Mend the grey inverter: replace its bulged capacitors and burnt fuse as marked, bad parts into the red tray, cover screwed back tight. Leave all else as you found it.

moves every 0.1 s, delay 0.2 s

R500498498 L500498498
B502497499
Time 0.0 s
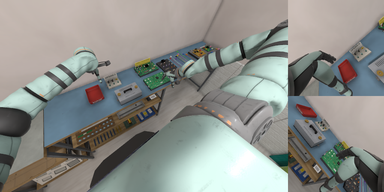C556 R540628366500600500438500578081t513490603i518589604m503590605e598532319 L428604354500600500562500422081t513510603i518411604m503411605e410561266 E462555

B508490497
B516480493
B523471490
B529463488
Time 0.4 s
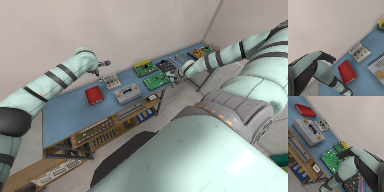C555 R540628367500600500438500578081t513490603i518589604m503590605e598532321 L428604355500600500562500422081t513510603i518411604m503411605e411561268 E462555

B534456486
B537452484
B538451483
B538452483
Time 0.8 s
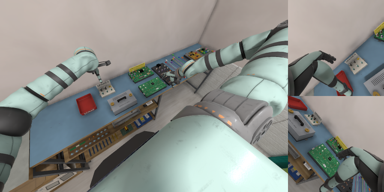C556 R540628366500600500438500578081t513490603i518589604m503590605e597532317 L428604354500600500562500422081t513510603i518411604m503411605e410561263 E462555

B535454485
B532459486
B527466488
B521474491
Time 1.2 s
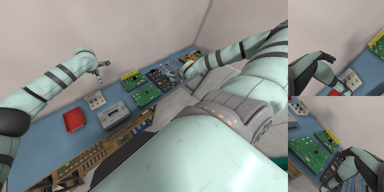C556 R540629365500600499438501578081t513490603i518589604m503590605e597532316 L428604353500600499562500422081t513510603i518411604m503411605e409561262 E462555

B513483495
B506492498
hold
hold
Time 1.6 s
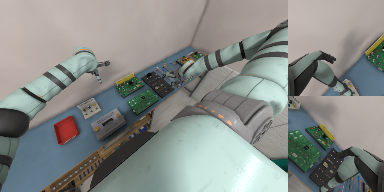C556 R539629364500600499438501578081t513490603i518589604m503590605e597532316 L427605352500600499562499422081t513510603i518411604m503411605e409561263 E462555

hold
hold
hold
hold
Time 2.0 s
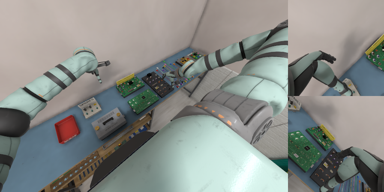C555 R540628366500600500438500578081t513490603i518589604m503590605e598532321 L428604354500600500562500422081t513510603i518411604m503411605e410561268 E462555

hold
hold
hold
R500498497 L500499497
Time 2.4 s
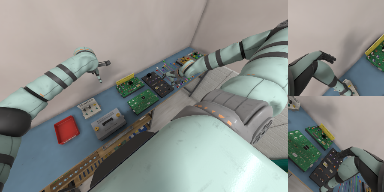C556 R540629365500600499438500578081t513490603i518589604m503590605e598532318 L428604353500600500562500422081t513510603i518411604m503411605e410561266 E462555

R501504498e499506501 L500505499e504514501
R501512499e497511502 L500513500e504527501
R500520500e497518503 L500521499e503534501
R499524500e501528501 L500524499e504536500
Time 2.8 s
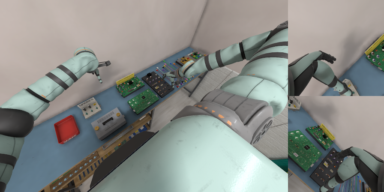C556 R540629365500600500438500578081t513490603i518589604m503590605e598532319 L428605354500600500562500422081t513510603i518411604m503411605e411561267 E462555

R499522499e502528500 L500523499e504534501
R499519498e497518503 L500519498500500500500e502530501
R499519498e492512507 L500518497e502530502
R500517498e489509508 L499518498e502529502
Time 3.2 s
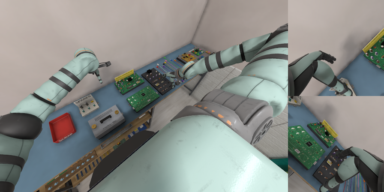C556 R541630364500600500438500578081t513490603i518589604m503590605e600533318 L429606352500600499562499422081t513510603i518411604m503411605e413567265 E462555

R500516498e489507507 L499517499e502528502
R500517498e490510506 L500517499e502529502
R500517499e493513505 L500517498e503530502
R501516499e495514504 L501517498e505531502
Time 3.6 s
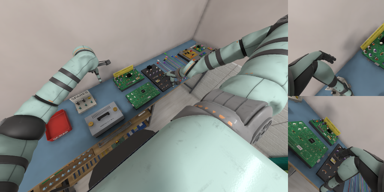C557 R543630362500600500438500578081t513490603i518589604m503590605e597528319 L430606350500600499562499422081t513510603i518411604m503411605e415571264 E462555

R501513498e494511503 L501514498e506531503
R501508498e492505502 L500508498e507529503
R500501498e496502500 L500501498e509520502
hold
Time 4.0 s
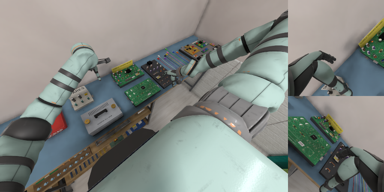C558 R544628360500600500438500578081t513490603i518589604m503590605e596524318 L432604348500600499562499422081t513510603i518411604m503411605e418576262 E462555

hold
hold
L500500498
E503500
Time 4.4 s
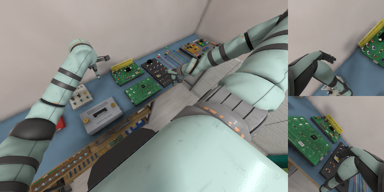C558 R545626359500600500438500578081t513490603i518589604m503590605e595522318 L433602347500600500562500422081t513510603i518411604m503411605e421579262 E462555

E520498
R500499498 E550496
E584493
E611491
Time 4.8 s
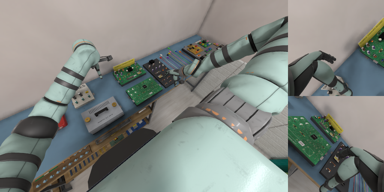C558 R551626357500600500442500581081t513490603i518589604m503590605e599523313 L438602350500600499558499419081t513510603i518411604m503411605e422579265 E465555

E623490
E619490
E599492
E566495
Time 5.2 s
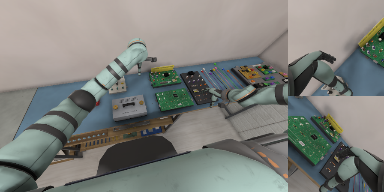C557 R602627319500600500485500599081t513490603i518589604m503590605e625523258 L499603364500600499515499401081t513510603i518411604m503411605e446580295 E492553

hold
hold
hold
hold
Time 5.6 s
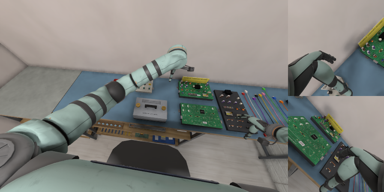C556 R623627286500600500513500599081t513490603i518589604m503590605e628523221 L536603358500600499487499401081t513510603i518411604m503411605e466580307 E508552

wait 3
R499499500501501500500
R498500505503504501500
R495502512505509502500
R492505520508514504500
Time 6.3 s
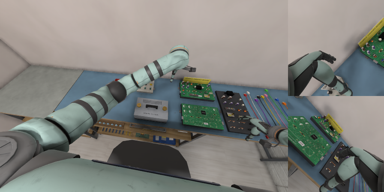C556 R623627285500600500515500599081t513490603i518589604m503590605e628524220 L537603358500600499486499401081t513510603i518411604m503411605e467580308 E509552

R487507527509518506500
R480510532508521507500e510549507
R468512534506522509500e508555517
R454512537503521510500e503560527
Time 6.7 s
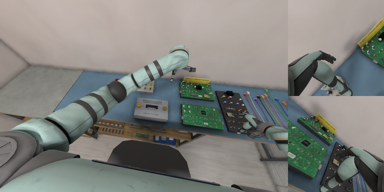C555 R619631296493599513539491592081t513490603i518589604m503590605e633541220 L537603358500600499486499401081t513510603i518411604m503411605e467580308 E509552

R440510536499517510500e496562538
R426505533495511508500e487558551
R416498527492504506500e478550561
R411488520491497502500e469540566
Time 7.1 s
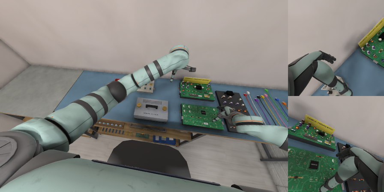C556 R600636311484597518563496578081t513490603i518589604m503590605e632561231 L537603358500600500486499401081t513510603i518411604m503411605e467580308 E509552

R411479512491490498500e462529567
R416473506493485494500e457517565
R426470501496483491500
R438470497499482490500
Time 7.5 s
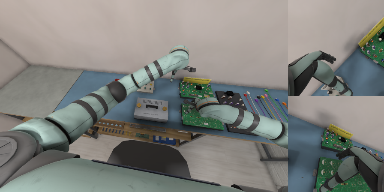C556 R562632319480598505560508579081t513490603i518589604m503590605e619580259 L537603358500600499486499401081t513510603i518411604m503411605e467580307 E509552

R450473495500483490500
R463477494501486492500e469496527
R476484495502491495500
R488492497501496498500
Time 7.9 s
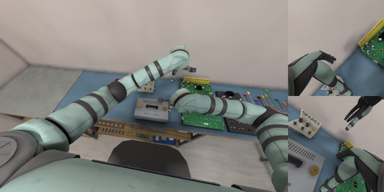C556 R534620318495600498539503592081t513490603i518589604m503590605e600580281 L538603358500600499486499401081t513510603i518411604m503411605e468580307 E509552

R496497499500498499500
hold
R500498499
hold
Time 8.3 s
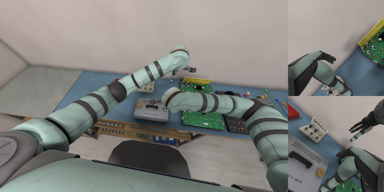C556 R528616317500600500530500595081t513490603i518589604m503590605e595579286 L538603358500600499486499401081t513510603i518411604m503411605e468580307 E509552

L497499498500501500500
L495499496501504500500
L491500494501508500500
L486501491500512500500e475505507
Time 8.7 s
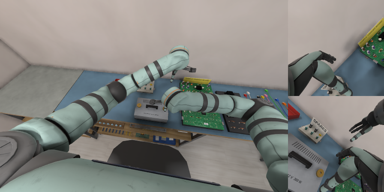C556 R528616317500600500530500595081t513490603i518589604m503590605e595579286 L537603358500600499485499401081t513510603i518411604m503411605e467580307 E509552

L483503488499516500500e466501510
L481503487499518500500e464501508
L480502486500518500500e467505503
L481503486500518500500e469508500
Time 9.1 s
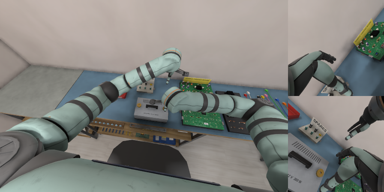C556 R528616317500600500530500595081t513490603i518589604m503590605e595579286 L531605353500600500465500406081t513510603i518411604m503411605e453583310 E509552

L482503487499518500500
L482503487499518500500
L481503487499518500500
L481503487500517500500
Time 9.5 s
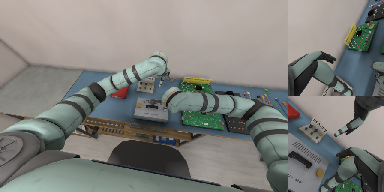C556 R528616317500600500530500595081t513490603i518589604m503590605e595579286 L524607348500600501443500418081t513510603i518411604m503411605e443586310 E509552

L481503487500517500500
L481503487499518500500
L482503487499518500500
L482503487500518500500
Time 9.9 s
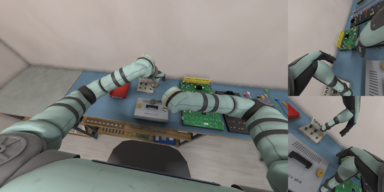C556 R528616317500600500530500595081t513490603i518589604m503590605e595579286 L515609342500600501421500439081t513510603i518411604m503411605e428588307 E509552

L482503488500518500500
L482503488499517500500
L482503487499517500500
L482503486500518500500
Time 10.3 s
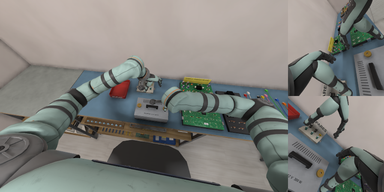C556 R528616318500600500530500595081t513490603i518589604m503590605e595579286 L507611337500600501407501463081t513510603i518411604m503411605e419589304 E509552

L482503487500518501500
L482503487500518501500
L482504487500518500500e489502493
L482504487500518500500e490503493
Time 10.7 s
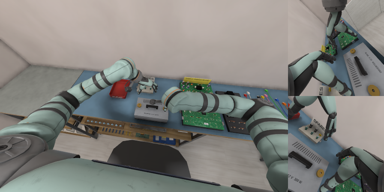C556 R528616318500600500530500595081t513490603i518589604m503590605e595579286 L499613331500600501401500489081t513510603i518411604m503411605e412589301 E509552

L483503487500517500500
L483503488499517501500
L485502490499515501500
L489501492500510500500
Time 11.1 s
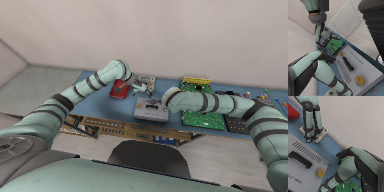C556 R528616317500600500530500595081t513490603i518589604m503590605e595579286 L492614326501600501401501513081t513510603i518411604m503411605e408590298 E509552

L494500494500506500500
hold
L500499499
hold
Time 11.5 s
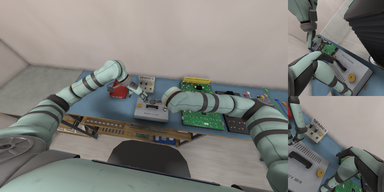C556 R528616318500600500530500595081t513490603i518589604m503590605e595579286 L487616323501600501405501530081t513510603i518411604m503411605e405589297 E509552

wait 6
L501498498
hold
hold
L500498499
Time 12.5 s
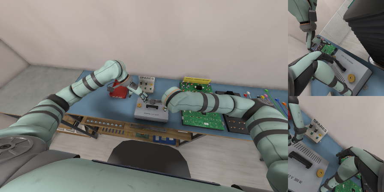C556 R528616318500600500530500595081t513490603i518589604m503590605e595579286 L488616323501600500405500530081t513510603i518411604m503411605e405589297 E509552

hold
R500499499t500502501i500498501m500498500 Lt500498501i500502501m500502500
R500501499t500507501i500493501m500492500 L500501499t500493501i500507501m500508500
R500503499t500511501i500489501m500488500 L500504499t500489501i500511501m500512500
R501508499t500512500i500488500m500488500 L501508499t500487500i500512500m500512500
R502513499500501500500t500512500i500489500m500488500 L502512500t500488500i500511500m500512500
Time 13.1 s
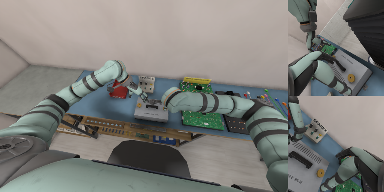C556 R528617318500600500530500595077t513494604i518584606m503585605e595580286 L487616323500600500405500530077t513506604i518416606m503416605e405589297 E509552

R502518500t500512500i500489500m500488500 L502518500500501501500t500488500i500511500m500512500
R502521500t500506500i500497500m500498500 L502522500t500494500i500503500m500502500
R502523500t501522497i500487499m500494499 L502522500t501478497i500513499m500506499
R502522500501501500500t500503500i500497500m500496500 L502521500t500497500i500503500m500504500e507515491
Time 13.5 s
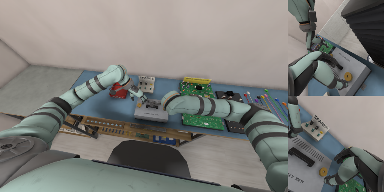C556 R529625318500600499531500595047t513510605i518569606m503569605e595585282 L488625323500600500405500531047t513490605i518431606m504431605e407593295 E509552

R502517500t501512498i500491499m500493499 L501518500t501488498i500509499m500507499
R501512499t499494501i500501500m500498500 L501513500t499506501i500498500m500502500
R500509499 L501509499
R500506499 L501506499
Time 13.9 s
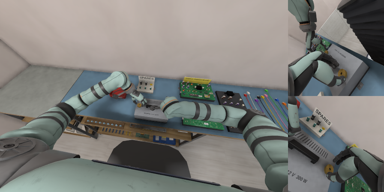C556 R530633319500600500532500595030t513520604i518562605m504564605e595588280 L489633324500600500405500531030t513479604i518438605m504436605e409598292 E509552

R500504499t500497500i500502500 L500504499t500503500i500499500
R500503499 L500502499
L500501499
R501499499
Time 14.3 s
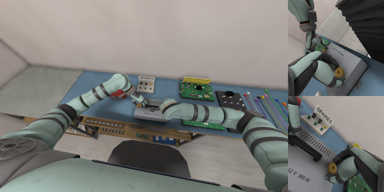C556 R530636319500600500532500595038t512514605i518564605m504565605e595590279 L489636324500600500405500531038t513486605i518435605m504436605e409599291 E509552

Lm500499501
hold
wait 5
R500497498
hold
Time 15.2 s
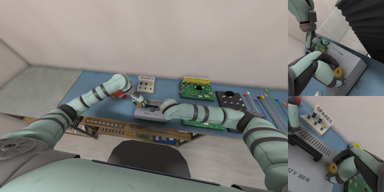C556 R530637319500600500532500595038t513514604i518565605m504565605e595590279 L489636324500600500405500531038t513486604i518435605m504436606e410600291 E509552

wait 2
Rt500505500i500495500m500496500 Lt500495500i500505500m500505500
Lm500506500
Rt500505500i500495500m500496500 Lt500495500i500505500
Rt500504500i500495500m500496500 Lt500496500i500505500m500506499
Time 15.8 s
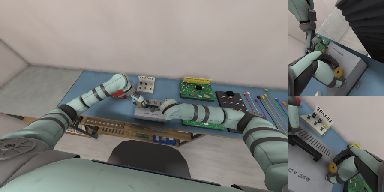C556 R530636318500600500532500595037t513515604i518564605m504564605e595590279 L489636324500600500405500531036t513485604i518436605m504437606e410600291 E509552

Rt500504500i500496500m500496500 Lt500496500i500505500m500506500
Rt500504500i500495500m500496500 Lt500496500i500505500m500505500
Rt500499500i500501500m500496500 Lt500501500i500505500m500499500
Rt500499500i500501500m500496500 Lt500494499i500504499m500503499
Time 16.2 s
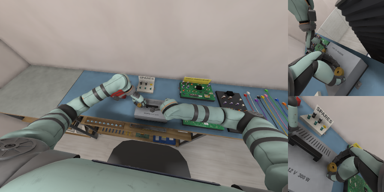C556 R530636318500600500532500595026t513520604i518558605m504559605e595590279 L489636324500600500405500531024t513480605i518443605m504444605e409600291 E509552

Rm500496501 Lt501485496i500508497m500505497
Rt500504499i500497499m500500499 Lt501484496m500506498
Rt501511498i500493499m500498499 Lt501486496
Lt502486496i499509497m500506498
R500499499500495501500t501511498i499493499m500497499 L500498499500496500500
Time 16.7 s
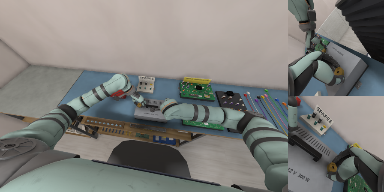C556 R530636318500600500532500595023t513520604i518557605m504555605e595590279 L489636324500600500405500531021t512478604i518445605m503445605e409600291 E509552

R500499500500484501500t501512497i499491498m500496499 L500498499500485500500
R500499500500475500500t501514496i499491497m500495498 L501498499500475500500
R500499500500468500500t500517495i500490497 L501498499500468500500t502485496e493511481
R500499500500464500500t500518494i500489496 L501498500500465500500t502483495i499511497m501507498
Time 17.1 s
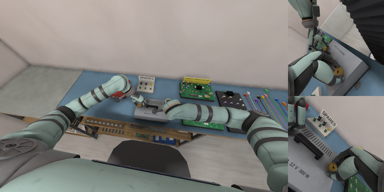C556 R530636318500600500516500599021t514522604i517556605m503554605e598588279 L489636324499600500401499516020t512478604i518445605m503445605e408600289 E509552

R500499499500463500500t500519494i500489496m501495498e522471497 L501499500501464500500t503481494i499512496
R500499499500465501500 L500499500501465499500t503480493i499513496m501507497
R500499500500469501500 L500498500500469499500
R500499500501478500500 L500498500500478500500
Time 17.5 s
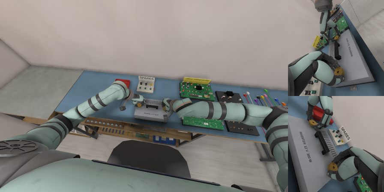C555 R530637319500600500464500593020t514523604i518556605m503555605e607577278 L489637324499600500407499464020t513478604i517445605m504446605e406606282 E509552

R500498500500490500500 L500498499501490500500
R500499500500497501500
Rt499516495i499490497m500495498 L500498499500500500500
R500498500500500500500t500518494
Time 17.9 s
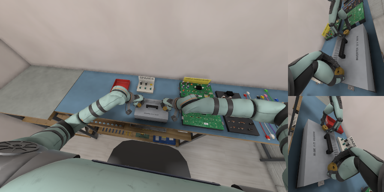C555 R530637319500600500441500580020t514522604i518555605m504554605e611570278 L489636324500600500420500440020t513478604i517445605m504446605e408610276 E509552

Rt500519494i499489497
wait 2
R501499498t500511497i499494498m500497499 L499498498t501489497i500507498m500504499
R501499496t500501500i500499500m500499500 L497498496t500499500i500501500m500501500
R501499494t500499500i500501500m500501500 L496498495t500501500i500499500m500499500
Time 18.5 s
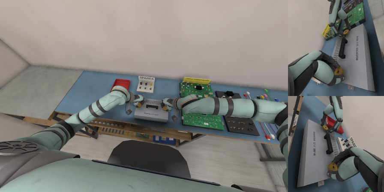C555 R530637319500600500440500580020t514522604i518555605m504554605e611570277 L489636324500600500420500440020t513478604i517445605m504446605e408610276 E509552

R501499491t500498500 L494499495t500502500m500500499e497502496
R496499482t500497500i500500499m500501499 L484499500t500503500i500500499m500500499e491498495
R491499473t500496500i500500499m500500499 L475499504t500504500i499501499m500501499
R496499471t500492500i500504499m501500498 L474499499t500508500i499500499m500495499
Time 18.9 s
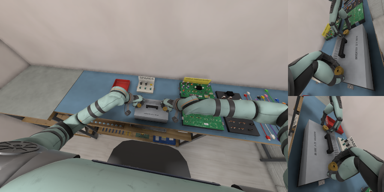C556 R530636317499600501440499580025t514522604i518560606m503559606e612570275 L488636323501600500420500441025t513478604i518440606m504441606e406610274 E509552

R508499476t500493500i500506500m501495498 L479499488t500508500i499503499m500492500
R520499489m500495498e514489488 L492498479500500501500i501502499
R527499502 L505498475
R526500516t499499500 L516500479
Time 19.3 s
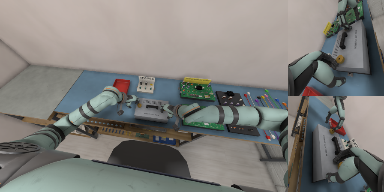C556 R530636307499600501440499580038t513515604i518564605m504568605e615573272 L479636322501600500420501440037t513485604i517434605m503437605e400608270 E509552

R519501523 L522500486i500499501
R505500522i499501501m499501501 L521500496
R491499517i499503501m500502501 L516500508m500495501
R480498506i499504501 L506499518m500494502
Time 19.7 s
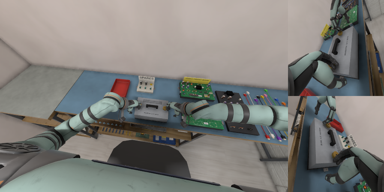C555 R539636313499600500440499580038t513513604i518563605m504564604e618566271 L484636314500600500420500440039t513488604i518434605m503438604e402611269 E509552

R473498495i500505500 L495499524m500493502
R473498483 L483499524m499495501
R479498475 L475499516e487492499
R492498474i502497500 L476498503m499502499
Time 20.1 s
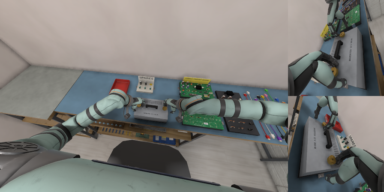C556 R532636317499600500441499581043t513513604i515570606m504566605e612569275 L487636320499600500419499441043t513488604i517434606m505430606e405610274 E509552

R507498478i501498500m501492499 L481498490i500507499m499503499
R520499489i500498500m500491499 L493498479i500508499
R527499501m499491499 L505498474i501507499m500502500
R526499514 L516499477t500499501
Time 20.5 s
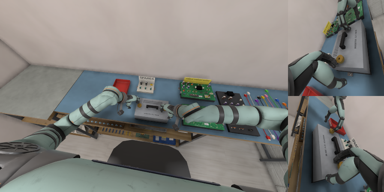C556 R531636307500600500440499580043t512513604i518567605m505570606e616571271 L479636322500600500420500440043t513488604i517432605m503432605e399608269 E509552

R519501523e503485503 L522499485i500499501
R506500523m499502500 L522500497
R492499518i500504500m500503500 L517500509m501496501
R480499506i500504500m500503500 L505499518i500499500m500497500
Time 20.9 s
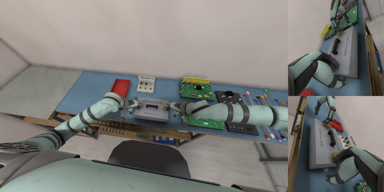C555 R539636315499600500440499580037t512513604i518562605m503562605e617565272 L485636314500600500420500440040t513488605i518435605m503436605e404612270 E509552

R473498494 L494498523m500497500
R473497482i501503500 L483498522
R480498475 L475498515e487492499
R493498474i501497500 L476498503m499502500
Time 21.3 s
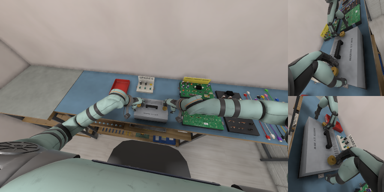C556 R532636316499600500441499581042t512513604i516570605m503565605e612568275 L487636320499600500419499441042t513487605i518434606m505431606e405610273 E509552

R507498478i501498500 L481498490i499507500
R520499489m501492499 L493498479i500508500
R527499501i500499500m500492499 L505499474i501508499
R527500514m499494499 L516499477
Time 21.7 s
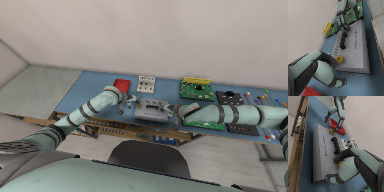C556 R530636307499600500440499580044t512513604i518567605m504571605e614572273 L479636323500600500420500440043t513487605i517430606m503433605e400608271 E509552

R520501523m499499500 L522499485i501499500
R506500523m499502501 L522500497
R493500518m499503501 L517500508m501495501
R480499507i500506501m499503501e486504516 L506500518i500498500m501494501
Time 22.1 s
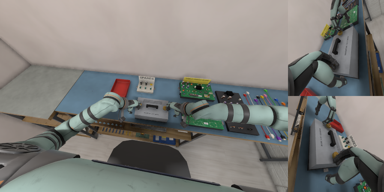C555 R539636313499600500440499580037t512513604i518562605m504562604e618566271 L484636315500600501420500440037t513487605i518437605m503438604e402611269 E509552

R473499495i500507501 L494499524m500494501
R473498483 L483498523m499496501
R479498475 L475499515e487493500
R492498473i502497500 L476498502i499503500m499502500e485496493
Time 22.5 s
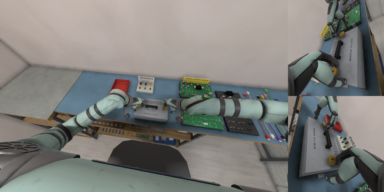C556 R532636317499600500441499581042t512513604i516570605m503565605e612568275 L487636320499600500419499441042t513487605i518434605m505431606e405611273 E509552

R507498477i501497500m501493499 L481498490i499507500m499503500e485497488
R520498489m501491498 L493497480i499509500
R527499501m500491498 L505498474i500508500
R527500514 L516499477
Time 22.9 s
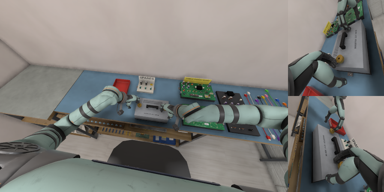C556 R530636307500600500440499580044t512513604i518568606m504571606e615571273 L479636322500600500420500440044t513487605i517430605m503432606e400608270 E509552

R520501523 L522499485i501499500
R505500523m499502501 L522500497i501497500m501497500
R492499519i499504500m499503501 L518500509
R479499508i500506500m500503501 L508499520m501496500
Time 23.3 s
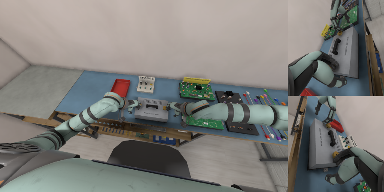C555 R539636315499600500440499580037t512513604i518562605m504562604e617565272 L485635314500600500420500440038t513487605i518436605m503437605e404612270 E509552

R471498499i500506500 L499499525m500496500
R478497495i501504500 L495498516
R490498495i501501500m500501500 L496497504m499500500
Ri501499500 Lm500502500
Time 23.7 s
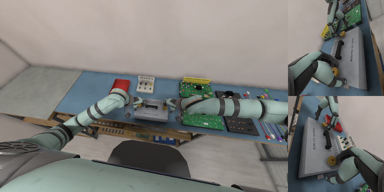C556 R532636317499600500441500580041t512513604i517568605m504565605e612568276 L488636321499600500420499440041t513487605i518434605m504432605e406611274 E509552

Ri500498500 Lm500502500
Ri500498500
hold
hold
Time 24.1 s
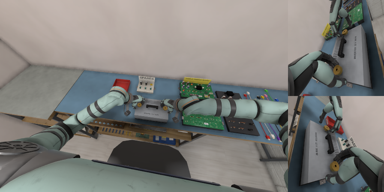C555 R530636317500600500440499580041t512513604i518567605m504566605e612569277 L488635323500600500420500440041t513487605i518434605m504433605e407610275 E509552

hold
hold
hold
R495498487e499501501 L488499504
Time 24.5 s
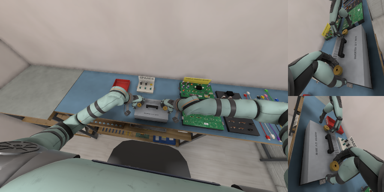C556 R530636317500600500440500580041t512513604i518567605m504566605e612569277 L488636323500600500420500440041t513487605i518434605m504434605e407610275 E509552

R491497476 L477499508
R497498475 L476499500
R507498480m500493499 L480498489i499507500e485498485
R519498491m499494499 L492498479i500508500
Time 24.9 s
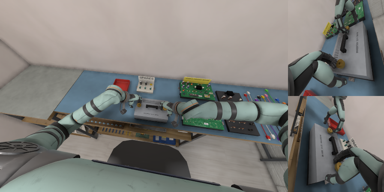C556 R528635310499600500440499580043t512513604i518567605m504571606e611570276 L481635324500600500420500440044t513487605i518428605m504434605e403608273 E509552

R526499502 L505499474500500500500i500507500
R526500514m499499500 L516499476
R518500522m499501501 L522499485i500499500
R505499523m500501500 L522500497
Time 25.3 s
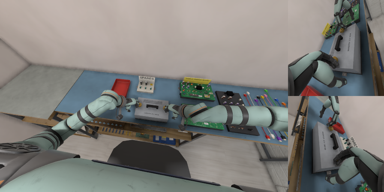C555 R536635309499600501440499580040t512513604i518567605m504563604e618568271 L480635317500600501420500440039t513487605i517436605m503435605e400609269 E509552

R491499518m500502500 L517500508m500495501
R480499506500500499500m500502500 L506500518i500499500
R474498494i501502500 L495499523m499493502
R475498483 L483499524m499494502
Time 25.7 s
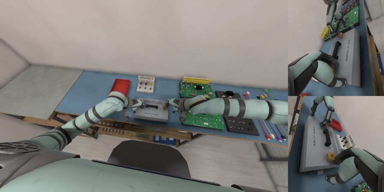C555 R536636318500600500440500580040t512513604i517566605m503565605e616565274 L488635316500600500420500440038t513487605i517435605m504438604e405612271 E509552

R482498477i501495500 L476499517m498501500
R494499475e502505495 L476499503m499503500
R508499479m501492499 L482498489i500506500m500503499
R520498490m500493499 L494498479i501504499m500503499e493503486
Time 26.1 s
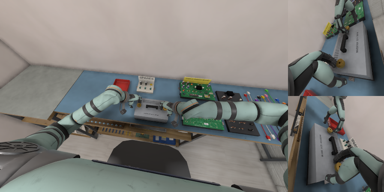C556 R528635310500600500440500580044t512513604i518567605m503572606e612570276 L481635324500600500420500440044t513487605i517430606m504430606e403609273 E509552

R527499502m500496500 L506499475i501503499e501508487
R525500514 L516499479i501500500e509509493
R517500521m499502501 L521499486e516509500
R504499521 L520500497i500498501
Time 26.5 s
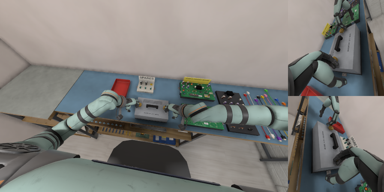C555 R536635310500600500440500580039t512513604i518566605m504563605e617567272 L480635317500600501420500440039t513487605i518436605m503436605e399609268 E509552

R491499518m500502500 L516500508m500496501
R479498508i500503500 L508499519m500496501
R473498498m500501500 L500498524
R480498495 L496499517
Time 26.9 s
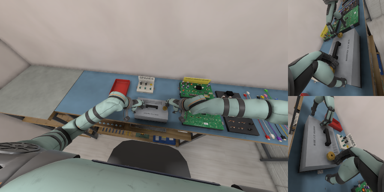C555 R536636318500600500440500580040t512513604i518565605m503565605e615564274 L488636317500600500420500440041t513487605i518434606m504434605e406612270 E509552

L497498505m500501500
Ri500499500 Lm500502500
Ri500499500
R500499500t500503500i500497500m500497500 Lt500497500i500503500m500503500
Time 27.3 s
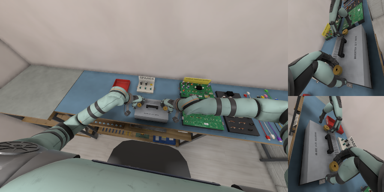C555 R530636317500600500440500580041t512513604i518567605m503566605e612568277 L488635322500600500420500440042t513487605i518434606m504432606e408611274 E509552

R499499502t500505500i500495500m500495500 L502499501t500494500i500505500m500506500
R497499503i500495500m500495500 L503499502i500506500
R497499503t500504500i500495500m500495500 L503499502t500495500i500506500m500506500
R498499502t500503500i500495500m500495500 L502499501t500495500i500507500m500506500
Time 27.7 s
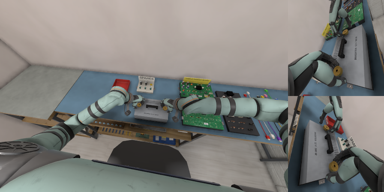C556 R530636318500600500440500580033t513517604i518563605m503562605e611568278 L488636323500600500420500440032t513483605i518438606m504438606e408611275 E509552

Rt500503500i500495500m500495500 L502499500t500495500i500507500m500506500
Rt500504500i500495500m500495500 Lt500494500i500507500m500506500
Ri500495500m500495500 Lt500498499i500502499m500501499
Rt500504500i500497500m500499500 Lt500493498i499505498m500502499
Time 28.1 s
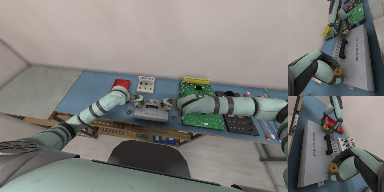C556 R529636318500600500440500580025t513520604i518558605m503556605e610568279 L489636324500600500420500440023t513479605i518444606m504443606e409611275 E509552

Rt500503499m500499499 Lt501487496i499507497m500503498
Rt501508498i500495498m500497498 Lt501484495i499510497m500505498
Rt501513497i499492497m500495498 Lt501488497i500508498
Lt500491498i500507499m500503499
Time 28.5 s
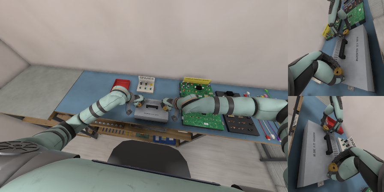C556 R529636318500600500440500580022t513521604i518556606m503555605e611568279 L489636324500600500420500440021t513478604i518445605m503444605e409611275 E509552

Ri499491498m500495499 Li500507498
Rt501510497i500492498
hold
hold
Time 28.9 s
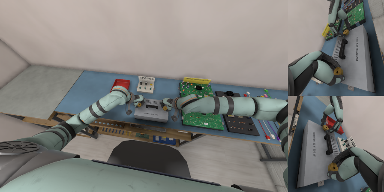C556 R529636318500600500440500580020t513522604i517556605m503554605e610568279 L489636324500600500420500440021t513478604i518446605m503444605e409611275 E509552

hold
hold
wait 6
R499493499 L499495500
R499488500 L499492500
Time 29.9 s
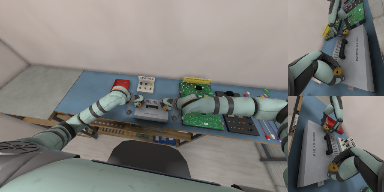C556 R529636318500600500440500580020t513522604i518555605m503554605e610568279 L489636324500600500420500440021t513478604i518446605m503444605e409611275 E509552

R500485504500497500500 L499489499t502489498m500504499
R502485509500493500500 L498487499
R503491516500488500500 L491488501500498500500
R504496522499484500500 L482491502500495500500
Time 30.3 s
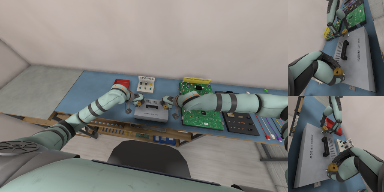C555 R529631320500600500438500578020t513522604i518555605m503554605e611565280 L489632324500600500420500440020t513478605i518446605m503444605e409610277 E509552

R504498525499482500500 L474495503500494500500
R503498526500482500500t501513497i499491498m501496498e483473518 L469499505500492500500e481497486
R504498527501482500500 L468505505500491500500e483499482
R505498527501482500500 L471512504500492500500e485500480
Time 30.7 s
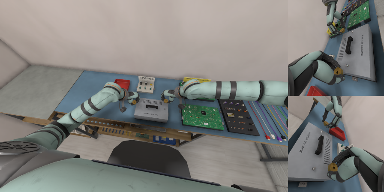C556 R531630330500600499420501561020t513522604i518555605m503554605e608555284 L480630325500600500425500434020t513478605i518446605m503444605e403608275 E509552

R504499524501482500500 L480521502500495500500t501490497e492504481
R503503521501482500500 L489528501
R504512519501485500500 L496529500
R503521516500488500500e482529506 L499528499
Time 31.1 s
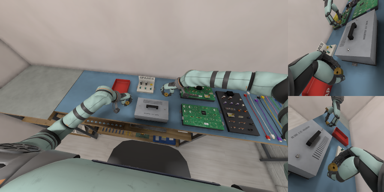C556 R533630342500600500407501537020t513522604i517555605m504554605e603553289 L470637327501600500431500427020t513478605i518446605m503444605e397608267 E509552

R502532510e481530504 L500521498t501488497i499507498
R500540503501498500500e483531500 L500514498t501487496i499508497m501505498
R500533499e487524499 L501508499t501488497i499507498m501504498
R501521498 L501505499t500491498i500506499
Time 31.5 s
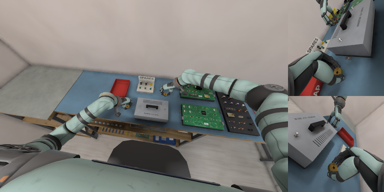C556 R534642348500600499403500523020t513522604i517555605m504554605e595567291 L469649327500600500431500427020t513477604i518446605m503444605e398611261 E509552

R501512499 L500503499m500503499
R500507499 L500503499
Li499506498
hold
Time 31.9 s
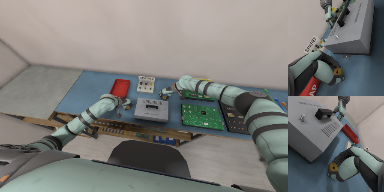C556 R534652348500600500403500523020t513522604i517555605m504554605e591575290 L469652327500600500431500427020t513478604i518446606m504444605e399612260 E509552

hold
Rt500510498i500494498m500497499 Lt501493498i500504499m500503499
R500497499t500503500i500498500m500499500 L500497499t500498500i500501500m500501500
R500496499t500499500i500501500m500501500 Lt500501500i500499500m500499500
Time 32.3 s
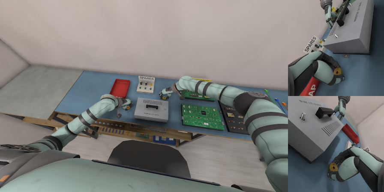C556 R534652348500600500403500523020t513522604i517555605m504554605e591575290 L469652327500600500431500427020t513478604i518446605m503444605e399612260 E509552

R500493499i500501500m500501500 L501496499t500501500i500499500m500498500
R500483499t500499500i500502500m500502500 L501491499t500501500i500498500m500498500
R501472498t500498500i500503500m500503500 L500484499t500502500i500497500m500497500
R504461497t500495500i500506500m500507500 L500473499t500505500i500493500m500495500
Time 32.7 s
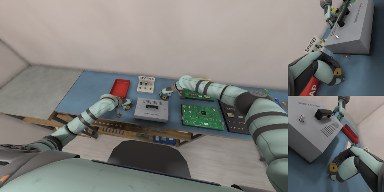C556 R534650348500600500403500523024t512520604i518557606m503555605e591574290 L469651327500600500431500427023t512479605i518445605m503442605e399612260 E509552

R510456495t500496500 L501463499
R525470488e525478489 L503458499
R539489480e531488480 L508458498500499500500
R542499474t501500500e533495473 L516469497500494500500
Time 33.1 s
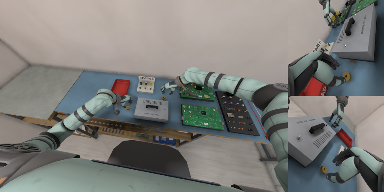C556 R537634347500600501403500523033t512516604i518562606m503562605e598564290 L469639327500600500431500427033t512484605i518439606m503438605e397609264 E509552

R538502469499502500500e531495471 L524483496500488500500
R526502468499509500500e526489474 L530492495500486501500
R513502468499515500500 L533497493500485500500
R503502466500517500500 L534499493500484500500
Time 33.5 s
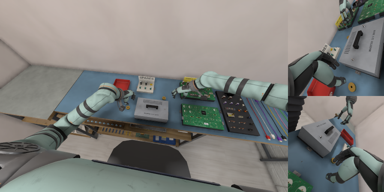C556 R554634335500600500404500527034t513516604i518563606m503562605e612559279 L477628326500600500441500419034t512484605i518438606m503437605e401609272 E509552

R498502464500518500500 L535500494500484500500
R495501462499518500500 L535500494500485500500
R493501461499517500500 L535499494500485500500
R493501463500517501500 L533499494500486500500e540504503
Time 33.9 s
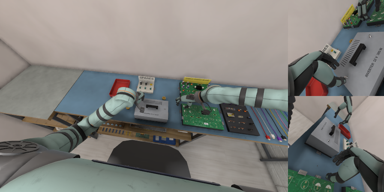C556 R556635321501600500414500551034t513516604i518563606m503562605e620551271 L493628324500600499462499408034t512484605i518438606m503437605e420616275 E509552

R496501466500517500500 L530499494501487500500e530497510
R497500475500513500500 L522498495501490500500e521496509
R497499485500508500500 L513498497500494499500e513497506
R497499493500504500500 L505499499
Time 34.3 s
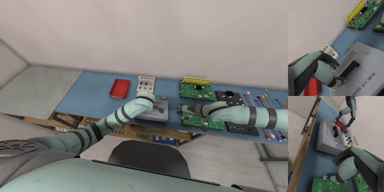C555 R553636305500600500429500571034t513516604i518563606m503563605e626557259 L506628322499600500482500402034t512484605i518438606m503437605e438618277 E509552

hold
R499499499
hold
hold
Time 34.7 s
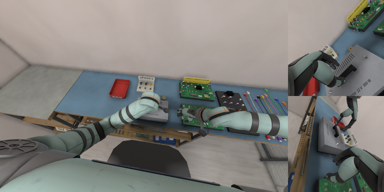C556 R553636302500600500433500574034t513516604i518563606m503563605e627560255 L509628322500600500486500401034t512484605i518438606m503437605e442617278 E509552

hold
L498499500
R498498500 L497499500
hold
hold
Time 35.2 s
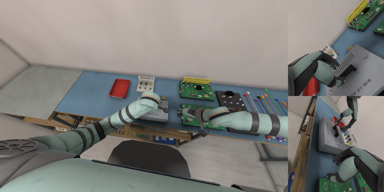C555 R553636302500600500433500574034t513516604i518563606m503563605e627559255 L509628322500600500485500401034t512484605i518438606m503437605e442617278 E509552

R499499499
hold
L499503499
L499510499
L499514499501499500500
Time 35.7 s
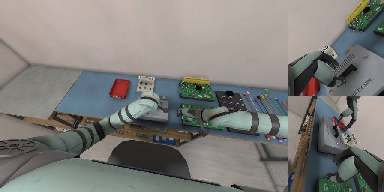C556 R553636302500600500433500574034t513516604i518563606m503563605e627560255 L509628322500600500485500401034t512484605i518438606m503437605e442617278 E509552

L500515500
L500511500500500500500
L499504499
hold
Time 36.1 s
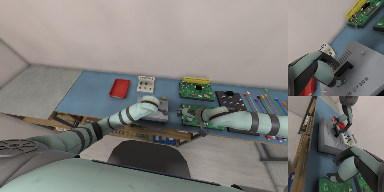C556 R553636302500600500433500574034t513516604i518563606m503563605e627560255 L509635322500600500486500401034t512484605i518438606m503437605e439617278 E509552

L499498499
hold
Lt500493500i500506500m500505500
hold
Li500506500m500505500
Lt500495500i500506500m500505500
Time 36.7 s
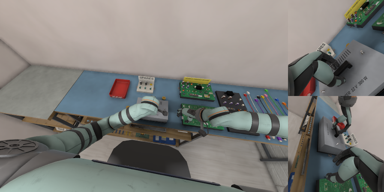C556 R553636302500600500433500574034t513516604i518563606m503562605e627560255 L509635322500600500486500401029t512481605i518441606m503440605e438617278 E509552

Lt500495500i500506500m500505500
Li500506500m500505500
Lt500495500i500506500m500505500
Lt500495500i500507500m500505500
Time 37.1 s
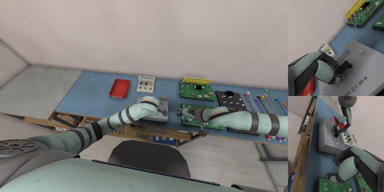C556 R553636302500600500433500574034t513516604i518563606m503563605e627560255 L509635322500600500486500401016t512475605i518448606m503446605e438617278 E509552

Lt500500499i500501500m500506500
Lt500497499i499505498m500501499
Lt501492498i499507498m500501499
Lt501486496i499509497m500502498
Lt502485495i499510496m500503498
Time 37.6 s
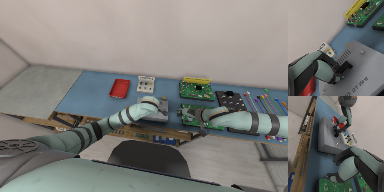C556 R553636302500600500433500574034t513516604i518563606m503563605e627560255 L509635322500600500486500401011t512474605i518451606m503450606e438617278 E509552

hold
Lt501487496
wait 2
L499494499
L499488499
L499482499e507499502
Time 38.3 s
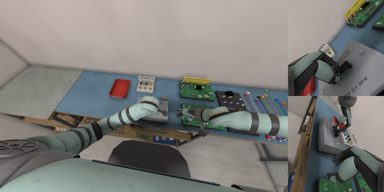C556 R553636302500600500433500574034t513516604i518563606m503563605e627560255 L509635322500600500486500401010t512473605i517451606m503450605e439617278 E509552

L499476499e510498502
L499463499e521500498
L496454500
L480463503500499500500
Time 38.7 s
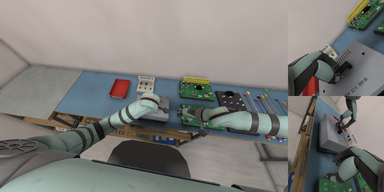C556 R553636302500600500433500574034t513516604i518563606m503563605e627560255 L509627322500600500486500401010t512473605i517451606m503450605e441617278 E509552

L462476506500497500500
L451487508501496500500e480505493
L447495508501496501500e468504496
L446499509500496501500e461501498
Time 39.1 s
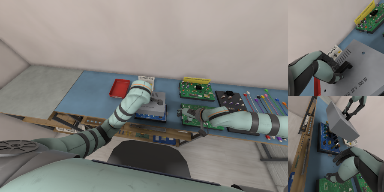C556 R553636302500600500433500574034t513516604i518563606m503563605e627560255 L498613324501600500489500401010t512473605i517451606m503450605e448619274 E509552

L447499509500496501500e458499499
L448498509500497501500e454495499
L448498509500497500500e453492496
L448498509500496500500e456491492
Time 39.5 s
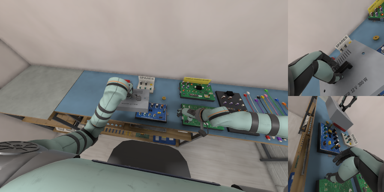C556 R553637302500600500433500574034t513516604i518563606m503562605e628560255 L475613328500600500494500400010t512473605i517451606m503450605e431619272 E509552

L448498508500496501500
L448498508500496501500
L447498509500496500500
L448498509500496500500
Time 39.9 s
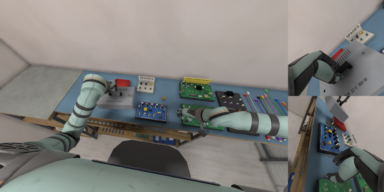C556 R553637302500600500433500574034t513516604i518563606m503563605e628560255 L452613332500600500499500400010t512473605i517451606m503450605e412616269 E509552

L448498509500496501500
L448498509500496501500
L448498509501496501500
L449498508501497500500e487494488
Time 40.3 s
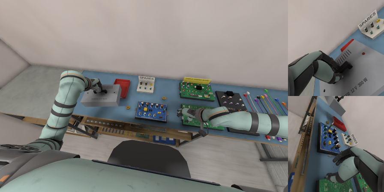C555 R553637302500600500433500574034t513516604i518563606m503563605e628560255 L428613336500600500505500400010t512473605i517451606m503450605e398611261 E509552

L451501508500497500500
L458515507500497501500
L468529505501497501500
L482539502
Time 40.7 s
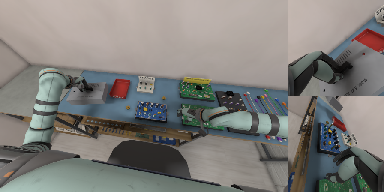C556 R553636302500600500433500574034t513516604i518563606m503563605e628560255 L406615340501600500510500400010t512473604i517451606m503450605e392607256 E509552

L495541500
L501531499
L503519498
L503511498
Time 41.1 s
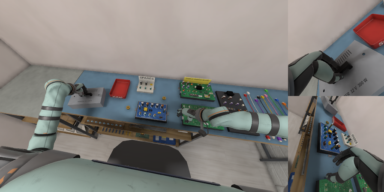C556 R553636302500600500433500574034t513516604i518563606m503563605e628560255 L399632341500600500512500401010t512473605i517451606m503450605e395611249 E509552

L502506499
L501502499
hold
hold
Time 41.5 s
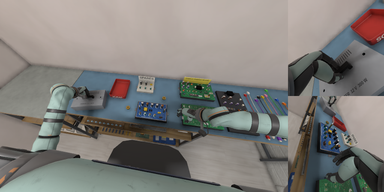C556 R553636303500600500433500574034t513516604i518563606m503563605e628560255 L399637341500600500512500401010t512473605i517451606m503450605e397613247 E509552

hold
hold
L501497499
L502497499
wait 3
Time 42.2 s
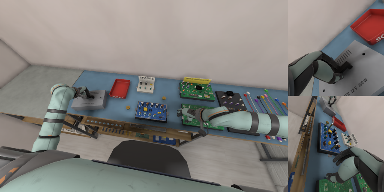C556 R553636303500600500433500574034t513516604i518563606m503563605e628560255 L400637341500600500512500401010t512473605i517451606m503450605e397613247 E509552

Lt501493499i500505499m500501500
Lt501500500i500501500m500501500
L500496499t500501500i500499500m500499500
L500495499t500501499i500499499m500498499
L500488499t500502499i500498499m500497499
L500482499t500502500i500497500m500497500
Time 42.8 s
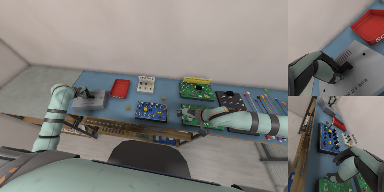C556 R553636303500600500433500574034t513516604i518563606m503563605e628560255 L400637341500600501512501401012t512475605i517450606m503449605e397613247 E509552

L500481499t500508500i500490500m500492501
L500484499t501508500i500488500m500490501e499498506
L500490499i500491500
Lm500496500
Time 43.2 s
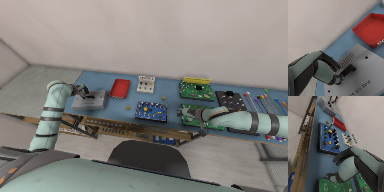C555 R553636303500600500433500574034t513516604i518563606m503563605e628560255 L400630341500600501512501401024t512479605i517444606m503443605e395611250 E509552

hold
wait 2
Lt500503501i500496501m501504498
Lt500511501i499488501m501514490
Lt500520500i497480499m501525473
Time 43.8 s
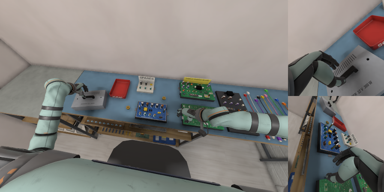C555 R553637303500600500433500574034t513516604i518563606m503563605e628560255 L400629341500600500512500401034t512484604i517437606m503437605e395611250 E509552

Lt500522498i496479497m501520465
Lt501517498m501511470
Lm501502487
Lm501501495
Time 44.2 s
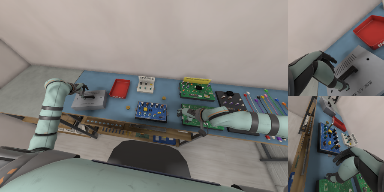C555 R553637303500600500433500574034t513516604i518563606m503563605e628560255 L400629341500600500512500401053t512505604i514415605m504462573e395611250 E509552

Lt500501500m500500497
hold
hold
L505494498500501500500t500496501i500509501
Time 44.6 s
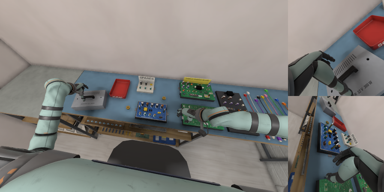C555 R553637303500600500433500574034t513516604i518563606m503563605e628560255 L400629341500600500512500401061t513511603i513411604m505464564e395611250 E509552

L512490496500504500500t500490501i500515501
L526492491500510500500t500487501i500516501
L539496487500515500500i500514501
L546498485500518500500t500492500i500513500
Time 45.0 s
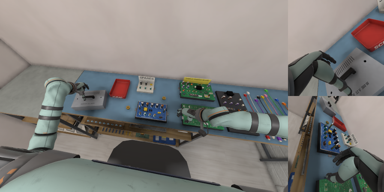C555 R553637303500600500433500574034t513516604i518563606m503563605e628560255 L404627340500600501507501400050t513506604i513423605m505463563e395611250 E509552

L549499485500519500500t500496499i500512500e507505500
L550499485499519499500t500497498i500510499e509506502
L549499485499519499500t500492499i500505500e508505505
L549499484500519499500t500490500i500504500e508504506
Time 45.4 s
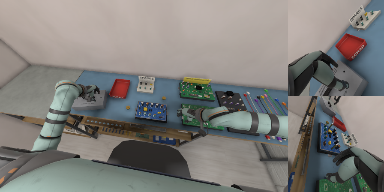C555 R553636303500600500433500574034t513516604i518563606m503563605e628560256 L424626334499600501480500402031t513495605i513439605m505463563e396613249 E509552

L549499484500518499500t500488500e509505509
L549498485500519499500t500489500e511504512
L549498485500519499500t500497499i500505499m500500499e513504514
L549498485500519500500t499500500i499500500m501500500e515504516
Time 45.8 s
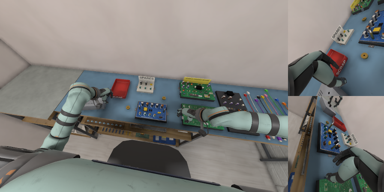C556 R553636303500600500433500574034t513516604i518563606m503563605e628559255 L446626328499600500454500411018t513484605i513444605m505464563e400615251 E509552

L549499484499519500500t499500500m501500500e517505517
L550499484499519499500t500495499i500503499m500500499e520505518
L549499485500519499500t500498500i500499500m499500500e521504519
L547500486500519499500t500499500i500501500e522504518
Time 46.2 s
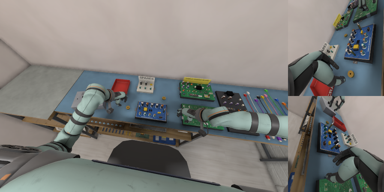C555 R553637303500600500433500574034t513516604i518563606m503563605e628560255 L470627321499600500428499431013t513480604i513445605m506464562e409617260 E509552

L543505487500518499500t500496499i500504499m500500499
L531520490500512499500t500499500i500499500m500500501
L517534494500506499500t500498500i500501500m500500501
L507534496t500500501i500496501
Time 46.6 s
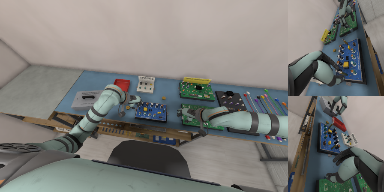C555 R553637303500600500433500574034t513516604i518563606m503562605e627560255 L487629316499600501414500449009t513477604i513448604m505464561e416619265 E509552

L501526498t500500501
L499518499
L499512499500500500500e503503492
L499506500
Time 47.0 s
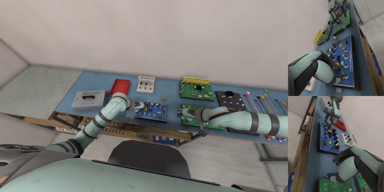C555 R553636303500600500433500574034t513516604i518563606m503563605e628560255 L490643315500600500412500452011t513477605i513444605m505464563e418621260 E509552

hold
hold
hold
hold
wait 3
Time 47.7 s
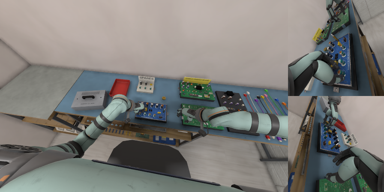C555 R553637303500600500433500574034t513516604i518563606m503563605e628560255 L490645316500600500412500452011t513477605i513444605m505464563e419622257 E509552

L498499499t500494500i500505500
hold
Lt500494500i500505500
Lt500494500i500505500
Lt500494500
Lt501491497i502509497m500500499
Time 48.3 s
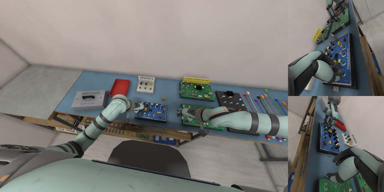C555 R553637303500600500433500574034t513516604i518563606m503563605e628560255 L490646315500600500412500452004t513472605i513448606m505464563e418622257 E509552

Lt502483493i503517493m500500497
Lt503476488i505524488
L499498499i504523489m500500497
L499496499t503476489i505524489m500500497
L499493499
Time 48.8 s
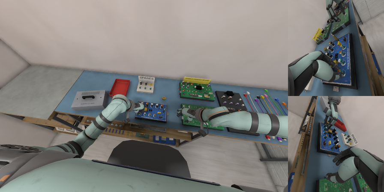C555 R553637303500600500433500574034t513516604i518563606m503563605e628560255 L490646315500600500412500452000t513470605i513450605m505463560e418622257 E509552

L499491499m500500497
L499489499
L499488499
L499491499m500500498
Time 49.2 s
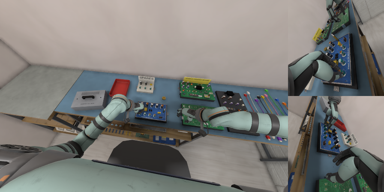C556 R553636302500600500433500574034t513516604i518563606m503563605e627559255 L490644315500600500412500452000t513470604i513451606m505463557e418622257 E509552

hold
hold
Lt502476489m500500498
hold
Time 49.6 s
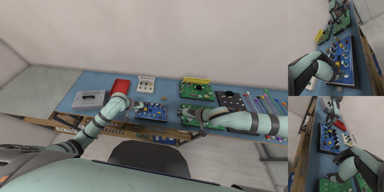C555 R553637303500600500433500574034t513516604i518563606m503563605e628560256 L490641316500600500412500452000t513470604i513451606m505463555e418621259 E509552

L499497498
L499491499
L496484502
L487478511500497500500
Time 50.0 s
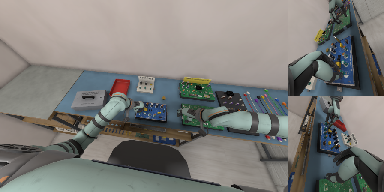C555 R553637303500600500433500574034t513516604i518563606m503563605e628560255 L490641315500600500412500452000t512470604i513451606m505463553e418621259 E509552

L477477521500494500500
L469485529500492500500e487491512
L464494533500491500500e487492508
L462498534500491500500e487492507
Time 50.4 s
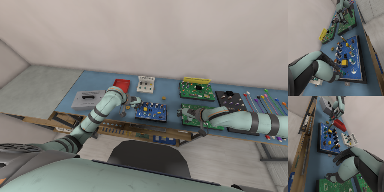C555 R553637303500600500433500574034t513516604i518563606m503563605e627560255 L484633321500600500415500448000t512470604i513451606m505463553e415619265 E509552

L462499534500491500500e489492507
L463499534501491500500
L464499534501491500500
L463499534500491501500
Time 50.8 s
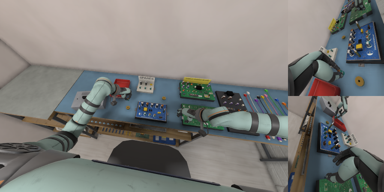C555 R553637303500600500433500574034t513516604i518563606m503563605e628560255 L468632336500600499423500437000t512470604i513451606m505463553e409615268 E509552

L463499534500491501500
L465502533501491500500e499494511
L468506529501491500500e502497509
L480510518
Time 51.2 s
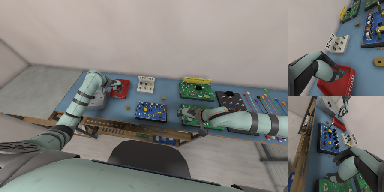C555 R553637303500600500433500574034t513516604i518563606m503563605e628560255 L450632353500600499433500426000t512470604i513451606m505463553e405610274 E509552

L492512507501498501500
L498508500
hold
hold
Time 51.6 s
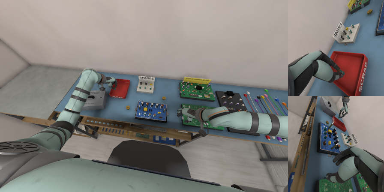C556 R553636302500600500433500574034t513516604i518563606m503563605e628560255 L442636360500600500438500421000t512470604i513451606m505463553e406610275 E509552

hold
Lt504476489m500499499
hold
L500502500t504479492i504521491
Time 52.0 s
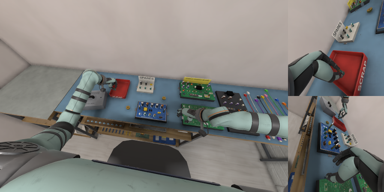C556 R553636302500600500433500574034t513516604i518563606m503562605e628560255 L442637360500600500438500421000t512470604i513451606m505463553e406610275 E509552

L500509500t503482493i503518492
L500515500t503483494i503517493
L499519499t502484495i503515494
L500517499t502485495
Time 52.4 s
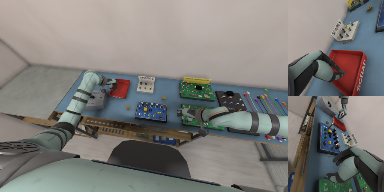C556 R553636302500600500433500574034t513516604i518563606m503563605e628560255 L442641360500600500438500421001t513470605i513451606m505462552e407610275 E509552

L500511499t502486495i502514495
L500505499i501513495
hold
Lt502487495
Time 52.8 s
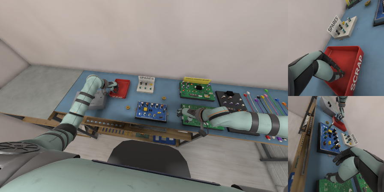C556 R553636302500600500433500574034t513516604i518563606m503563605e628560255 L442647360500600500438500421002t513470605i513451606m505462552e408612273 E509552

hold
hold
Lt501493498i501506498
L499498499t500499500i500499500
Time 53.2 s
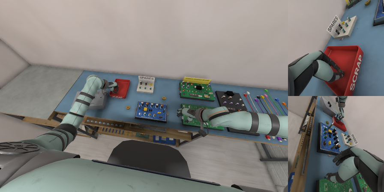C556 R553636302500600500433500574034t513516604i518563606m503563605e628560255 L442648360500600500438500421002t513471605i513451605m505462552e408612273 E509552

L499496499t500501500
L500494499t500502500i500499500
L500486499t500502500i500499500
L502479500t500503500i499498500
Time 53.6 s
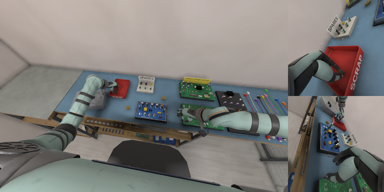C556 R553636302500600500433500574034t513516604i518563606m503563605e628560255 L442647360500600500438500421004t513472605i513449606m505462552e408612273 E509552

L510478501501503501500t500505500i499495500m500501504
L520482503502505502500i500496500m500501503e509498512
L534489507503508502500m500501506e519500515
L545496509504511503500m500500504
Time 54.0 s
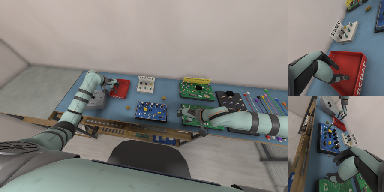C556 R553636302500600500433500574034t513516604i518563606m503563605e628560255 L445639361499600501436500423009t513476605i512445606m505463554e407610275 E509552

L549498509505513504500
L550499509506513504500m500500502
L550499509506512504500m500500502
L548499509505512504500
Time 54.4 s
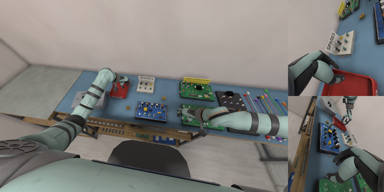C556 R553637302500600500433500574034t513516604i518563606m503563605e628560255 L464638365494600508424501435012t513478605i513444606m505463559e417610283 E509552

L542502508505511503500m500500502
L534507506504509503500
L519511502m500500502
L505512500501501500500
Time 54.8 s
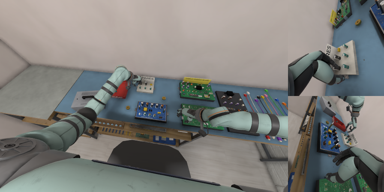C556 R553637302500600500433500574034t513516604i518563606m503563605e627560255 L484639370490598517414500449012t513478605i513444606m505464561e429607291 E509552

L499512499
L498509499
L499504499
hold
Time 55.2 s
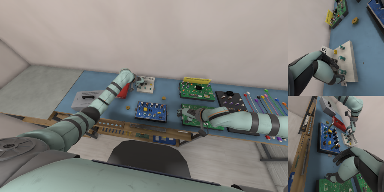C556 R553637302500600500433500574034t513516604i518563606m503563605e628560255 L488645371490598518413500451012t513478605i513444606m505464562e433607292 E509552

hold
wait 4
L499499499t500494500i500507500
hold
Lt500494500i501508500
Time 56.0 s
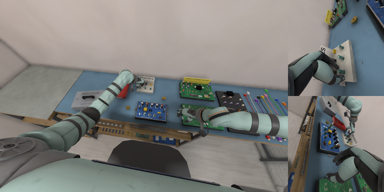C556 R553637302500600500433500574034t513516604i518563606m503563605e628560255 L488646371490598518413500451012t513478605i513444606m505464562e433608292 E509552

Lt500494500i501508500
Lt500498499i501504499
Lt500494498i501508497m500500499
Lt501490496i502511495m500500497
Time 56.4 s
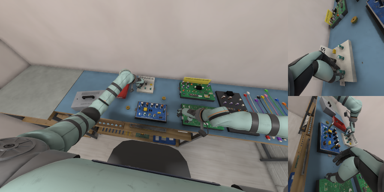C556 R553637302500600500433500574034t513516604i518563606m503563605e628560255 L488646371490598518413500451003t513472605i513450607m505463562e433608292 E509552

Lt501488496
Lm500500497
Lt501490497m500500497
Li501511496
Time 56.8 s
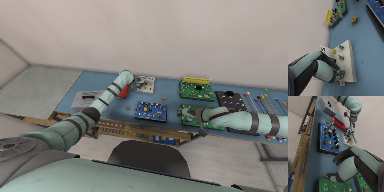C556 R553637302500600500433500574034t513516604i518563606m503563605e627560255 L488646371490598518413500451002t513472604i514451606m505463560e433608291 E509552

Lm500500497
hold
L499495499
L499491499m500500498
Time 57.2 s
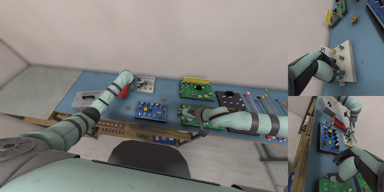C556 R553637302500600500433500574034t513516604i518563606m503563605e628560255 L488646371490598518413500451002t513472604i513451605m506463557e433608292 E509552

L499490499
L499491499
L500494499m500499498
hold
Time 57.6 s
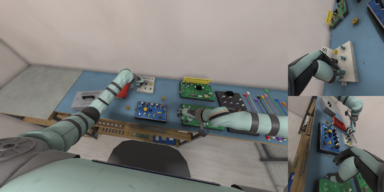C556 R553637302500600500433500574034t513516604i518563606m503563605e628560255 L488644371490598518413500451002t513472604i513451605m506463555e432607292 E509552

hold
hold
L499491499
L499483497e501499501
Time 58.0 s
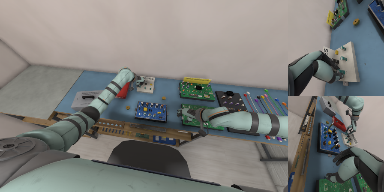C556 R553637302500600500433500574034t513516604i518563606m503563605e627560255 L488643371490598518413500451002t513472604i513451605m506462553e432607292 E509552

L499473489
L500467480
L500473468
L500484457499501501500
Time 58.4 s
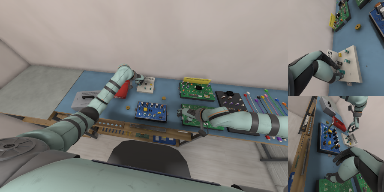C556 R553637302500600500433500574034t513516604i518563606m503563605e627560255 L488634367490598518413500451002t513472604i513451605m506462553e431607292 E509552

L500493452
L501497450499500501500e493517474
L501499450e495516473
L501500450498500501500e495514473
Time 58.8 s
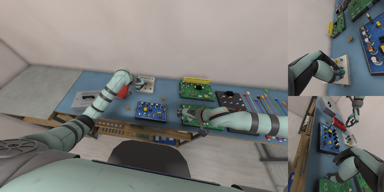C556 R553637302500600500433500574034t513516604i518563606m503563605e628560255 L489628346489598518412499452002t513472604i513451605m506462553e426614281 E509552

L501500450
L501501451
L501510456
L501519464498500501500
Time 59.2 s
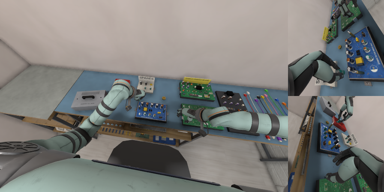C556 R553637302500600500433500574034t513516604i518563606m503563605e628560255 L489628328488598517412498452002t513472604i513451605m506462553e424618272 E509552

L500525479
L499528493
L499522499
L499512499
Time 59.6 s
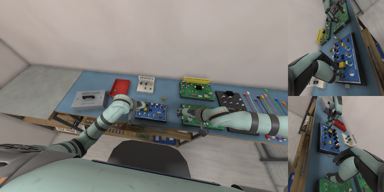C555 R553637303500600500433500574034t513516604i518563606m503563605e628560256 L490638316487598516413496452002t513472604i513451605m506462553e421622260 E509552

L500504499
hold
hold
L499499499
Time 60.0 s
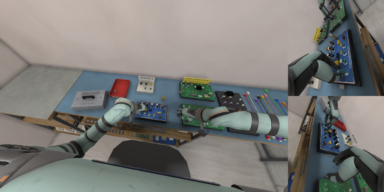C555 R553637303500600500433500574034t513516604i518563606m503563605e628560255 L490643315487598515413496452002t513472604i513451605m506462553e420622257 E509552

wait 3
L500500499501500499500
L500501500502500499500
L500500500
hold
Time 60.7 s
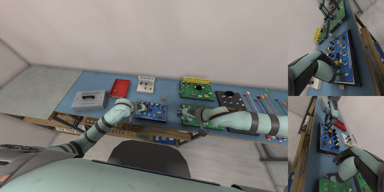C555 R553637303500600500433500574034t513516604i518563606m503563605e628560255 L490643315488598516412497452002t513472604i513451605m506462553e419622257 E509552

L500500499
L499501499
L499501499
L499502499t502490497
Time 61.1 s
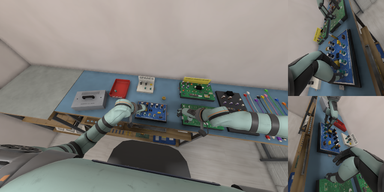C555 R553637303500600500433500574034t513516604i518563606m503563605e627560255 L490644316488598517412497452002t513472604i513451605m506462553e419622257 E509552

hold
L499501500
L499501500
hold
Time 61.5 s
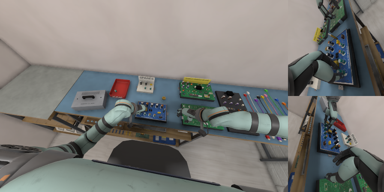C555 R553637303500600500433500574034t513516604i518563606m503563605e628560256 L490645316488598517412497452002t513472604i513451605m506462553e419622257 E509552

hold
L499502499t503484494i503516494
L498504499t503478491i504521490
L498504499i504522490
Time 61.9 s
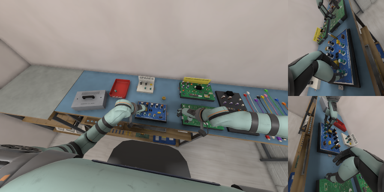C555 R553637303500600500433500574034t513516604i518563606m503563605e628560256 L490645316488598517412498452002t513472604i513451605m506462553e419622257 E509552

L498504500
L498504500
hold
hold
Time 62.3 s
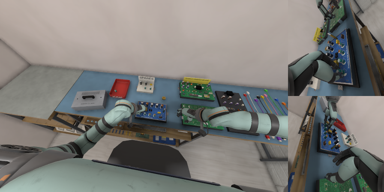C555 R553637303500600500433500574034t513516604i518563606m503563605e627560256 L490645316488598517412498452001t513470604i514451605m506462553e419622257 E509552

L498506499t504477490i504524488
L498508499i504525488
L498509499
L497510499t503477489i505525487
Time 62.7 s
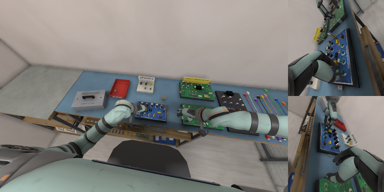C555 R553637303500600500433500574034t513516604i518563606m503563605e627560256 L490646316488598517412498452001t513470604i514451605m506462553e419622256 E509552

hold
hold
hold
L497509500t504475489i506528486
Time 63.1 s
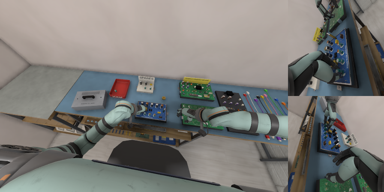C555 R553637303500600500433500574034t513516604i518563606m503563605e627560256 L490646316488598518412498452000t512470603i513451605m506462553e418622256 E509552

Lt504473487i506529484
L498508499
L498509500
hold
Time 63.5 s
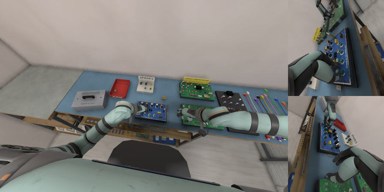C555 R553637303500600500433500574034t513516604i518563606m503563605e627560256 L490647316488598518413498452001t512470603i513451605m506462553e418622256 E509552

hold
L497506500t502485495i503516494
L497503500t501500500i500501500
L498500500t500501500i500499500
L498497500t500502500
L498495499t500502499i500499499
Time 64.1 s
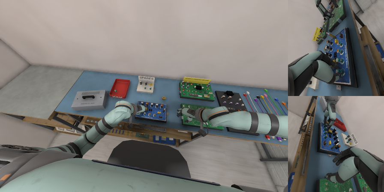C555 R553637303500600500433500574034t513516604i518563606m503563605e627560256 L490647316488598517412498452002t512471604i514450606m506462553e418622256 E509552

L498495499t499502500i499498500
L499496499t500504500i499495499m500501504
L500495499t500504501m500501503
L500491499t501503501m500501506
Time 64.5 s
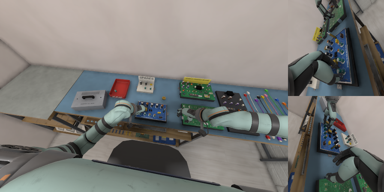C556 R553636303500600500433500574034t513516604i518563606m503563605e628560255 L489646315488598517412497452006t512473603i513447606m506462553e418622256 E509552

L501486499499500499500m500500504e507501503
L511485498496500497500i500500501m500500504
L523487496493500495500m499499503
L532492495490500493500m500500502
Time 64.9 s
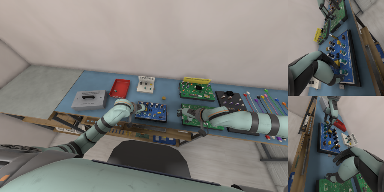C555 R553636303500600500433500574034t513516604i518563606m503563605e628560255 L490642315488598516412498452011t512477604i512443605m506464558e420622257 E509552

L534498495489500492500m500500502
L523506497493500494500
L509513498
L501513499499500499500
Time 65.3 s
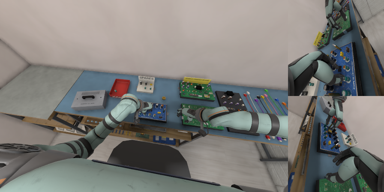C555 R553636303500600500433500574034t513516604i518563606m503563605e627560255 L503639313498600503412499452011t513477604i512443606m506463561e430623261 E509552

L498510499
L498505499
hold
hold
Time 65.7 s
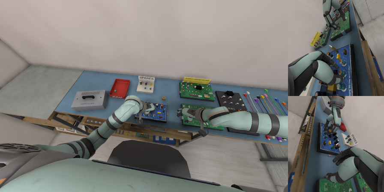C555 R553636303500600500433500574034t513516604i518563606m503563605e628560255 L506645313500600500412500452011t513477604i512443606m506463562e430624260 E509552

hold
L499499499t500495500i501507500
hold
L500500500i501507499
Lt500496500
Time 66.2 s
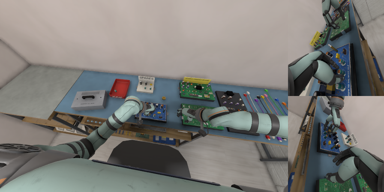C555 R553636303500600500433500574034t513516604i518563606m503563605e627560255 L505645313500600500412500452010t513476604i513445606m506463562e430624260 E509552

L499499499t500496500i500501499
Lt501492497i501509497
Lt502484494i503518493m500500497
Lt503478490i505525489
hold
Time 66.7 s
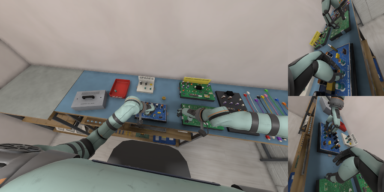C555 R553636303500600500433500574034t513516604i518563606m503563605e627560255 L506646313500600500412500452002t513471604i513450605m506463562e430624260 E509552

Lm500500497
hold
Lm500500497
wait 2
L499496499m500500498
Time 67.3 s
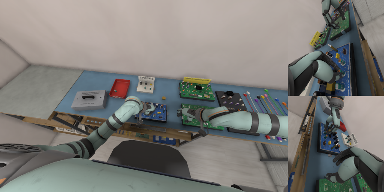C556 R553636302500600500433500574034t513516604i518563606m503563605e627560255 L506646313500600500412500452001t513471604i513451605m506463556e430624260 E509552

L499493499
L499491499
L499489499m500499498
L499488499
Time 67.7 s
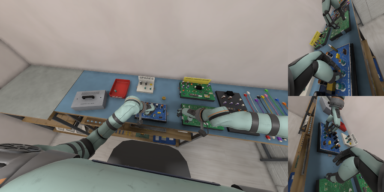C556 R553636302500600500433500574034t513516604i518563606m503563605e627560255 L505645313500600500412500452001t513471604i513451605m506463555e430624260 E509552

L499491498
L499496499
R499499500
hold
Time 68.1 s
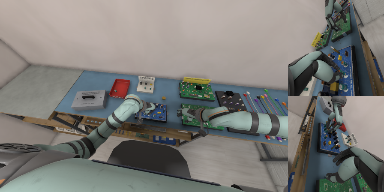C555 R553636303500600500433500574034t513516604i518563606m503563605e628560256 L506642313500600500412500452002t513471604i513452605m506462553e431624262 E509552

hold
L498491499
L497482501e496496512
L490473507500499500500e489491522
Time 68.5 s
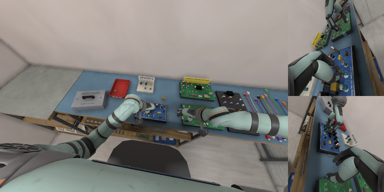C556 R553637303500600500433500574034t513516604i518563606m503563605e627560255 L506641313500600500412500452002t513471604i513452605m506462553e431623261 E509552

L481469515500497500500e488490523
L472477523500494500500
L465488529500492500500
L461495532500491500500
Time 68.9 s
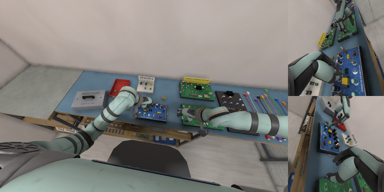C555 R553637303500600500433500574034t513516604i518563606m503563605e627560255 L500630318500600500414500449002t513471604i513452605m506462553e427620269 E509552

L460498532500491500500
L461499531501492500500e484493503
L462499532501492500500e487494504
L462499532500492501500e487492506
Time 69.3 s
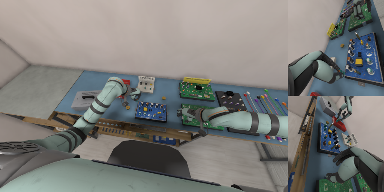C556 R553636302500600500433500574034t513516604i518563606m503563605e628560255 L483628332501600500422500438002t513471604i513452605m506462553e419617272 E509552

L461499532500492501500e488491507
L461498532501491500500e489491507
L463500531501491500500e491492508
L466508528501493501500e495495506
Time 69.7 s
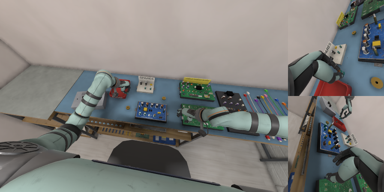C555 R553637303500600500433500574034t513516604i518563606m503563605e628560255 L466629347500600499430500429002t513471604i513452605m506462553e413613275 E509552

L472517523501494501500
L483519513
L494516504
L499509500500499500500
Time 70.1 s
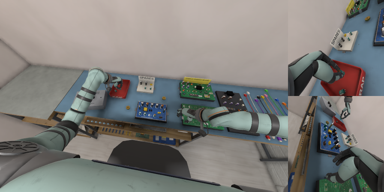C556 R553636302500600500433500574034t513516604i518563606m503563605e628560255 L452635359500600500437500422001t513471604i513452605m506462553e410611277 E509552

Lt501478491
hold
hold
hold
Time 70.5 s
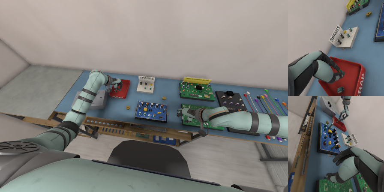C556 R553636302500600500433500574034t513516604i518563606m503563605e628560255 L451638359500600500438500421001t512471604i513452605m506462553e410612276 E509552

L500505498t504480492i504521490
L500512497t504483493i503518492
L500517498t504485494i503516493
L500519499t504486495i501515494
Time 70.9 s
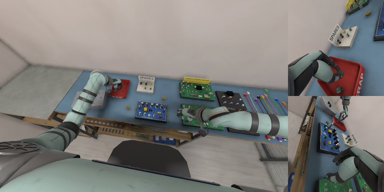C556 R553636302500600500433500574034t513516604i518563606m503563605e628560255 L451640359500600500438500421001t510471604i514452605m506462553e411612276 E509552

L500515499t505488496i499514494
L500508499t506488496i501513495
L500503499t505488496i502512495
Lt503489496
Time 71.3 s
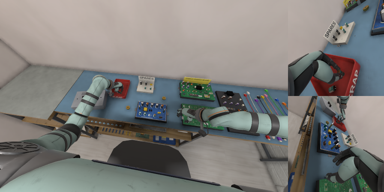C556 R553636302500600500433500574034t513516604i518563606m503563605e628560255 L452647359500600500438500422002t511471604i513452605m506462553e412614274 E509552

Li501511496
Lt502489497
Lt502492498i501508497
L499498499t500497499i501503499
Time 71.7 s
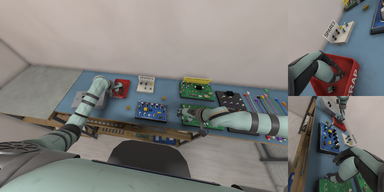C556 R553636302500600500433500574034t513516604i518563606m503563605e628560255 L452648359500600500438500421002t513472604i514452605m506462553e412614273 E509552

L499497499t500501500i501500500
L500496499t500501500i501499500
L500493499t500502500i500498500
L500485499t500502500i500498500
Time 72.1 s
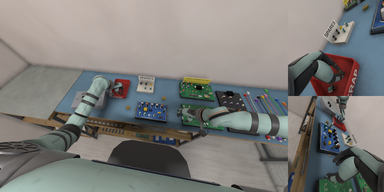C556 R553636302500600500433500574034t513516604i518563606m503563605e628560255 L452647358500600500438500421005t513473604i514451606m506462553e412614273 E509552

L501479500501501500500t500504500i499496500
L510479502501503501500t500503500i499495500m500501503e505497509
L522483504502505502500m500500505
L535490506504508503500m500500505
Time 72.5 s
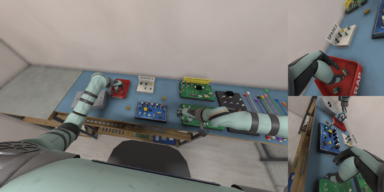C556 R553636302500600500433500574034t513516604i518563606m503563605e628560255 L452641359500600501437500422009t512476604i514447606m506462553e411613275 E509552

L546495508505511504500m500500502
L550498509505512504500m500500502
L550498510505512504500
L550498509505513504500
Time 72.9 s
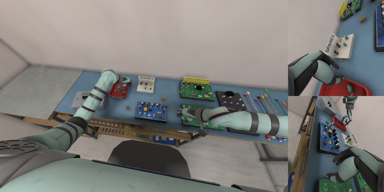C556 R553637302500600500433500574034t513516604i518563606m503563605e628560255 L472638363494600508426501433012t512477604i513444606m506463558e422611284 E509552

L549499508505512504500m499500502
L543503508505511503500
L534508506504509502500m500500502
L519511503503505501500
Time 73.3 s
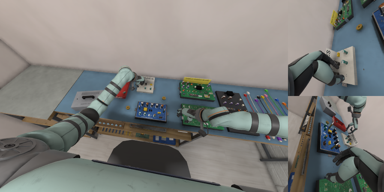C556 R553637302500600500433500574034t513516604i518563606m503563605e627560255 L491638367490598515416500446012t512478604i513444606m505463560e431608291 E509552

L505513500m500500501
L499512499m500500501
L498509499
L499504499m500501501
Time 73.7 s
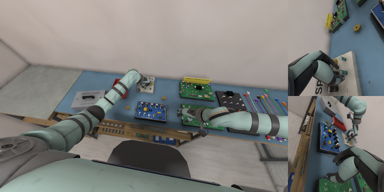C556 R553637302500600500433500574034t513516604i518563606m503563605e627560255 L498644369489598519412500452012t512478604i513444606m505463561e438606293 E509552

L499500499
L499499499
hold
hold
hold
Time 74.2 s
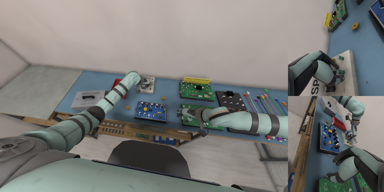C556 R553637302500600500433500574034t513516604i518563606m503563605e627560255 L498646369490598519412500452011t512478604i513444606m505464562e438607293 E509552

hold
Lt500496500i500506500
L499498500499500500500
Li500506500
Lt500496501i500506500
Lt500497500i500506500
Lt500499500i500503499
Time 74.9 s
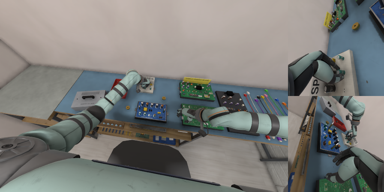C556 R553637302500600500433500574034t513516604i518563606m503563605e627560255 L498646369490598518412500452004t512474605i513450606m505464562e438607293 E509552

Lt500496498i501507497m500500499
Lt501491497i502510496m500500497
Lt501489496i502510496
Lm500500497
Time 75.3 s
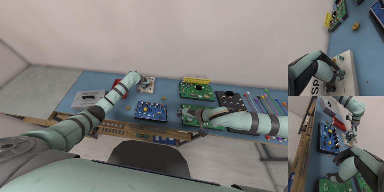C556 R553637302500600500433500574034t513516604i518563606m503563605e627560255 L498646369490598518412500452003t512474605i513452606m505464562e438607293 E509552

Lt501490497m500500497
hold
Lm500500497
L499495499
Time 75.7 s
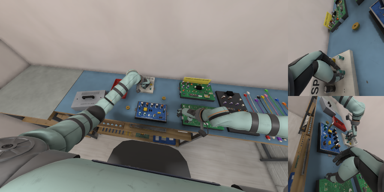C556 R553637302500600500433500574034t513516604i518563606m503563605e627560255 L498646369490598518412500452002t513472604i514452605m505464558e438607293 E509552

L499491499
L499489499m500500498
L499490499
hold
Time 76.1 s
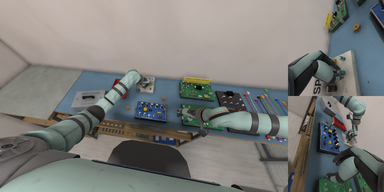C556 R553637302500600500433500574034t513516604i518563606m503563605e627560255 L498644369490598518412500452002t513473604i514452605m505463556e438606293 E509552

L499497500m500499498
hold
hold
L499491498
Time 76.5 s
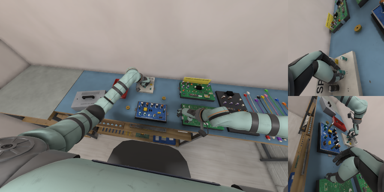C556 R553637302500600500433500574034t513516604i518563606m503563605e627560255 L498642369490598518412500452003t513473604i514452605m505463553e438606294 E509552

L500483494e501501499
L502479481
L504479466500499500500
L505487456
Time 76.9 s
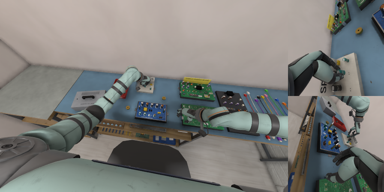C556 R553637302500600500433500574034t513516604i518563606m503563605e627560255 L498638367490598518412500452003t513473604i514452605m505462553e438606293 E509552

L505495450499499501500
L506498448499499501500
L506499449e494515475
L506500449499499501500e491511479
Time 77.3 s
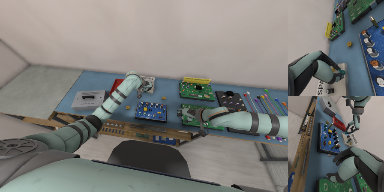C556 R553636302500600500433500574034t513516604i518563606m503563605e628560255 L501633348489598518413499451003t513473604i514452605m505462553e435613285 E509552

L506500448e495511477
L507500447499499501500
L506502450e499510476
L504512465e493505484
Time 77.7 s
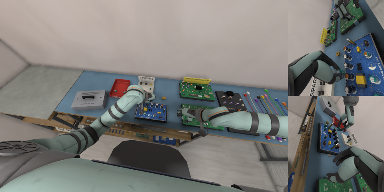C556 R553637302500600500433500574034t513516604i518563606m503563605e628560255 L505634323487598518414498449003t513473604i514452605m505462553e433621270 E509552

L502523482t502491498
L500521492
L499513498
L499506499
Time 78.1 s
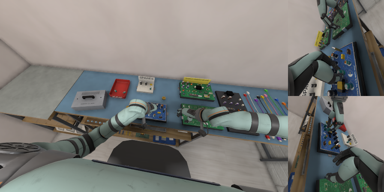C555 R553637303500600500433500574034t513516604i518563606m503563605e627560256 L506640314487598517414497449003t513473604i514452605m505462553e431622265 E509552

hold
hold
hold
hold
hold
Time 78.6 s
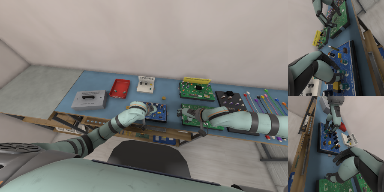C555 R553637303500600500433500574034t513516604i518563606m503563605e627560256 L506643313487598517414497449003t513473604i514452605m505462553e429623264 E509552

hold
L500500500501498502500
L500500500501496504500
hold
L500499499
L500500499
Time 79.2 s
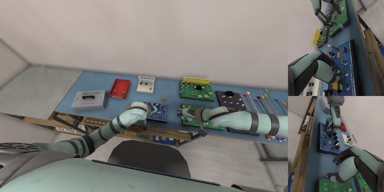C555 R553637303500600500433500574034t513516604i518563606m503562605e627560255 L506643313483597517416495446003t513473604i514452605m505462553e431623264 E509552

L499501500
L498502500
L499502499
L499502499t502490497i501509497
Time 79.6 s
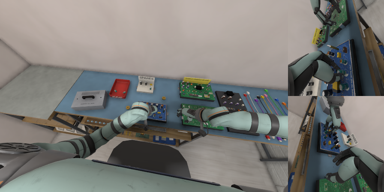C555 R553637303500600500433500574034t513516604i518563606m503563605e627560255 L506644313483597517416495446003t513473604i514452605m505462553e432623264 E509552

hold
hold
L498502499t503488496i502512496
L498504499t503481493i503519492m500500501
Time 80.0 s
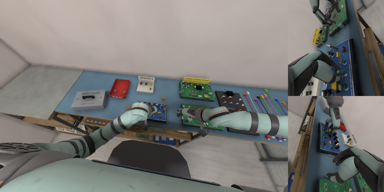C555 R553637303500600500433500574034t513516604i518563606m503563605e627560256 L506645314483597517416495446003t513473604i514452605m505462553e431623264 E509552

L498504500t503479491i504521490
L498504500t503478491i503522490
Li503523489m500500499
Lt504479491
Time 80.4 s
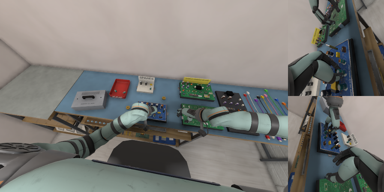C555 R553637303500600500433500574034t513516604i518563606m503563605e627560256 L506645314483597517416495446002t513471604i515452606m505462553e431623264 E509552

hold
hold
L497505499t505477490i505524488
L497508499i505525488
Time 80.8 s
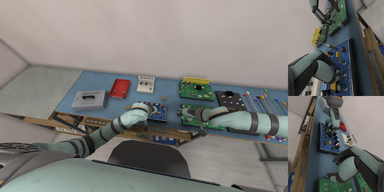C555 R553637303500600500433500574034t513516604i518563606m503563605e627560256 L506645314483597517416495446001t512471604i513452606m505462552e431623264 E509552

L497509499
L497509499
L497507500t503478491i505526487
hold
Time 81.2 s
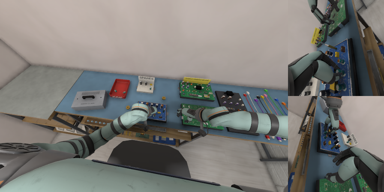C555 R553637303500600500433500574034t513516604i518563606m503563605e627560256 L506647314483597517416495446001t512471603i513452606m505462552e431623264 E509552

hold
L497504500t502488496i502514495
L497501500t501500500i499500500
L497498500t500501500i500499500
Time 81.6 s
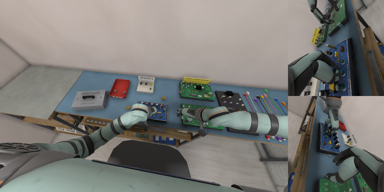C555 R553637303500600500433500574034t513516604i518563606m503563605e627560256 L506647314483597518416495446001t511471603i513452606m505462552e430623264 E509552

L497496500t500501500i500499500
L498496499t500502500i500499500
L498496499t500503500i500498500
L499496499t501506500i500494499m500501504
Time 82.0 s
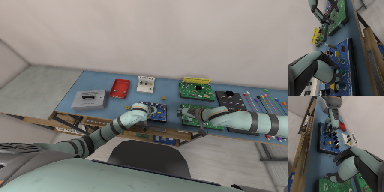C555 R553637303500600500433500574034t513516604i518563606m503563605e627560256 L506646313483597517416495446004t511473604i513449606m505462552e430623263 E509552

L499494499t501504500i500493498m500501503
L500487499i500496499m500501506
L502482499499500499500t501500501
L507487499495502495500i500501501m500500505
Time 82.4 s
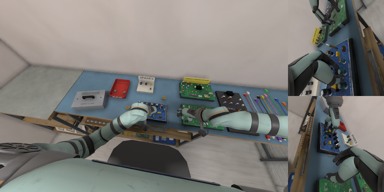C555 R553636303500600500433500574034t513516604i518563606m503563605e627560256 L506644313483597517416495446012t512478604i513443605m505463555e432623263 E509552

L512494498490503491500m500500502e500496513
L513498498489503490500m500500502e498495514
L512500499490503490500m500500502
L508506499494502493500
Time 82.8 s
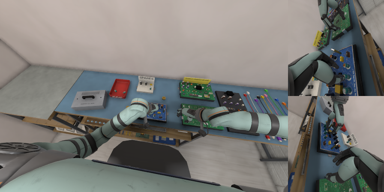C555 R553637303500600500433500574034t513516604i518563606m503563605e627560256 L509640313490599510414497448012t513478605i513443606m506464560e433622266 E509552

L503511499498501497500
L500512499
L499509499
L499505499500500500500
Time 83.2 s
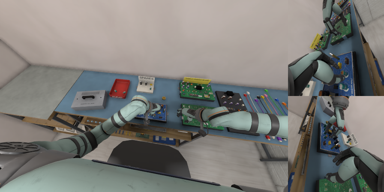C556 R553637303500600500433500574034t513516604i518563606m503563605e627560255 L514643312500600500413500451011t513477605i513444606m506464562e433622267 E509552

L499501499
hold
hold
Lt500494500i500506500
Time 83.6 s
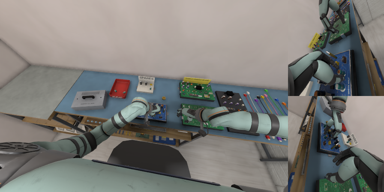C555 R553637303500600500433500574034t513516604i518563606m503563605e627560255 L514646312500600500413500451011t513477605i513444606m506464562e432622267 E509552

hold
Lt500494500i500507500
Lt500495500i501507500
Lt500499499i501504499
Lt501490497i502511496m500500499
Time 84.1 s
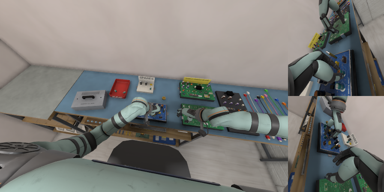C555 R553637303500600500433500574034t513516604i518563606m503563605e627560255 L514646312500600500413500451003t513472605i513449606m506464562e432622267 E509552

Lt502481492i503519491m500500498
Lt502475489i504524488m500500497
Lm500500497
Lm500500497
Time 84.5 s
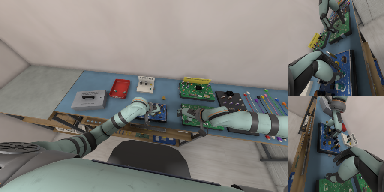C556 R553637303500600500433500574034t513516604i518563606m503563605e627560255 L514646312500600500413500451001t513471604i516452606m506464561e432622267 E509552

Lt503483493i502517492m500500497
Lt503485495i501515494
Lt503489497i502511496m500500497
hold
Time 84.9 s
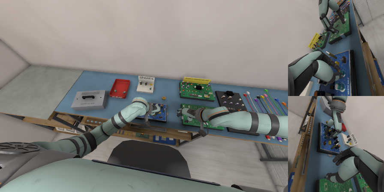C555 R553637303500600500433500574034t513516604i518563606m503563605e627560255 L514646312500600500413500451001t512471604i513451605m506464557e432622267 E509552

Lt502487496i502513496m500500498
L499496499i502513495m500499498
L499494499t502486495i502514495
L499492499t502485495i502516494
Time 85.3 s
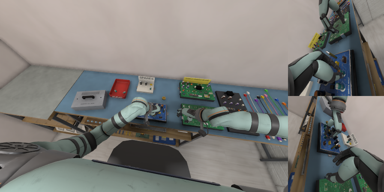C555 R553637303500600500433500574034t513516604i518563606m503562605e627560255 L514646312500600500413500451001t513471605i514451606m506464554e432622267 E509552

L499489499t502483493i502518492m500499499
L499489499t502480492i503520491
L498492500i504518491
hold
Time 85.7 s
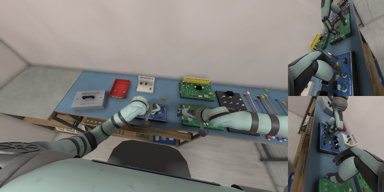C556 R553637302500600500433500574034t513516604i518563606m503562605e627560255 L514643312500600500413500451000t514466603i514457604m506462553e432622267 E509552

L499498499t501485493i502515492m500500501
Lt499501502i500499502m500502510
Lt499500502
Lt499499501i500501501
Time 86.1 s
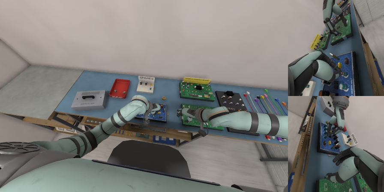C555 R553637303500600500433500574034t513516604i518563606m503563605e627560255 L513642312500600500413500451000t514465603i514457604m506463555e432622268 E509552

L499498499t499505500i499495500
L499496499t499511500i498489500
L499495500i499489499
hold
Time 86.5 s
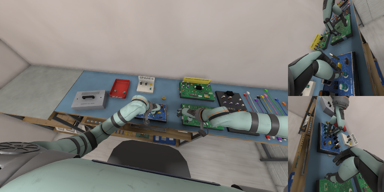C555 R553637303500600500433500574034t513516604i518563606m503563605e627560255 L513641312500600500413500452000t513468605i514454606m506464562e432622268 E509552

hold
hold
hold
hold
L499503499
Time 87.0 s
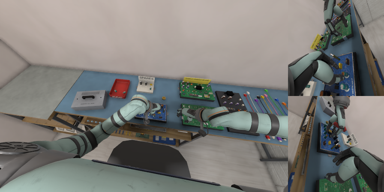C555 R553637303500600500433500574034t513516604i518563606m503563605e627560255 L513641312500600500413500451010t512477605i513444605m506464562e433621268 E509552

L499508499
L499510499
L499509499
L499505499
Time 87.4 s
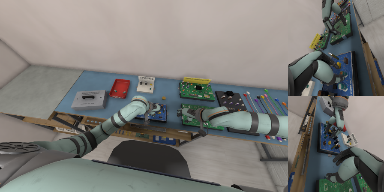C555 R553637303500600500433500574034t513516604i518563606m503563605e627560255 L513643312500600500413500452011t512477605i513444605m506464562e432622267 E509552

hold
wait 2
Lt501493499i500504500
hold
Lt500494500i500504500
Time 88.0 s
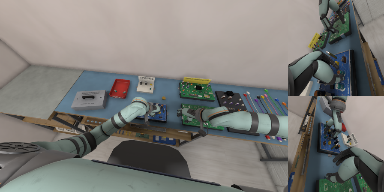C555 R553637303500600500433500574034t513516604i518563606m503563605e627560255 L513646312500600500413500451011t512477605i513444605m506464562e432622267 E509552

Lt500501500i500504500
Li500504500
Li500505500
Lt501492498i501506498
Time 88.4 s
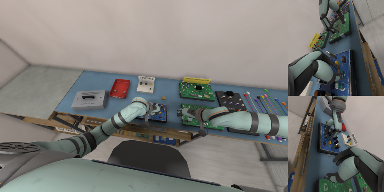C555 R553637303500600500433500574034t513516604i518563606m503563605e627560255 L513646312500600500413500451004t513472605i513448605m506464562e432622267 E509552

Lt502478492i503518491m500500498
Lt504468484i506528483m500500497
Lt505466482i507529482
Lt505470485i506527485m500500497
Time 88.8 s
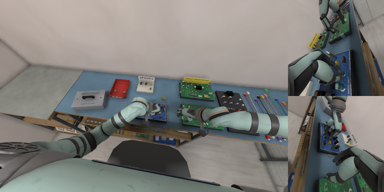C555 R553637303500600500433500574034t513516604i518563606m503563605e627560255 L513646312500600500413500451002t513472604i513452605m506464562e432622267 E509552

Lt503478490i504520490m500500497
Lt502485495i503513495
Lt501486495i502513495m500500497
hold
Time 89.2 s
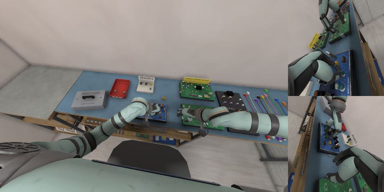C555 R553637303500600500433500574034t513516604i518563606m503563605e627560255 L513646312500600500413500451000t513470604i513452605m506464558e432622267 E509552

L500497499t502485495i501514494m500500497
L499494499
L499491500t503483493i503515493m500499498
L499488500t503480491i504519491
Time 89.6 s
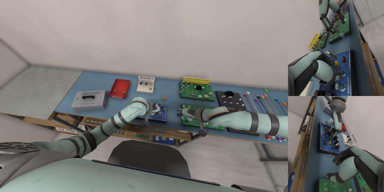C555 R553637303500600500433500574034t513516604i518563606m503563605e627560255 L514645312500600500413500452001t512471604i513451605m506464555e432622267 E509552

L499486499t502477489i504521489
L499489499i504518491
L499493500t501482491
L499496500t499505503i499494503m499501509
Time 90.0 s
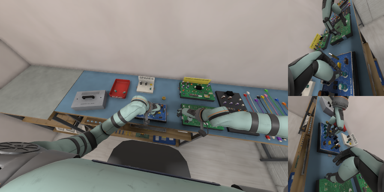C555 R553637303500600500433500574034t513516604i518563606m503563605e627560255 L513642312500600500413500451000t515464602i514457602m506463553e432622268 E509552

Lt498502503i499497503
Lt499501502i500499502
Lt499500501m500500502
L499499499t500509500i499493500m500500501
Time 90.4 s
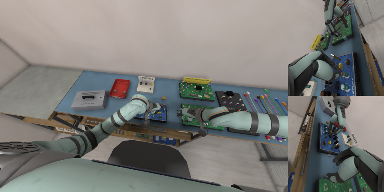C555 R553637303500600500433500574034t513516604i518563606m503563605e627560255 L513640312500600500413500451000t513466604i514453605m505464560e433621268 E509552

L499500499t500512500i499490500
Lt500510500
L499500500
hold
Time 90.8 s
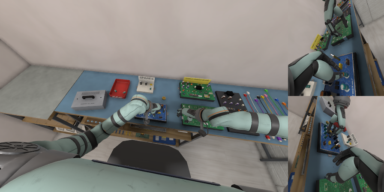C555 R553637303500600500433500574034t513516604i518563606m503563605e627560255 L513640312500600500413500452006t513474605i513447606m505464562e433621268 E509552

hold
L499498499
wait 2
L499501499
L499504499
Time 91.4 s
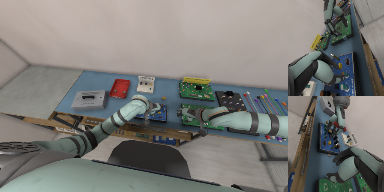C555 R553637303500600500433500574034t513516604i518563606m503563605e627560255 L513641312500600500413500451011t513477605i513444606m505464562e433621268 E509552

L499506499
L499507499
L499506499
L499506500
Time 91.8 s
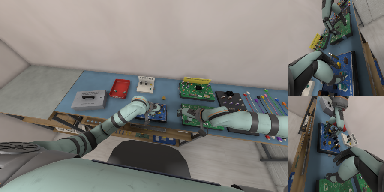C555 R553637303500600500433500574034t513516604i518563606m503563605e627560255 L513643312500600500413500451011t513477605i513444606m505464562e432622268 E509552

hold
L499500499
hold
hold
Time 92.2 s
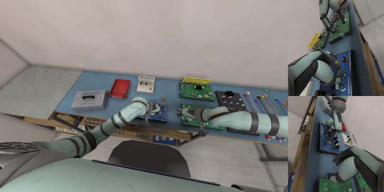C555 R553637303500600500433500574034t513516604i518563606m503563605e627560255 L513646312500600500413500451011t513477605i513444606m505464562e432622267 E509552

Lt500498500i500502500
Lt500494500i500506500
hold
Lt500494500i500507500
Lt500499500i501507500
Lt500496499i501505499
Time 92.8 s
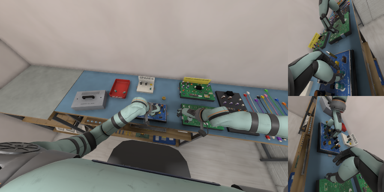C555 R553637303500600500433500574034t513516604i518563606m503563605e627560255 L513646312500600500413500451004t513473605i513449606m505464562e432622267 E509552

Lt502478491i504521490m500500498
Lt505463479i508534476m500500497
Lt507458472i510539469
Lt505464479i507533477m500500497
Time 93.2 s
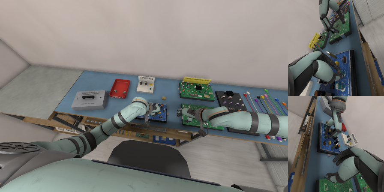C555 R553637303500600500433500574034t513516604i518563606m503562605e627560255 L513646312500600500413500452001t512471605i514453606m505464561e432622267 E509552

Lt504472485i506527484
Lt503476489i505523488m500500497
Lt502480492i504520491
Lt503476489i505524487m500500497
L499496500t504471485i507529483
L499493500t504467481i507533478m500500498
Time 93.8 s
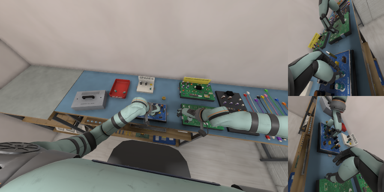C555 R553637303500600500433500574034t513516604i518563606m503562605e627560255 L513646312500600500413500451000t513470604i513452605m505463557e432622267 E509552

L499490500t505464477i508535474m500500498
L499487499t506461473i510538470m500499498
L499485499
L498489500t503468477i508532473
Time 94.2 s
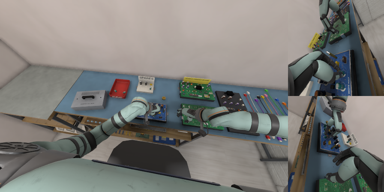C556 R553637302500600500433500574034t513516604i518563606m503563605e627560255 L514644311500600500412500452000t516464602i515458603m505463554e432622267 E509552

L499491500t493510505i499493503m500500502
L499491500t490507506i499494504m500501509
Lm500501509
L500497499t490504503i499498502
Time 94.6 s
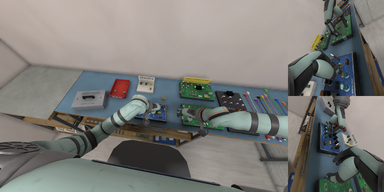C555 R553637303500600500433500574034t513516604i518563606m503563605e628560255 L514640312500600500413500451000t524456599i516464601m505463554e433621269 E509552

Lt494490495i503514493m500500501
Lt496475484i507530480m500500497
Lt498476484i506528481m500500497
L498500500500497500500t497487491i503517489m500500499
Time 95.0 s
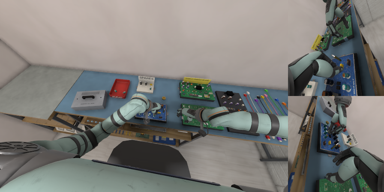C555 R553637303500600500433500574034t513516604i518563606m503563605e627560255 L513639312500600500413500451000t522458602i514459605m505464562e433621269 E509552

L498501500500493500500t493508501i498495500m500500502
L498501499500491500500t491524506i495479504m500500503
L498501499500491500500t492524506i495477504e499501497
hold
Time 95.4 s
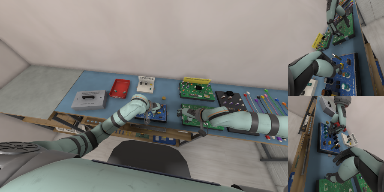C555 R553637303500600500433500574034t513516604i518563606m503563605e627560255 L513639312500600500415500447000t524455599i516465601m505464560e434622268 E509552

L498499500500498500500t495511502
Lt497504500
hold
Lt498500500
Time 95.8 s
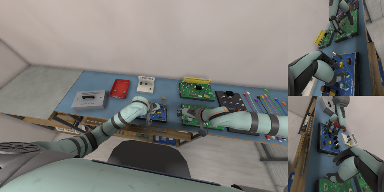C555 R553637303500600500433500574034t513516604i518563606m503563605e627560255 L513640312500600500420500440011t516477605i512443605m505464562e433622267 E509552

hold
hold
L499504499
L499509499
L499510499
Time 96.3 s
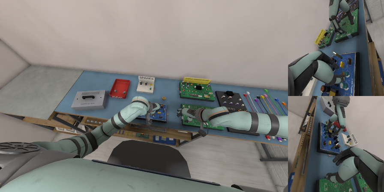C555 R553637303500600500433500574034t513516604i518563606m503563605e627560255 L513640312500600500420500440013t514478605i512442605m505464562e433622267 E509552

L499509499
L500508499
L500505500
L499502500
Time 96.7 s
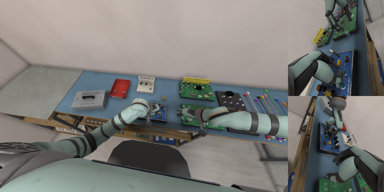C555 R553637303500600500433500574034t513516604i518563606m503563605e627560255 L513645312500600500420500440013t513478605i512442605m505464562e432622266 E509552

hold
hold
hold
Lt499494500i498504500
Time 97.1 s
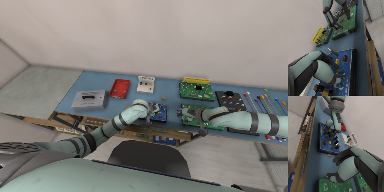C555 R553637303500600500433500574034t513516604i518563606m503563605e627560255 L513647312500600500420500440013t513478605i512442605m505464562e432622265 E509552

L499499499501500499500
Lt500494500i499504500
Lt500494500i499505500
L499498500t500494500i499505500
Lt500500499i499505499
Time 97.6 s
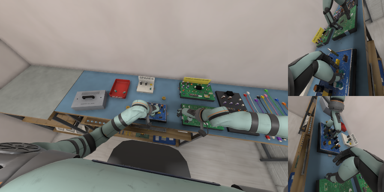C555 R553637303500600500433500574034t513516604i518563606m503563605e627560255 L513647312501600500420501440005t513473605i512446606m505464562e432622265 E509552

Li499505499
Lt501484495i501514495m500500499
Lt503470487i504525488m500500497
Lt505462479i506532480
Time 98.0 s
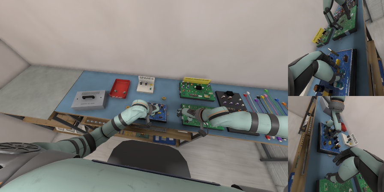C555 R553637303500600500433500574034t513516604i518563606m503562605e627560255 L513647313501600500420501440003t513473605i513450606m505464562e432622265 E509552

Lm500500497
L499496499t505465480i505532480m500500497
L499494499i506532480
L499493499m500500497
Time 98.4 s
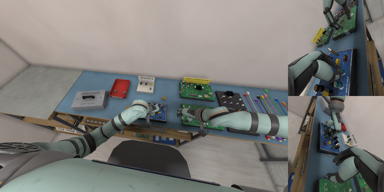C555 R553637303500600500433500574034t513516604i518563606m503563605e628560255 L513646313501600500420501440000t513469604i514451606m505463559e432622265 E509552

L499494499
hold
Lt506465480m500500498
L499498499
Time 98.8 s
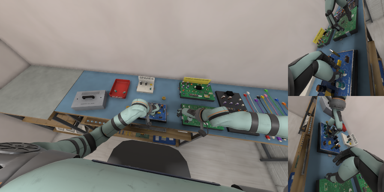C555 R553637303500600500433500574034t513516604i518563606m503563605e627560255 L513644313501600501420501440000t512469604i513451605m505463556e432622266 E509552

hold
Lm500499498
L499497499
L499494499
L499493499
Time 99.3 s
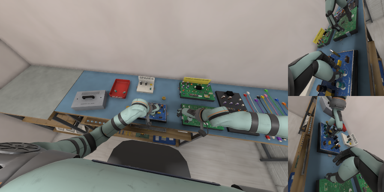C555 R553637303500600500433500574034t513516604i518563606m503563605e627560255 L513644313501600500420501440000t512469604i513451605m505463553e432622266 E509552

L499494499
hold
hold
hold
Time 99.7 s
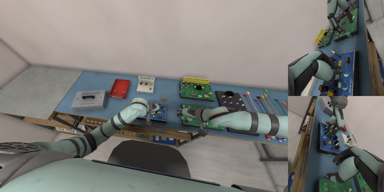C555 R553637303500600500433500574034t513516604i518563606m503563605e627560255 L513642312501600500420501440000t512469604i513451605m505462553e432622266 E509552

L499491500
L496482502
L485478510500499500500
L473479520500497500500
L465486527500496500500
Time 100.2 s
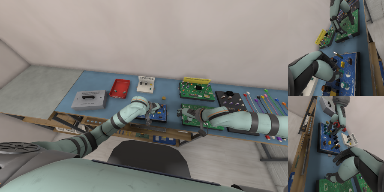C555 R553637303500600500433500574034t513516604i518563606m503563605e627560255 L512638313501600501420501440000t513469604i513451605m505462553e433622267 E509552

L461495530500496500500
L459499531500496500500
L459499531500496501500
L459499531500495501500
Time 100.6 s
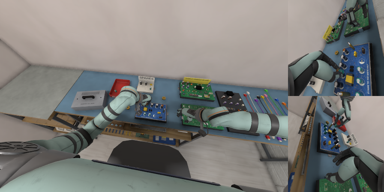C555 R553637303500600500433500574034t513516604i518563606m503562605e627560255 L498633324501600500423501436000t513469604i513451605m505462553e425619271 E509552

L459498531501495500500
L460498531501496500500e483491505
L460499532500496500500e486491506
L460499532500495500500
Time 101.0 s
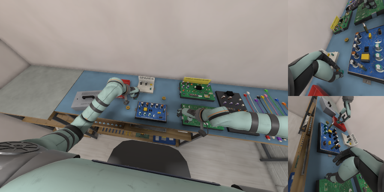C555 R553637303500600500433500574034t513516604i518563606m503563605e628560255 L480633338501600500428500431000t513469604i513451605m505462553e414614274 E509552

L460499531501495500500
L460499530501495501500
L460499531500496501500
L461501530500496500500
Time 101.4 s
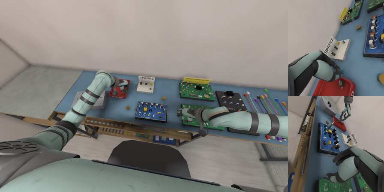C556 R553637302500600500433500574034t513516604i518563606m503563605e628560255 L462633352501600500433501426000t513469604i513451605m505462553e408610277 E509552

L465505526501496500500e499494508
L478510516501497500500
L492513506
L498508501t507465480
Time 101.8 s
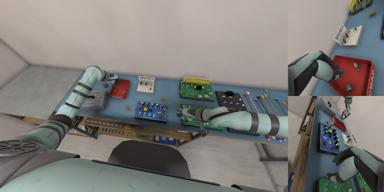C556 R553637302500600500433500574034t513516604i518563606m503563605e628560255 L445634365501600500437500422000t513469604i513451605m505462553e405605281 E509552

hold
hold
hold
L504504503t504470485i506527485
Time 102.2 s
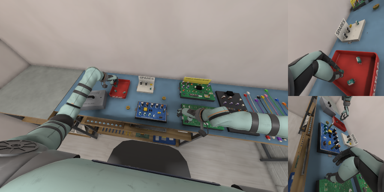C556 R553636302500600500433500574034t513516604i518563606m503563605e628560255 L443638367501600500438501421000t514469605i513451605m505462553e405605281 E509552

L506510507t502475489i505523489
L505516505t500478491i504520491
L502521501t499481492i504518492
L501516500t498482493i503516493
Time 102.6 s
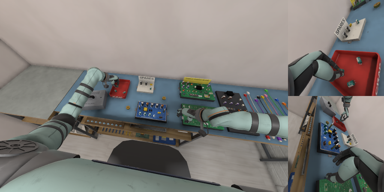C556 R553636302500600500433500574034t513516604i518563606m503563605e628560255 L444641369501600500438501421000t517469605i513451605m505462553e408606283 E509552

L500508499t498484494i503515494
L499503499t498485495
L500500499t499486495i503515495
Lt499486495i502514495
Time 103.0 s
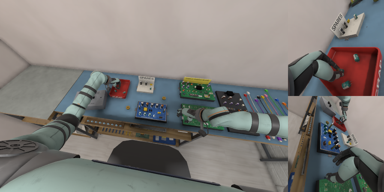C556 R553636302500600500433500574034t513516604i518563606m503563605e628560255 L445648370501600500438501421000t516469605i513450606m505462553e410607282 E509552

hold
Lt500490497i501511496
Lt500497499i500504499
L499497499t501501500i501500500
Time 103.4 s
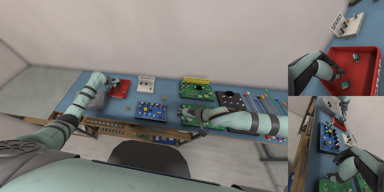C556 R553636302500600500433500574034t513516604i518563606m503562605e628560255 L445649370501600500438501421001t514469605i514449606m505462553e410607282 E509552

L499495499t501501500i501499500
L500492499t500501500i500498500
L500484499t500502500i500498500
L502478499t500506500i500495500m500500502
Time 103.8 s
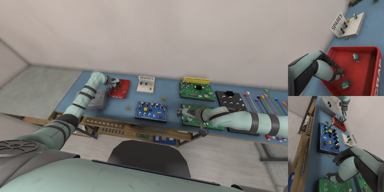C556 R553636302500600500433500574034t513516604i518563606m503563605e628560255 L445648370501600500438501421004t515471605i514448606m505462553e410607282 E509552

L514479498501503501500t499506499i499496499m500501505
L528484498502505502500i499498499m500502506
L541491497503507503500t499502500m500501506
L549496497504509503500i499500500m500500505e526504509
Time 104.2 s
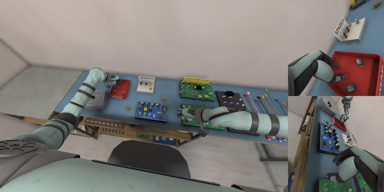C556 R553636302500600500433500574034t513516604i518563606m503563605e628560255 L447641370500600501437501423010t514476605i514444606m505463555e409606284 E509552

L553498497504510503500t499500500m500500502e529504510
L553499496504509503500m500500502e529502511
L553499495504509503500i500501500e530501511
L552498496504510503500m500499501
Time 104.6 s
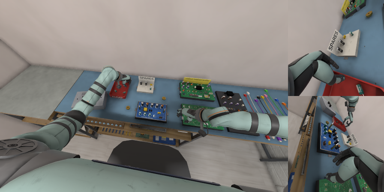C555 R553637302500600500433500574034t513516604i518563606m503563605e628560255 L468639369496600506427501431012t513478605i513443605m505464561e418607288 E509552

L552498496504510503500
L551499496504509503500
L548501496504508503500
L542504496503508502500e526491510
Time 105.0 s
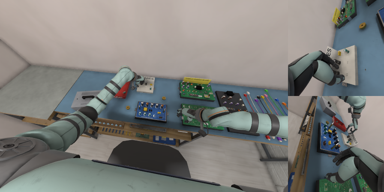C556 R553637302500600500433500574034t513516604i518563606m503563605e628560255 L491639368492599513418501443011t513478604i513444605m505463562e432606293 E509552

L524509498e512491509
L506513499501501500500e502496504
L498512499e500501499
L497509499
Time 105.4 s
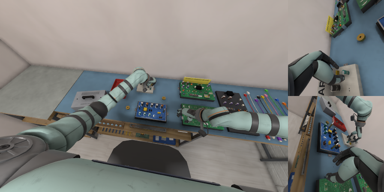C556 R553637302500600500433500574034t513516604i518563606m503563605e627560255 L508642368489598518413499451012t513478604i513444605m505463562e442603297 E509552

L499505499
hold
hold
hold
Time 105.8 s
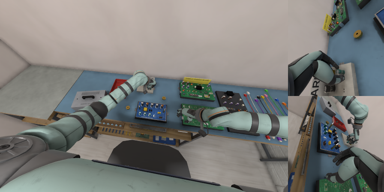C556 R553636302500600500433500574034t513516604i518563606m503563605e628560255 L509646368489598519413500451012t513478604i513444605m505463562e442603297 E509552

hold
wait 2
L498497500t500495500i500505500
hold
Li500505500
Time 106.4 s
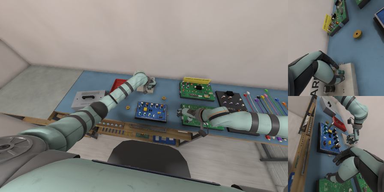C556 R553637302500600500433500574034t513516604i518563606m503563605e627560255 L509647368489598519413500451012t513478604i513444605m505463562e442603297 E509552

Lt500496500i501505500
Lt500496500i501505500
Lt500499500i500502500
Lt500496498i500505498m500500499
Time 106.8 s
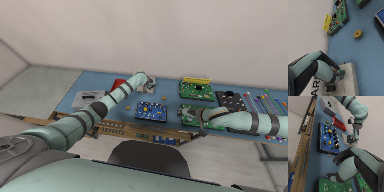C556 R553637302500600500433500574034t513516604i518563606m503563605e627560255 L508646368490598519413500451004t513473605i513449606m505463562e442603297 E509552

Lt500492497i501509496m500500497
Lt501490497i502510496
Lt501490497m500500497
Lm500500497
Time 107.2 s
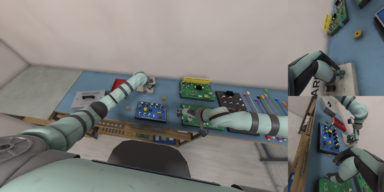C556 R553637302500600500433500574034t513516604i518563606m503563605e627560255 L508646368489598519413500451003t513472604i513451605m505463561e442603297 E509552

hold
L499498499m500500497
L499495499
L499491499
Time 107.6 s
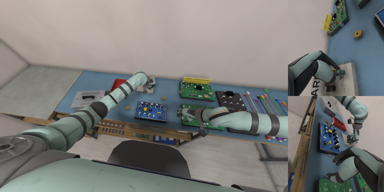C556 R553637302500600500433500574034t513516604i518563606m503563605e627560255 L508646368490598519413500451002t513472604i514451605m505463557e442603297 E509552

L499490499m500500498
L499490500
hold
L498497499m500499498
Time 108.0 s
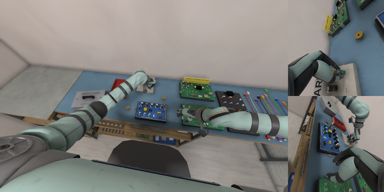C556 R553637302500600500433500574034t513516604i518563606m503563605e627560255 L508644368490598519413500451002t513472604i514451605m506463555e441603297 E509552

hold
hold
L499491498
L500483495
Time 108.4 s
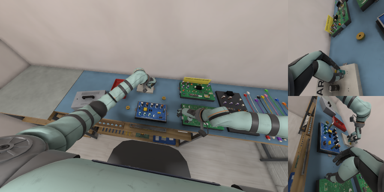C556 R553637302500600500433500574034t513516604i518563606m503563605e627560255 L508642368489598519413500451003t513472604i514451605m506462553e441603297 E509552

L501479482
L502479467
L503486456
L503495450499499500500
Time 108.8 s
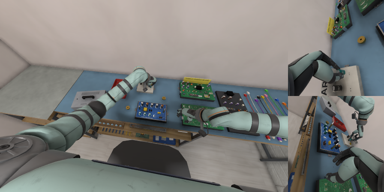C556 R553637302500600500433500574034t513516604i518563606m503563605e627560255 L509637364489598519413500451003t513472604i514451605m506462552e440603297 E509552

L503499448
L504499448499499501500
L504499448
L504499448500499500500t502490497
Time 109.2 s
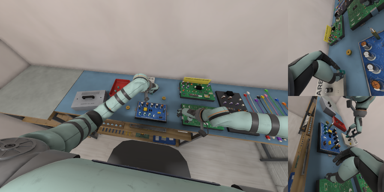C556 R553637302500600500433500574034t513516604i518563606m503563605e627560255 L510634344489598518413500451003t513472604i514451605m506462552e436611287 E509552

L504499448e500514475
L503502451499499501500e500511477
L502513466e497508481
L501522482e493505488
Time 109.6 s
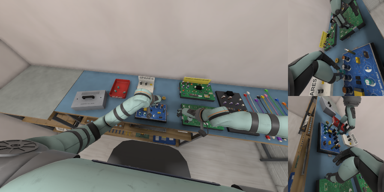C556 R553636302500600500433500574034t513516604i518563606m503563605e627560255 L513634319488598519414500449003t513472604i514451605m506462552e435620273 E509552

L500520493
L499513498
L499505499
hold
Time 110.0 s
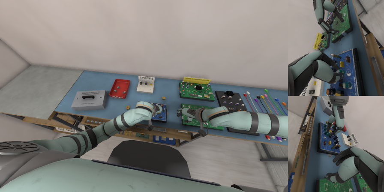C555 R553636303500600500433500574034t513516604i518563606m503563605e627560256 L514642312487598518414498449003t514472604i514451605m506462552e433621270 E509552

hold
hold
L499499499
hold
hold
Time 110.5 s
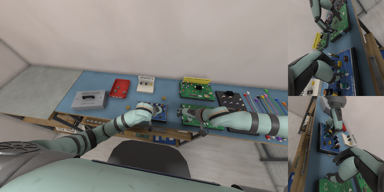C555 R553636303500600500433500574034t513516604i518563606m503563605e627560255 L514643312488598518414498449003t514472604i514451605m506462552e433621269 E509552

hold
L500500500501502500500
L500501500502503501500
L499500500501502501500
hold
L499500499
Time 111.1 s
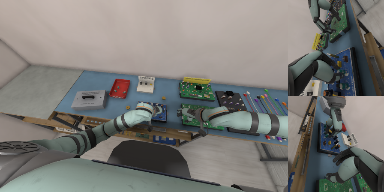C555 R553636303500600500433500574034t513516604i518563606m503563605e627560255 L514643312487597519413498451003t514472604i514451605m506462552e432621270 E509552

L499501499
L499501499
L499501499
L499502499
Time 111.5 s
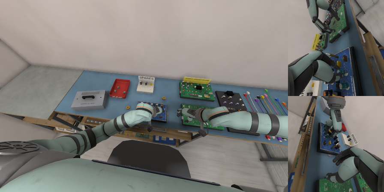C556 R553636303500600500433500574034t513516604i518563606m503563605e627560255 L514644312487597519413498451003t514472604i514451605m506462552e432621270 E509552

hold
L499501500
hold
hold
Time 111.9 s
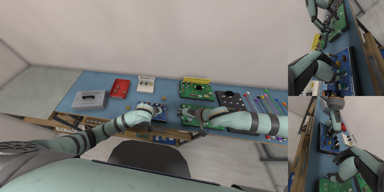C555 R553636303500600500433500574034t513516604i518563606m503563605e627560256 L514645312487597519413498451003t514472604i514451605m506462552e432621270 E509552

hold
L499502499t503484495i502514495m500501501
L498503499t503478491i503520491
L498504499
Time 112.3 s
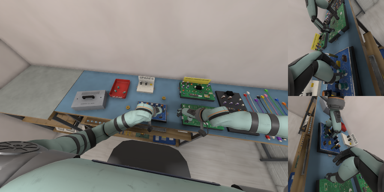C555 R553636303500600500433500574034t513516604i518563606m503563605e627560256 L514645312487597519413498451003t514472604i514451605m506462552e432621270 E509552

Li503521490
Lm500499499
L498503499
hold
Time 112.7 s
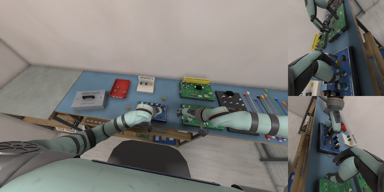C555 R553637303500600500433500574034t513516604i518563606m503563605e627560256 L514645312487597520413498451000t514470604i515451605m506463553e432621270 E509552

hold
L498505500t504479490i503523489
L498507499t504478490
L498507499i504524488
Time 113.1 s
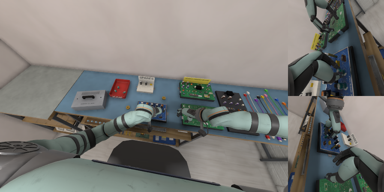C555 R553637303500600500433500574034t513516604i518563606m503563605e627560256 L514645312487597520413498451001t514470604i515451605m506462552e432621270 E509552

L497508500i504523489
hold
Lt502477490i505524488
hold
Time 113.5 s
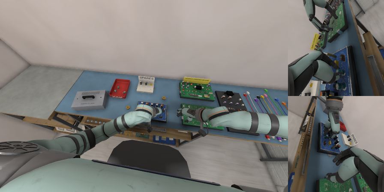C555 R553637303500600500433500574034t513516604i518563606m503563605e627560256 L514647312488597520413499451001t514470604i513451605m506462552e431621270 E509552

hold
L498503500t501488496i502513495
L498500500t501500500i500501500
L498498500t500501500i500499500
L498496500t500501500i500499500
L498496499t500502500i500498500
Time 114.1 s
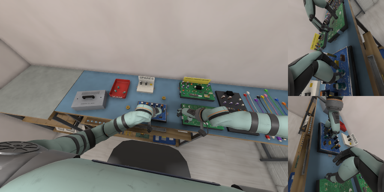C555 R553637303500600500433500574034t513516604i518563606m503563605e627560256 L514646312487597519413498451002t513471604i513450605m506462552e431621270 E509552

L499496499t500502500i500498500
L499494499t500506500i500494499m500501504
L499491499t500506500m500500504
L497483502500500499500i500496500m500503505
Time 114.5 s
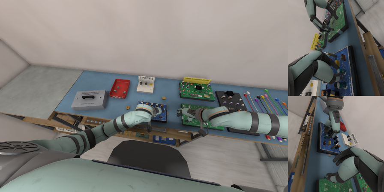C556 R553636303500600500433500574034t513516604i518563606m503562605e627560255 L513645312487597519413498451006t513473604i513447606m506462552e431621270 E509552

L494478508498500498500m500501506
L486485522493500496500
L478494536490499494500m500499504
L475498541489499493500
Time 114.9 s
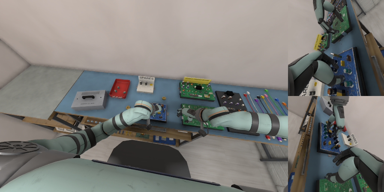C555 R553636303500600500433500574034t513516604i518563606m503563605e627560255 L512639314489598518413499451013t513479604i513442605m506464558e432620272 E509552

L477500537490499493500t500501501
L485506522494499495500
L494512507
L498513500500500500500
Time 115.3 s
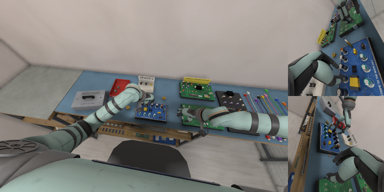C556 R553636302500600500433500574034t513516604i518563606m503563605e628560255 L503638329498600502413500451014t513479604i513442605m506463562e425615280 E509552

L500510499
L500505499
hold
hold
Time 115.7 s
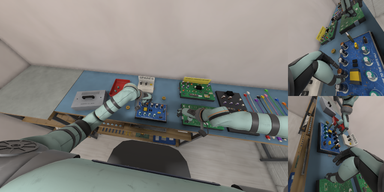C555 R553636302500600500433500574034t513516604i518563606m503563605e627560255 L502644332500600500413500450015t513480605i513442605m506463562e423615279 E509552

L499499499
Lt500496500i500502500
Lt500494500i500504500
L500499499t500494500i500504500
Lt500494500i500505500
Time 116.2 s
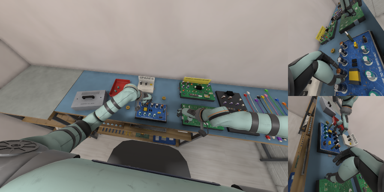C556 R553636302500600500433500574034t513516604i518563606m503563605e628560255 L502644332500600500413500450014t513479605i513442605m506463562e424615278 E509552

L499499499t500496500i500505500
Lt500500499i500505500
Lt501486495i502512496m500500499
Lt502474489i504523489m500500497
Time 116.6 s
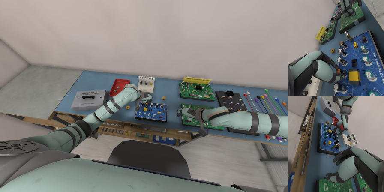C556 R553636302500600500433500574034t513516604i518563606m503563605e628560255 L502644331500600500413500450007t513474605i513447606m506463562e424615278 E509552

Lt504465482i506531482
Lm500500497
Lm500500497
Lt504467483
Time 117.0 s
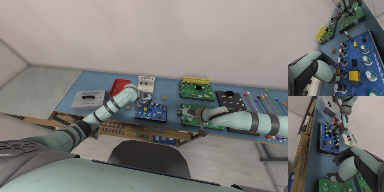C556 R553636302500600500433500574034t513516604i518563606m503563605e627560255 L502644331500600500413500450004t513472604i514449605m506463560e424615278 E509552

Lm500500497
hold
hold
L499496499m500500498
L499494499
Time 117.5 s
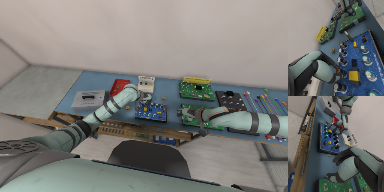C556 R553636302500600500433500574034t513516604i518563606m503563605e628560255 L502644331500600500413500450004t513472604i514449605m506463555e424615278 E509552

L500491499
L500489499m500499498
L499489499
L499492499
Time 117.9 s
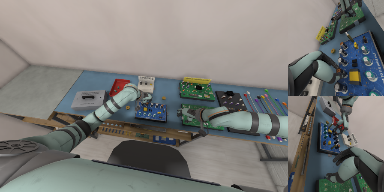C556 R553636302500600500433500574034t513516604i518563606m503563605e627560255 L502643331500600500413500450004t513472604i514449605m506463554e423615278 E509552

hold
hold
L499499499
hold
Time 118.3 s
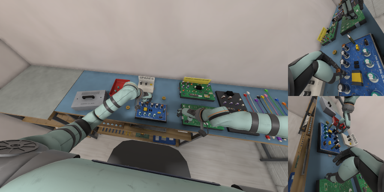C555 R553636302500600500433500574034t513516604i518563606m503563605e628560255 L502640332500600500413500450004t513472604i514449605m506462552e423614280 E509552

L499497499
L498490500
L495483503
L482481512500496500500
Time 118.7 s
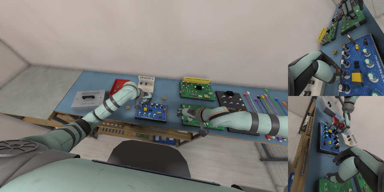C556 R553636302500600500433500574034t513516604i518563606m503563605e628560255 L502640331500600500413500450004t513472604i514449605m506462552e423614280 E509552

L468483522500492500500
L459489527500491500500
L456495529500490499500e481493499
L455499530500490500500e483494498
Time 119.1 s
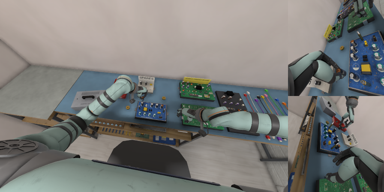C556 R553636302500600500433500574034t513516604i518563606m503563605e627560255 L492633338500600500417500444004t512472604i514449605m506462552e418611283 E509552

L455499530500490500500e484492500
L456499530500490500500e486491502
L456499530501490501500e488491503
L457499529501490501500
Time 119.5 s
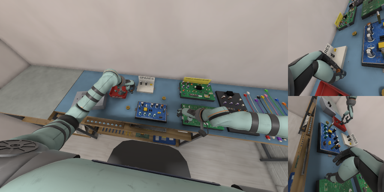C556 R553636302500600500433500574034t513516604i518563606m503563605e628560255 L472633352501600500427500432004t512472604i514449605m506462552e410608282 E509552

L460500527500491500500t506467483i506530483
L473506518500494500500
L487511509501497500500
L495507502
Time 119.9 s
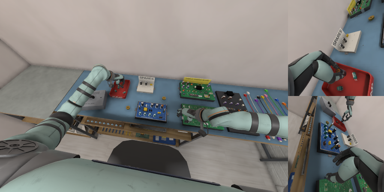C556 R553637302500600500433500574034t513516604i518563606m503563605e628560255 L454633364501600499437500423004t513472604i513449605m506462552e405603284 E509552

L499501499
hold
hold
L499505500t504469485i506527485
L498512501t503474489i504523489
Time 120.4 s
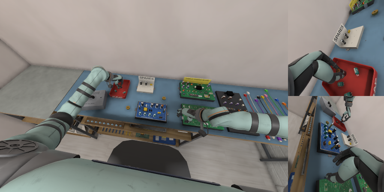C556 R553637302500600500433500574034t513516604i518563606m503563605e628560255 L452636366501600500438501422004t514472604i513449605m506462552e405604284 E509552

L498517500t503478491i504519491
L499519499t502481493i503517493
L500514499t502483494i502516494
L500508499t502485495i502515495
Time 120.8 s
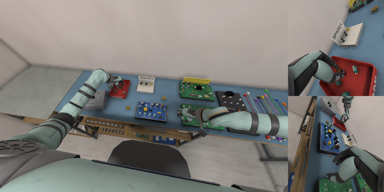C556 R553637302500600500433500574034t513516604i518563606m503563605e628560255 L451642366501600500438500422005t514472604i514448605m506462552e406605283 E509552

Lt501486495i501514495
Lt501486496i501513496
Lt501487496
L500499499i502512496
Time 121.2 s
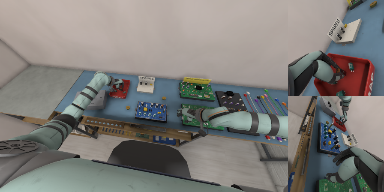C556 R553637302500600500433500574034t513516604i518563606m503563605e628560255 L451647366501600500438500422005t514472604i513448605m506462552e407606282 E509552

Lt501491497i502509497
L500498499t500497499i500503499
L500497499t500501500i500499500
L500496499t500501500
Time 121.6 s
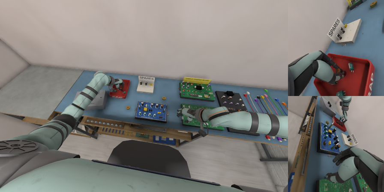C556 R553637302500600500433500574034t513516604i518563606m503562605e628560255 L451647366501600500438501422005t514472604i513447605m506462552e407606282 E509552

L500493499t500502500i500498500
L499485499t500502500i500498500
L501478500t500505500i500496500m500500502
L509478503501503502500i500497500m500501505
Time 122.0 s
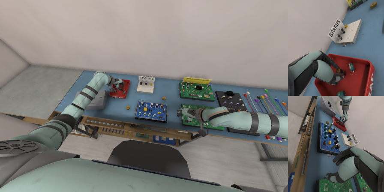C556 R553637302500600500433500574034t513516604i518563606m503563605e628560255 L452645366501600500438500421008t513474605i513445605m506462552e407606282 E509552

L519483506503507503500i500499500
L529491510505511503500m499500505
L537496513506515504500m499500505e527498519
L541498514507516505500m500500502
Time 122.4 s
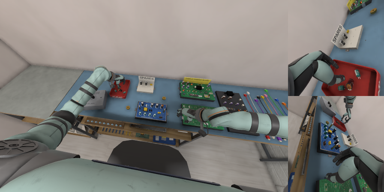C555 R553637302500600500433500574034t513516604i518563606m503563605e628560255 L456637368498600502434501425014t513479605i513442605m506463556e408603286 E509552

L541499513508515505500m500500502
L540498513508515505500m500500502
L539498513507516505500
L535501512506514505500
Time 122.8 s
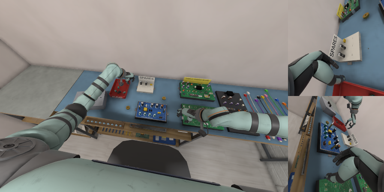C556 R553637302500600500433500574034t513516604i518563606m503563605e628560255 L473637375493599513419502442014t513479605i513442605m505463560e420601294 E509552

L529505510506511504500m500500501
L517510505504507502500
L505513501
L499512499
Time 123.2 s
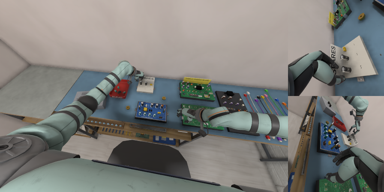C556 R553637302500600500433500574034t513516604i518563606m503563605e627560255 L488638381489596524408499461014t513479605i513442605m505463562e432597302 E509552

L498509498
L499504498
L499501499
hold
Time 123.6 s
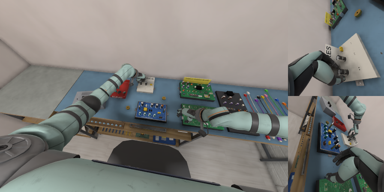C556 R553636302500600500433500574034t513516604i518563606m503563605e628560255 L490644382489596526407500463014t513479605i513442605m505463562e435598301 E509552

hold
hold
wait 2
L499497499t499495500i500506500
hold
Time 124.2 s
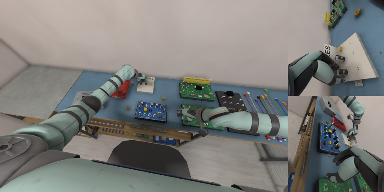C556 R553637302500600500433500574034t513516604i518563606m503563605e628560255 L489644382489596526407500463014t513479605i513442605m505463562e435598301 E509552

Lt499495500i500506500
L499498498t500495500i501506500
Lt501498499i501503499
Lt501494498i501507498m500500499
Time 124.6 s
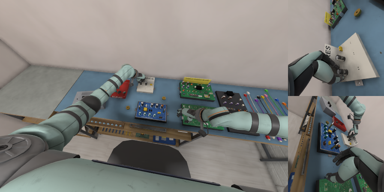C556 R553637302500600500433500574034t513516604i518563606m503563605e627560255 L489644382489596526407500463008t512475605i513447606m505463562e434598301 E509552

Lt501489497i501511496m500500497
Lt501489497
Lt501489497m500500497
Lm500500497
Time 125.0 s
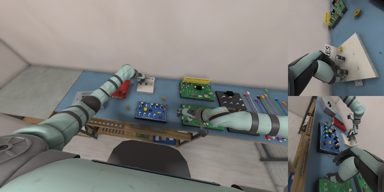C556 R553637302500600500433500574034t513516604i518563606m503563605e627560255 L489644382489596526407500463006t513474604i513449605m505463560e434598301 E509552

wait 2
L499495499m500500497
L499491499
L499489499
L499490499m500500498
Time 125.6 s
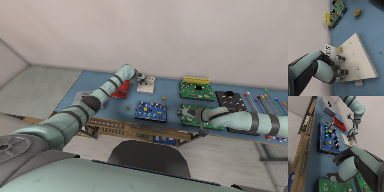C556 R553637302500600500433500574034t513516604i518563606m503563605e627560255 L489644382489596526407500463006t513474604i513449605m505463557e434598301 E509552

L499494499
hold
hold
L500491496
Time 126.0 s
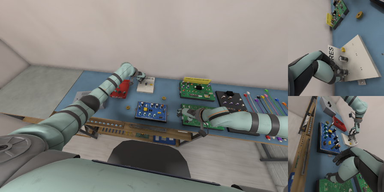C556 R553637302500600500433500574034t513516604i518563606m503563605e628560255 L489640382489596526407500463006t513474604i513449605m505463554e433597302 E509552

L501486491
L505489476499499500500
L509494460
L511497453498498500500
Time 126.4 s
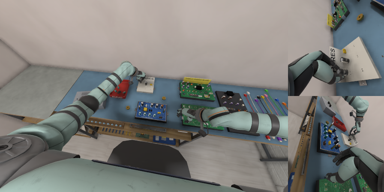C556 R553637302500600500433500574034t513516604i518563606m503562605e627560255 L490638380489596526407500463006t513474604i513449605m505463554e432598301 E509552

L511498450498498500500
L511499450498498500500
L511499450498498500500e499519476
L512499450498498500500
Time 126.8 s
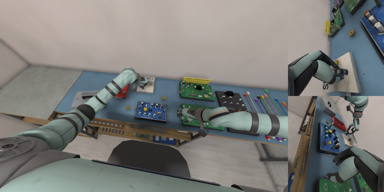C556 R553637302500600500433500574034t513516604i518563606m503563605e628560255 L495636361488596524408499460006t513474604i513449605m505463554e427606293 E509552

L512499452498498500500
L509503460
L506507470
L504509484499500500500
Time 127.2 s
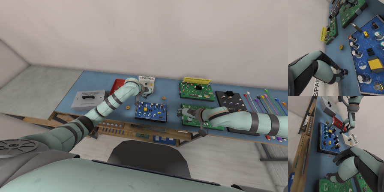C555 R553637302500600500433500574034t513516604i518563606m503563605e627560255 L500636337488597521410498457006t513474604i513449605m505463554e426615280 E509552

L501509495
L499505499499500500500
hold
hold
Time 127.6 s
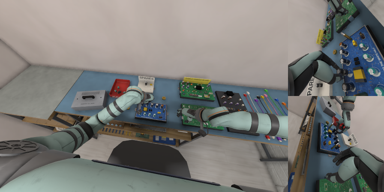C555 R553637303500600500433500574034t513516604i518563606m503563605e627560255 L502640332487597520410497457006t513474604i513449605m505463554e427617277 E509552

hold
hold
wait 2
L499501499501500500500
L499502499
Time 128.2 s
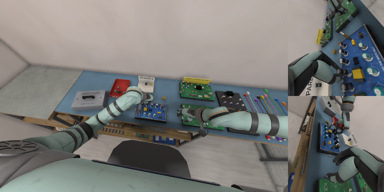C555 R553637303500600500433500574034t513516604i518563606m503563605e627560255 L502641332487597520410497457006t513474604i513449605m505463554e427617277 E509552

L499501499
L500501499
L500501499
L499502499
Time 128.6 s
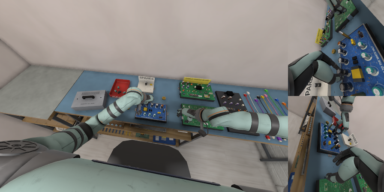C555 R553637303500600500433500574034t513516604i518563606m503563605e627560255 L502642332487597520410497457006t513474604i513449605m505463554e426617276 E509552

L499502500
L499502500
hold
L499501499
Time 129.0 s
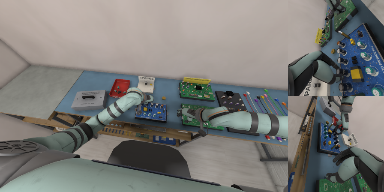C555 R553637303500600500433500574034t513516604i518563606m503563605e627560256 L502643332487597521410497457006t512474604i513449605m505463554e426617277 E509552

hold
hold
L498502499t502484495i503516494m500499500
L498504499t503478491i504522490
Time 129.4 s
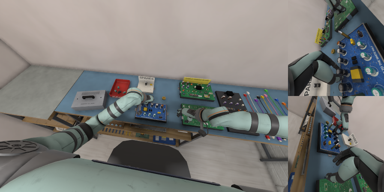C555 R553637303500600500433500574034t513516604i518563606m503563605e627560256 L502643332487597521410497457006t512474604i513449605m505463554e426617276 E509552

L498504499t503477491
L498504499m500500499
Lt504479492i503522490
hold
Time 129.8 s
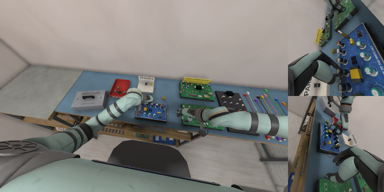C555 R553637303500600500433500574034t513516604i518563606m503563605e627560256 L502643332488597521410498457005t511473604i514449605m505462553e426617276 E509552

hold
L498506500t505477491i504524489
L497508499t505476490
L497509499
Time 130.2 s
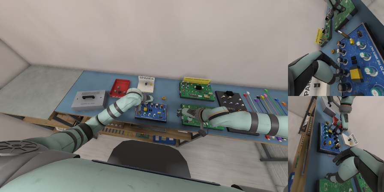C555 R553637303500600500433500574034t513516604i518563606m503563605e627560256 L502643332488597521410498457005t511473604i514449605m506462553e426617276 E509552

L497510499t506476490
Lt505476490
hold
hold
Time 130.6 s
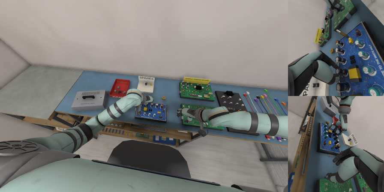C555 R553637303500600500433500574034t513516604i518563606m503563605e627560256 L502645332488597521410498457004t511473604i513449605m506462553e426617276 E509552

L498504499500497500500t502488496i502513495
L498501499500495500500t501500500i500501500
L498498500499495501500t500501500i500499500
L498496500499495501500t501501500i500499500
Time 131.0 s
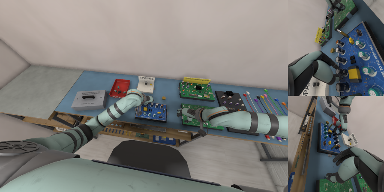C555 R553637303500600500433500574034t513516604i518563606m503563605e627560256 L502645332488597521411499454005t510473604i513449605m506462553e426618275 E509552

L499496499500493500500t500502500i500499500
L499496499501491500500t500502500i500498500
L499494499501492500500t501505500i500495500m500501504
L501491499500494500500t501504500
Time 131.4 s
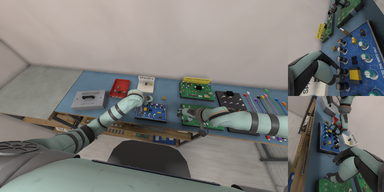C556 R553637302500600500433500574034t513516604i518563606m503563605e627560255 L501644331485597519416497446009t511475604i513446606m506462553e428619273 E509552

L505486498498498499500m500502506
L514483497497502497500i500499500m500500505
L529488496494504495500m500500505e514492519
L542495494491506493500t501500501m500499503e514486529
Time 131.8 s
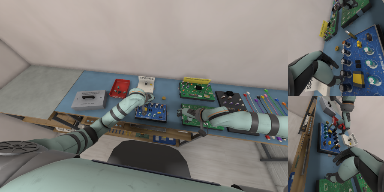C555 R553637303500600500433500574034t513516604i518563606m503563605e627560255 L505638331486598516419498441014t512479604i513441606m506464559e434619274 E509552

L546498493489507491500e512480534
L542500494490506492500t501500500m500500501e512481530
L526507496494503495500e507487519
L509514497497501497500e498493510
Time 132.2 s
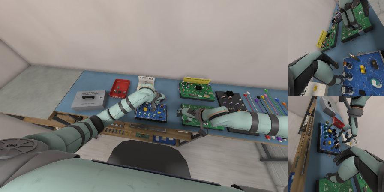C555 R553637303500600500433500574034t513516604i518563606m503563605e627560255 L522638329496600504414499448015t512480605i513441606m506463562e438614284 E509552

L501514498e495497503
L499511499
L498506500
hold
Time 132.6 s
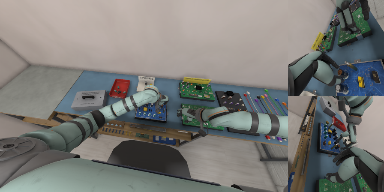C556 R553636302500600500433500574034t513516604i518563606m503563605e627560255 L527643328500600500414500450014t513480604i513441606m506464562e439610289 E509552

L499499499
hold
Lt500498500i500504500
Lt500496500i500506500
Lt500496500i500506500
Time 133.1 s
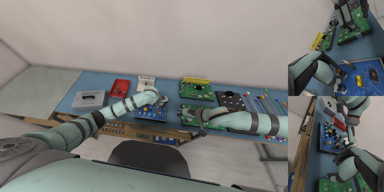C556 R553637302500600500433500574034t513516604i518563606m503563605e627560255 L527645328500600500413500450014t513480604i513442606m506464562e439610289 E509552

Lt500496500i500506499
Lt500497500i501507500
Lt500497500i500501499
Lt500494498i501508497
Lt502481493i504520491m500500498
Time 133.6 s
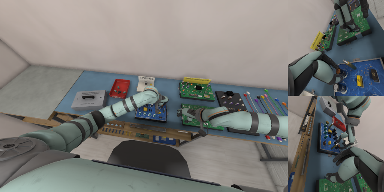C556 R553637302500600500433500574034t513516604i518563606m503563605e627560255 L527645328500600500414500450007t513475604i513448606m506464562e439610289 E509552

Lt503471486i506530484m500500497
Lt504470485i504532482
Lt504470485m500500497
Lt506470485
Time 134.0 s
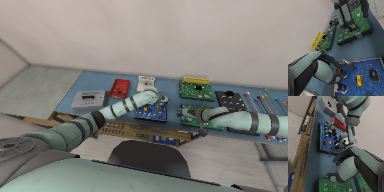C556 R553637302500600500433500574034t513516604i518563606m503563605e627560255 L527645328500600500414500450003t512473604i518450605m506464560e439610289 E509552

Lm500500497
Lt508470485
hold
L498498501i506530483m500500497
L498496501
L498493501
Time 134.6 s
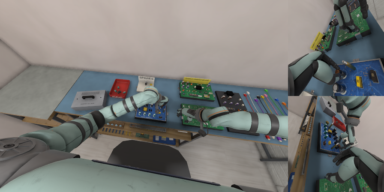C555 R553637303500600500433500574034t513516604i518563606m503563605e627560256 L527645328500600499413500450004t511473604i514450605m506464556e439610289 E509552

L498491501501500500500
L498489500t509469484m500499499
L499487500
L498489499
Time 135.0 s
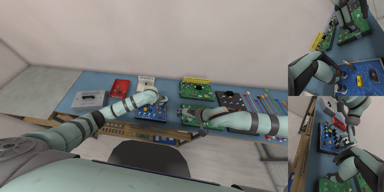C556 R553637302500600500433500574034t513516604i518563606m503563605e627560255 L527644327500600500413500450004t511473604i514450605m506464554e439610289 E509552

L499495499t505475489i505524488m500499499
Lt501483493i503517493
Lt498487495i502513495
L499498499i502514495
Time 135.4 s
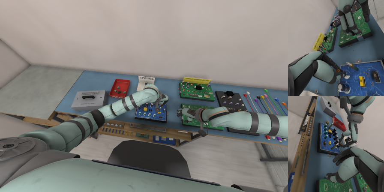C555 R553637303500600500433500574034t513516604i518563606m503563605e628560255 L527641328500600500413500450004t518473604i513450605m506462553e439609290 E509552

L498496499
L497490499
L494483502
L482481510500498500500
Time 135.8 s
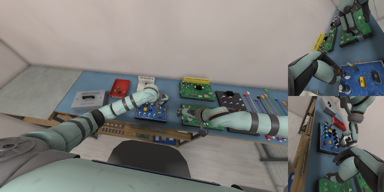C556 R553637302500600500433500574034t513516604i518563606m503563605e627560255 L527640328500600500413500450005t517473604i513449605m506462552e439609290 E509552

L467483518500495500500t498487496
L458490523500494500500
L454496526500494500500t499485495i503517493
L453498526500494500500t500486495i503515494
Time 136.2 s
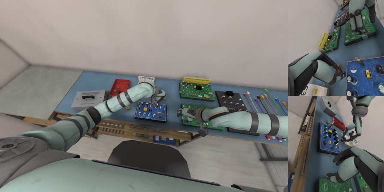C555 R553637302500600500433500574034t513516604i518563606m503563605e627560255 L516633334500600500416500446006t515474604i513449605m506462552e430607292 E509552

L453498526500494500500t500484495i503516494
L454498526500494500500t501481493i504519492m500500501
L454499526500494500500t500484495i502516494e477494496
L454499526500494500500t502481493i504519492
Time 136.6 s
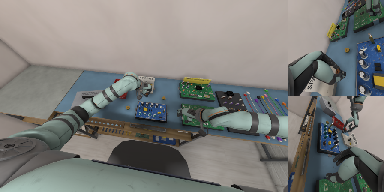C556 R553637302500600500433500574034t513516604i518563606m503563605e628560255 L499632344500600500420500439006t514474604i514450605m506462552e419604292 E509552

L454499526500494500500t502478491i505522489
L454499526500493501500t502475489i505525487
L454499526501493501500t503472487i506528485
L454498526501494500500t503469485i506530483
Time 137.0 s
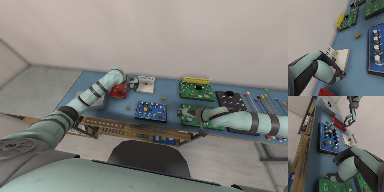C556 R553636302500600500433500574034t513516604i518563606m503563605e628560255 L476632357501600499427500431005t514474604i513450605m506462553e407599290 E509552

L455498526500494500500
L455499525500494501500
L458501523501494501500i506530483
L473506515501496500500
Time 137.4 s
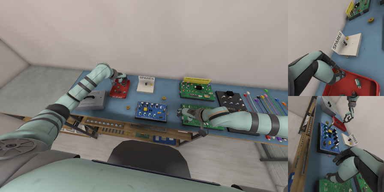C556 R553636302500600500433500574034t513516604i518563606m503563605e628560255 L458632368501600500433500426005t513473604i514450605m506462553e402596290 E509552

L487510507
L495507502
Lt505472487i505527486
Lt504479492i504521491m500500499
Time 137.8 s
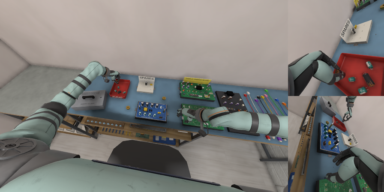C556 R553636302500600500433500574034t513516604i518563606m503563605e628560255 L445636375500600500438500422005t512473604i513451605m506462553e401594290 E509552

Lt503486496i502514495
hold
hold
L504500501t502489497i502511496
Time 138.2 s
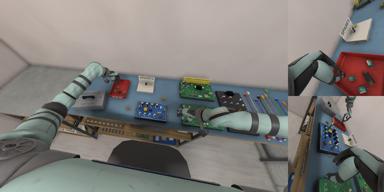C556 R553636302500600500433500574034t513516604i518563606m503563605e628560255 L445636375500600500438500422005t513474604i513450605m506462552e401594290 E509552

L509502504t502491497i502509497
L511509505t501492498i501508498
L510516505t501493498i501507498
L506517503t501494498i501506498m500500501
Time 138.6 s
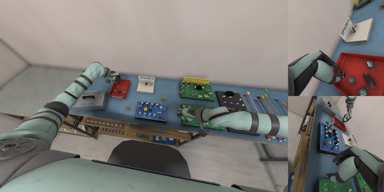C556 R553636302500600500433500574034t513516604i518563606m503563605e628560255 L447637376500600500438500422006t514474604i513450605m506462552e403594292 E509552

L501514500i501506498
L500510498m500501502
L500505499t500495499i500505499
L499502499
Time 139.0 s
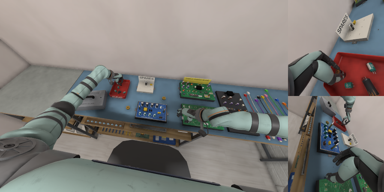C556 R553636302500600500433500574034t513516604i518563606m503563605e628560255 L449645378500600500438500422007t514475604i513449605m506462553e408597292 E509552

Lm500500501
Li501505498
hold
Lt500496499i500504499
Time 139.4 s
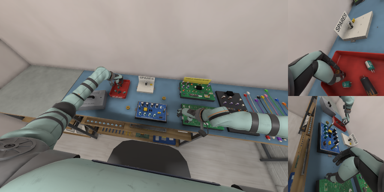C556 R553636302500600500433500574034t513516604i518563606m503563605e628560255 L449647378500600500438500422006t514475604i513449606m506463554e408597293 E509552

L500498499t500499500i500501500
L500497499t500501500i500499500
L500495499i500499500
L500492499t500502500i500498500
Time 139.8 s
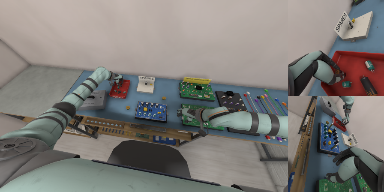C556 R553636302500600500433500574034t513516604i518563606m503563605e628560255 L449646378500600500438500422007t514475604i513448606m506463555e408597292 E509552

L500485499t500503500i499498500
L502478499t500504500i500494500m500500501
L512478499501503501500t500502500m500499503
L526483500503507502500i500497500m500501506e512499508
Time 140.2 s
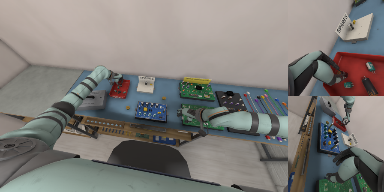C556 R553636302500600500433500574034t513516604i518563606m503563605e628560255 L449643378500600500438500422010t513477604i513446606m506463555e407596293 E509552

L540491500505511504500
L549496500506514505500t499500500m499501504
L552498500507516505500
L552498500507516505500
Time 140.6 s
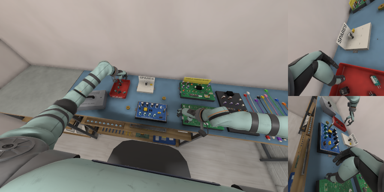C556 R553636302500600500433500574034t513516604i518563606m503563605e628560255 L460637378497600505430501428014t513479604i513442606m506463560e411595296 E509552

L552498500507515505500m500500501
L551499500507515504500
L547501500506514504500
L540504499506512504500
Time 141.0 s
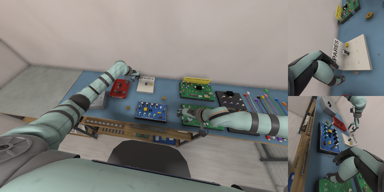C556 R553637302500600500433500574034t513516604i518563606m503563605e628560255 L483637379491598516415501447014t513480604i513442606m505464562e425595302 E509552

L523509499
L506512499501502500500
L499512498
L498510499
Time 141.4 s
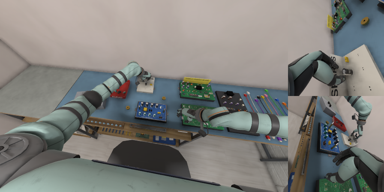C556 R553637302500600500433500574034t513516604i518563606m503563605e627560255 L499639380489596525407499462014t513480604i513442606m505464562e437593305 E509552

L498505499
hold
hold
hold
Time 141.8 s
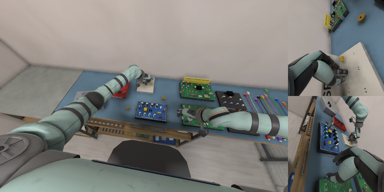C556 R553637302500600500433500574034t513516604i518563606m503563605e628560255 L500644380489596525407500463014t513480604i513442606m505464562e439594304 E509552

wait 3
Lt500495500i500506500
hold
Lt500495500i500507500
Lt500496500i501507500
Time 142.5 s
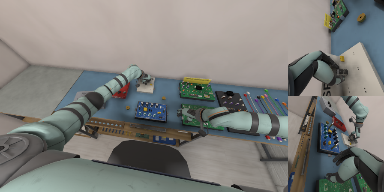C556 R553637302500600500433500574034t513516604i518563606m503563605e627560255 L500644380489596525407500463011t513477604i513444606m505464562e438594304 E509552

Lt500499500i500504499
Lt501495498i501507497m500500499
Lt501490497i502510496m500500497
Lt501489497
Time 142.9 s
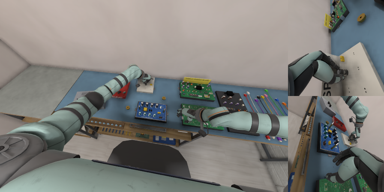C556 R553637302500600500433500574034t513516604i518563606m503563605e627560255 L500644380489596525407500463007t513476605i513449606m505464562e438594304 E509552

Lt501489497m500500497
Li501509497m500500497
hold
Lm500500497
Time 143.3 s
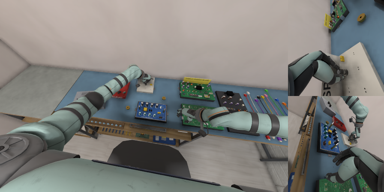C556 R553637302500600500433500574034t513516604i518563606m503563605e627560255 L500644380489596525407500463006t513475604i513450605m505464558e438594304 E509552

hold
L499495499
L499491499m500500498
L499489499
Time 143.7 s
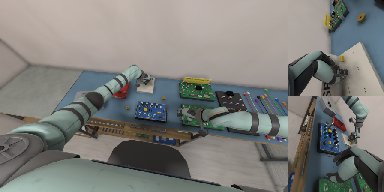C556 R553637302500600500433500574034t513516604i518563606m503563605e627560255 L500644380489596525407500463006t513475604i513450605m505463556e438594304 E509552

L499490499
Lm500499499
hold
hold
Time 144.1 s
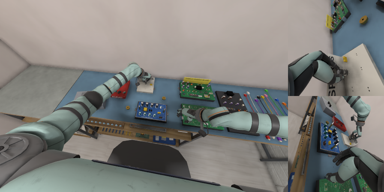C556 R553637302500600500433500574034t513516604i518563606m503563605e627560255 L500640380489596526407500463006t513475604i513450605m505463554e437594305 E509552

L501492496
L503486492
L509488479500499500500
L516493466
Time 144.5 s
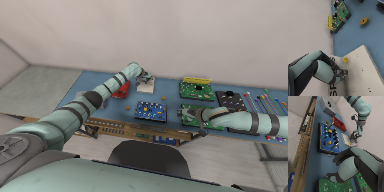C556 R553637302500600500433500574034t513516604i518563606m503563605e627560255 L500639379489596525407500463006t513475604i513450605m505462553e437594305 E509552

L520497459499499500500
L521498457499498501500
L522498456499498501500
L522499456
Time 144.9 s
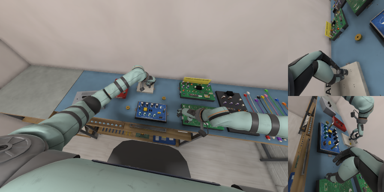C556 R553637302500600500433500574034t513516604i518563606m503563605e628560255 L509636362488596525408499460006t513475604i513450605m505462553e435600299 E509552

L521499457499499501500
L521499457498498501500
L521498457
L521499458499499500500e512507492
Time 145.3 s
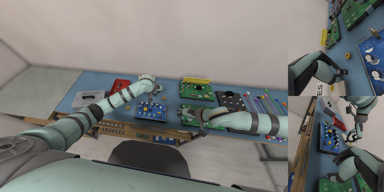C556 R553637302500600500433500574034t513516604i518563606m503563605e627560255 L519636343486596523409497458006t513475604i513450605m505462553e439607293 E509552

L517503466499499501500e508503496
L511507476e505500499
L504509488e500498503
L500508496e497496505
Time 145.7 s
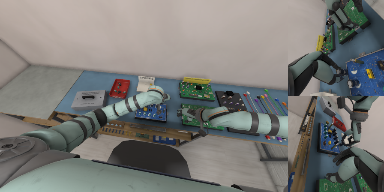C555 R553637303500600500433500574034t513516604i518563606m503563605e627560255 L527638329485596522410496457006t513475604i513450605m505462553e443609291 E509552

L499504499e498497503
L499500500e500499501
Le500500501
hold
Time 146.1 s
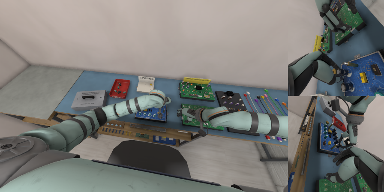C556 R553637302500600500433500574034t513516604i518563606m503563605e627560255 L527641328485596522410496457006t513475604i513450605m505462553e442608292 E509552

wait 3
L499500499500499500500
L499502500
L499502500
L499501500
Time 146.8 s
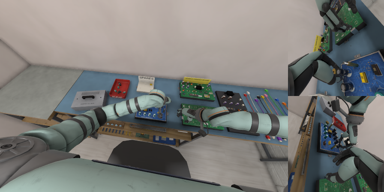C556 R553636302500600500433500574034t513516604i518563606m503563605e627560255 L527641328485596521410496456006t513475604i513450605m505462553e442608292 E509552

L499501499
L499501499
L499502499
hold
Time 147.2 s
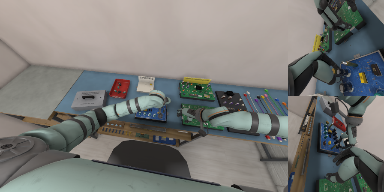C556 R553636302500600500433500574034t513516604i518563606m503563605e627560255 L527642328485596521410496456006t513475604i513450605m505462553e442608291 E509552

hold
L498502500t503487496i502511496
L497504500t503480493i503518493
L498504499t504477491i504521491
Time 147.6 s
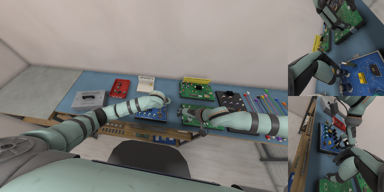C555 R553636303500600500433500574034t513516604i518563606m503563605e627560255 L528643328485596522410496456006t512475604i513449605m505462553e442608291 E509552

L498504499
L498503499
Lm500500499
hold
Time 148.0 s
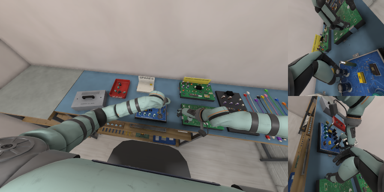C555 R553636303500600500433500574034t513516604i518563606m503563605e627560256 L527644328485596522410496456005t512473604i513449605m505462553e442609291 E509552

hold
L498505499t504477491i504523490
L498507499t504476490
L498507499i504524489
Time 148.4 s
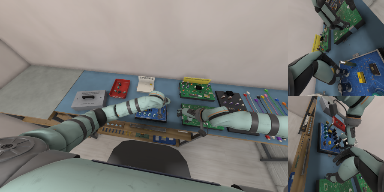C555 R553637303500600500433500574034t513516604i518563606m503563605e627560256 L527644328485596522410496456005t513473604i513449605m505462552e442609291 E509552

L498507499
hold
L498506499499500500500t503477490i504525488
hold
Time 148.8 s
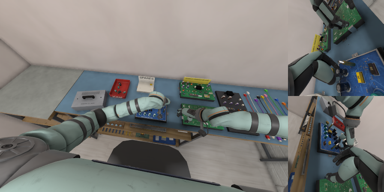C555 R553636303500600500433500574034t513516604i518563606m503563605e628560256 L527645328485596522410496456005t513473604i514449605m505462552e442609291 E509552

hold
L498503500500498500500t502482494i503519492
L498500500500496500500t501494498i501506498
L498499499499495501500t499500500i498500500
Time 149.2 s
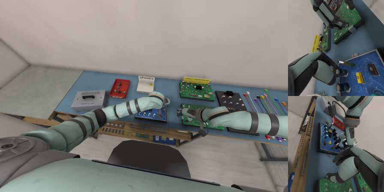C555 R553637303500600500433500574034t513516604i518563606m503563605e627560256 L527645328486597522410496456005t512474604i513450605m505463552e442609291 E509552

L498496499499493501500t500501500i494498500
L498496500500491500500t500502500i497499500
L499495499501491500500t500502500i499499499
L499492499500493500500t500506500i499494499m500500502
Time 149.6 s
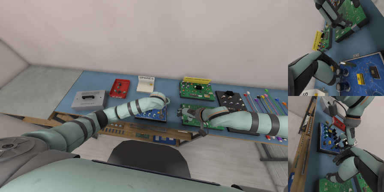C556 R553636302500600500433500574034t513516604i518563606m503563605e627560255 L527644328483597519416496446008t512476604i514447606m505463552e444610288 E509552

L499488499500496500500t500505500i499493499m500500505e504498502
L499477499m500502506e500490512
L499468498500498499500t501501501i500498501m500501506e498483520
L498473494500494497500m500500505e498488514
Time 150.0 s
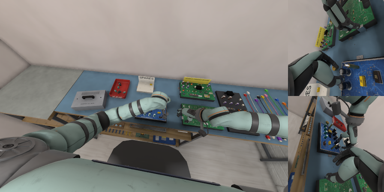C556 R553636302500600500433500574034t513516604i518563606m503563605e627560255 L527640328481597518420496440016t512480604i513441605m505463556e446611288 E509552

L496483490500489496500i500501500e501500500
L496491487500486495500e504510489
L496495486500484494500m500500501e505513483
L496498486500483494500
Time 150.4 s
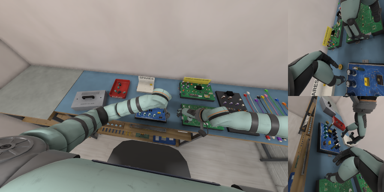C556 R553637302500600500433500574034t513516604i518563606m503563605e627560255 L526630325484597516428500431016t513481605i513440605m505463561e445607292 E509552

L496499485500484494500
L496499485500484494500
L496499485500484493500
L496499485500484493500
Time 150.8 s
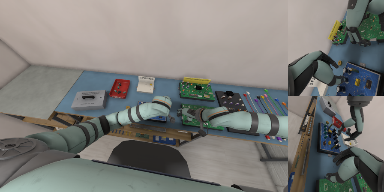C555 R553637303500600500433500574034t513516604i518563606m503563605e627560255 L525630319490599512447505415016t513481605i513441605m506464562e448613284 E509552

L495499485500484494500
L495499486500484494500e509509477
L496499487500485495500e508507480
L497499490500489496500e506504487
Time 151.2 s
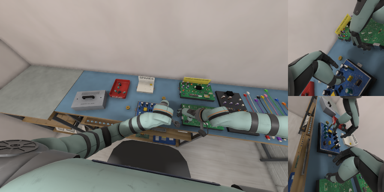C555 R553637303500600500433500574034t513516604i518563606m503563605e627560255 L524630312498599511471509405016t513481605i513441605m506464562e451619272 E509552

L498499493500493497500e503501494
Le501500498
L499499499500499500500
L499499499
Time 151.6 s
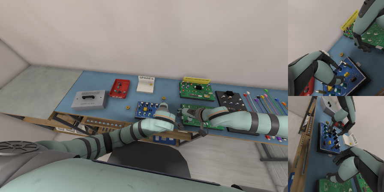C555 R553637303500600500433500574034t513516604i518563606m503563605e627560256 L523630309502599510486511402016t513481605i513441605m506464562e453621266 E509552

hold
L499498499
Lt500503500i500495501m500500504
Lt500512501i500486502m499496519
Lt500522501i503478501m497476537
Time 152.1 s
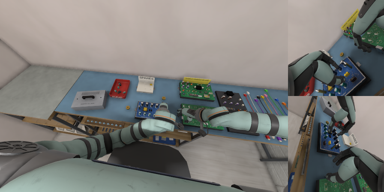C555 R553637303500600500433500574034t513516604i518563606m503563605e627560256 L523630309502599510486510401016t513481605i513440605m506464562e453621266 E509552

Lt500525499i505479499m498454537
Lt500519497i506484497
Li505492498m503471506
Lm503484500
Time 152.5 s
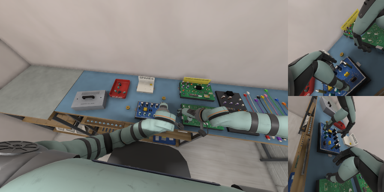C555 R553637303500600500433500574034t513516604i518563606m503563605e627560256 L523630309502599510486510401067t513504605i516417606m503433604e453621266 E509552

hold
hold
L499500499t500496501i500501500m500501500
Lt500488502i500506501m500507500
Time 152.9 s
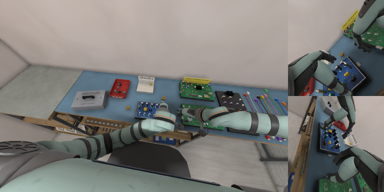C555 R553637303500600500433500574034t513516604i518563606m503563605e627560256 L523630309502599510486510401081t513511603i520411604m506411605e453621266 E509552

L499500499t500484501i500512501m500512500
L499500499t500487501i500513501m500512500
L499500500t500490500i500511500m500512500
L499500500t500489500i500510500m500512500
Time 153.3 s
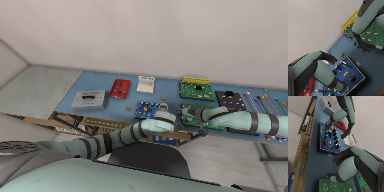C555 R553637303500600500433500574034t513516604i518563606m503563605e627560256 L523631309502599510486511401061t513496605i520423606m506421605e453621266 E509552

L499500499t500488500i500510500m500512500
L499500499t500489500i500511500m500512500
L499500499t500490500i500512500m500512500
L499500499t500489500i500514500m500513500
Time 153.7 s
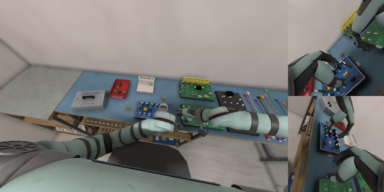C555 R553637303500600500433500574034t513516604i518563606m503563605e627560256 L523631309501599510486510401039t513485605i520434606m506434606e453621266 E509552

L499501499t500497499i500504499m500502499
Lt501488497i499507498m499506498
L499500499t500497500i500503500m500504500
L499501499t500495498i500504499m500503499
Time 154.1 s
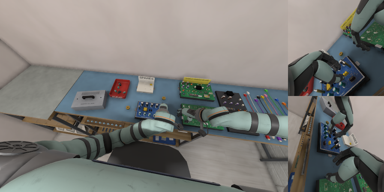C555 R553637303500600500433500574034t513516604i518563606m503562605e627560256 L523632309502599510486510402016t513474604i520446605m505445605e452621266 E509552

L499506500t501488496i499508498m500506498
L498512500t500501500i500501500m500501500
L498516499t501494498i500503499m500504499e491499506
L499517499t499507503i501496502m500498502e492499507
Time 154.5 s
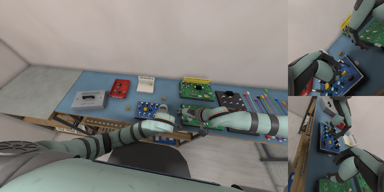C555 R553637303500600500433500574034t513516604i518563606m503563605e627560256 L523634309501599510486510402001t513465602i519453604m505451603e452621266 E509552

L499516500t500498500i500501500m500501500
L499513499t499506502i500497501m500498501
L499507499
hold
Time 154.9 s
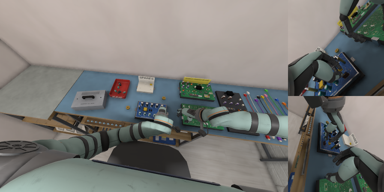C555 R553637303500600500433500574034t513516604i518563606m503563605e627560255 L523643309501599510486511402004t513468603i520452605m505451604e448621268 E509552

hold
L499502499
L499506499
L499507499
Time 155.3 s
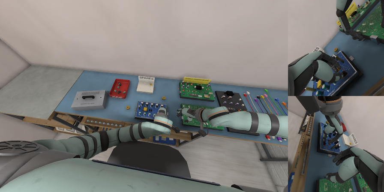C555 R553637303500600500433500574034t513516604i518563606m503563605e627560256 L523644309502599510486511402010t512472604i520450605m505450605e447621268 E509552

L499506499
L499503499
L499501500
hold
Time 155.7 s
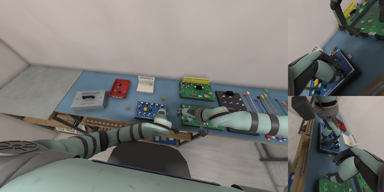C555 R553637303500600500433500574034t513516604i518563606m503563605e627560256 L523647309501599510486511402010t512472604i520450605m505450605e447621268 E509552

L499499499
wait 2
Lt500498500i500502500m500502500
Lt500495500i500505500m500504500
Lm500504500
Lt500496500i500505500m500505500
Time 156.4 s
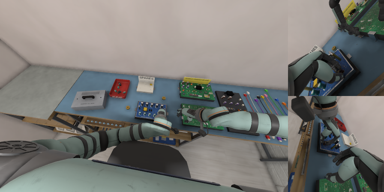C555 R553637303500600500433500574034t513516604i518563606m503563605e627560256 L523648309502599510486510402009t512472604i520450605m505450605e446621269 E509552

Lt501493498i499504499m500503499
Lt503478490i498511495m499510494
Lt506465478i496518490m498516489
Lt506463475i496520489m498518488
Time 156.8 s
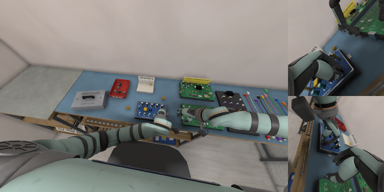C555 R553637303500600500433500574034t513516604i518563606m503563605e627560255 L523648309502599510486510401003t512468605i520454606m506453606e446621268 E509552

Lt506463475i495520489m498519488
Lt506464476
hold
hold
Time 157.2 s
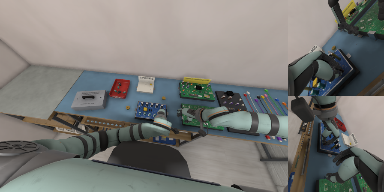C556 R553637302500600500433500574034t513516604i518563606m503563605e627560255 L523648309502599510486510401000t513465603i519454605m506454605e446621268 E509552

hold
hold
L499495499
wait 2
L498493499
L498490499
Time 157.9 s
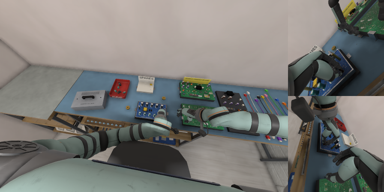C556 R553637302500600500433500574034t513516604i518563606m503563605e627560255 L523648308501599510486510401000t513466604i520455605m505454605e446621268 E509552

L499488499
L499488499
L499493499
L499495499e501499503
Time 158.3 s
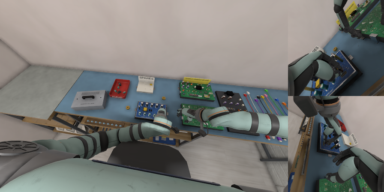C555 R553637303500600500433500574034t513516604i518563606m503563605e627560256 L523644309502599511486511402000t513465604i520455605m505454605e447622268 E509552

L499496499
hold
hold
hold
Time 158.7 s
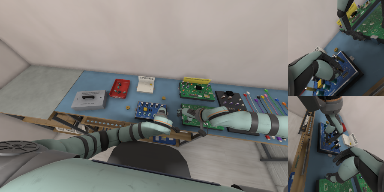C555 R553637303500600500433500574034t513516604i518563606m503563605e627560255 L523643309502599510486510401000t513465604i520455605m505454605e447621268 E509552

hold
hold
L499500500
L499501500
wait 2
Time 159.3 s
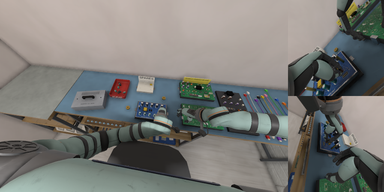C555 R553637303500600500433500574034t513516604i518563606m503563605e627560256 L523644309502599510486510401000t513465604i520455605m505454605e447621268 E509552

L499498499
L499497499
L498490500
L495483503500501500500
L484481514499504500500
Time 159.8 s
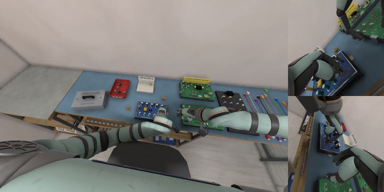C555 R553637303500600500433500574034t513516604i518563606m503562605e627560256 L523643309501599510486510401000t513465604i520455605m505454605e448621268 E509552

L471483525499506500500e474494520
L464489532499507501500e462490526
L461496536499508501500
L460498536499508501500
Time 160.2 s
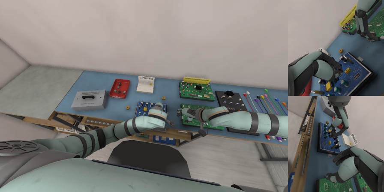C555 R553637303500600500433500574034t513516604i518563606m503563605e627560256 L516636315502600509481509402000t513465604i520455605m505454605e441620272 E509552

L460498535499508501500
L460498536498509500500e456474520
L460499536498509500500e458472517
L460498536499508501500e463472513
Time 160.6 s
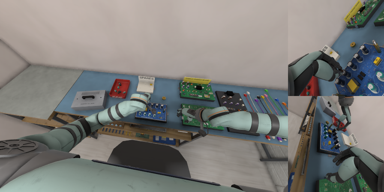C556 R553636302500600500433500574034t513516604i518563606m503563605e628560255 L499636330501600507469507405000t513465604i520455605m505454605e423613282 E509552

L460499535499508501500
L461499536499508500500
L461499536499508500500
L461498535498508501500
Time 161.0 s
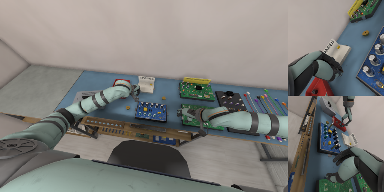C555 R553637302500600500433500574034t513516604i518563606m503563605e628560255 L482636347501600504456504410000t513465604i520455605m505454605e406601288 E509552

L460498535498508501500
L462499535499509501500
L465500532500508501500
L476505521500505500500
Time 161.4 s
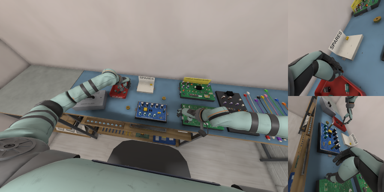C555 R553637302500600500433500574034t513516604i518563606m503563605e628560255 L464636363501600501445501416000t513465604i520455605m505454605e398590291 E509552

L488511509
L496508502500501501500
hold
hold
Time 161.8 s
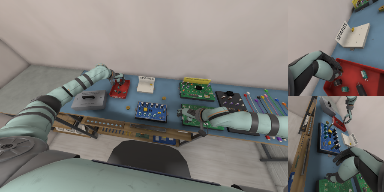C556 R553637302500600500433500574034t513516604i518563606m503563605e628560255 L453639373501600500439501421000t513465604i520455605m505454605e398587294 E509552

L500498499t506465477m498519487
hold
hold
hold
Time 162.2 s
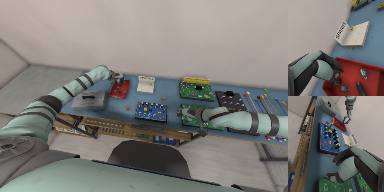C556 R553637302500600500433500574034t513516604i518563606m503563605e628560255 L453640373500600500438500421000t513465604i520455605m505454605e398587294 E509552

L501498499
hold
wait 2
L501505499t504470482i496517491m498516489
L502512499t503476488i497514494m498513492
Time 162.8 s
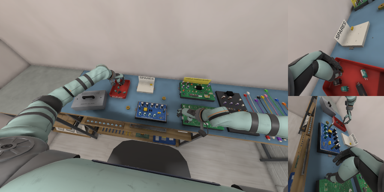C556 R553637302500600500433500574034t513516604i518563606m503563605e628560255 L453640373500600500438500421000t513466604i520455605m506454605e398587294 E509552

L502517499t502481491i497511495m499511494
L501519499t501484493i497509496m498509495
L500515498t502485494i496507497m496509495
L500509498t502486495i498506498m497508496
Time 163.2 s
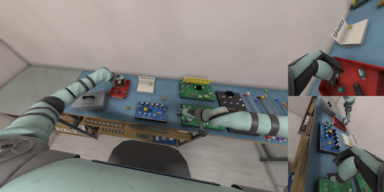C556 R553637302500600500433500574034t513516604i518563606m503563605e628560255 L454645373500600500438500421000t512466604i522456605m508454605e400589294 E509552

Lt502487496
Lt502488496i498506498
Lm500507497
Lt502489496i499506498
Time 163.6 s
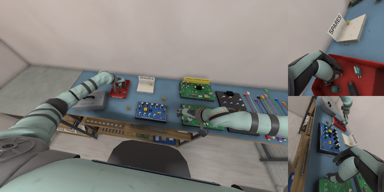C556 R553637302500600500433500574034t513516604i518563606m503563605e628560255 L454650373500600500438500421000t512467604i519455605m505454605e402591293 E509552

Lt501492497i500504498m499505498
Lt500497499i500501499m499502499
Lt499500500i500499500m499500500
Lt500501500i499499500m500499500
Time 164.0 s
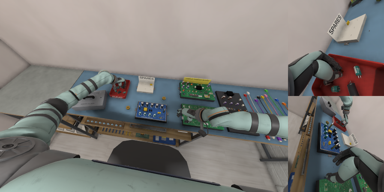C556 R553637302500600500433500574034t513516604i518563606m503563605e628560255 L454650373500600500438500421001t512468604i519455605m506454605e402591294 E509552

Lt500502500i499498500m500498500
Lt500502500i500497500m500497500
Lt500505500i500494500m500494500
Lt501510500i500489500m500489500
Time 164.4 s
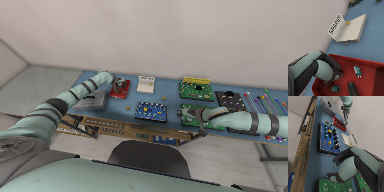C556 R553637302500600500433500574034t513516604i518563606m503563605e628560255 L454650373500600500438500421005t512470605i519453605m505453605e402591294 E509552

L500498499t501511500i500489500m500490500
Li501492500m500493500
Lt500504500
hold
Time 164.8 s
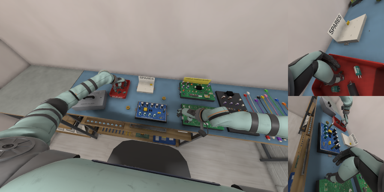C556 R553637302500600500433500574034t513516604i518563606m503563605e628560255 L454650373500600500438500421023t512478605i519443605m505443605e402591294 E509552

hold
hold
hold
hold
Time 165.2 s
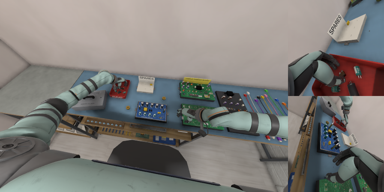C556 R553637302500600500433500574034t513516604i518563606m503563605e628560255 L454650373500600500438500421030t512482605i520439605m505440605e402591294 E509552

L500498499
L500497499
hold
L500497499
L500496499
L499491499
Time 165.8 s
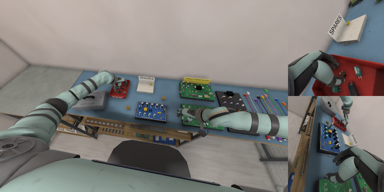C556 R553637302500600500433500574034t513516604i518563606m503563605e628560255 L454649373500600500438500421030t512482605i520439605m505440605e402591294 E509552

L500485499
L503474498
L507468497
L513477496
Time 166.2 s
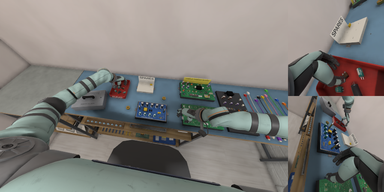C556 R553637302500600500433500574034t513516604i518563606m503563605e628560255 L454645373500600500438500421030t512482605i520439605m505440605e401590294 E509552

L517490496
L511497497
hold
hold
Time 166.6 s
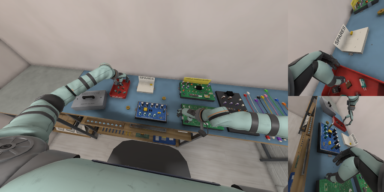C555 R553637302500600500433500574034t513516604i518563606m503563605e628560255 L460637372500600500438500421030t512482605i520439605m505440605e400587296 E509552

hold
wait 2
Lt500503500i499496501m500503498
Lt500511501i498486502m499514489
Lt500521500i496478500m499522474
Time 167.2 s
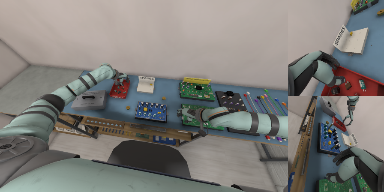C556 R553637302500600500433500574034t513516604i518563606m503563605e628560255 L460637371500600500438500421030t512482605i520439605m505440605e400587296 E509552

Lt500524498i495478497m500519467
Lt501518498i495485497m501510473
hold
Lm501501494
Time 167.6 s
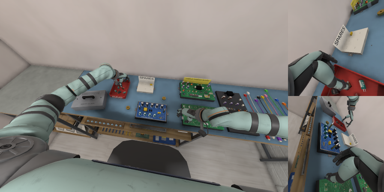C556 R553637302500600500433500574034t513516604i518563606m503563605e628560255 L460637371500600500438500421048t512501605i516418606m504461580e400587296 E509552

Lm500500496
Lm500499497
L501498499t500494501i500507502
L506498498501498500500t500488501i500513501
L512499496502496499500t499485501i499515501
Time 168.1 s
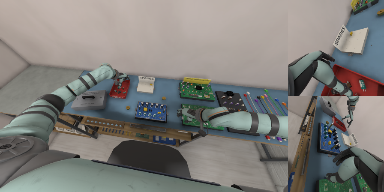C556 R553637302500600500433500574034t513516604i518563606m503563605e628560255 L460637371500600500438500421060t513510603i513411604m505464563e400587296 E509552

L523499493504493498500t499488500i499512500
L533498490505490498500t500489500i500512500
L539498489506488498500t500488500i500512500
L542498489507487497500t500488500i500512500
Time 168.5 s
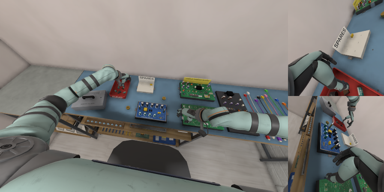C556 R553637302500600500433500574034t513516604i518563606m503563605e628560255 L466637370501600503443503418038t513496605i512427605m505463563e403589295 E509552

L543498488507486497500t500490500i500512500
L542499488506486497500t500491500
L542498488506486497500t500491500i500506500
L542499489507487497500t500498499i500504499m500500499
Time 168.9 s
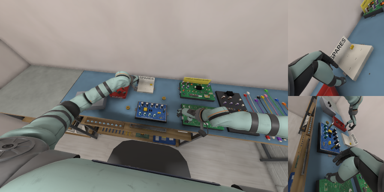C556 R553637302500600500433500574034t513516604i518563606m503563605e628560255 L484637366504599513461513409018t513482605i513441606m505463563e414599294 E509552

L538502496507488498500t500495498i501509498m500500498
L532505505505489498500t500497500i500501500m500500499
L522509518503494498500t500497500i500502500
L512513528t501494499i501505499m500500498
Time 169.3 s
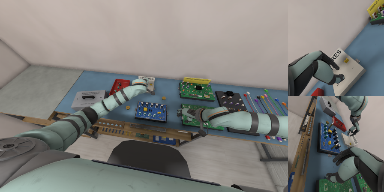C555 R553637302500600500433500574034t513516604i518563606m503562605e627560255 L504638364504597524483524404005t513475604i513451604m505463561e437608292 E509552

L504511527t500501500i500499500m500500501
L501507520500500500500t500501501i500497501
L500503513i499495501
L499501508
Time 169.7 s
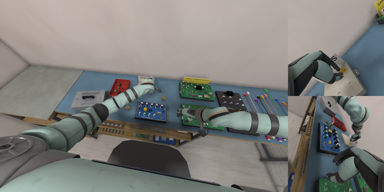C556 R553637302500600500433500574034t513516604i518563606m503563605e627560255 L509643373504597525486526404000t513471604i514453604m505463561e443604296 E509552

L499499504
hold
hold
hold
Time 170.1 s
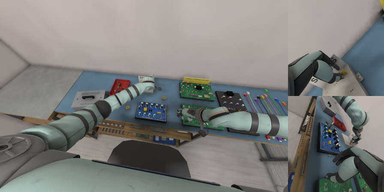C556 R553637302500600500433500574034t513516604i518563606m503563605e627560255 L510644378504597525486526404005t513473605i513448605m505463562e446602298 E509552

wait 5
L498499499
hold
hold
hold
L499502500e500497503
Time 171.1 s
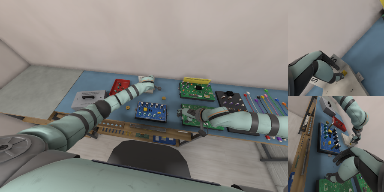C556 R553637302500600500433500574034t513516604i518563606m503563605e627560255 L510644378504597525486526404005t513473605i513448605m505463562e446602298 E509552

L500505501
L499505501
L499504500
L499503499
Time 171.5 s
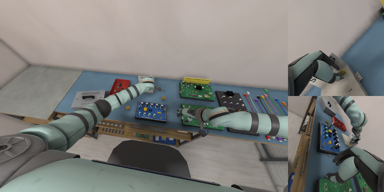C556 R553637302500600500433500574034t513516604i518563606m503563605e627560255 L510646378504597525486526404005t513473605i513448605m505463562e446601298 E509552

L499501499
L499500499
hold
hold
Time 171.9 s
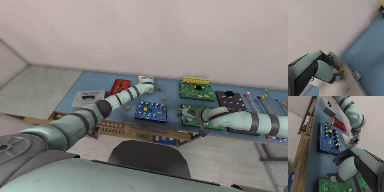C556 R553637302500600500433500574034t513516604i518563606m503563605e627560255 L510648378504597525486526404005t513473605i513448605m505463562e447601298 E509552

Lt500494500i501505500
hold
Lt500494500i501505500
Lt500494500i501505500
Lt500496498i500504498
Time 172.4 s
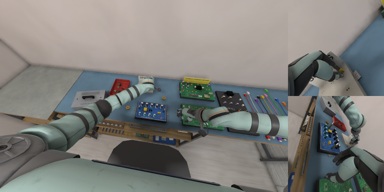C556 R553637302500600500433500574034t513516604i518563606m503563605e627560255 L510648378504597525486526404000t513468605i514452606m505463562e447601298 E509552

Lt501493497i501507497m500500497
hold
Lt501492498i501508498
Lm500500497
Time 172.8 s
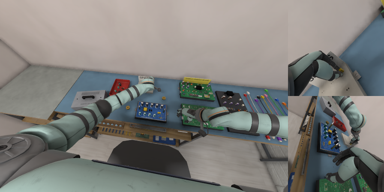C556 R553637302500600500433500574034t513516604i518563606m503563605e627560255 L510648378504597525486526404000t513467605i514453605m505463561e447601298 E509552

L499498499
L499496498
L499494498m500500497
L499493498
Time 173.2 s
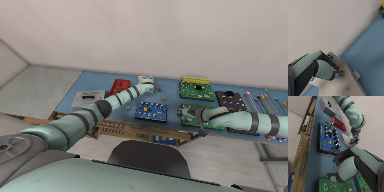C556 R553637302500600500433500574034t513516604i518563606m503563605e627560255 L510648378504597525486526404000t513467605i513453606m505463558e447601298 E509552

L499492498
L498492497
L498494497
L499497499
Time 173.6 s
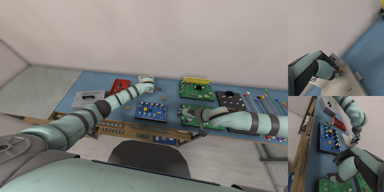C556 R553637302500600500433500574034t513516604i518563606m503563605e627560255 L510645378504597525487526404000t513467605i513453606m505463555e446602298 E509552

hold
L499498499
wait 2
L498494492
L497488485
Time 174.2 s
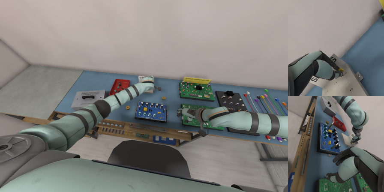C556 R553637302500600500433500574034t513516604i518563606m503563605e627560255 L510644377504597525486526404000t513467605i513453606m505463555e445602298 E509552

L498480481
L500474477499500500500
L505482466497500501500e498510489
L509493454495500501500e499511487
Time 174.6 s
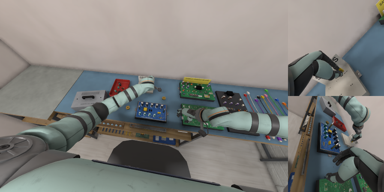C556 R553637302500600500433500574034t513516604i518563606m503563605e627560255 L509640372504597525486526404000t513467605i513453606m505463555e443604295 E509552

L510498449495500501500e500512486
L510499448494500501500e505515481
L511500447494500501500e511517475
L511500447494500501500e514517471
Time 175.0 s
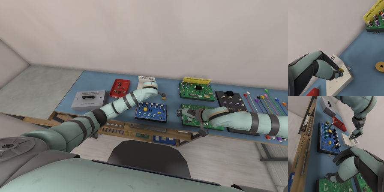C556 R553637302500600500433500574034t513516604i518563606m503563605e627560255 L513635354503598520486520403000t513467605i513453606m505463555e441610290 E509552

L511499447494499501500e516516469
L511499447494499501500e518515468
L511499448494500501500e518513466
L510501450494500501500e514509472
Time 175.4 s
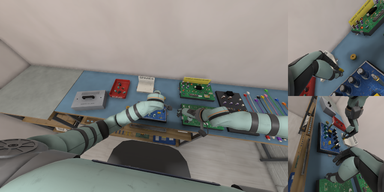C555 R553637302500600500433500574034t513516604i518563606m503563605e627560255 L518635331502599512487512402000t513467605i513453606m505463555e447617277 E509552

L507512463496500501500e502504487
L504523479e495502497
L501521491498500500500e494501500
L499513497
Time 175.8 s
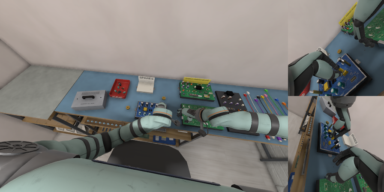C555 R553637303500600500433500574034t513516604i518563606m503563605e627560256 L522638311501600505487505401000t513467605i513453606m505463555e451621267 E509552

L499505499
L499501499
hold
hold
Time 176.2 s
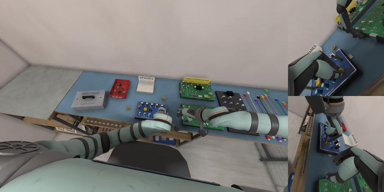C555 R553637303500600500433500574034t513516604i518563606m503563605e627560255 L523645309501600503487503401000t513467605i513453606m505463555e449622266 E509552

hold
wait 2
L500500499503501501500
L500501499505501501500
hold
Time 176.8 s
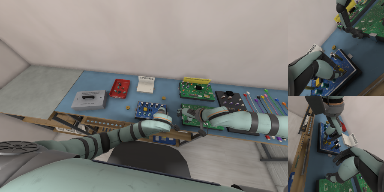C555 R553637303500600500433500574034t513516604i518563606m503563605e627560256 L523645309500600503486504401000t513467605i513453606m505463555e449622266 E509552

hold
L500500499
L500501500
L499501500
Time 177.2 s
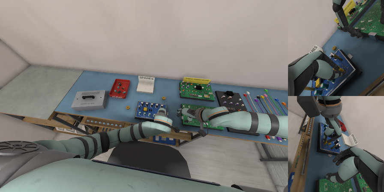C555 R553637303500600500433500574034t513516604i518563606m503563605e627560256 L523646309500600507486507401000t513467605i513453606m505463555e448622267 E509552

L498501499
L499501499t499493497m500499499
hold
hold
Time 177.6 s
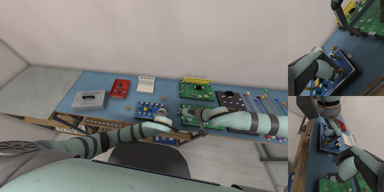C555 R553637303500600500433500574034t513516604i518563606m503562605e627560256 L523646309500600507486507401000t513466605i513453606m505463555e448622267 E509552

hold
hold
L498498499
L498497499
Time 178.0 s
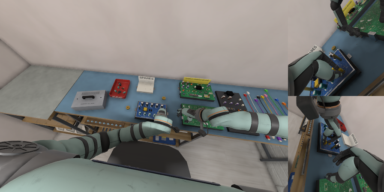C555 R553637303500600500433500574034t513516604i518563606m503563605e627560256 L523647309500600507486507401000t512466604i513453606m505462554e448622267 E509552

L499496499
L499496499
Lt502493498i502508497
L499499500
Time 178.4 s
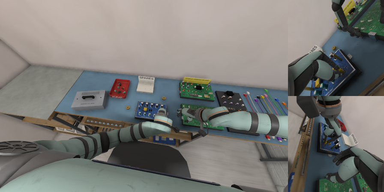C555 R553637303500600500433500574034t513516604i518563606m503563605e627560255 L523646309500600507486507401000t512466604i513453606m505462554e448622267 E509552

L499500500
L499500499
L499501499
L499501499
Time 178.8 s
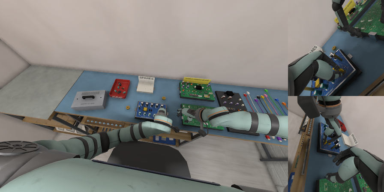C555 R553637303500600500433500574034t513516604i518563606m503562605e627560256 L523646309500600507486507401000t512467604i515454605m505462554e448622267 E509552

hold
hold
hold
hold
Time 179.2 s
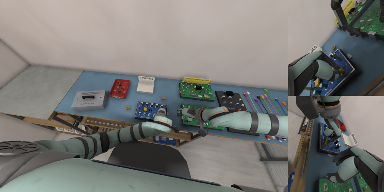C555 R553637303500600500433500574034t513516604i518563606m503563605e627560256 L523646309500600507486507401000t512467604i515454605m505462554e448622267 E509552

hold
L499498499
L499497499
L499495500
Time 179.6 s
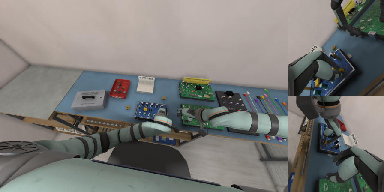C555 R553637303500600500433500574034t513516604i518563606m503563605e627560256 L523646309500600507486507401000t512467604i515454605m505462554e448622267 E509552

L499495499t502492498i500508497m500500499
L499496499501500500500
hold
hold
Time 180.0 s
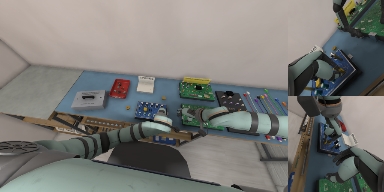C555 R553637303500600500433500574034t513516604i518563606m503563605e627560256 L523645309500600507486507401000t513467605i514454605m505462554e448622267 E509552

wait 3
L499499499
hold
hold
L499500500498498500500
L500501500496495500500
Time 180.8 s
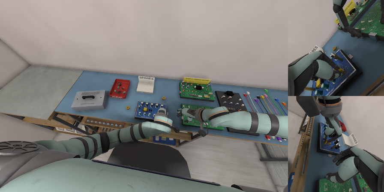C555 R553637303500600500433500574034t513516604i518563606m503563605e627560256 L523645309499600508486508401000t513467605i514454605m506462553e448622267 E509552

L500501500
L499501499
L499501499
L499501499
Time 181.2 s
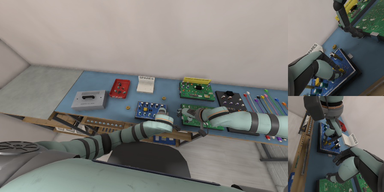C555 R553637303500600500433500574034t513516604i518563606m503563605e627560256 L523646309499600504490504401000t513467605i514454605m506462553e451622265 E509552

hold
hold
L499500500
hold
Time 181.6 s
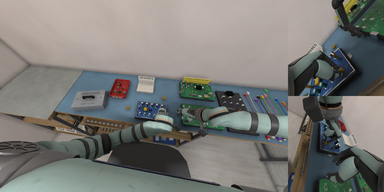C555 R553637303500600500433500574034t513516604i518563606m503563605e627560256 L523647309499600504490504401000t513467605i514454605m506462553e450622265 E509552

hold
L499499499
L499497499e500499503
hold
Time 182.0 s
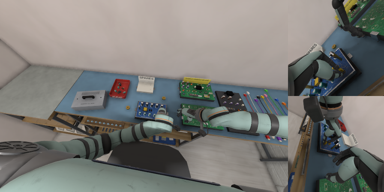C555 R553637303500600500433500574034t513516604i518563606m503563605e627560256 L523647309499600504490504401000t513467605i514454605m506462553e450622265 E509552

L498497499
hold
L499499499
hold
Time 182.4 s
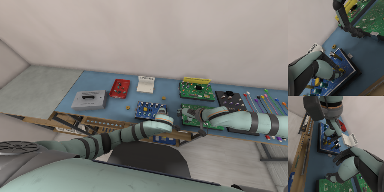C555 R553637303500600500433500574034t513516604i518563606m503563605e627560255 L523646309499600504490504401000t513467605i514454605m506462553e450622266 E509552

L499500500
L499501500
L499501499
hold
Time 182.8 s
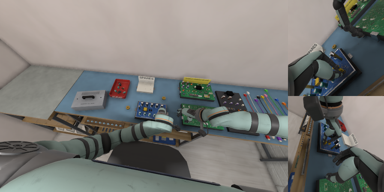C555 R553637303500600500433500574034t513516604i518563606m503563605e627560256 L523646309499600504490504401000t513467605i514454605m506462553e450622266 E509552

hold
hold
hold
hold
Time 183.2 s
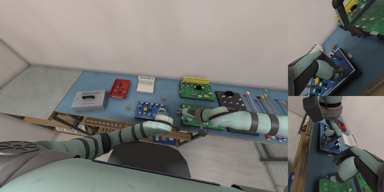C555 R553637303500600500433500574034t513516604i518563606m503563605e627560256 L523647309499600504490504401000t513467605i514454605m506462553e450622266 E509552

L499502499t502487495i502512495
L499503499t503484494i503515494
Lt503484493
Lt502484494i502516493
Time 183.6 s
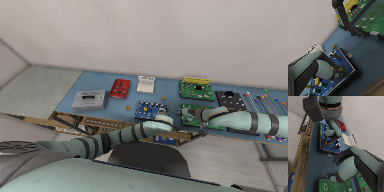C555 R553637303500600500433500574034t513516604i518563606m503563605e627560256 L523647309499600504490504401000t513467605i514454605m506462553e450622266 E509552

Lt501485494
hold
hold
hold
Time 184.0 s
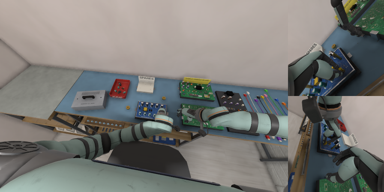C555 R553637303500600500433500574034t513516604i518563606m503563605e627560256 L523647309499600504490504401000t513466604i513454605m506462553e450622266 E509552

hold
L498502499502500500500t504476488i505525486
L498504498503500500500t507464478i509535475
L498506498504500500500t507463476i509536473
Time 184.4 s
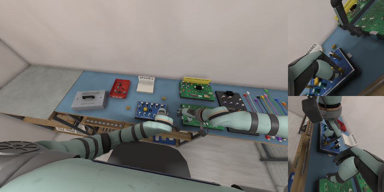C555 R553637303500600500433500574034t513516604i518563606m503563605e627560256 L523647309499600505490505401000t513465604i514454605m506462553e450622266 E509552

L498508498503500500500i509536473
L498507499502500500500
Lt507464476
L499503500498500500500t506463475
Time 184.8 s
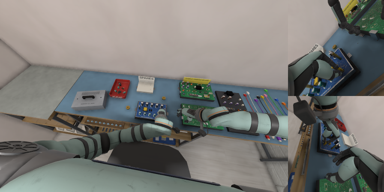C555 R553637303500600500433500574034t513516604i518563606m503563605e627560256 L523648309500599510490510401000t513464604i514454605m506462553e448622267 E509552

L499500501496500501500
L498500500497500501500
hold
hold
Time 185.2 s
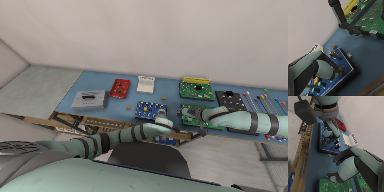C555 R553637303500600500433500574034t513516604i518563606m503563605e627560256 L523648309499600508490507401000t512464604i514454605m506462553e449622266 E509552

hold
hold
L499500500t503479490i504521490
L499499500499500500500t499500500i500501500
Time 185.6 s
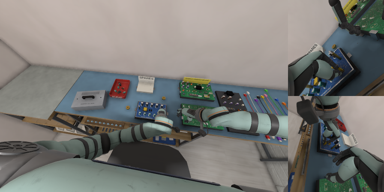C555 R553637303500600500433500574034t513516604i518563606m503563605e627560256 L523648309499600507490507401000t512464604i514454605m506462553e449622266 E509552

L498496500498501500500t500501500i500499500
L499492501497502500500t500501500i500499500
L499489502496503499500t500501499i500499499
L499488501496503499500t500501499i500498499e501498505
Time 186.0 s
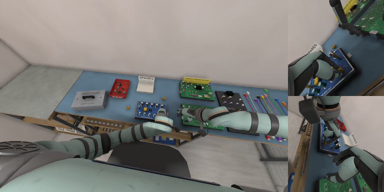C555 R553637303500600500433500574034t513516604i518563606m503563605e627560256 L523647309499600506489505401000t512467605i513452606m506462553e449622266 E509552

L499492500497502500500t500505499i499495499m500501503
Lt500505500i499497500m500500504
Lm500500504
Lm500500504
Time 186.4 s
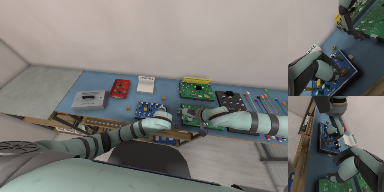C555 R553637303500600500433500574034t513516604i518563606m503563605e627560256 L523644309500600500486500401000t512469604i513450605m506462554e450621267 E509552

Lt500498500i500502500m500501506
Lt500496500i500504500
hold
Li500504500
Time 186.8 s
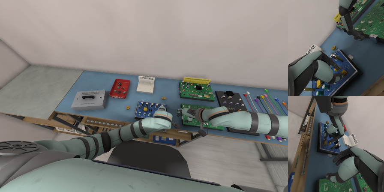C555 R553637303500600500433500574034t513516604i518563606m503563605e627560256 L523644309500600500486500401004t512472604i513448605m506463560e450621267 E509552

Lt500497500i500505500
hold
Lt500497501i500505500
Lt500497501
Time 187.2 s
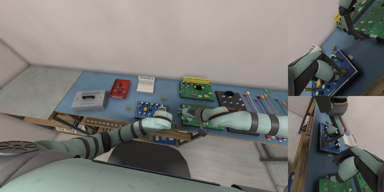C555 R553637303500600500433500574034t513516604i518563606m503563605e627560256 L523644309500600500486500401000t512468604i513453606m506464563e450621267 E509552

Lt500497500i500502500
Lt501495498i501506498m500500499
L499500500t501490496i502511496m500500497
L499501500t501491497
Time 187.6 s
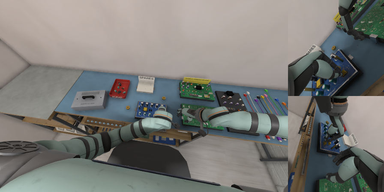C555 R553637303500600500433500574034t513516604i518563606m503563605e627560256 L523644309500600500486500401000t512466605i514456606m506464563e450621267 E509552

L499502499t500496499i500501500m500500497
L499504499t501497499i500499500
L499504499i500498500m500500501
L499505499t502490497i502508497m500500501
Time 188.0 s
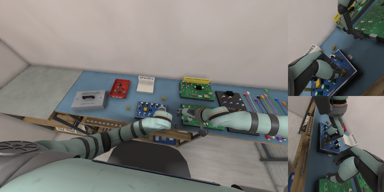C555 R553637303500600500433500574034t513516604i518563606m503563605e627560256 L523645309500600500486500401000t512467605i514459605m506464560e450621267 E509552

L499506499t501489497m500500499
L498508499i501508497
L498509499
Lt502487496m500500499
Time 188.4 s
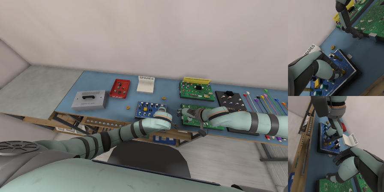C555 R553637303500600500433500574034t513516604i518563606m503562605e627560256 L523645310500600500486500401000t512468605i516460604m506464560e450621268 E509552

Lt502485496i501507497m500500498
Lt502484495i501508496
Lt502483495i501509496m500500498
L499505499t501486496i500508497
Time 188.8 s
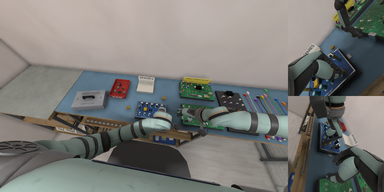C555 R553637303500600500433500574034t513516604i518563606m503563605e627560256 L523646310500600500486500401000t512469606i516461604m506463558e449621268 E509552

L499500499t500495499i500502499m500500501
L498492499t501500500i501499501m500500501
L499478499t500502500
L498466499t500504499i499495501m500500502e509497503
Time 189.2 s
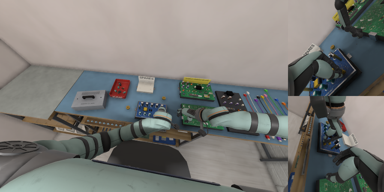C555 R553637303500600500433500574034t513516604i518563606m503563605e627560256 L523646310500600500486500401000t512469606i517461605m506463556e450621267 E509552

L491460501500502500500t500507499i499490501m500500504e505496508
L482461504500505500500t501510499i498485501m500500504e499498505
L468475507500509500500t501514499i498482500m500500503e478501507
L456490511500513500500t501516500i498482500e456501510
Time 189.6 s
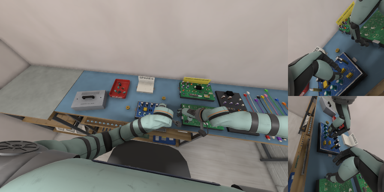C555 R553637303500600500433500574034t513516604i518563606m503563605e627560256 L520631310500600500483500401003t512474605i515454606m506464559e452621268 E509552

L450497513500516500500t500517500i498482500m500500501e445498508
L450499513500516501500t500518500i499482500e441493508
L450500512500515501500t500518499i500482499
L451499512500515500500t500516498i500484498
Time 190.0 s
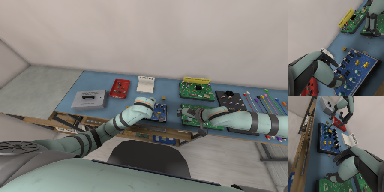C555 R553637303500600500433500574034t513516604i518563606m503563605e627560255 L504627314501600500466500406028t513490605i513434606m506464562e436621271 E509552

L451498512500515500500t500509498
L450499512500515500500
L450499513500515500500
L450499513500515500500
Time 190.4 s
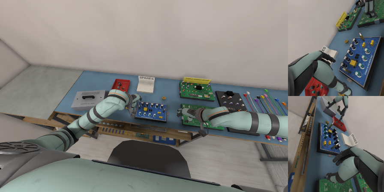C555 R553637303500600500433500574034t513516604i518563606m503563605e628560255 L480627320500600500442500418059t513509603i513413604m506464562e402610270 E509552

L451499513500516500500e461471486
L451500512500516500500e469474486
L451499512500515501500e474475488
L451499512500515501500e480477491
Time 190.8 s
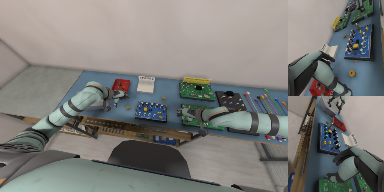C555 R553637303500600500433500574034t513516604i518563606m503563605e628560255 L461627325500600500426500432059t513510603i513412604m506464562e387600266 E509552

L451499513500515500500e485480494
L451499513500516500500e489484498
L451499512500516501500e493487502
L452499512501515501500e496490505
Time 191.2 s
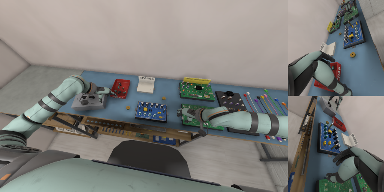C555 R553637303500600500433500574034t513516604i518563606m503563605e628560256 L439627331501600500413500451060t513510603i513412604m506464562e378590261 E509552

L452499512500516501500e498490510
L453499511500516501500
L455499511500515501500
L460501510500513501500
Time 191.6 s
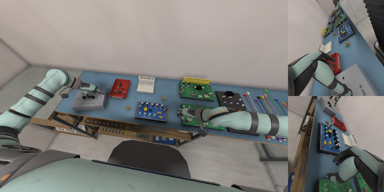C555 R553636303500600500433500574034t513516604i518563606m503562605e628560255 L414627337501600500403500476060t513510603i513412604m506464562e375583265 E509552

L475506506500508501500
L491510501500504501500
L499506499
L500501499
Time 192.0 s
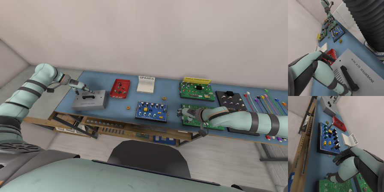C556 R553636302500600500433500574034t513516604i518563606m503563605e628560255 L400628341501600500400501491060t513510603i513412604m506464562e377582270 E509552

hold
L501499499
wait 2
L502498499
hold
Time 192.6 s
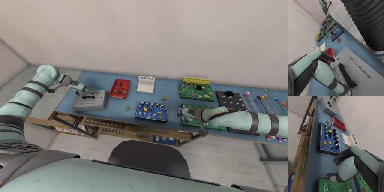C556 R553636302500600500433500574034t513516604i518563606m503563605e628560255 L399630341500600500400500492060t513510603i513412604m506464562e377582270 E509552

hold
hold
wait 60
L501505498
L501511498
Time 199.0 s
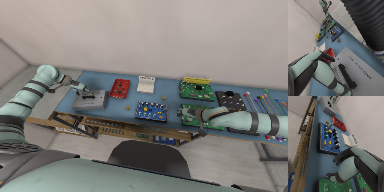C556 R553636302500600500433500574034t513516604i518563606m503563605e628560255 L400630341500600500400500492060t513510603i513412604m506464562e378583270 E509552

L500513498
L500512498
L500507498
hold
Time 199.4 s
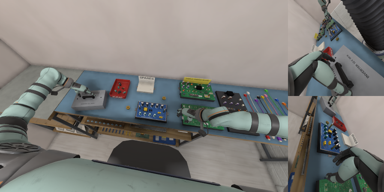C556 R553636302500600500433500574034t513516604i518563606m503563605e628560255 L400636341500600500400500492060t513510603i513412604m506464562e379585270 E509552

L501498499
hold
hold
hold
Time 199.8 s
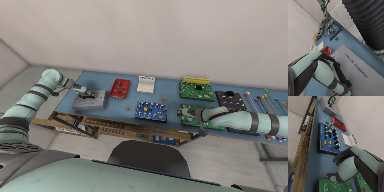C556 R553636302500600500433500574034t513516604i518563606m503563605e628560255 L400637341500600500400500492060t513510603i513412604m506464562e379586270 E509552

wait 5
Lt500491501i500508501
Lt500490501i500509501
Lt500491501i500508501
Li500504501
Lt500487502i500514502m500500499
Lt501477501i501524501m500500497
Lt501472500i501528500
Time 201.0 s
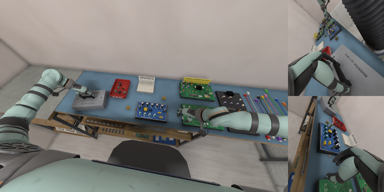C556 R553636302500600500433500574034t513516604i518563606m503562605e628560255 L400637341500600500400500492050t513503604i513418605m506464562e379586270 E509552

Lm500500497
Lm500500497
hold
Lm500500497
L500497499
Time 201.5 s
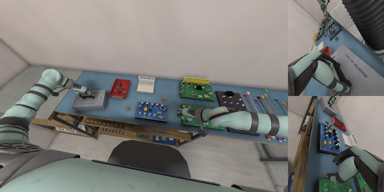C556 R553636303500600500433500574034t513516604i518563606m503563605e628560255 L400637341500600500400500492048t512502605i512420605m506464557e379586270 E509552

L500494499
L500487499m500499498
L501476499
L503464498
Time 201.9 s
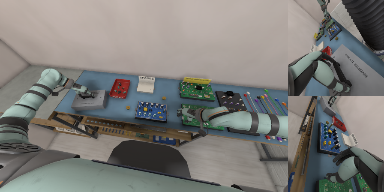C556 R553636302500600500433500574034t513516604i518563606m503563605e628560255 L400636341500600500400500492048t513502605i512420605m506463555e379585270 E509552

L506454498
L514454497
L531466493500502500500
L544480491500503500500
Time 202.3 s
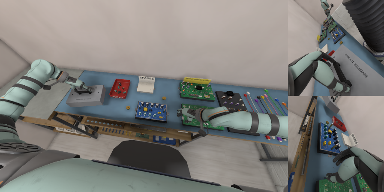C556 R553636302500600500433500574034t513516604i518563606m503563605e628560255 L402620340500600500400500492048t513502605i512420605m506463553e375578269 E509552

L550490490500503500500
L552496489500503499500e508512508
L552498489500503499500
L552499490500503499500
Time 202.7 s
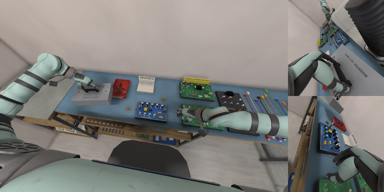C556 R553636302500600500433500574034t513516604i518563606m503563605e628560255 L420613337499600500400499496048t513502605i512420605m506463553e374575270 E509552

L553498490500503499500
L553498489500503499500
L553498489500503499500
L553497490500503499500e524515522
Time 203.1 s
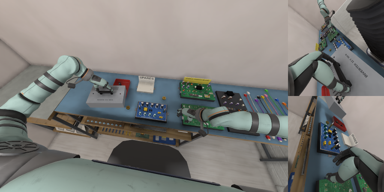C556 R553636302500600500433500574034t513516604i518563606m503563605e628560255 L443613333499600500400499501048t513502605i512420605m506463553e379580276 E509552

L552497490500503499500e527515522
L552498489500503499500e529513523
L552498489501503499500e531511523
L552498489501503500500e534510523
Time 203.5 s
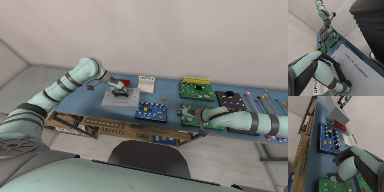C556 R553637302500600500433500574034t513516604i518563606m503563605e628560255 L466613329499600499400499505048t513502605i512420605m506463553e389586285 E509552

L552497489500503500500
L551498490500503499500
L551498490500503499500
L547501490500503499500t500472499m500500499e540509513
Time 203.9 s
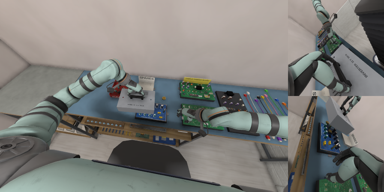C556 R553637302500600500433500574034t513516604i518563606m503563605e628560255 L489614325499600500400499510048t513502605i512420605m506463553e403589296 E509552

L537509492501503499500
L524519494
L510527497
L501529499
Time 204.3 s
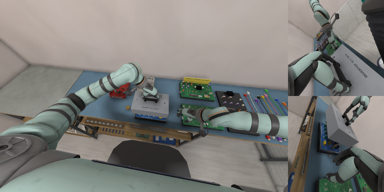C556 R553637302500600500433500574034t513516604i518563606m503563605e627560255 L507617322499600500401499514048t512502604i512419605m506463553e419593302 E509552

L499524499
L499516499
L499506499
hold
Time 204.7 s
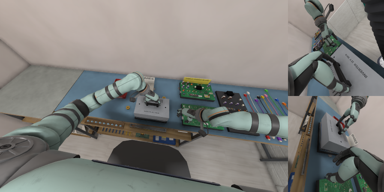C556 R553637302500600500433500574034t513516604i518563606m503563605e628560255 L509629321500600500401500514048t512502604i512419605m506463553e422599297 E509552

hold
hold
hold
L498497499
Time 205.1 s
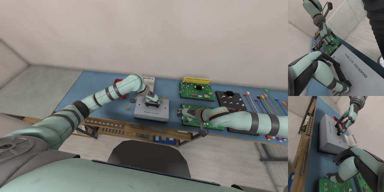C556 R553637302500600500433500574034t513516604i518563606m503562605e627560255 L509630321500600500401500514048t512502604i512419605m506463553e422600296 E509552

hold
L498498499
hold
hold
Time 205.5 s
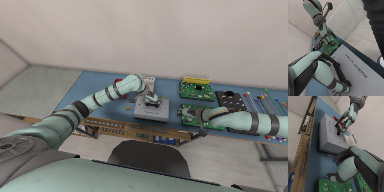C556 R553637302500600500433500574034t513516604i518563606m503563605e627560255 L509630321500600500401500514048t512502604i512419605m506463552e422600296 E509552

hold
L500499499
L500501498
L499502498
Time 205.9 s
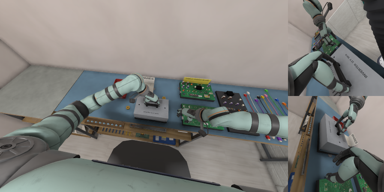C556 R553637302500600500433500574034t513516604i518563606m503563605e627560255 L509630321500600500401500514048t512502604i512419605m506463552e422600296 E509552

L499502499
L499502499
L499503499
L500503499
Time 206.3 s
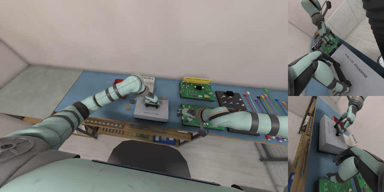C556 R553637302500600500433500574034t513516604i518563606m503563605e627560255 L509632321500600500401500514048t512502604i512419605m506463552e422601296 E509552

L500502499
L499500499
hold
L499498499
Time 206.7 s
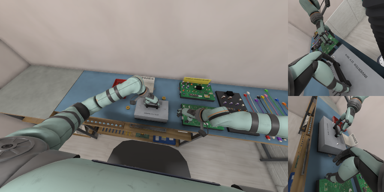C556 R553637302500600500433500574034t513516604i518563606m503563605e627560255 L509634321500600500401500514048t512502604i512419605m506463552e422602295 E509552

hold
L499499499t502477500i502524500
L499498499t501491501i501510501
Lt500501500i500499500
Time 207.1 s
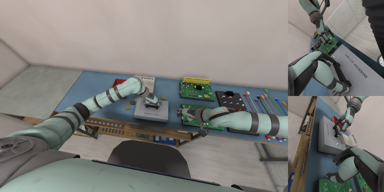C556 R553637302500600500433500574034t513516604i518563606m503563605e627560255 L509635321500600500401500514048t512502604i512419605m506463552e422602295 E509552

L499497499
L499496499t499501500i499498500
L499492499t500501500i500498500
L499487499t500504500i500497500m500500501e501497503
L499485499t501506499i501495499m500501505
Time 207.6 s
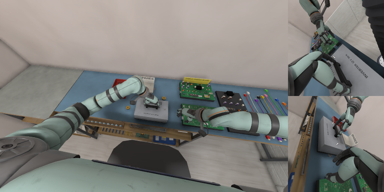C556 R553637302500600500433500574034t513516604i518563606m503563605e627560255 L509634321500600500401500514052t512504604i512417605m506463552e422602295 E509552

L500486499
L500491499i500498499m500500505
Lm500500505
Lm500500504
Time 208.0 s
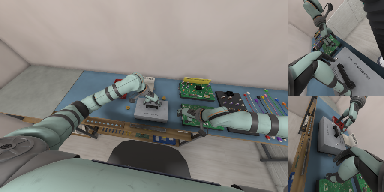C555 R553637302500600500433500574034t513516604i518563606m503563605e627560255 L509629321500600500401500514060t512510603i513412604m506464556e422600297 E509552

Li500499500m500500503
hold
hold
Lm499500502
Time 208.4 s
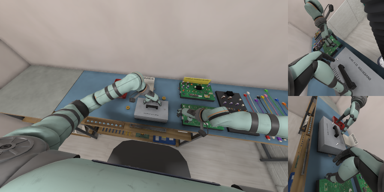C555 R553637302500600500433500574034t513516604i518563606m503563605e627560255 L509628321500600500401500514061t512511603i513411604m506463562e422600297 E509552

Li502500500m499498515
Li504500500m498484533
Li504500500m498456539
Li503498500m499454527
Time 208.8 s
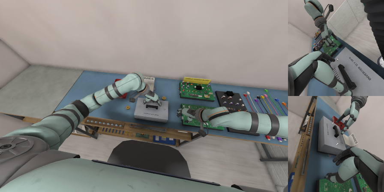C555 R553637302500600500433500574034t513516604i518563606m503563605e627560255 L509628321500600500401500514061t512511603i514412604m505463572e422600297 E509552

Lm500465510
Lm500482500
Lm500492499
Rt500499500i500501500m500502500 Lt500499500i500504501m500500499
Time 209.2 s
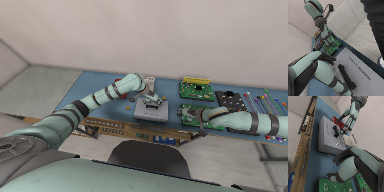C555 R553637302500600500433500574034t513516604i518563606m503563605e627560255 L509628321500600500401500514081t512511603i517411604m503414606e422600297 E509552

R499496500t500493500i500507500m500507500 L496498500500498500500t500493501i500510501m500508500
R498493502500499500500t500492500i500508500m500508500 L492498501500495500500t500488501i500514501m500512500
R495494509500496500500 L485499501500490500500t500485501i500512500m500512500
R491496517500493500500 L478499502500486500500t500492501i500502500m500503500
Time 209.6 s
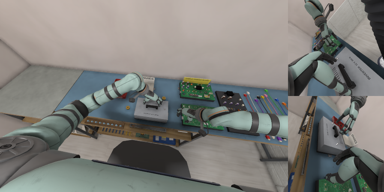C555 R553636303500600500433500574042t513512604i518567606m503567605e627559255 L508628321500600500401500512076t513506604i517419606m503417605e421600297 E509552

R488497524500490500500 L475499503500484500500t500491500i500504500m500503500
R486498529500489500500 L474499504500483500500t500497500m500504500
R486499531500488500500 L474499504500483500500t500497500m500505500e479504484
R486499531500488500500 L474499503500483500500t500497500i500502500m500502500
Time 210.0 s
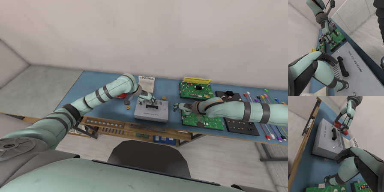C555 R549635312500600499424500565050t513508604i518571606m503571605e624557263 L499628323500600500401500490055t513493605i517427606m503424605e413601293 E509552

R486498531501488500500 L474499502500483500500t501487499i500508500m500504500
R487498531501488499500 L475498502500483500500t500500499i500501500m500501500
R487498532501488499500 L476500503500483500500t500503500m500501500
R486498531501488500500 L477502503500483500500i500496500
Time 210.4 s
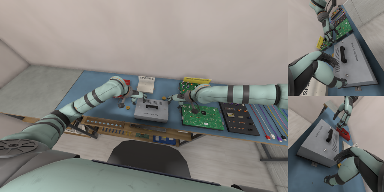C556 R543635326500600499414500550050t513508604i518571606m503571605e614551278 L488628324500600500407500464043t513486605i517433606m503429605e404601285 E509552

R487499529500488500500 L479503502500483501500
R488502527500488500500 L482504502500483501500e494506484
R489508523501489501500 L483508502500484500500
R491513519501491501500 L484512502501485500500
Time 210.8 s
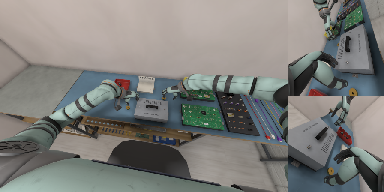C556 R536636341500600499405501531050t513508604i518571606m503571605e602559288 L477630326500600499421500438049t513491605i517429606m503429605e397603276 E509552

R494518513501495500500 L484523501501490500500
R496521507 L485533501500496500500
R498518503 L490531500
R500511501 L496522499
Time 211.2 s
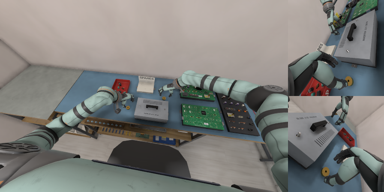C556 R533644348500600499403500523050t513508604i518571606m503571605e594570291 L470640327500600500432500427050t513491605i517429606m503429605e395606267 E509552

R501505499 L499511499
hold
hold
hold
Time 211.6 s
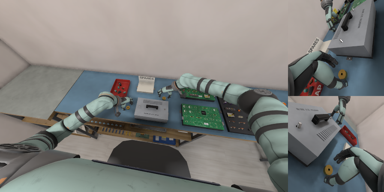C556 R533647348500600500403500523050t513508604i518571606m503571605e593572291 L469647327500600500432500427050t513491605i517429606m503429605e395608264 E509552

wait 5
L502499499
R501498499
hold
hold
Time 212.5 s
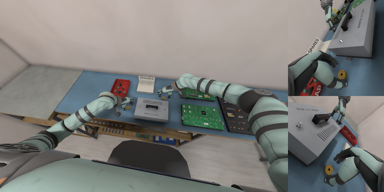C556 R533647348500600500403500523050t513508604i518571606m503571605e593572291 L469647327500600500432500427050t513491605i517429606m503429605e396608264 E509552

R500504497t500502500m500498500 L499503500t500499500i500501500m500502500
R499508496t500506500i500496500m500495500 L498508501t500495500i500504500m500505500
R499509497m500495500 L499509501m500505500
R500507499t500505500i500496500m500495500 L500508500t500495500i500504500m500505500
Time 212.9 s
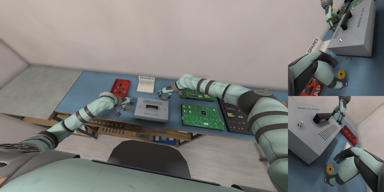C556 R533649348500600500403500523049t513509604i518571606m503570605e593573290 L469648327500600500432500427048t513491605i517430606m503430605e396608264 E509552

R500504499t500504500i500495500m500495500 L500505499t500496500i500505500m500505500
R500502499t500504500i500495500m500495500 L500501499t500496500i500505500m500505500
Rt500504500i500494500m500495500 Lt500496500i500506500m500505500
Rt500504500i500494500m500495500 L500499499t500496500i500506500m500505500
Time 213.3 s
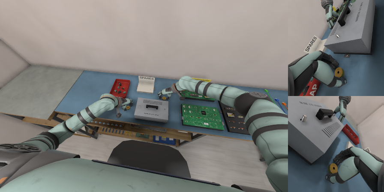C556 R533652347500600500403500523037t513515604i518565606m503563605e591575290 L468652328500600500432500427037t513485605i517436606m503437605e396609263 E509552

Rt500504500i500494500m500495500 Lt500495500i500506500m500505500
Rt500504500i500493500m500495500 Lt500495500i500506500m500505500
Rt500504500i500493500m500495500 Lt500495500i500506500m500505500
Rt499500500i500493500m500494500 Lt500499500i500507500m500505500
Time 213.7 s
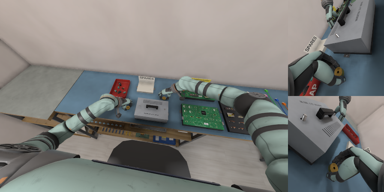C556 R533652348500600500403500523026t513519605i518558606m503557605e591576290 L468652328500600500432500427025t513480605i517443606m503443605e396609263 E509552

Rt500503499i500497499m500499499 Lt500494498i500504498m500501499
Rt500510498i500495498m500499499 Lt501488497i500505498m500502499
Rt501517496i499493497m500498498 Lt501483495i500507497m500502498
Ri499492497 Lt501485496m500504498
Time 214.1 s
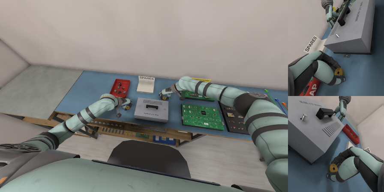C556 R533652348500600500403500523023t513518605i518553606m503554605e591576290 L468652328500600500432500427021t513480605i517446606m503446605e396609263 E509552

Rt502515496i499490497m500495498 Li500509497m500505498
Ri500489497
hold
hold
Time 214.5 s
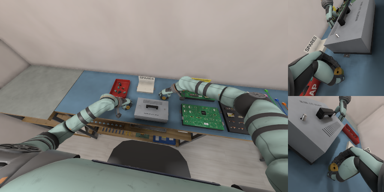C556 R533653348500600500403500523020t513521604i517554606m503554605e591576290 L468652328500600500432500427020t513478604i518446605m503445605e396609263 E509552

hold
hold
hold
R500492499 L500490499
R500485498 L500479499
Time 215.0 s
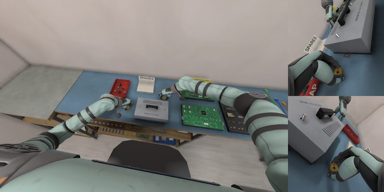C556 R533652348500600500403500523020t513521604i518554606m503554605e591576290 L468652328500600500432500427019t513478604i518446605m503445605e396609263 E509552

R500475498e507481504 L501464499
R500465498 L503454499
R500459494 L509460497500495500500
R499461487 L515472496500490501500
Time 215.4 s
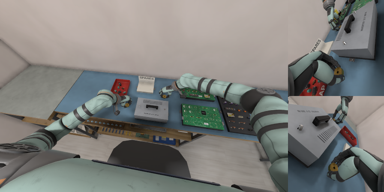C556 R533642347500600500403500523020t513521604i518554606m503554605e595568291 L469638328500600500432500427019t513478604i518446605m503445605e394605268 E509552

R497474474 L521483495500486500500e525514510
R495487463 L524492495500483500500
R494494457e514482492 L525497495500481500500
R494497456e511482493 L525498495501481500500
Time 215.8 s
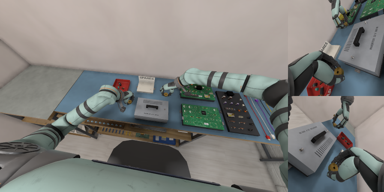C556 R532631339500600501403500523020t513521604i518554606m503554605e601559289 L476630326500600500445500416019t513478604i518446605m503445605e400607272 E509552

R494499460499499500500e507487495 L524499494500483500500
R494501467e504491497 L521500495500485500500
R496504479 L514503497501490500500
R498505490 L507506497501495500500
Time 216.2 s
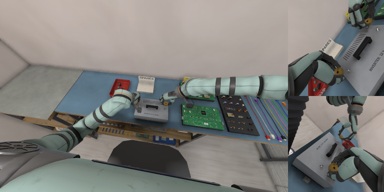C555 R530631322500600500403500523020t513521604i518554606m503554605e606551286 L486630325500600500470500405019t513478604i518446605m503445605e416616273 E509552

R498504496 L502504498
hold
hold
R500498499
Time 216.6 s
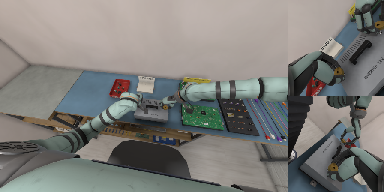C555 R529633318500600500403500522020t513521604i518554606m503554605e607551286 L489633324500600500477500403019t513478604i518446605m503445605e422618271 E509552

hold
hold
R500500499 L500500499
R499502499 L500501499499500500500
R499503499 L500502498
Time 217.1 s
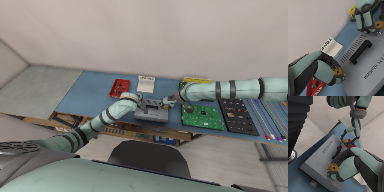C555 R529633318500600500403500522020t513521604i518554606m503554605e607551286 L489633324500600501477501403019t513478604i518446605m503445605e422618271 E509552

R500503499 L500503499t502486496i499509497m501506498
R500503498 L500504499
R499503498500501500500 L500503499
R499502499500503500500 L499503499500502500500
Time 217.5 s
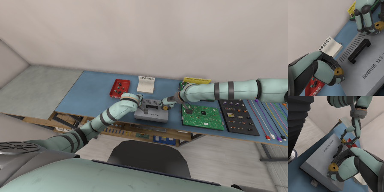C555 R529635318500600500403500522020t513521604i518554606m503554605e606552286 L490634324500600500477500403019t513478604i518446605m503445605e422619271 E509552

R500500499500505500500 L499503499500505501500
R500499498500514500500 L499502498500514501500
R499500498500523499500t504514496i499488496m501496499 L499502498500523500500
R499499498500528500500 L498502498499529499500
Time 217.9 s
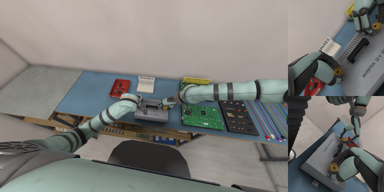C555 R529636318500600500404500529020t512522604i518554606m503555605e606552286 L490635324499600500471500404019t514478604i518447605m504446604e421618271 E509552

R499499499500531500500 L498500497499531500500
R500499499501531500500 L499498497500530500500
R500499499501527500500 L499498498500527499500
R500499499501517500500 L499498498500516499500
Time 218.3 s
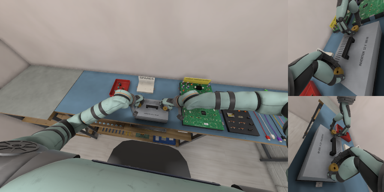C556 R529636318500600499429501570020t513521604i519554606m504555605e611565279 L489636323499600500430499429019t514477604i518446605m504445605e407608279 E509552

hold
R500499499t503513497i498490497 L499498498499501500500
Rt503510498i498492497m500497499
hold
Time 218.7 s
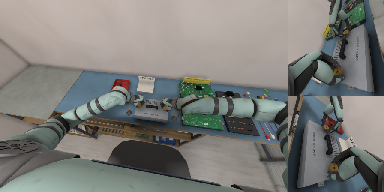C556 R529636318500600500440500580020t513521604i518554606m504555605e611569278 L489636323500600500420500439019t514477604i518446605m504444605e404605281 E509552

hold
Ri500491498
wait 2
R501498497t501505499i500496499m500499500 L498498497t500494499i499505499m500504499
R502498495t499500500i499500500m500499500 L496499497t501500500i500501500m500501500
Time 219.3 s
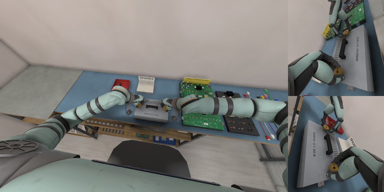C556 R529636318500600500440500580021t514521604i518554606m503554605e610569278 L489636323500600499420500440019t514477604i518446605m504444605e404605281 E509552

R502498494t500498500i499500500m500501500 L495499496t500501500i500499500m500499500
R505498494t500497500i499500499m500501499 L496499493t500503500
R515498496t500496500i500499499m500500499 L498498483t500504500i500501499m500500499
R525498497t500496500i500498499m500499499 L499498473t500504500i500502499
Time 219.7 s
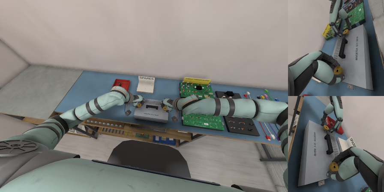C556 R530636317500600500440500580026t514521604i517559607m503558606e611569277 L488636322500600499420500440024t514477604i518440606m503440607e403605280 E509552

R524499491t500492500i500501498m500507499 L494499474t499508500i499495499m501501497
R515499483t499494500 L486499482
R500498478 L478499497t499506500m500505497
R487498477t499499500i501499499 L475499511
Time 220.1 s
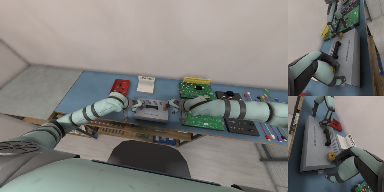C556 R538636315500600500440500580037t514514604i517567605m503562605e616566272 L486636314500600500420500440036t513483604i518438605m504432606e400606276 E509552

R478500484i501500500 L480500522500500500500i500499500m499501499
R474500493e486511514 L489501527m499499500
R477500503i500500501m501505502 L502500522m499498501
R485500512m501508502 L513499514
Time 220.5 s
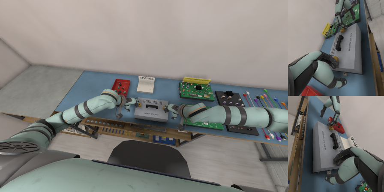C555 R533636308500600501440500580038t513512604i518566604m503560603e617570271 L478636320500600500420500440039t513487604i518435605m504436604e394601275 E509552

R500500519m501508502 L521498500i500497500m500499501
R512499522m500507501 L524498487i501495501
R523498517m499504501 L521498475i502495501
R528498507m499499500 L513498469
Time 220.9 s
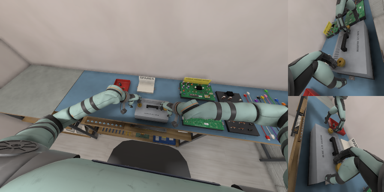C556 R530636313500600500440500580043t513512604i518566605m505569606e613571276 L484636324500600500420500439041t513487604i515433605m503434605e400602279 E509552

R524498495m499497500 L500498472i502504500
R514498484 L487498481i500503499m501508499
R499499479i500496499m500497499 L478499496m500509499
R487499479i500497500 L475500511i499501500m500507499
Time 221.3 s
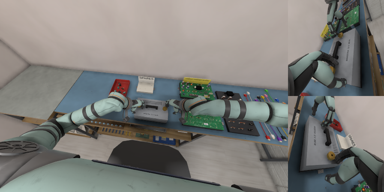C556 R538636315500600500440500580044t513512604i517568605m504568606e616566272 L486636314500600500420500440045t513487604i518432606m504428606e400605276 E509552

R477500484m500499500 L480500522m499503500
R474499492i500501500 L489501527
R478500502m501505501 L502500522m499497500
R486500513m501507501e487501516 L513499513m500497500
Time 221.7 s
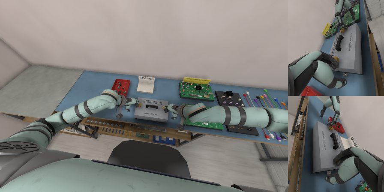C555 R533636308500600501440499580038t513512604i517564605m503561604e617570271 L479636321500600500420500440038t513488604i518436605m504437605e394601276 E509552

R499500520m500508501e494493511 L520499500i500496500
R511499522e501489504 L523498487i501495500
R523499517m499505501 L521498475i502495500
R528499507m499500500 L514498469i502503500
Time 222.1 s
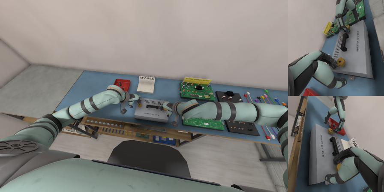C556 R530636314500600500440500580043t513512604i517566605m505570605e613570275 L486636323500600500420500439043t513487604i515429605m504434605e401602280 E509552

R524498495m499497500 L500498472i502504500m501504500
R514498484i500494500 L487499481i501503500m501508499
R499498479m500497500 L478499496i500502500m500509499
R487498479 L475499510m499507499
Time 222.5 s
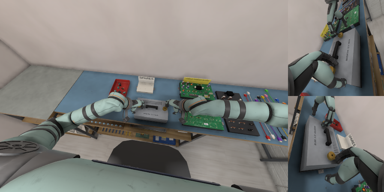C555 R538636314500600500440500580043t513512604i517567605m503568605e617567270 L485636314500600500420500440043t513488604i518433605m504431605e397604276 E509552

R478500484 L480500522m499504500
R475500493i500501500 L489501527m499500500
R478500503 L502500522m500497500
R485500513m501507501 L513499513m500497501
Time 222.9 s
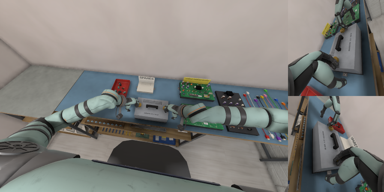C555 R532636308500600501441499580038t513512604i518565605m503561604e615572272 L478636322500600500420500440038t513488604i518437605m504437605e393599277 E509552

R498500521m500508501 L522498501i500497501m500497501e520511509
R508499524 L526498491i501495501
R510499517m499504501 L520498489
Rm499500500
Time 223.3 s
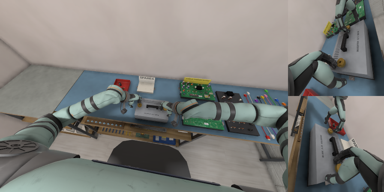C556 R529636314500600500440500580042t513512604i518566605m505568605e613572275 L485636325500600500420500440041t513487604i516433606m504434605e399601280 E509552

Rm500498500 Li501501500
Rm500497500 Li500502500
L499499499
hold
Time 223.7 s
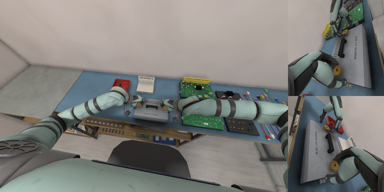C555 R530636317500600500440500580042t513512604i518567605m504568605e612571276 L487636323500600500420500440042t513487604i518432606m504434605e401603281 E509552

hold
hold
hold
hold
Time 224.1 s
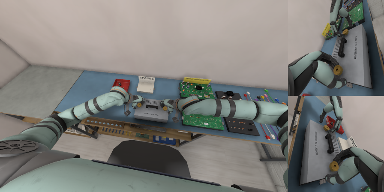C556 R530636317500600500440500580041t513512604i518566605m504566605e612571276 L488636323500600500420500440041t513487604i518434606m504434605e402603281 E509552

hold
hold
hold
R499499499
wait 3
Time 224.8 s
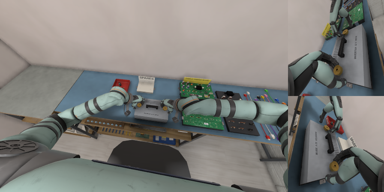C556 R530636317500600500440500580041t513512604i518566605m504566605e612571276 L488636323500600500420500440041t513487604i518434606m504434605e402603281 E509552

R513499501e509490495 L501499486
R526499501 L502499474
R524498493 L496499475
R515498483 L486499482m500507499
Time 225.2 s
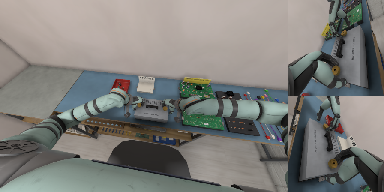C556 R534636317500600500440500580043t513512604i518569605m504566605e613569275 L488636319500600500420500440044t513487604i518434606m503428606e402604280 E509552

R500498478i500496500 L478498496m500509498
R487499477 L475499510
R477500483 L480500522m499504499
R474499493i500501500 L489500527m499500500
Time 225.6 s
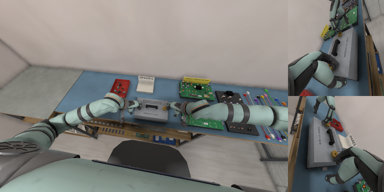C555 R538636311500600500440499580041t513512604i517565605m504566605e618567270 L482635315500600500420500440040t513488604i518434606m504436604e395603276 E509552

R477500503 L502500522m500498501
R485500513m500507501 L513499514m500497501
R499500520m500508501 L520498501i500495500
R512500522m499508501 L524499487
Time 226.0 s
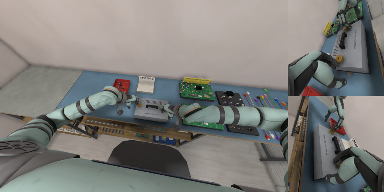C555 R529636309500600500440500580038t513512604i517566605m504561604e614573273 L480636324500600499420500440038t513487604i517439605m503436605e395599279 E509552

R524499517m499505501 L522499475500501500500i501494499
R528498506m499500500 L514498469i504502499
R523498494m500497500 L500497472i502503500
R514498484i500494500e510493489 L486498481i501502500m501508499
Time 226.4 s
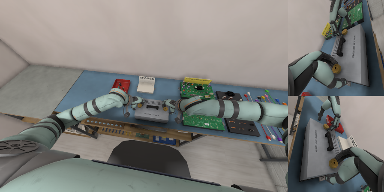C556 R536636316500600500440500580045t513512604i518571605m504570606e615568272 L488636317500600500420500440046t513487604i517431605m503427606e401604278 E509552

R501498478 L477499496i500502501m500509499
R488499476 L475500510
R478499482i500501500 L481500522
R472499491i500501500m500499500 L490500527m500499500e499494507
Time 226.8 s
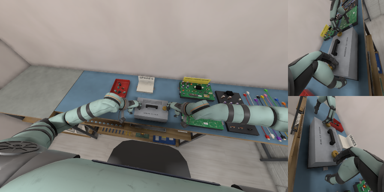C555 R538636311500600500440500580041t513512604i518565605m504567606e618567270 L482636315500600500420500440041t513488604i518433605m504436605e395602276 E509552

R475500504 L503499523m500498500
R483500516m500503500 L514499516
R498499523m500501500 L522498501m500498500
R511498524 L525498488
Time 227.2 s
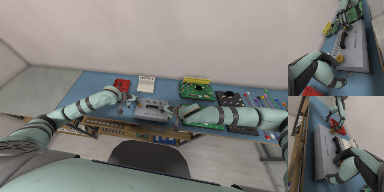C555 R528637309500600500440500580041t513512604i518566605m503565605e614574273 L480636325500600500420500440039t513488604i518436606m504435605e395599278 E509552

R511497515 L518498487
Li501502499
hold
hold
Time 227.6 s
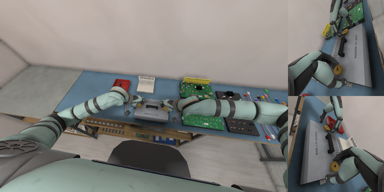C556 R530636317500600500440500580041t513512604i518566605m503566605e612571276 L487636322500600500420500440041t513487604i518434605m504434605e401602281 E509552

hold
hold
hold
hold
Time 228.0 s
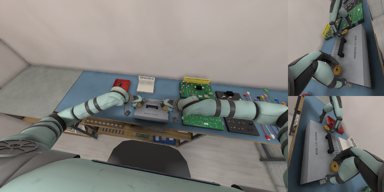C556 R530636317500600500440500580041t513512604i518566605m503566605e612571276 L488636323500600500420500440041t513487604i518434605m504434605e401602281 E509552

R513499500 L502499485
R525500500 L502499474
R523500493 L495498475
R515499484i499495500 L486499483m500507500
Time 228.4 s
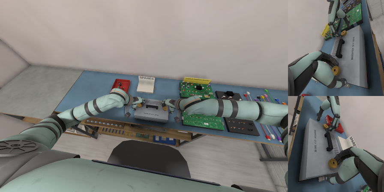C556 R534636317500600500440500580043t513512604i518570605m503566605e613570274 L488636319500600500420500440044t513487604i518434605m503429605e401603280 E509552

R501498477i500495500 L479499497m500508500
R487499476i501495500 L476499510m499507499
R476500481i501498500e491512507 L478500523
R472499490i500501500 L485500529500499500500
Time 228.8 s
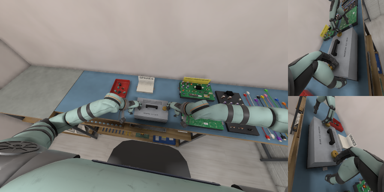C555 R538636311500600501440499580041t513512604i517565605m503566605e618569269 L482636315500600500420500441040t513488604i518434605m505435605e395602276 E509552

R475500503 L501499525i500500501m500498501
R483500515m501505501 L515499516m500497501
R498499522m500502500 L524498500
R511498523m500501500 L526498488
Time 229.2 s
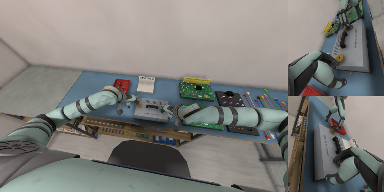C555 R528637309500600500440500580041t513512604i518565605m503565605e614574273 L480636325500600500420500440040t513488604i518434605m503436605e394598279 E509552

R511497514 L518497487
Rm500499500
hold
hold
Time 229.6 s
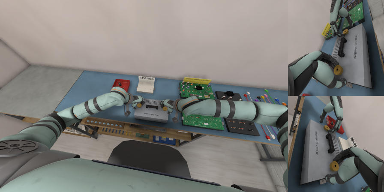C556 R530637316500600500440500580041t513512604i517566605m504567605e612571275 L488636322500600500420500440041t513487604i518434606m503434605e401602282 E509552

R499499500
hold
hold
hold
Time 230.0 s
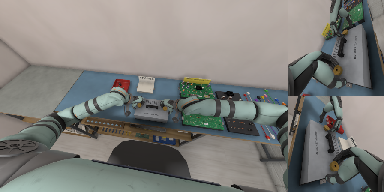C556 R530637317500600500440500580041t513512604i517566605m504567605e612571276 L488636323500600500420500440041t513487604i518434606m503434606e401602282 E509552

R513499500
R525499500
R523499493
R515499484i500494500
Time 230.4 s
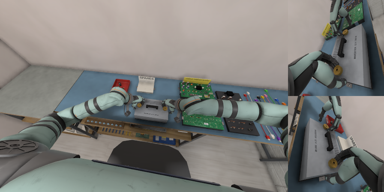C556 R534637317500600500440500580043t513512604i518570605m504566605e614570274 L488636322500600500420500440041t513487604i518434606m503434606e401602282 E509552

R503499476i500493500
R491499472i501492500
R477499477
R470498489i501499500e484513516
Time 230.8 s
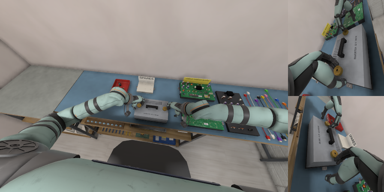C556 R538637310500600500441500580042t513512604i516567605m504566605e618569268 L487636322500600500420500440041t513487604i518434606m503434606e400602281 E509552

R472500503i500502500
R482500516
R498499523i500502500
R511498524
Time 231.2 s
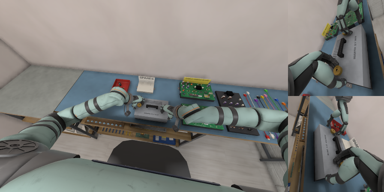C555 R528637309500600500440500580040t513512604i518565605m504566605e613574273 L488636323500600500420500440041t513487604i518434606m503434606e401602282 E509552

R511498516
R505498504
hold
hold
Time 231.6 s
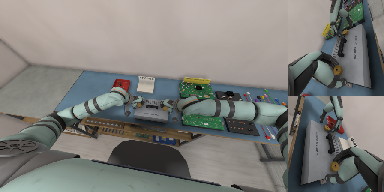C556 R530637317500600500440500580041t513512604i518566605m504567605e612572276 L488636322500600500420500440041t513487604i518434606m503434606e401602282 E509552

hold
hold
hold
R498499502500488500500t500502500i500499500m500499500 L502499502500484500500t500498500i500503499m500501499
R496500505499476500500t500507500i500496500m500498500 L504500505500468500500t500493500i500505499m500503499e524524488
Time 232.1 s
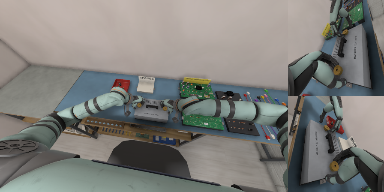C556 R530637317500600500440500580041t513512604i518566605m504567605e612572275 L488636323500600500420500440041t513487604i518434606m503434606e401602282 E509552

R497499503499471500500t500502500i500499500m500499500 L504500503500460500500t500498500i500502500m500501500e534531483
R499498499500468501500t500506499i500496499m500497499 L501499500501457500500t500494500i500504500m500502500e541533479
R501498498500468501500t500499500i500500499m500498500 L500498499501456500500t500501500i500499500m500501500
R502498500500470500500i500501500m500499500e486476516 L500498499501457501500
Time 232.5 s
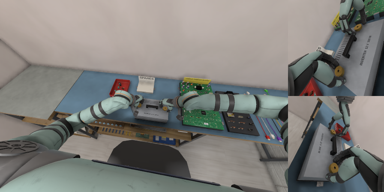C556 R529637318500600499419501559036t513516604i518564605m504565605e611564280 L489637324500600499449499414034t513484604i518437605m503436605e410610277 E509552

R500497501501479500500 L499498498501470501500
R499498499501490501500 L500498498501487501500
hold
Ri500499500 L499499499500500500500
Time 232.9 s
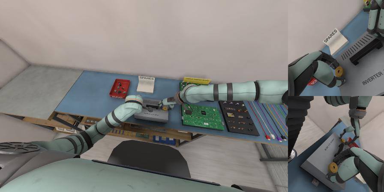C556 R529637318500600500402500521035t513516604i518564605m504564605e606554286 L488637324500600500505500400035t513484604i518437605m503437605e429621267 E509552

L499499499
hold
hold
Rt500504500i500497500m500496500 Lt500497500i500503500m500503500
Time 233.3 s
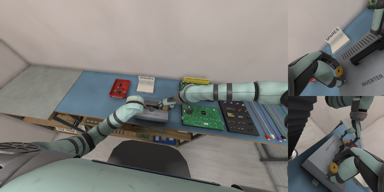C555 R529637318499600500402499519036t513515604i518564605m504564605e607555285 L488637324500600500507500400035t513484604i518437605m503437605e430622266 E509552

Rt500505500i500495500m500495500 Lt500496500i500504500m500504500
Rm500495500 Li500504500m500504500
Rt500504500i500496500m500495500 Lt500496500i500504500m500504500
Rt500504500i500496500m500495500 Li500504500m500504500
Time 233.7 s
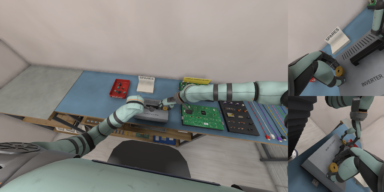C555 R529637318499600500402499519028t513519604i518560605m504560605e606555285 L488636324500600500507500400030t513482604i518440605m503440605e430622266 E509552

Rt500504500i500496500m500495500 Lt500497500i500504500m500504500
Rt500499500m499500500 Lt500496500i500499500m500504500
Rt500505499i500497499m500498499 Lt500501500m500504500
Rt501513496i500493498m500496498 Lt500496499i499504499m500501500
Rt501518495i500490497m500494498 Lt501489497i499509498m500502498
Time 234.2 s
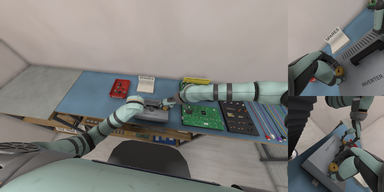C555 R529637318499600500402499519022t513522605i518556605m503556605e607555285 L489636324500600500507500400024t513480604i518441605m503445606e431622266 E509552

R499498499500504499500t501513496i499493498m500495498 L500499499500504500500
R499499499499516499500t500511497e499492502 L500499499500517500500t501488497i500508498m500504498
R498499498499527500500e509511491 L499498499500530500500i500508498
R498499498500535500500t501512497i500492498 L499498500500539500500t500487497i500509498
R500499500500542500500t503514496m501494498 L500499499500544500500t500485496i499510498m501505499
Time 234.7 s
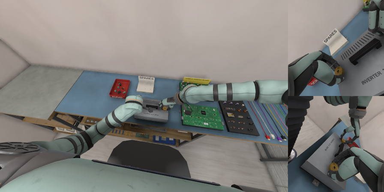C555 R529637318500600499406500534020t512523604i517555605m503556605e608555284 L489636324499600500490500401021t513477604i518443605m503444604e421618272 E509552

R500498501501546500500t504516495i500492498 L500499499499549499500t500483495i499511497
R500498501501547500500t505518495i499491497m500493498 L500499499499552499500
R501498501501546500500 L500498499499553500500m500506498
R501498501501543500500 L500498499499552500500e491468526
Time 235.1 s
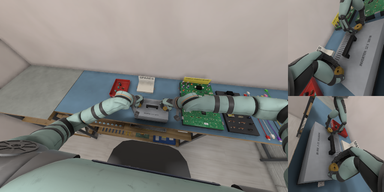C556 R529637318500600499437501578020t511523604i518554605m504556605e611570278 L489637324499600500436499424020t513477604i518444605m503445605e406606281 E509552

R501498500500537500500 L500498500499548499500
R500498499500529500500t507519494m500496498 L501498499499545499500
R500499499500516499500 L501498498500540499500
Rt511518494 L501498498500531499500t497484495m501504499
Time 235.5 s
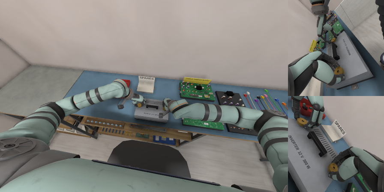C556 R529637319499600500496500600019t508522604i518554605m503554605e603584277 L489637324499600500400499490020t515477604i517444605m503446605e401592292 E509552

L501498497500517500500
R499498499500500500500
Rt512519494 L500498497
Lt495483495m501502499
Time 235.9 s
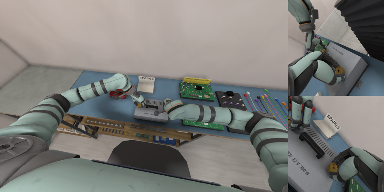C556 R529637318500600500510500599019t507522604i518554604m503554604e600587277 L489637324500600500406500535019t516477604i517444605m503447605e406589298 E509552

Rt513519494
Lt494484495
hold
Rt514519494
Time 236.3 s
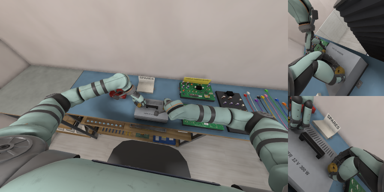C556 R529637318500600500510500600019t508522604i518554604m503554604e600587277 L489636324500600500406500535019t516477604i517444605m503447605e405589298 E509552

R500498499500500500500 L500498499500500500500
Lt494484494m501503498
hold
Ri498490497m500498500
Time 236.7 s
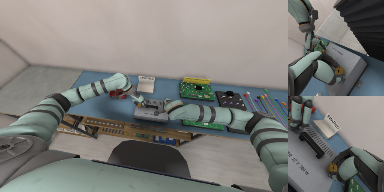C556 R530637319500600501510499600019t510522604i518554605m503553604e600587277 L489636324500600500406500535019t515477604i517444605m503446605e405589298 E509552

R499499499500498500500t509515496i499493498 L500498498500498500500t496488496i501509497m500503499
R498499499499487500500t503505499i500498499m500499500 L500498497500486500500t499496499i500503499m500501500
R498499499499474500500t500499500i501500500m500500499 L500498497500472500500t501500500i500499500m500499500
R498499498499466500500t500499500i500501500m500502500 L500498498500463500500t501501500i499498500m500499500
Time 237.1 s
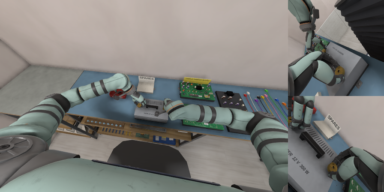C556 R530637319500600501505499600019t510522604i518555605m503553605e600587277 L489637324500600500405500530020t513477604i518444605m503446604e405589298 E509552

R499498498499461500500t500499500i500502500m500503500 L499499498500458500500t502501500i500497500m500498500e489512482
R500498498500459501500t500498500i500502500m500503500 L499499498501455500500t502501500i500497500m500498500
R500499497500458501500t500494500i500506500m500506500e511464506 L500498499501452500500t501505500i500495500m500494500e503525479
R500499497499456501500t501494500m500507500 L500498500501451500500t500505500i500495500m500493500
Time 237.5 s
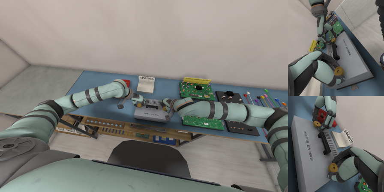C556 R529637318501600500454501589024t510520604i518557605m503556605e608577276 L489637324499600499404499474025t513480604i517441605m503443605e400591292 E509552

R500498499499458501500t502496500 L499498500501450500500t499504500i500497500m500494500
R500497501500475501500t502499500 L499498500501448500500m500497500e536540476
Ri500501500 L499498500502451500500
Rm501501500 L500497499502469500500m500501500
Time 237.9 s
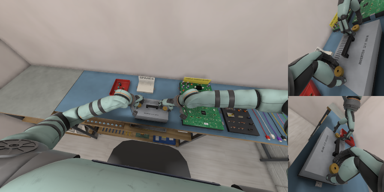C556 R529637318500600500411500546036t512514604i518562605m503563604e610560282 L489637324499600499446498416036t513484604i517436605m503436605e405604283 E509552

Rm501500500 L500497499502488500500
R500499499m501500500
L499499499i501500500
Rt500503500i499498500m500498500 L499499499500500500500t500498500i501502500m500502500
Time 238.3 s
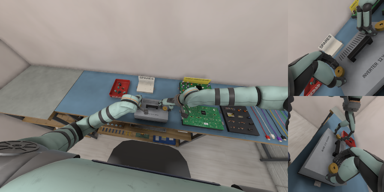C555 R529637318500600500410500544036t512514604i518563605m504564604e608557283 L488636324500600500481500402036t513485604i517436605m503436605e417615276 E509552

Rt500505500i499496500m500496500 Lt500495500i500505500m500504500
Rt500505500 Lm500504500
Rt500504500i500496500m500496500 Li500504500m500504500
Rt500504500i500497500m500496500 Lt499497500i500504500m500504500
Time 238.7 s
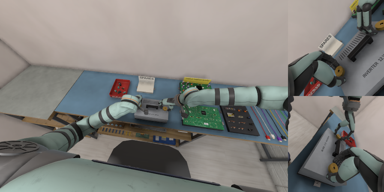C556 R529637318500600500410500544029t512518604i517560605m504560604e609557283 L488636324500600500481500402029t513481604i518440605m503440605e417615275 E509552

Rt500504500i500497500 Lt499497500i500504500m500504500
Rt500504500i500497500m500496500 Lt500497500i500499500m500504500
Rt500501500i500501500m500501500 Lt500496500i500499500m500504500
Rt501507498i500497499m500499500 Lt500501500m500504500
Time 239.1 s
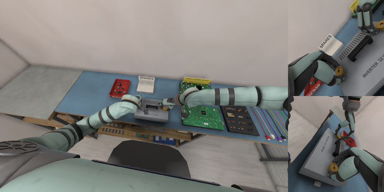C556 R529637318500600500410500544024t513521605i517557605m504557605e609557283 L488636324500600500481500402023t513479604i518442605m503444605e417615276 E509552

Rt501514496i500492498m500497499 Lt500498500i500503500m500501500
Rt502518494i500489497m500494498 Lt501491498i500507499m500502499
Lt501489497i500508498
R499498499500502500500t501517495i499489497m500494498 L500499499500502500500t501488497i500508498m500504498
R499499499500515500500 L500499499500513500500t501488497
R499499499500531499500t502517495 L500498499500526500500
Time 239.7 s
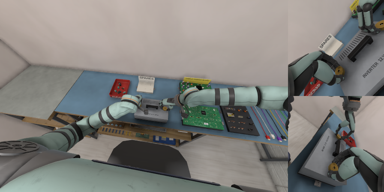C556 R529637318500600500410500544020t513523604i518556605m504557605e609557283 L488636324500600500481500402020t513477604i518443605m503446605e417615276 E509552

R499499500500542499500 L501498499500535500500t501486496i499509498
R500498501501547500500 L501499499499540500500t499485495i499511497m501504499
R500498501501545501500t509518494 L501499499499544500500t497483494i499513496m501504498
R500498501501539500500 L500499499500546499500m501506497
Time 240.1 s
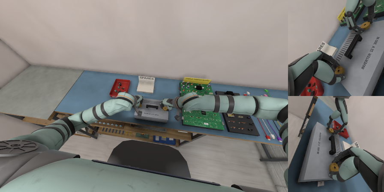C556 R529637318501600498435502576020t508523604i518555605m503556604e611569278 L489636324499600500449500414019t516476604i518442606m502447605e408607281 E509552

R500498500501524500500t513518495 L499498500500545499500t494485495i500511497m501507497
L499498500500543500500t492485495
Rt515518495 L500498499499538500500e506483518
Rt515519494m500497499 L500498499499532500500t487486495
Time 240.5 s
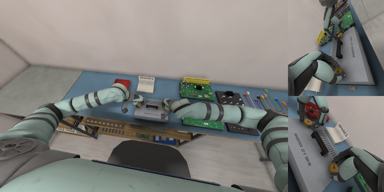C556 R529637319499600500483500599019t505523603i518555605m504555604e606582276 L489637324499600501404499472017t521475604i517444605m503446605e399589293 E509552

L499498501500519499500
Rt514517494i499488496 Lt494485495i500508497
hold
hold
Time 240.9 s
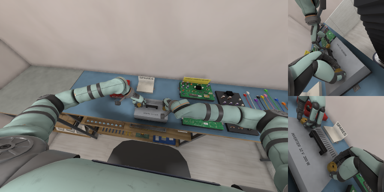C555 R529637319499600500484500599017t507525603i518556605m503553604e605582277 L489637324500600500400500509013t521473603i517448604m503446604e400587296 E509552

hold
R499499500500500500500
hold
hold
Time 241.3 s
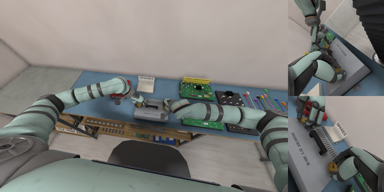C555 R530637319499600500484500599017t508524603i517556605m503553604e605582277 L489637324500600500400500509012t523472603i518448604m503446604e401587296 E509552

hold
R495498499500485500500t511515496i499490497
R494498498500470500500t505506499i500496499
R494498498499462500500t499500500i501500500m500501500
R495499497499457500500t499499500i501500500 Lt492485495i500509497m500507498
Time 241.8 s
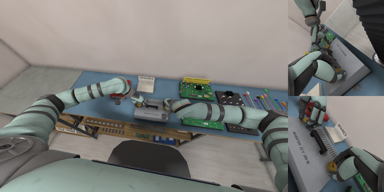C555 R530637319500600500469500595018t510524604i516556605m503552603e608577276 L489637324500600500400501510012t523472603i518448604m503446604e401587296 E509552

R495499496499454500500t498499500i501500500m500502500
R498498498500457501500t499498500i500502500m500501500e493452522
R500497500500474502500t500496500i500504500m501503500 L499498502
Rt502493500i500505500m501506500
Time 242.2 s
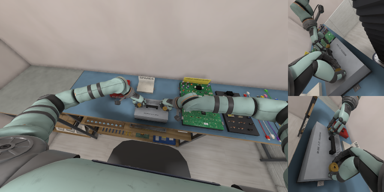C555 R529637318501600500422501563023t510522604i518558605m503556604e611566279 L489637324501600500400501510012t523471603i518448604m503446605e401587296 E509552

R500498500500498500500t503494500
Rt502497500m500504501
Rt501500500m500502501
Rt501504500i500498500m500499501
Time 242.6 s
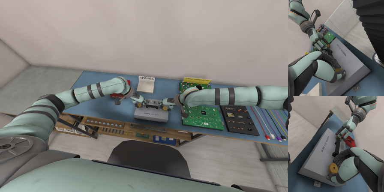C555 R529637319499600500410499543034t511515604i518563605m504561604e609557284 L489637324501600500400501510011t523471603i518448604m503446605e401587296 E509552

Rt501506500i500496500m500496500
Ri500496500m500495500
Rt500504500i500496500m500495500
Rt500503500i500496500m500495500
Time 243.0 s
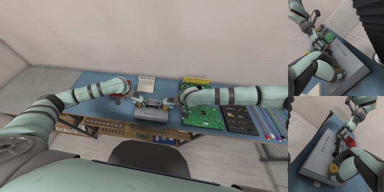C555 R529637319499600500410499543028t513519604i518560605m504560605e609557284 L489637324501600500400501510011t523471603i518448604m503446605e401587296 E509552

Rt500503500i500496500m500495500
Rt500498500i500496500m500497500
Rt500501500i500501500m500499500
Rt501508498i500497499m500497499
Rt501515496i500492497m500495497
R500500499500503500500t502519494i499488496m500493497
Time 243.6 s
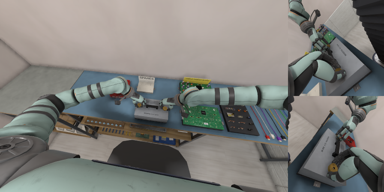C555 R529637319499600500410499543023t513520604i518556605m504556606e609557284 L489637324501600500400501510011t523471603i518448604m503446605e401587296 E509552

R499500499500516499500
R499499499499531499500i499490497
R500499501500542500500t503517495m500492497
R501499502501548500500t506517495i500491498
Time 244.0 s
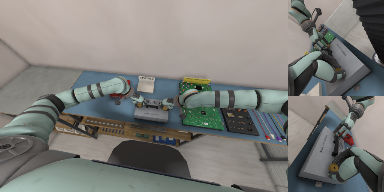C555 R529637318500600499418501558020t510523604i517554604m503556605e610561282 L489637324501600500400501510011t523471603i518448604m503446605e401587296 E509552

R502499502501546500500
R500499501501538500500
R499499500501522500500t511517496i498490497
R499498499500508499500t514517495
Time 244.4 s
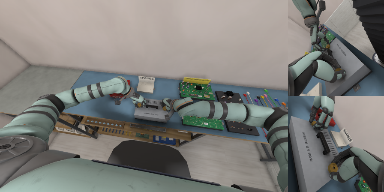C555 R529637319499600500477500597018t505523603i519554605m503554605e606580277 L489637324501600500400501510011t523471603i518448604m503446605e401587296 E509552

R499498499500502499500
Rt516517495i498489496m501494498
R498499499i499488496m500497499
hold
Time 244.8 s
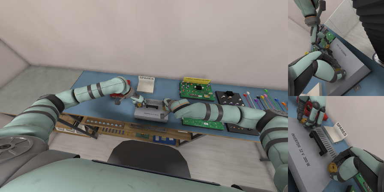C555 R530637319500600500484500599017t506524603i518555605m503552604e605582277 L489637324501600500400501510011t523471603i518448604m503447605e401587296 E509552

hold
R499499500500500500500t515517495 L499499500500500500500
hold
hold
hold
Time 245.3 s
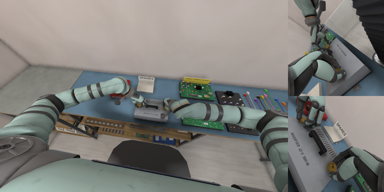C555 R530637319500600501484499599016t509524604i518555605m503550603e605582277 L489637323501600500400501510011t523471603i518449604m503447605e401587296 E509552

R496499499t511515496i499490497 Lt495487495i499508497
R495498499t505506499i499496499 L498498501t494493498i499503499m501502499
R494498498t500499500i500501500m500501500 L498498503500500501500t491509502i500489502m500490501
R495498498499500500500 Lt490523501i500478501m500483500
Rt502498500i500502500m500502500 Lt489526501i500477500m500480500
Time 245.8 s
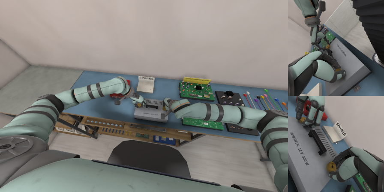C555 R530637319500600501484499599017t508523604i518555605m503550603e605582277 L489637324501600500400501510012t523471603i518448605m503446605e400587296 E509552

Rt502498500i500502500m500502500 Lt492521499i500486500
Rt502497500i500504500m500505500 Lt498509500
Rt504491500i500509500m500514501 Lt500502500i500499500m501496500
Rt504485500i500514500m501522500 Lt501499500m501497500
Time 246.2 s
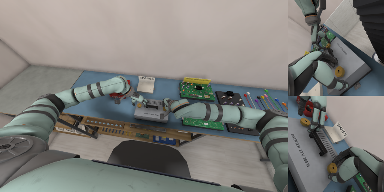C556 R529637319500600500484500599024t508519604i518558605m503554604e605582276 L489636324500600500400500509059t512497605i518425606m503427605e401587296 E509552

Rt503486500i500514500m501519501 L501498498m501497500
R500499499m500510500
Rm500503501
Lm502498500
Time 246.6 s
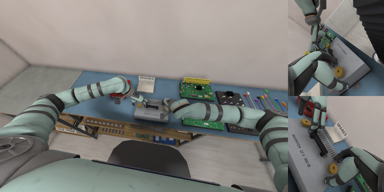C556 R529637319500600500484500599056t512505604i518573605m504575605e605582277 L489636324500600500400500509060t513497605i518425606m503425605e401587296 E509552

hold
Li499499500
hold
R500497499
R500493499 L501495498
R500488498 L501490498i500499499
R501476498 L500480498
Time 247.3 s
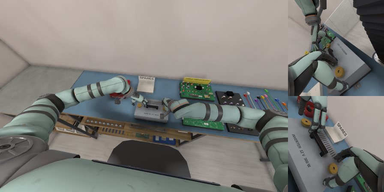C556 R529637319500600500484500599060t512503604i518575605m503576605e605582277 L489636324500600500400500509060t513497605i517425606m503424605e401587296 E509552

R503464499 L499469498m501499499
R510462498500497500500 L492463500500499500500m499501500
R519466496500492500500 L483462502500496500500i500500501
R529474494500488500500 L473469504500493500500
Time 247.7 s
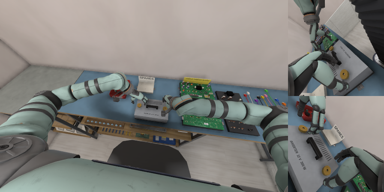C556 R530625318500600500483500599060t512503604i518575605m503576605e609574278 L488626324500600500400500509061t513497605i517424605m505423605e398580299 E509552

R536481493500485500500 L464477505500490500500
R538484493500484500500 L460482505500489500500
R537486493500484500500 L462485504500490500500
R529489495500488500500 L470489504500492501500
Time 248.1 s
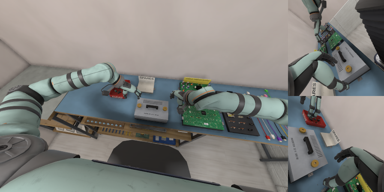C556 R542615317500600500467500594060t512503604i518575605m503576605e619564269 L477615326500600500400500499061t513497605i517424606m504424605e389572294 E509552

R519492497500493500500 L481493503500495501500
R510496499500496500500 L490496502
L497498500500499500500
hold
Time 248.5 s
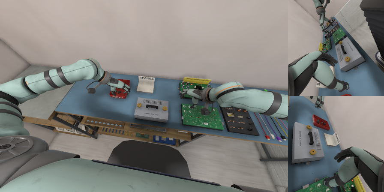C555 R555610315499600500450499587060t512503604i518575605m503576605e629552256 L464610328500600500401500486060t513497605i517424606m504424605e380564287 E509552

hold
hold
hold
hold
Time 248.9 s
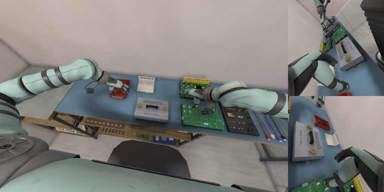C556 R555610315499600500449500586060t512503604i518575605m503576605e628552255 L463610328500600500401500486060t513497605i517424606m504424605e380564286 E509552

R500499498
hold
hold
hold
hold
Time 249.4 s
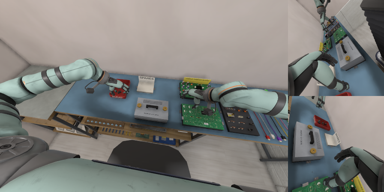C555 R555610315499600500449500586060t512503604i518575605m503576605e629552255 L463610328500600500401500486060t513497605i517424606m504424605e380564286 E509552

hold
hold
hold
hold
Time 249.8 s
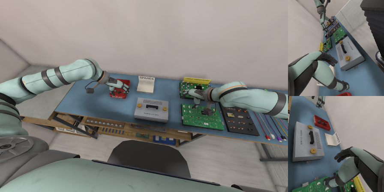C555 R555610315499600500449500586060t512503604i518575605m503576605e629552255 L463610328500600500401500486060t513497605i517424606m504424605e380564286 E509552

hold
hold
hold
hold
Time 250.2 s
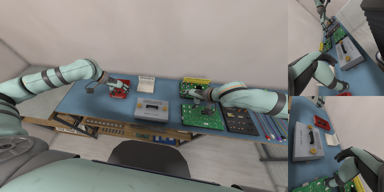C555 R555610315499600500449500586060t512503604i518575605m503576605e629552255 L463610328500600500401500486060t513497605i517424606m504424605e380564286 E509552

done
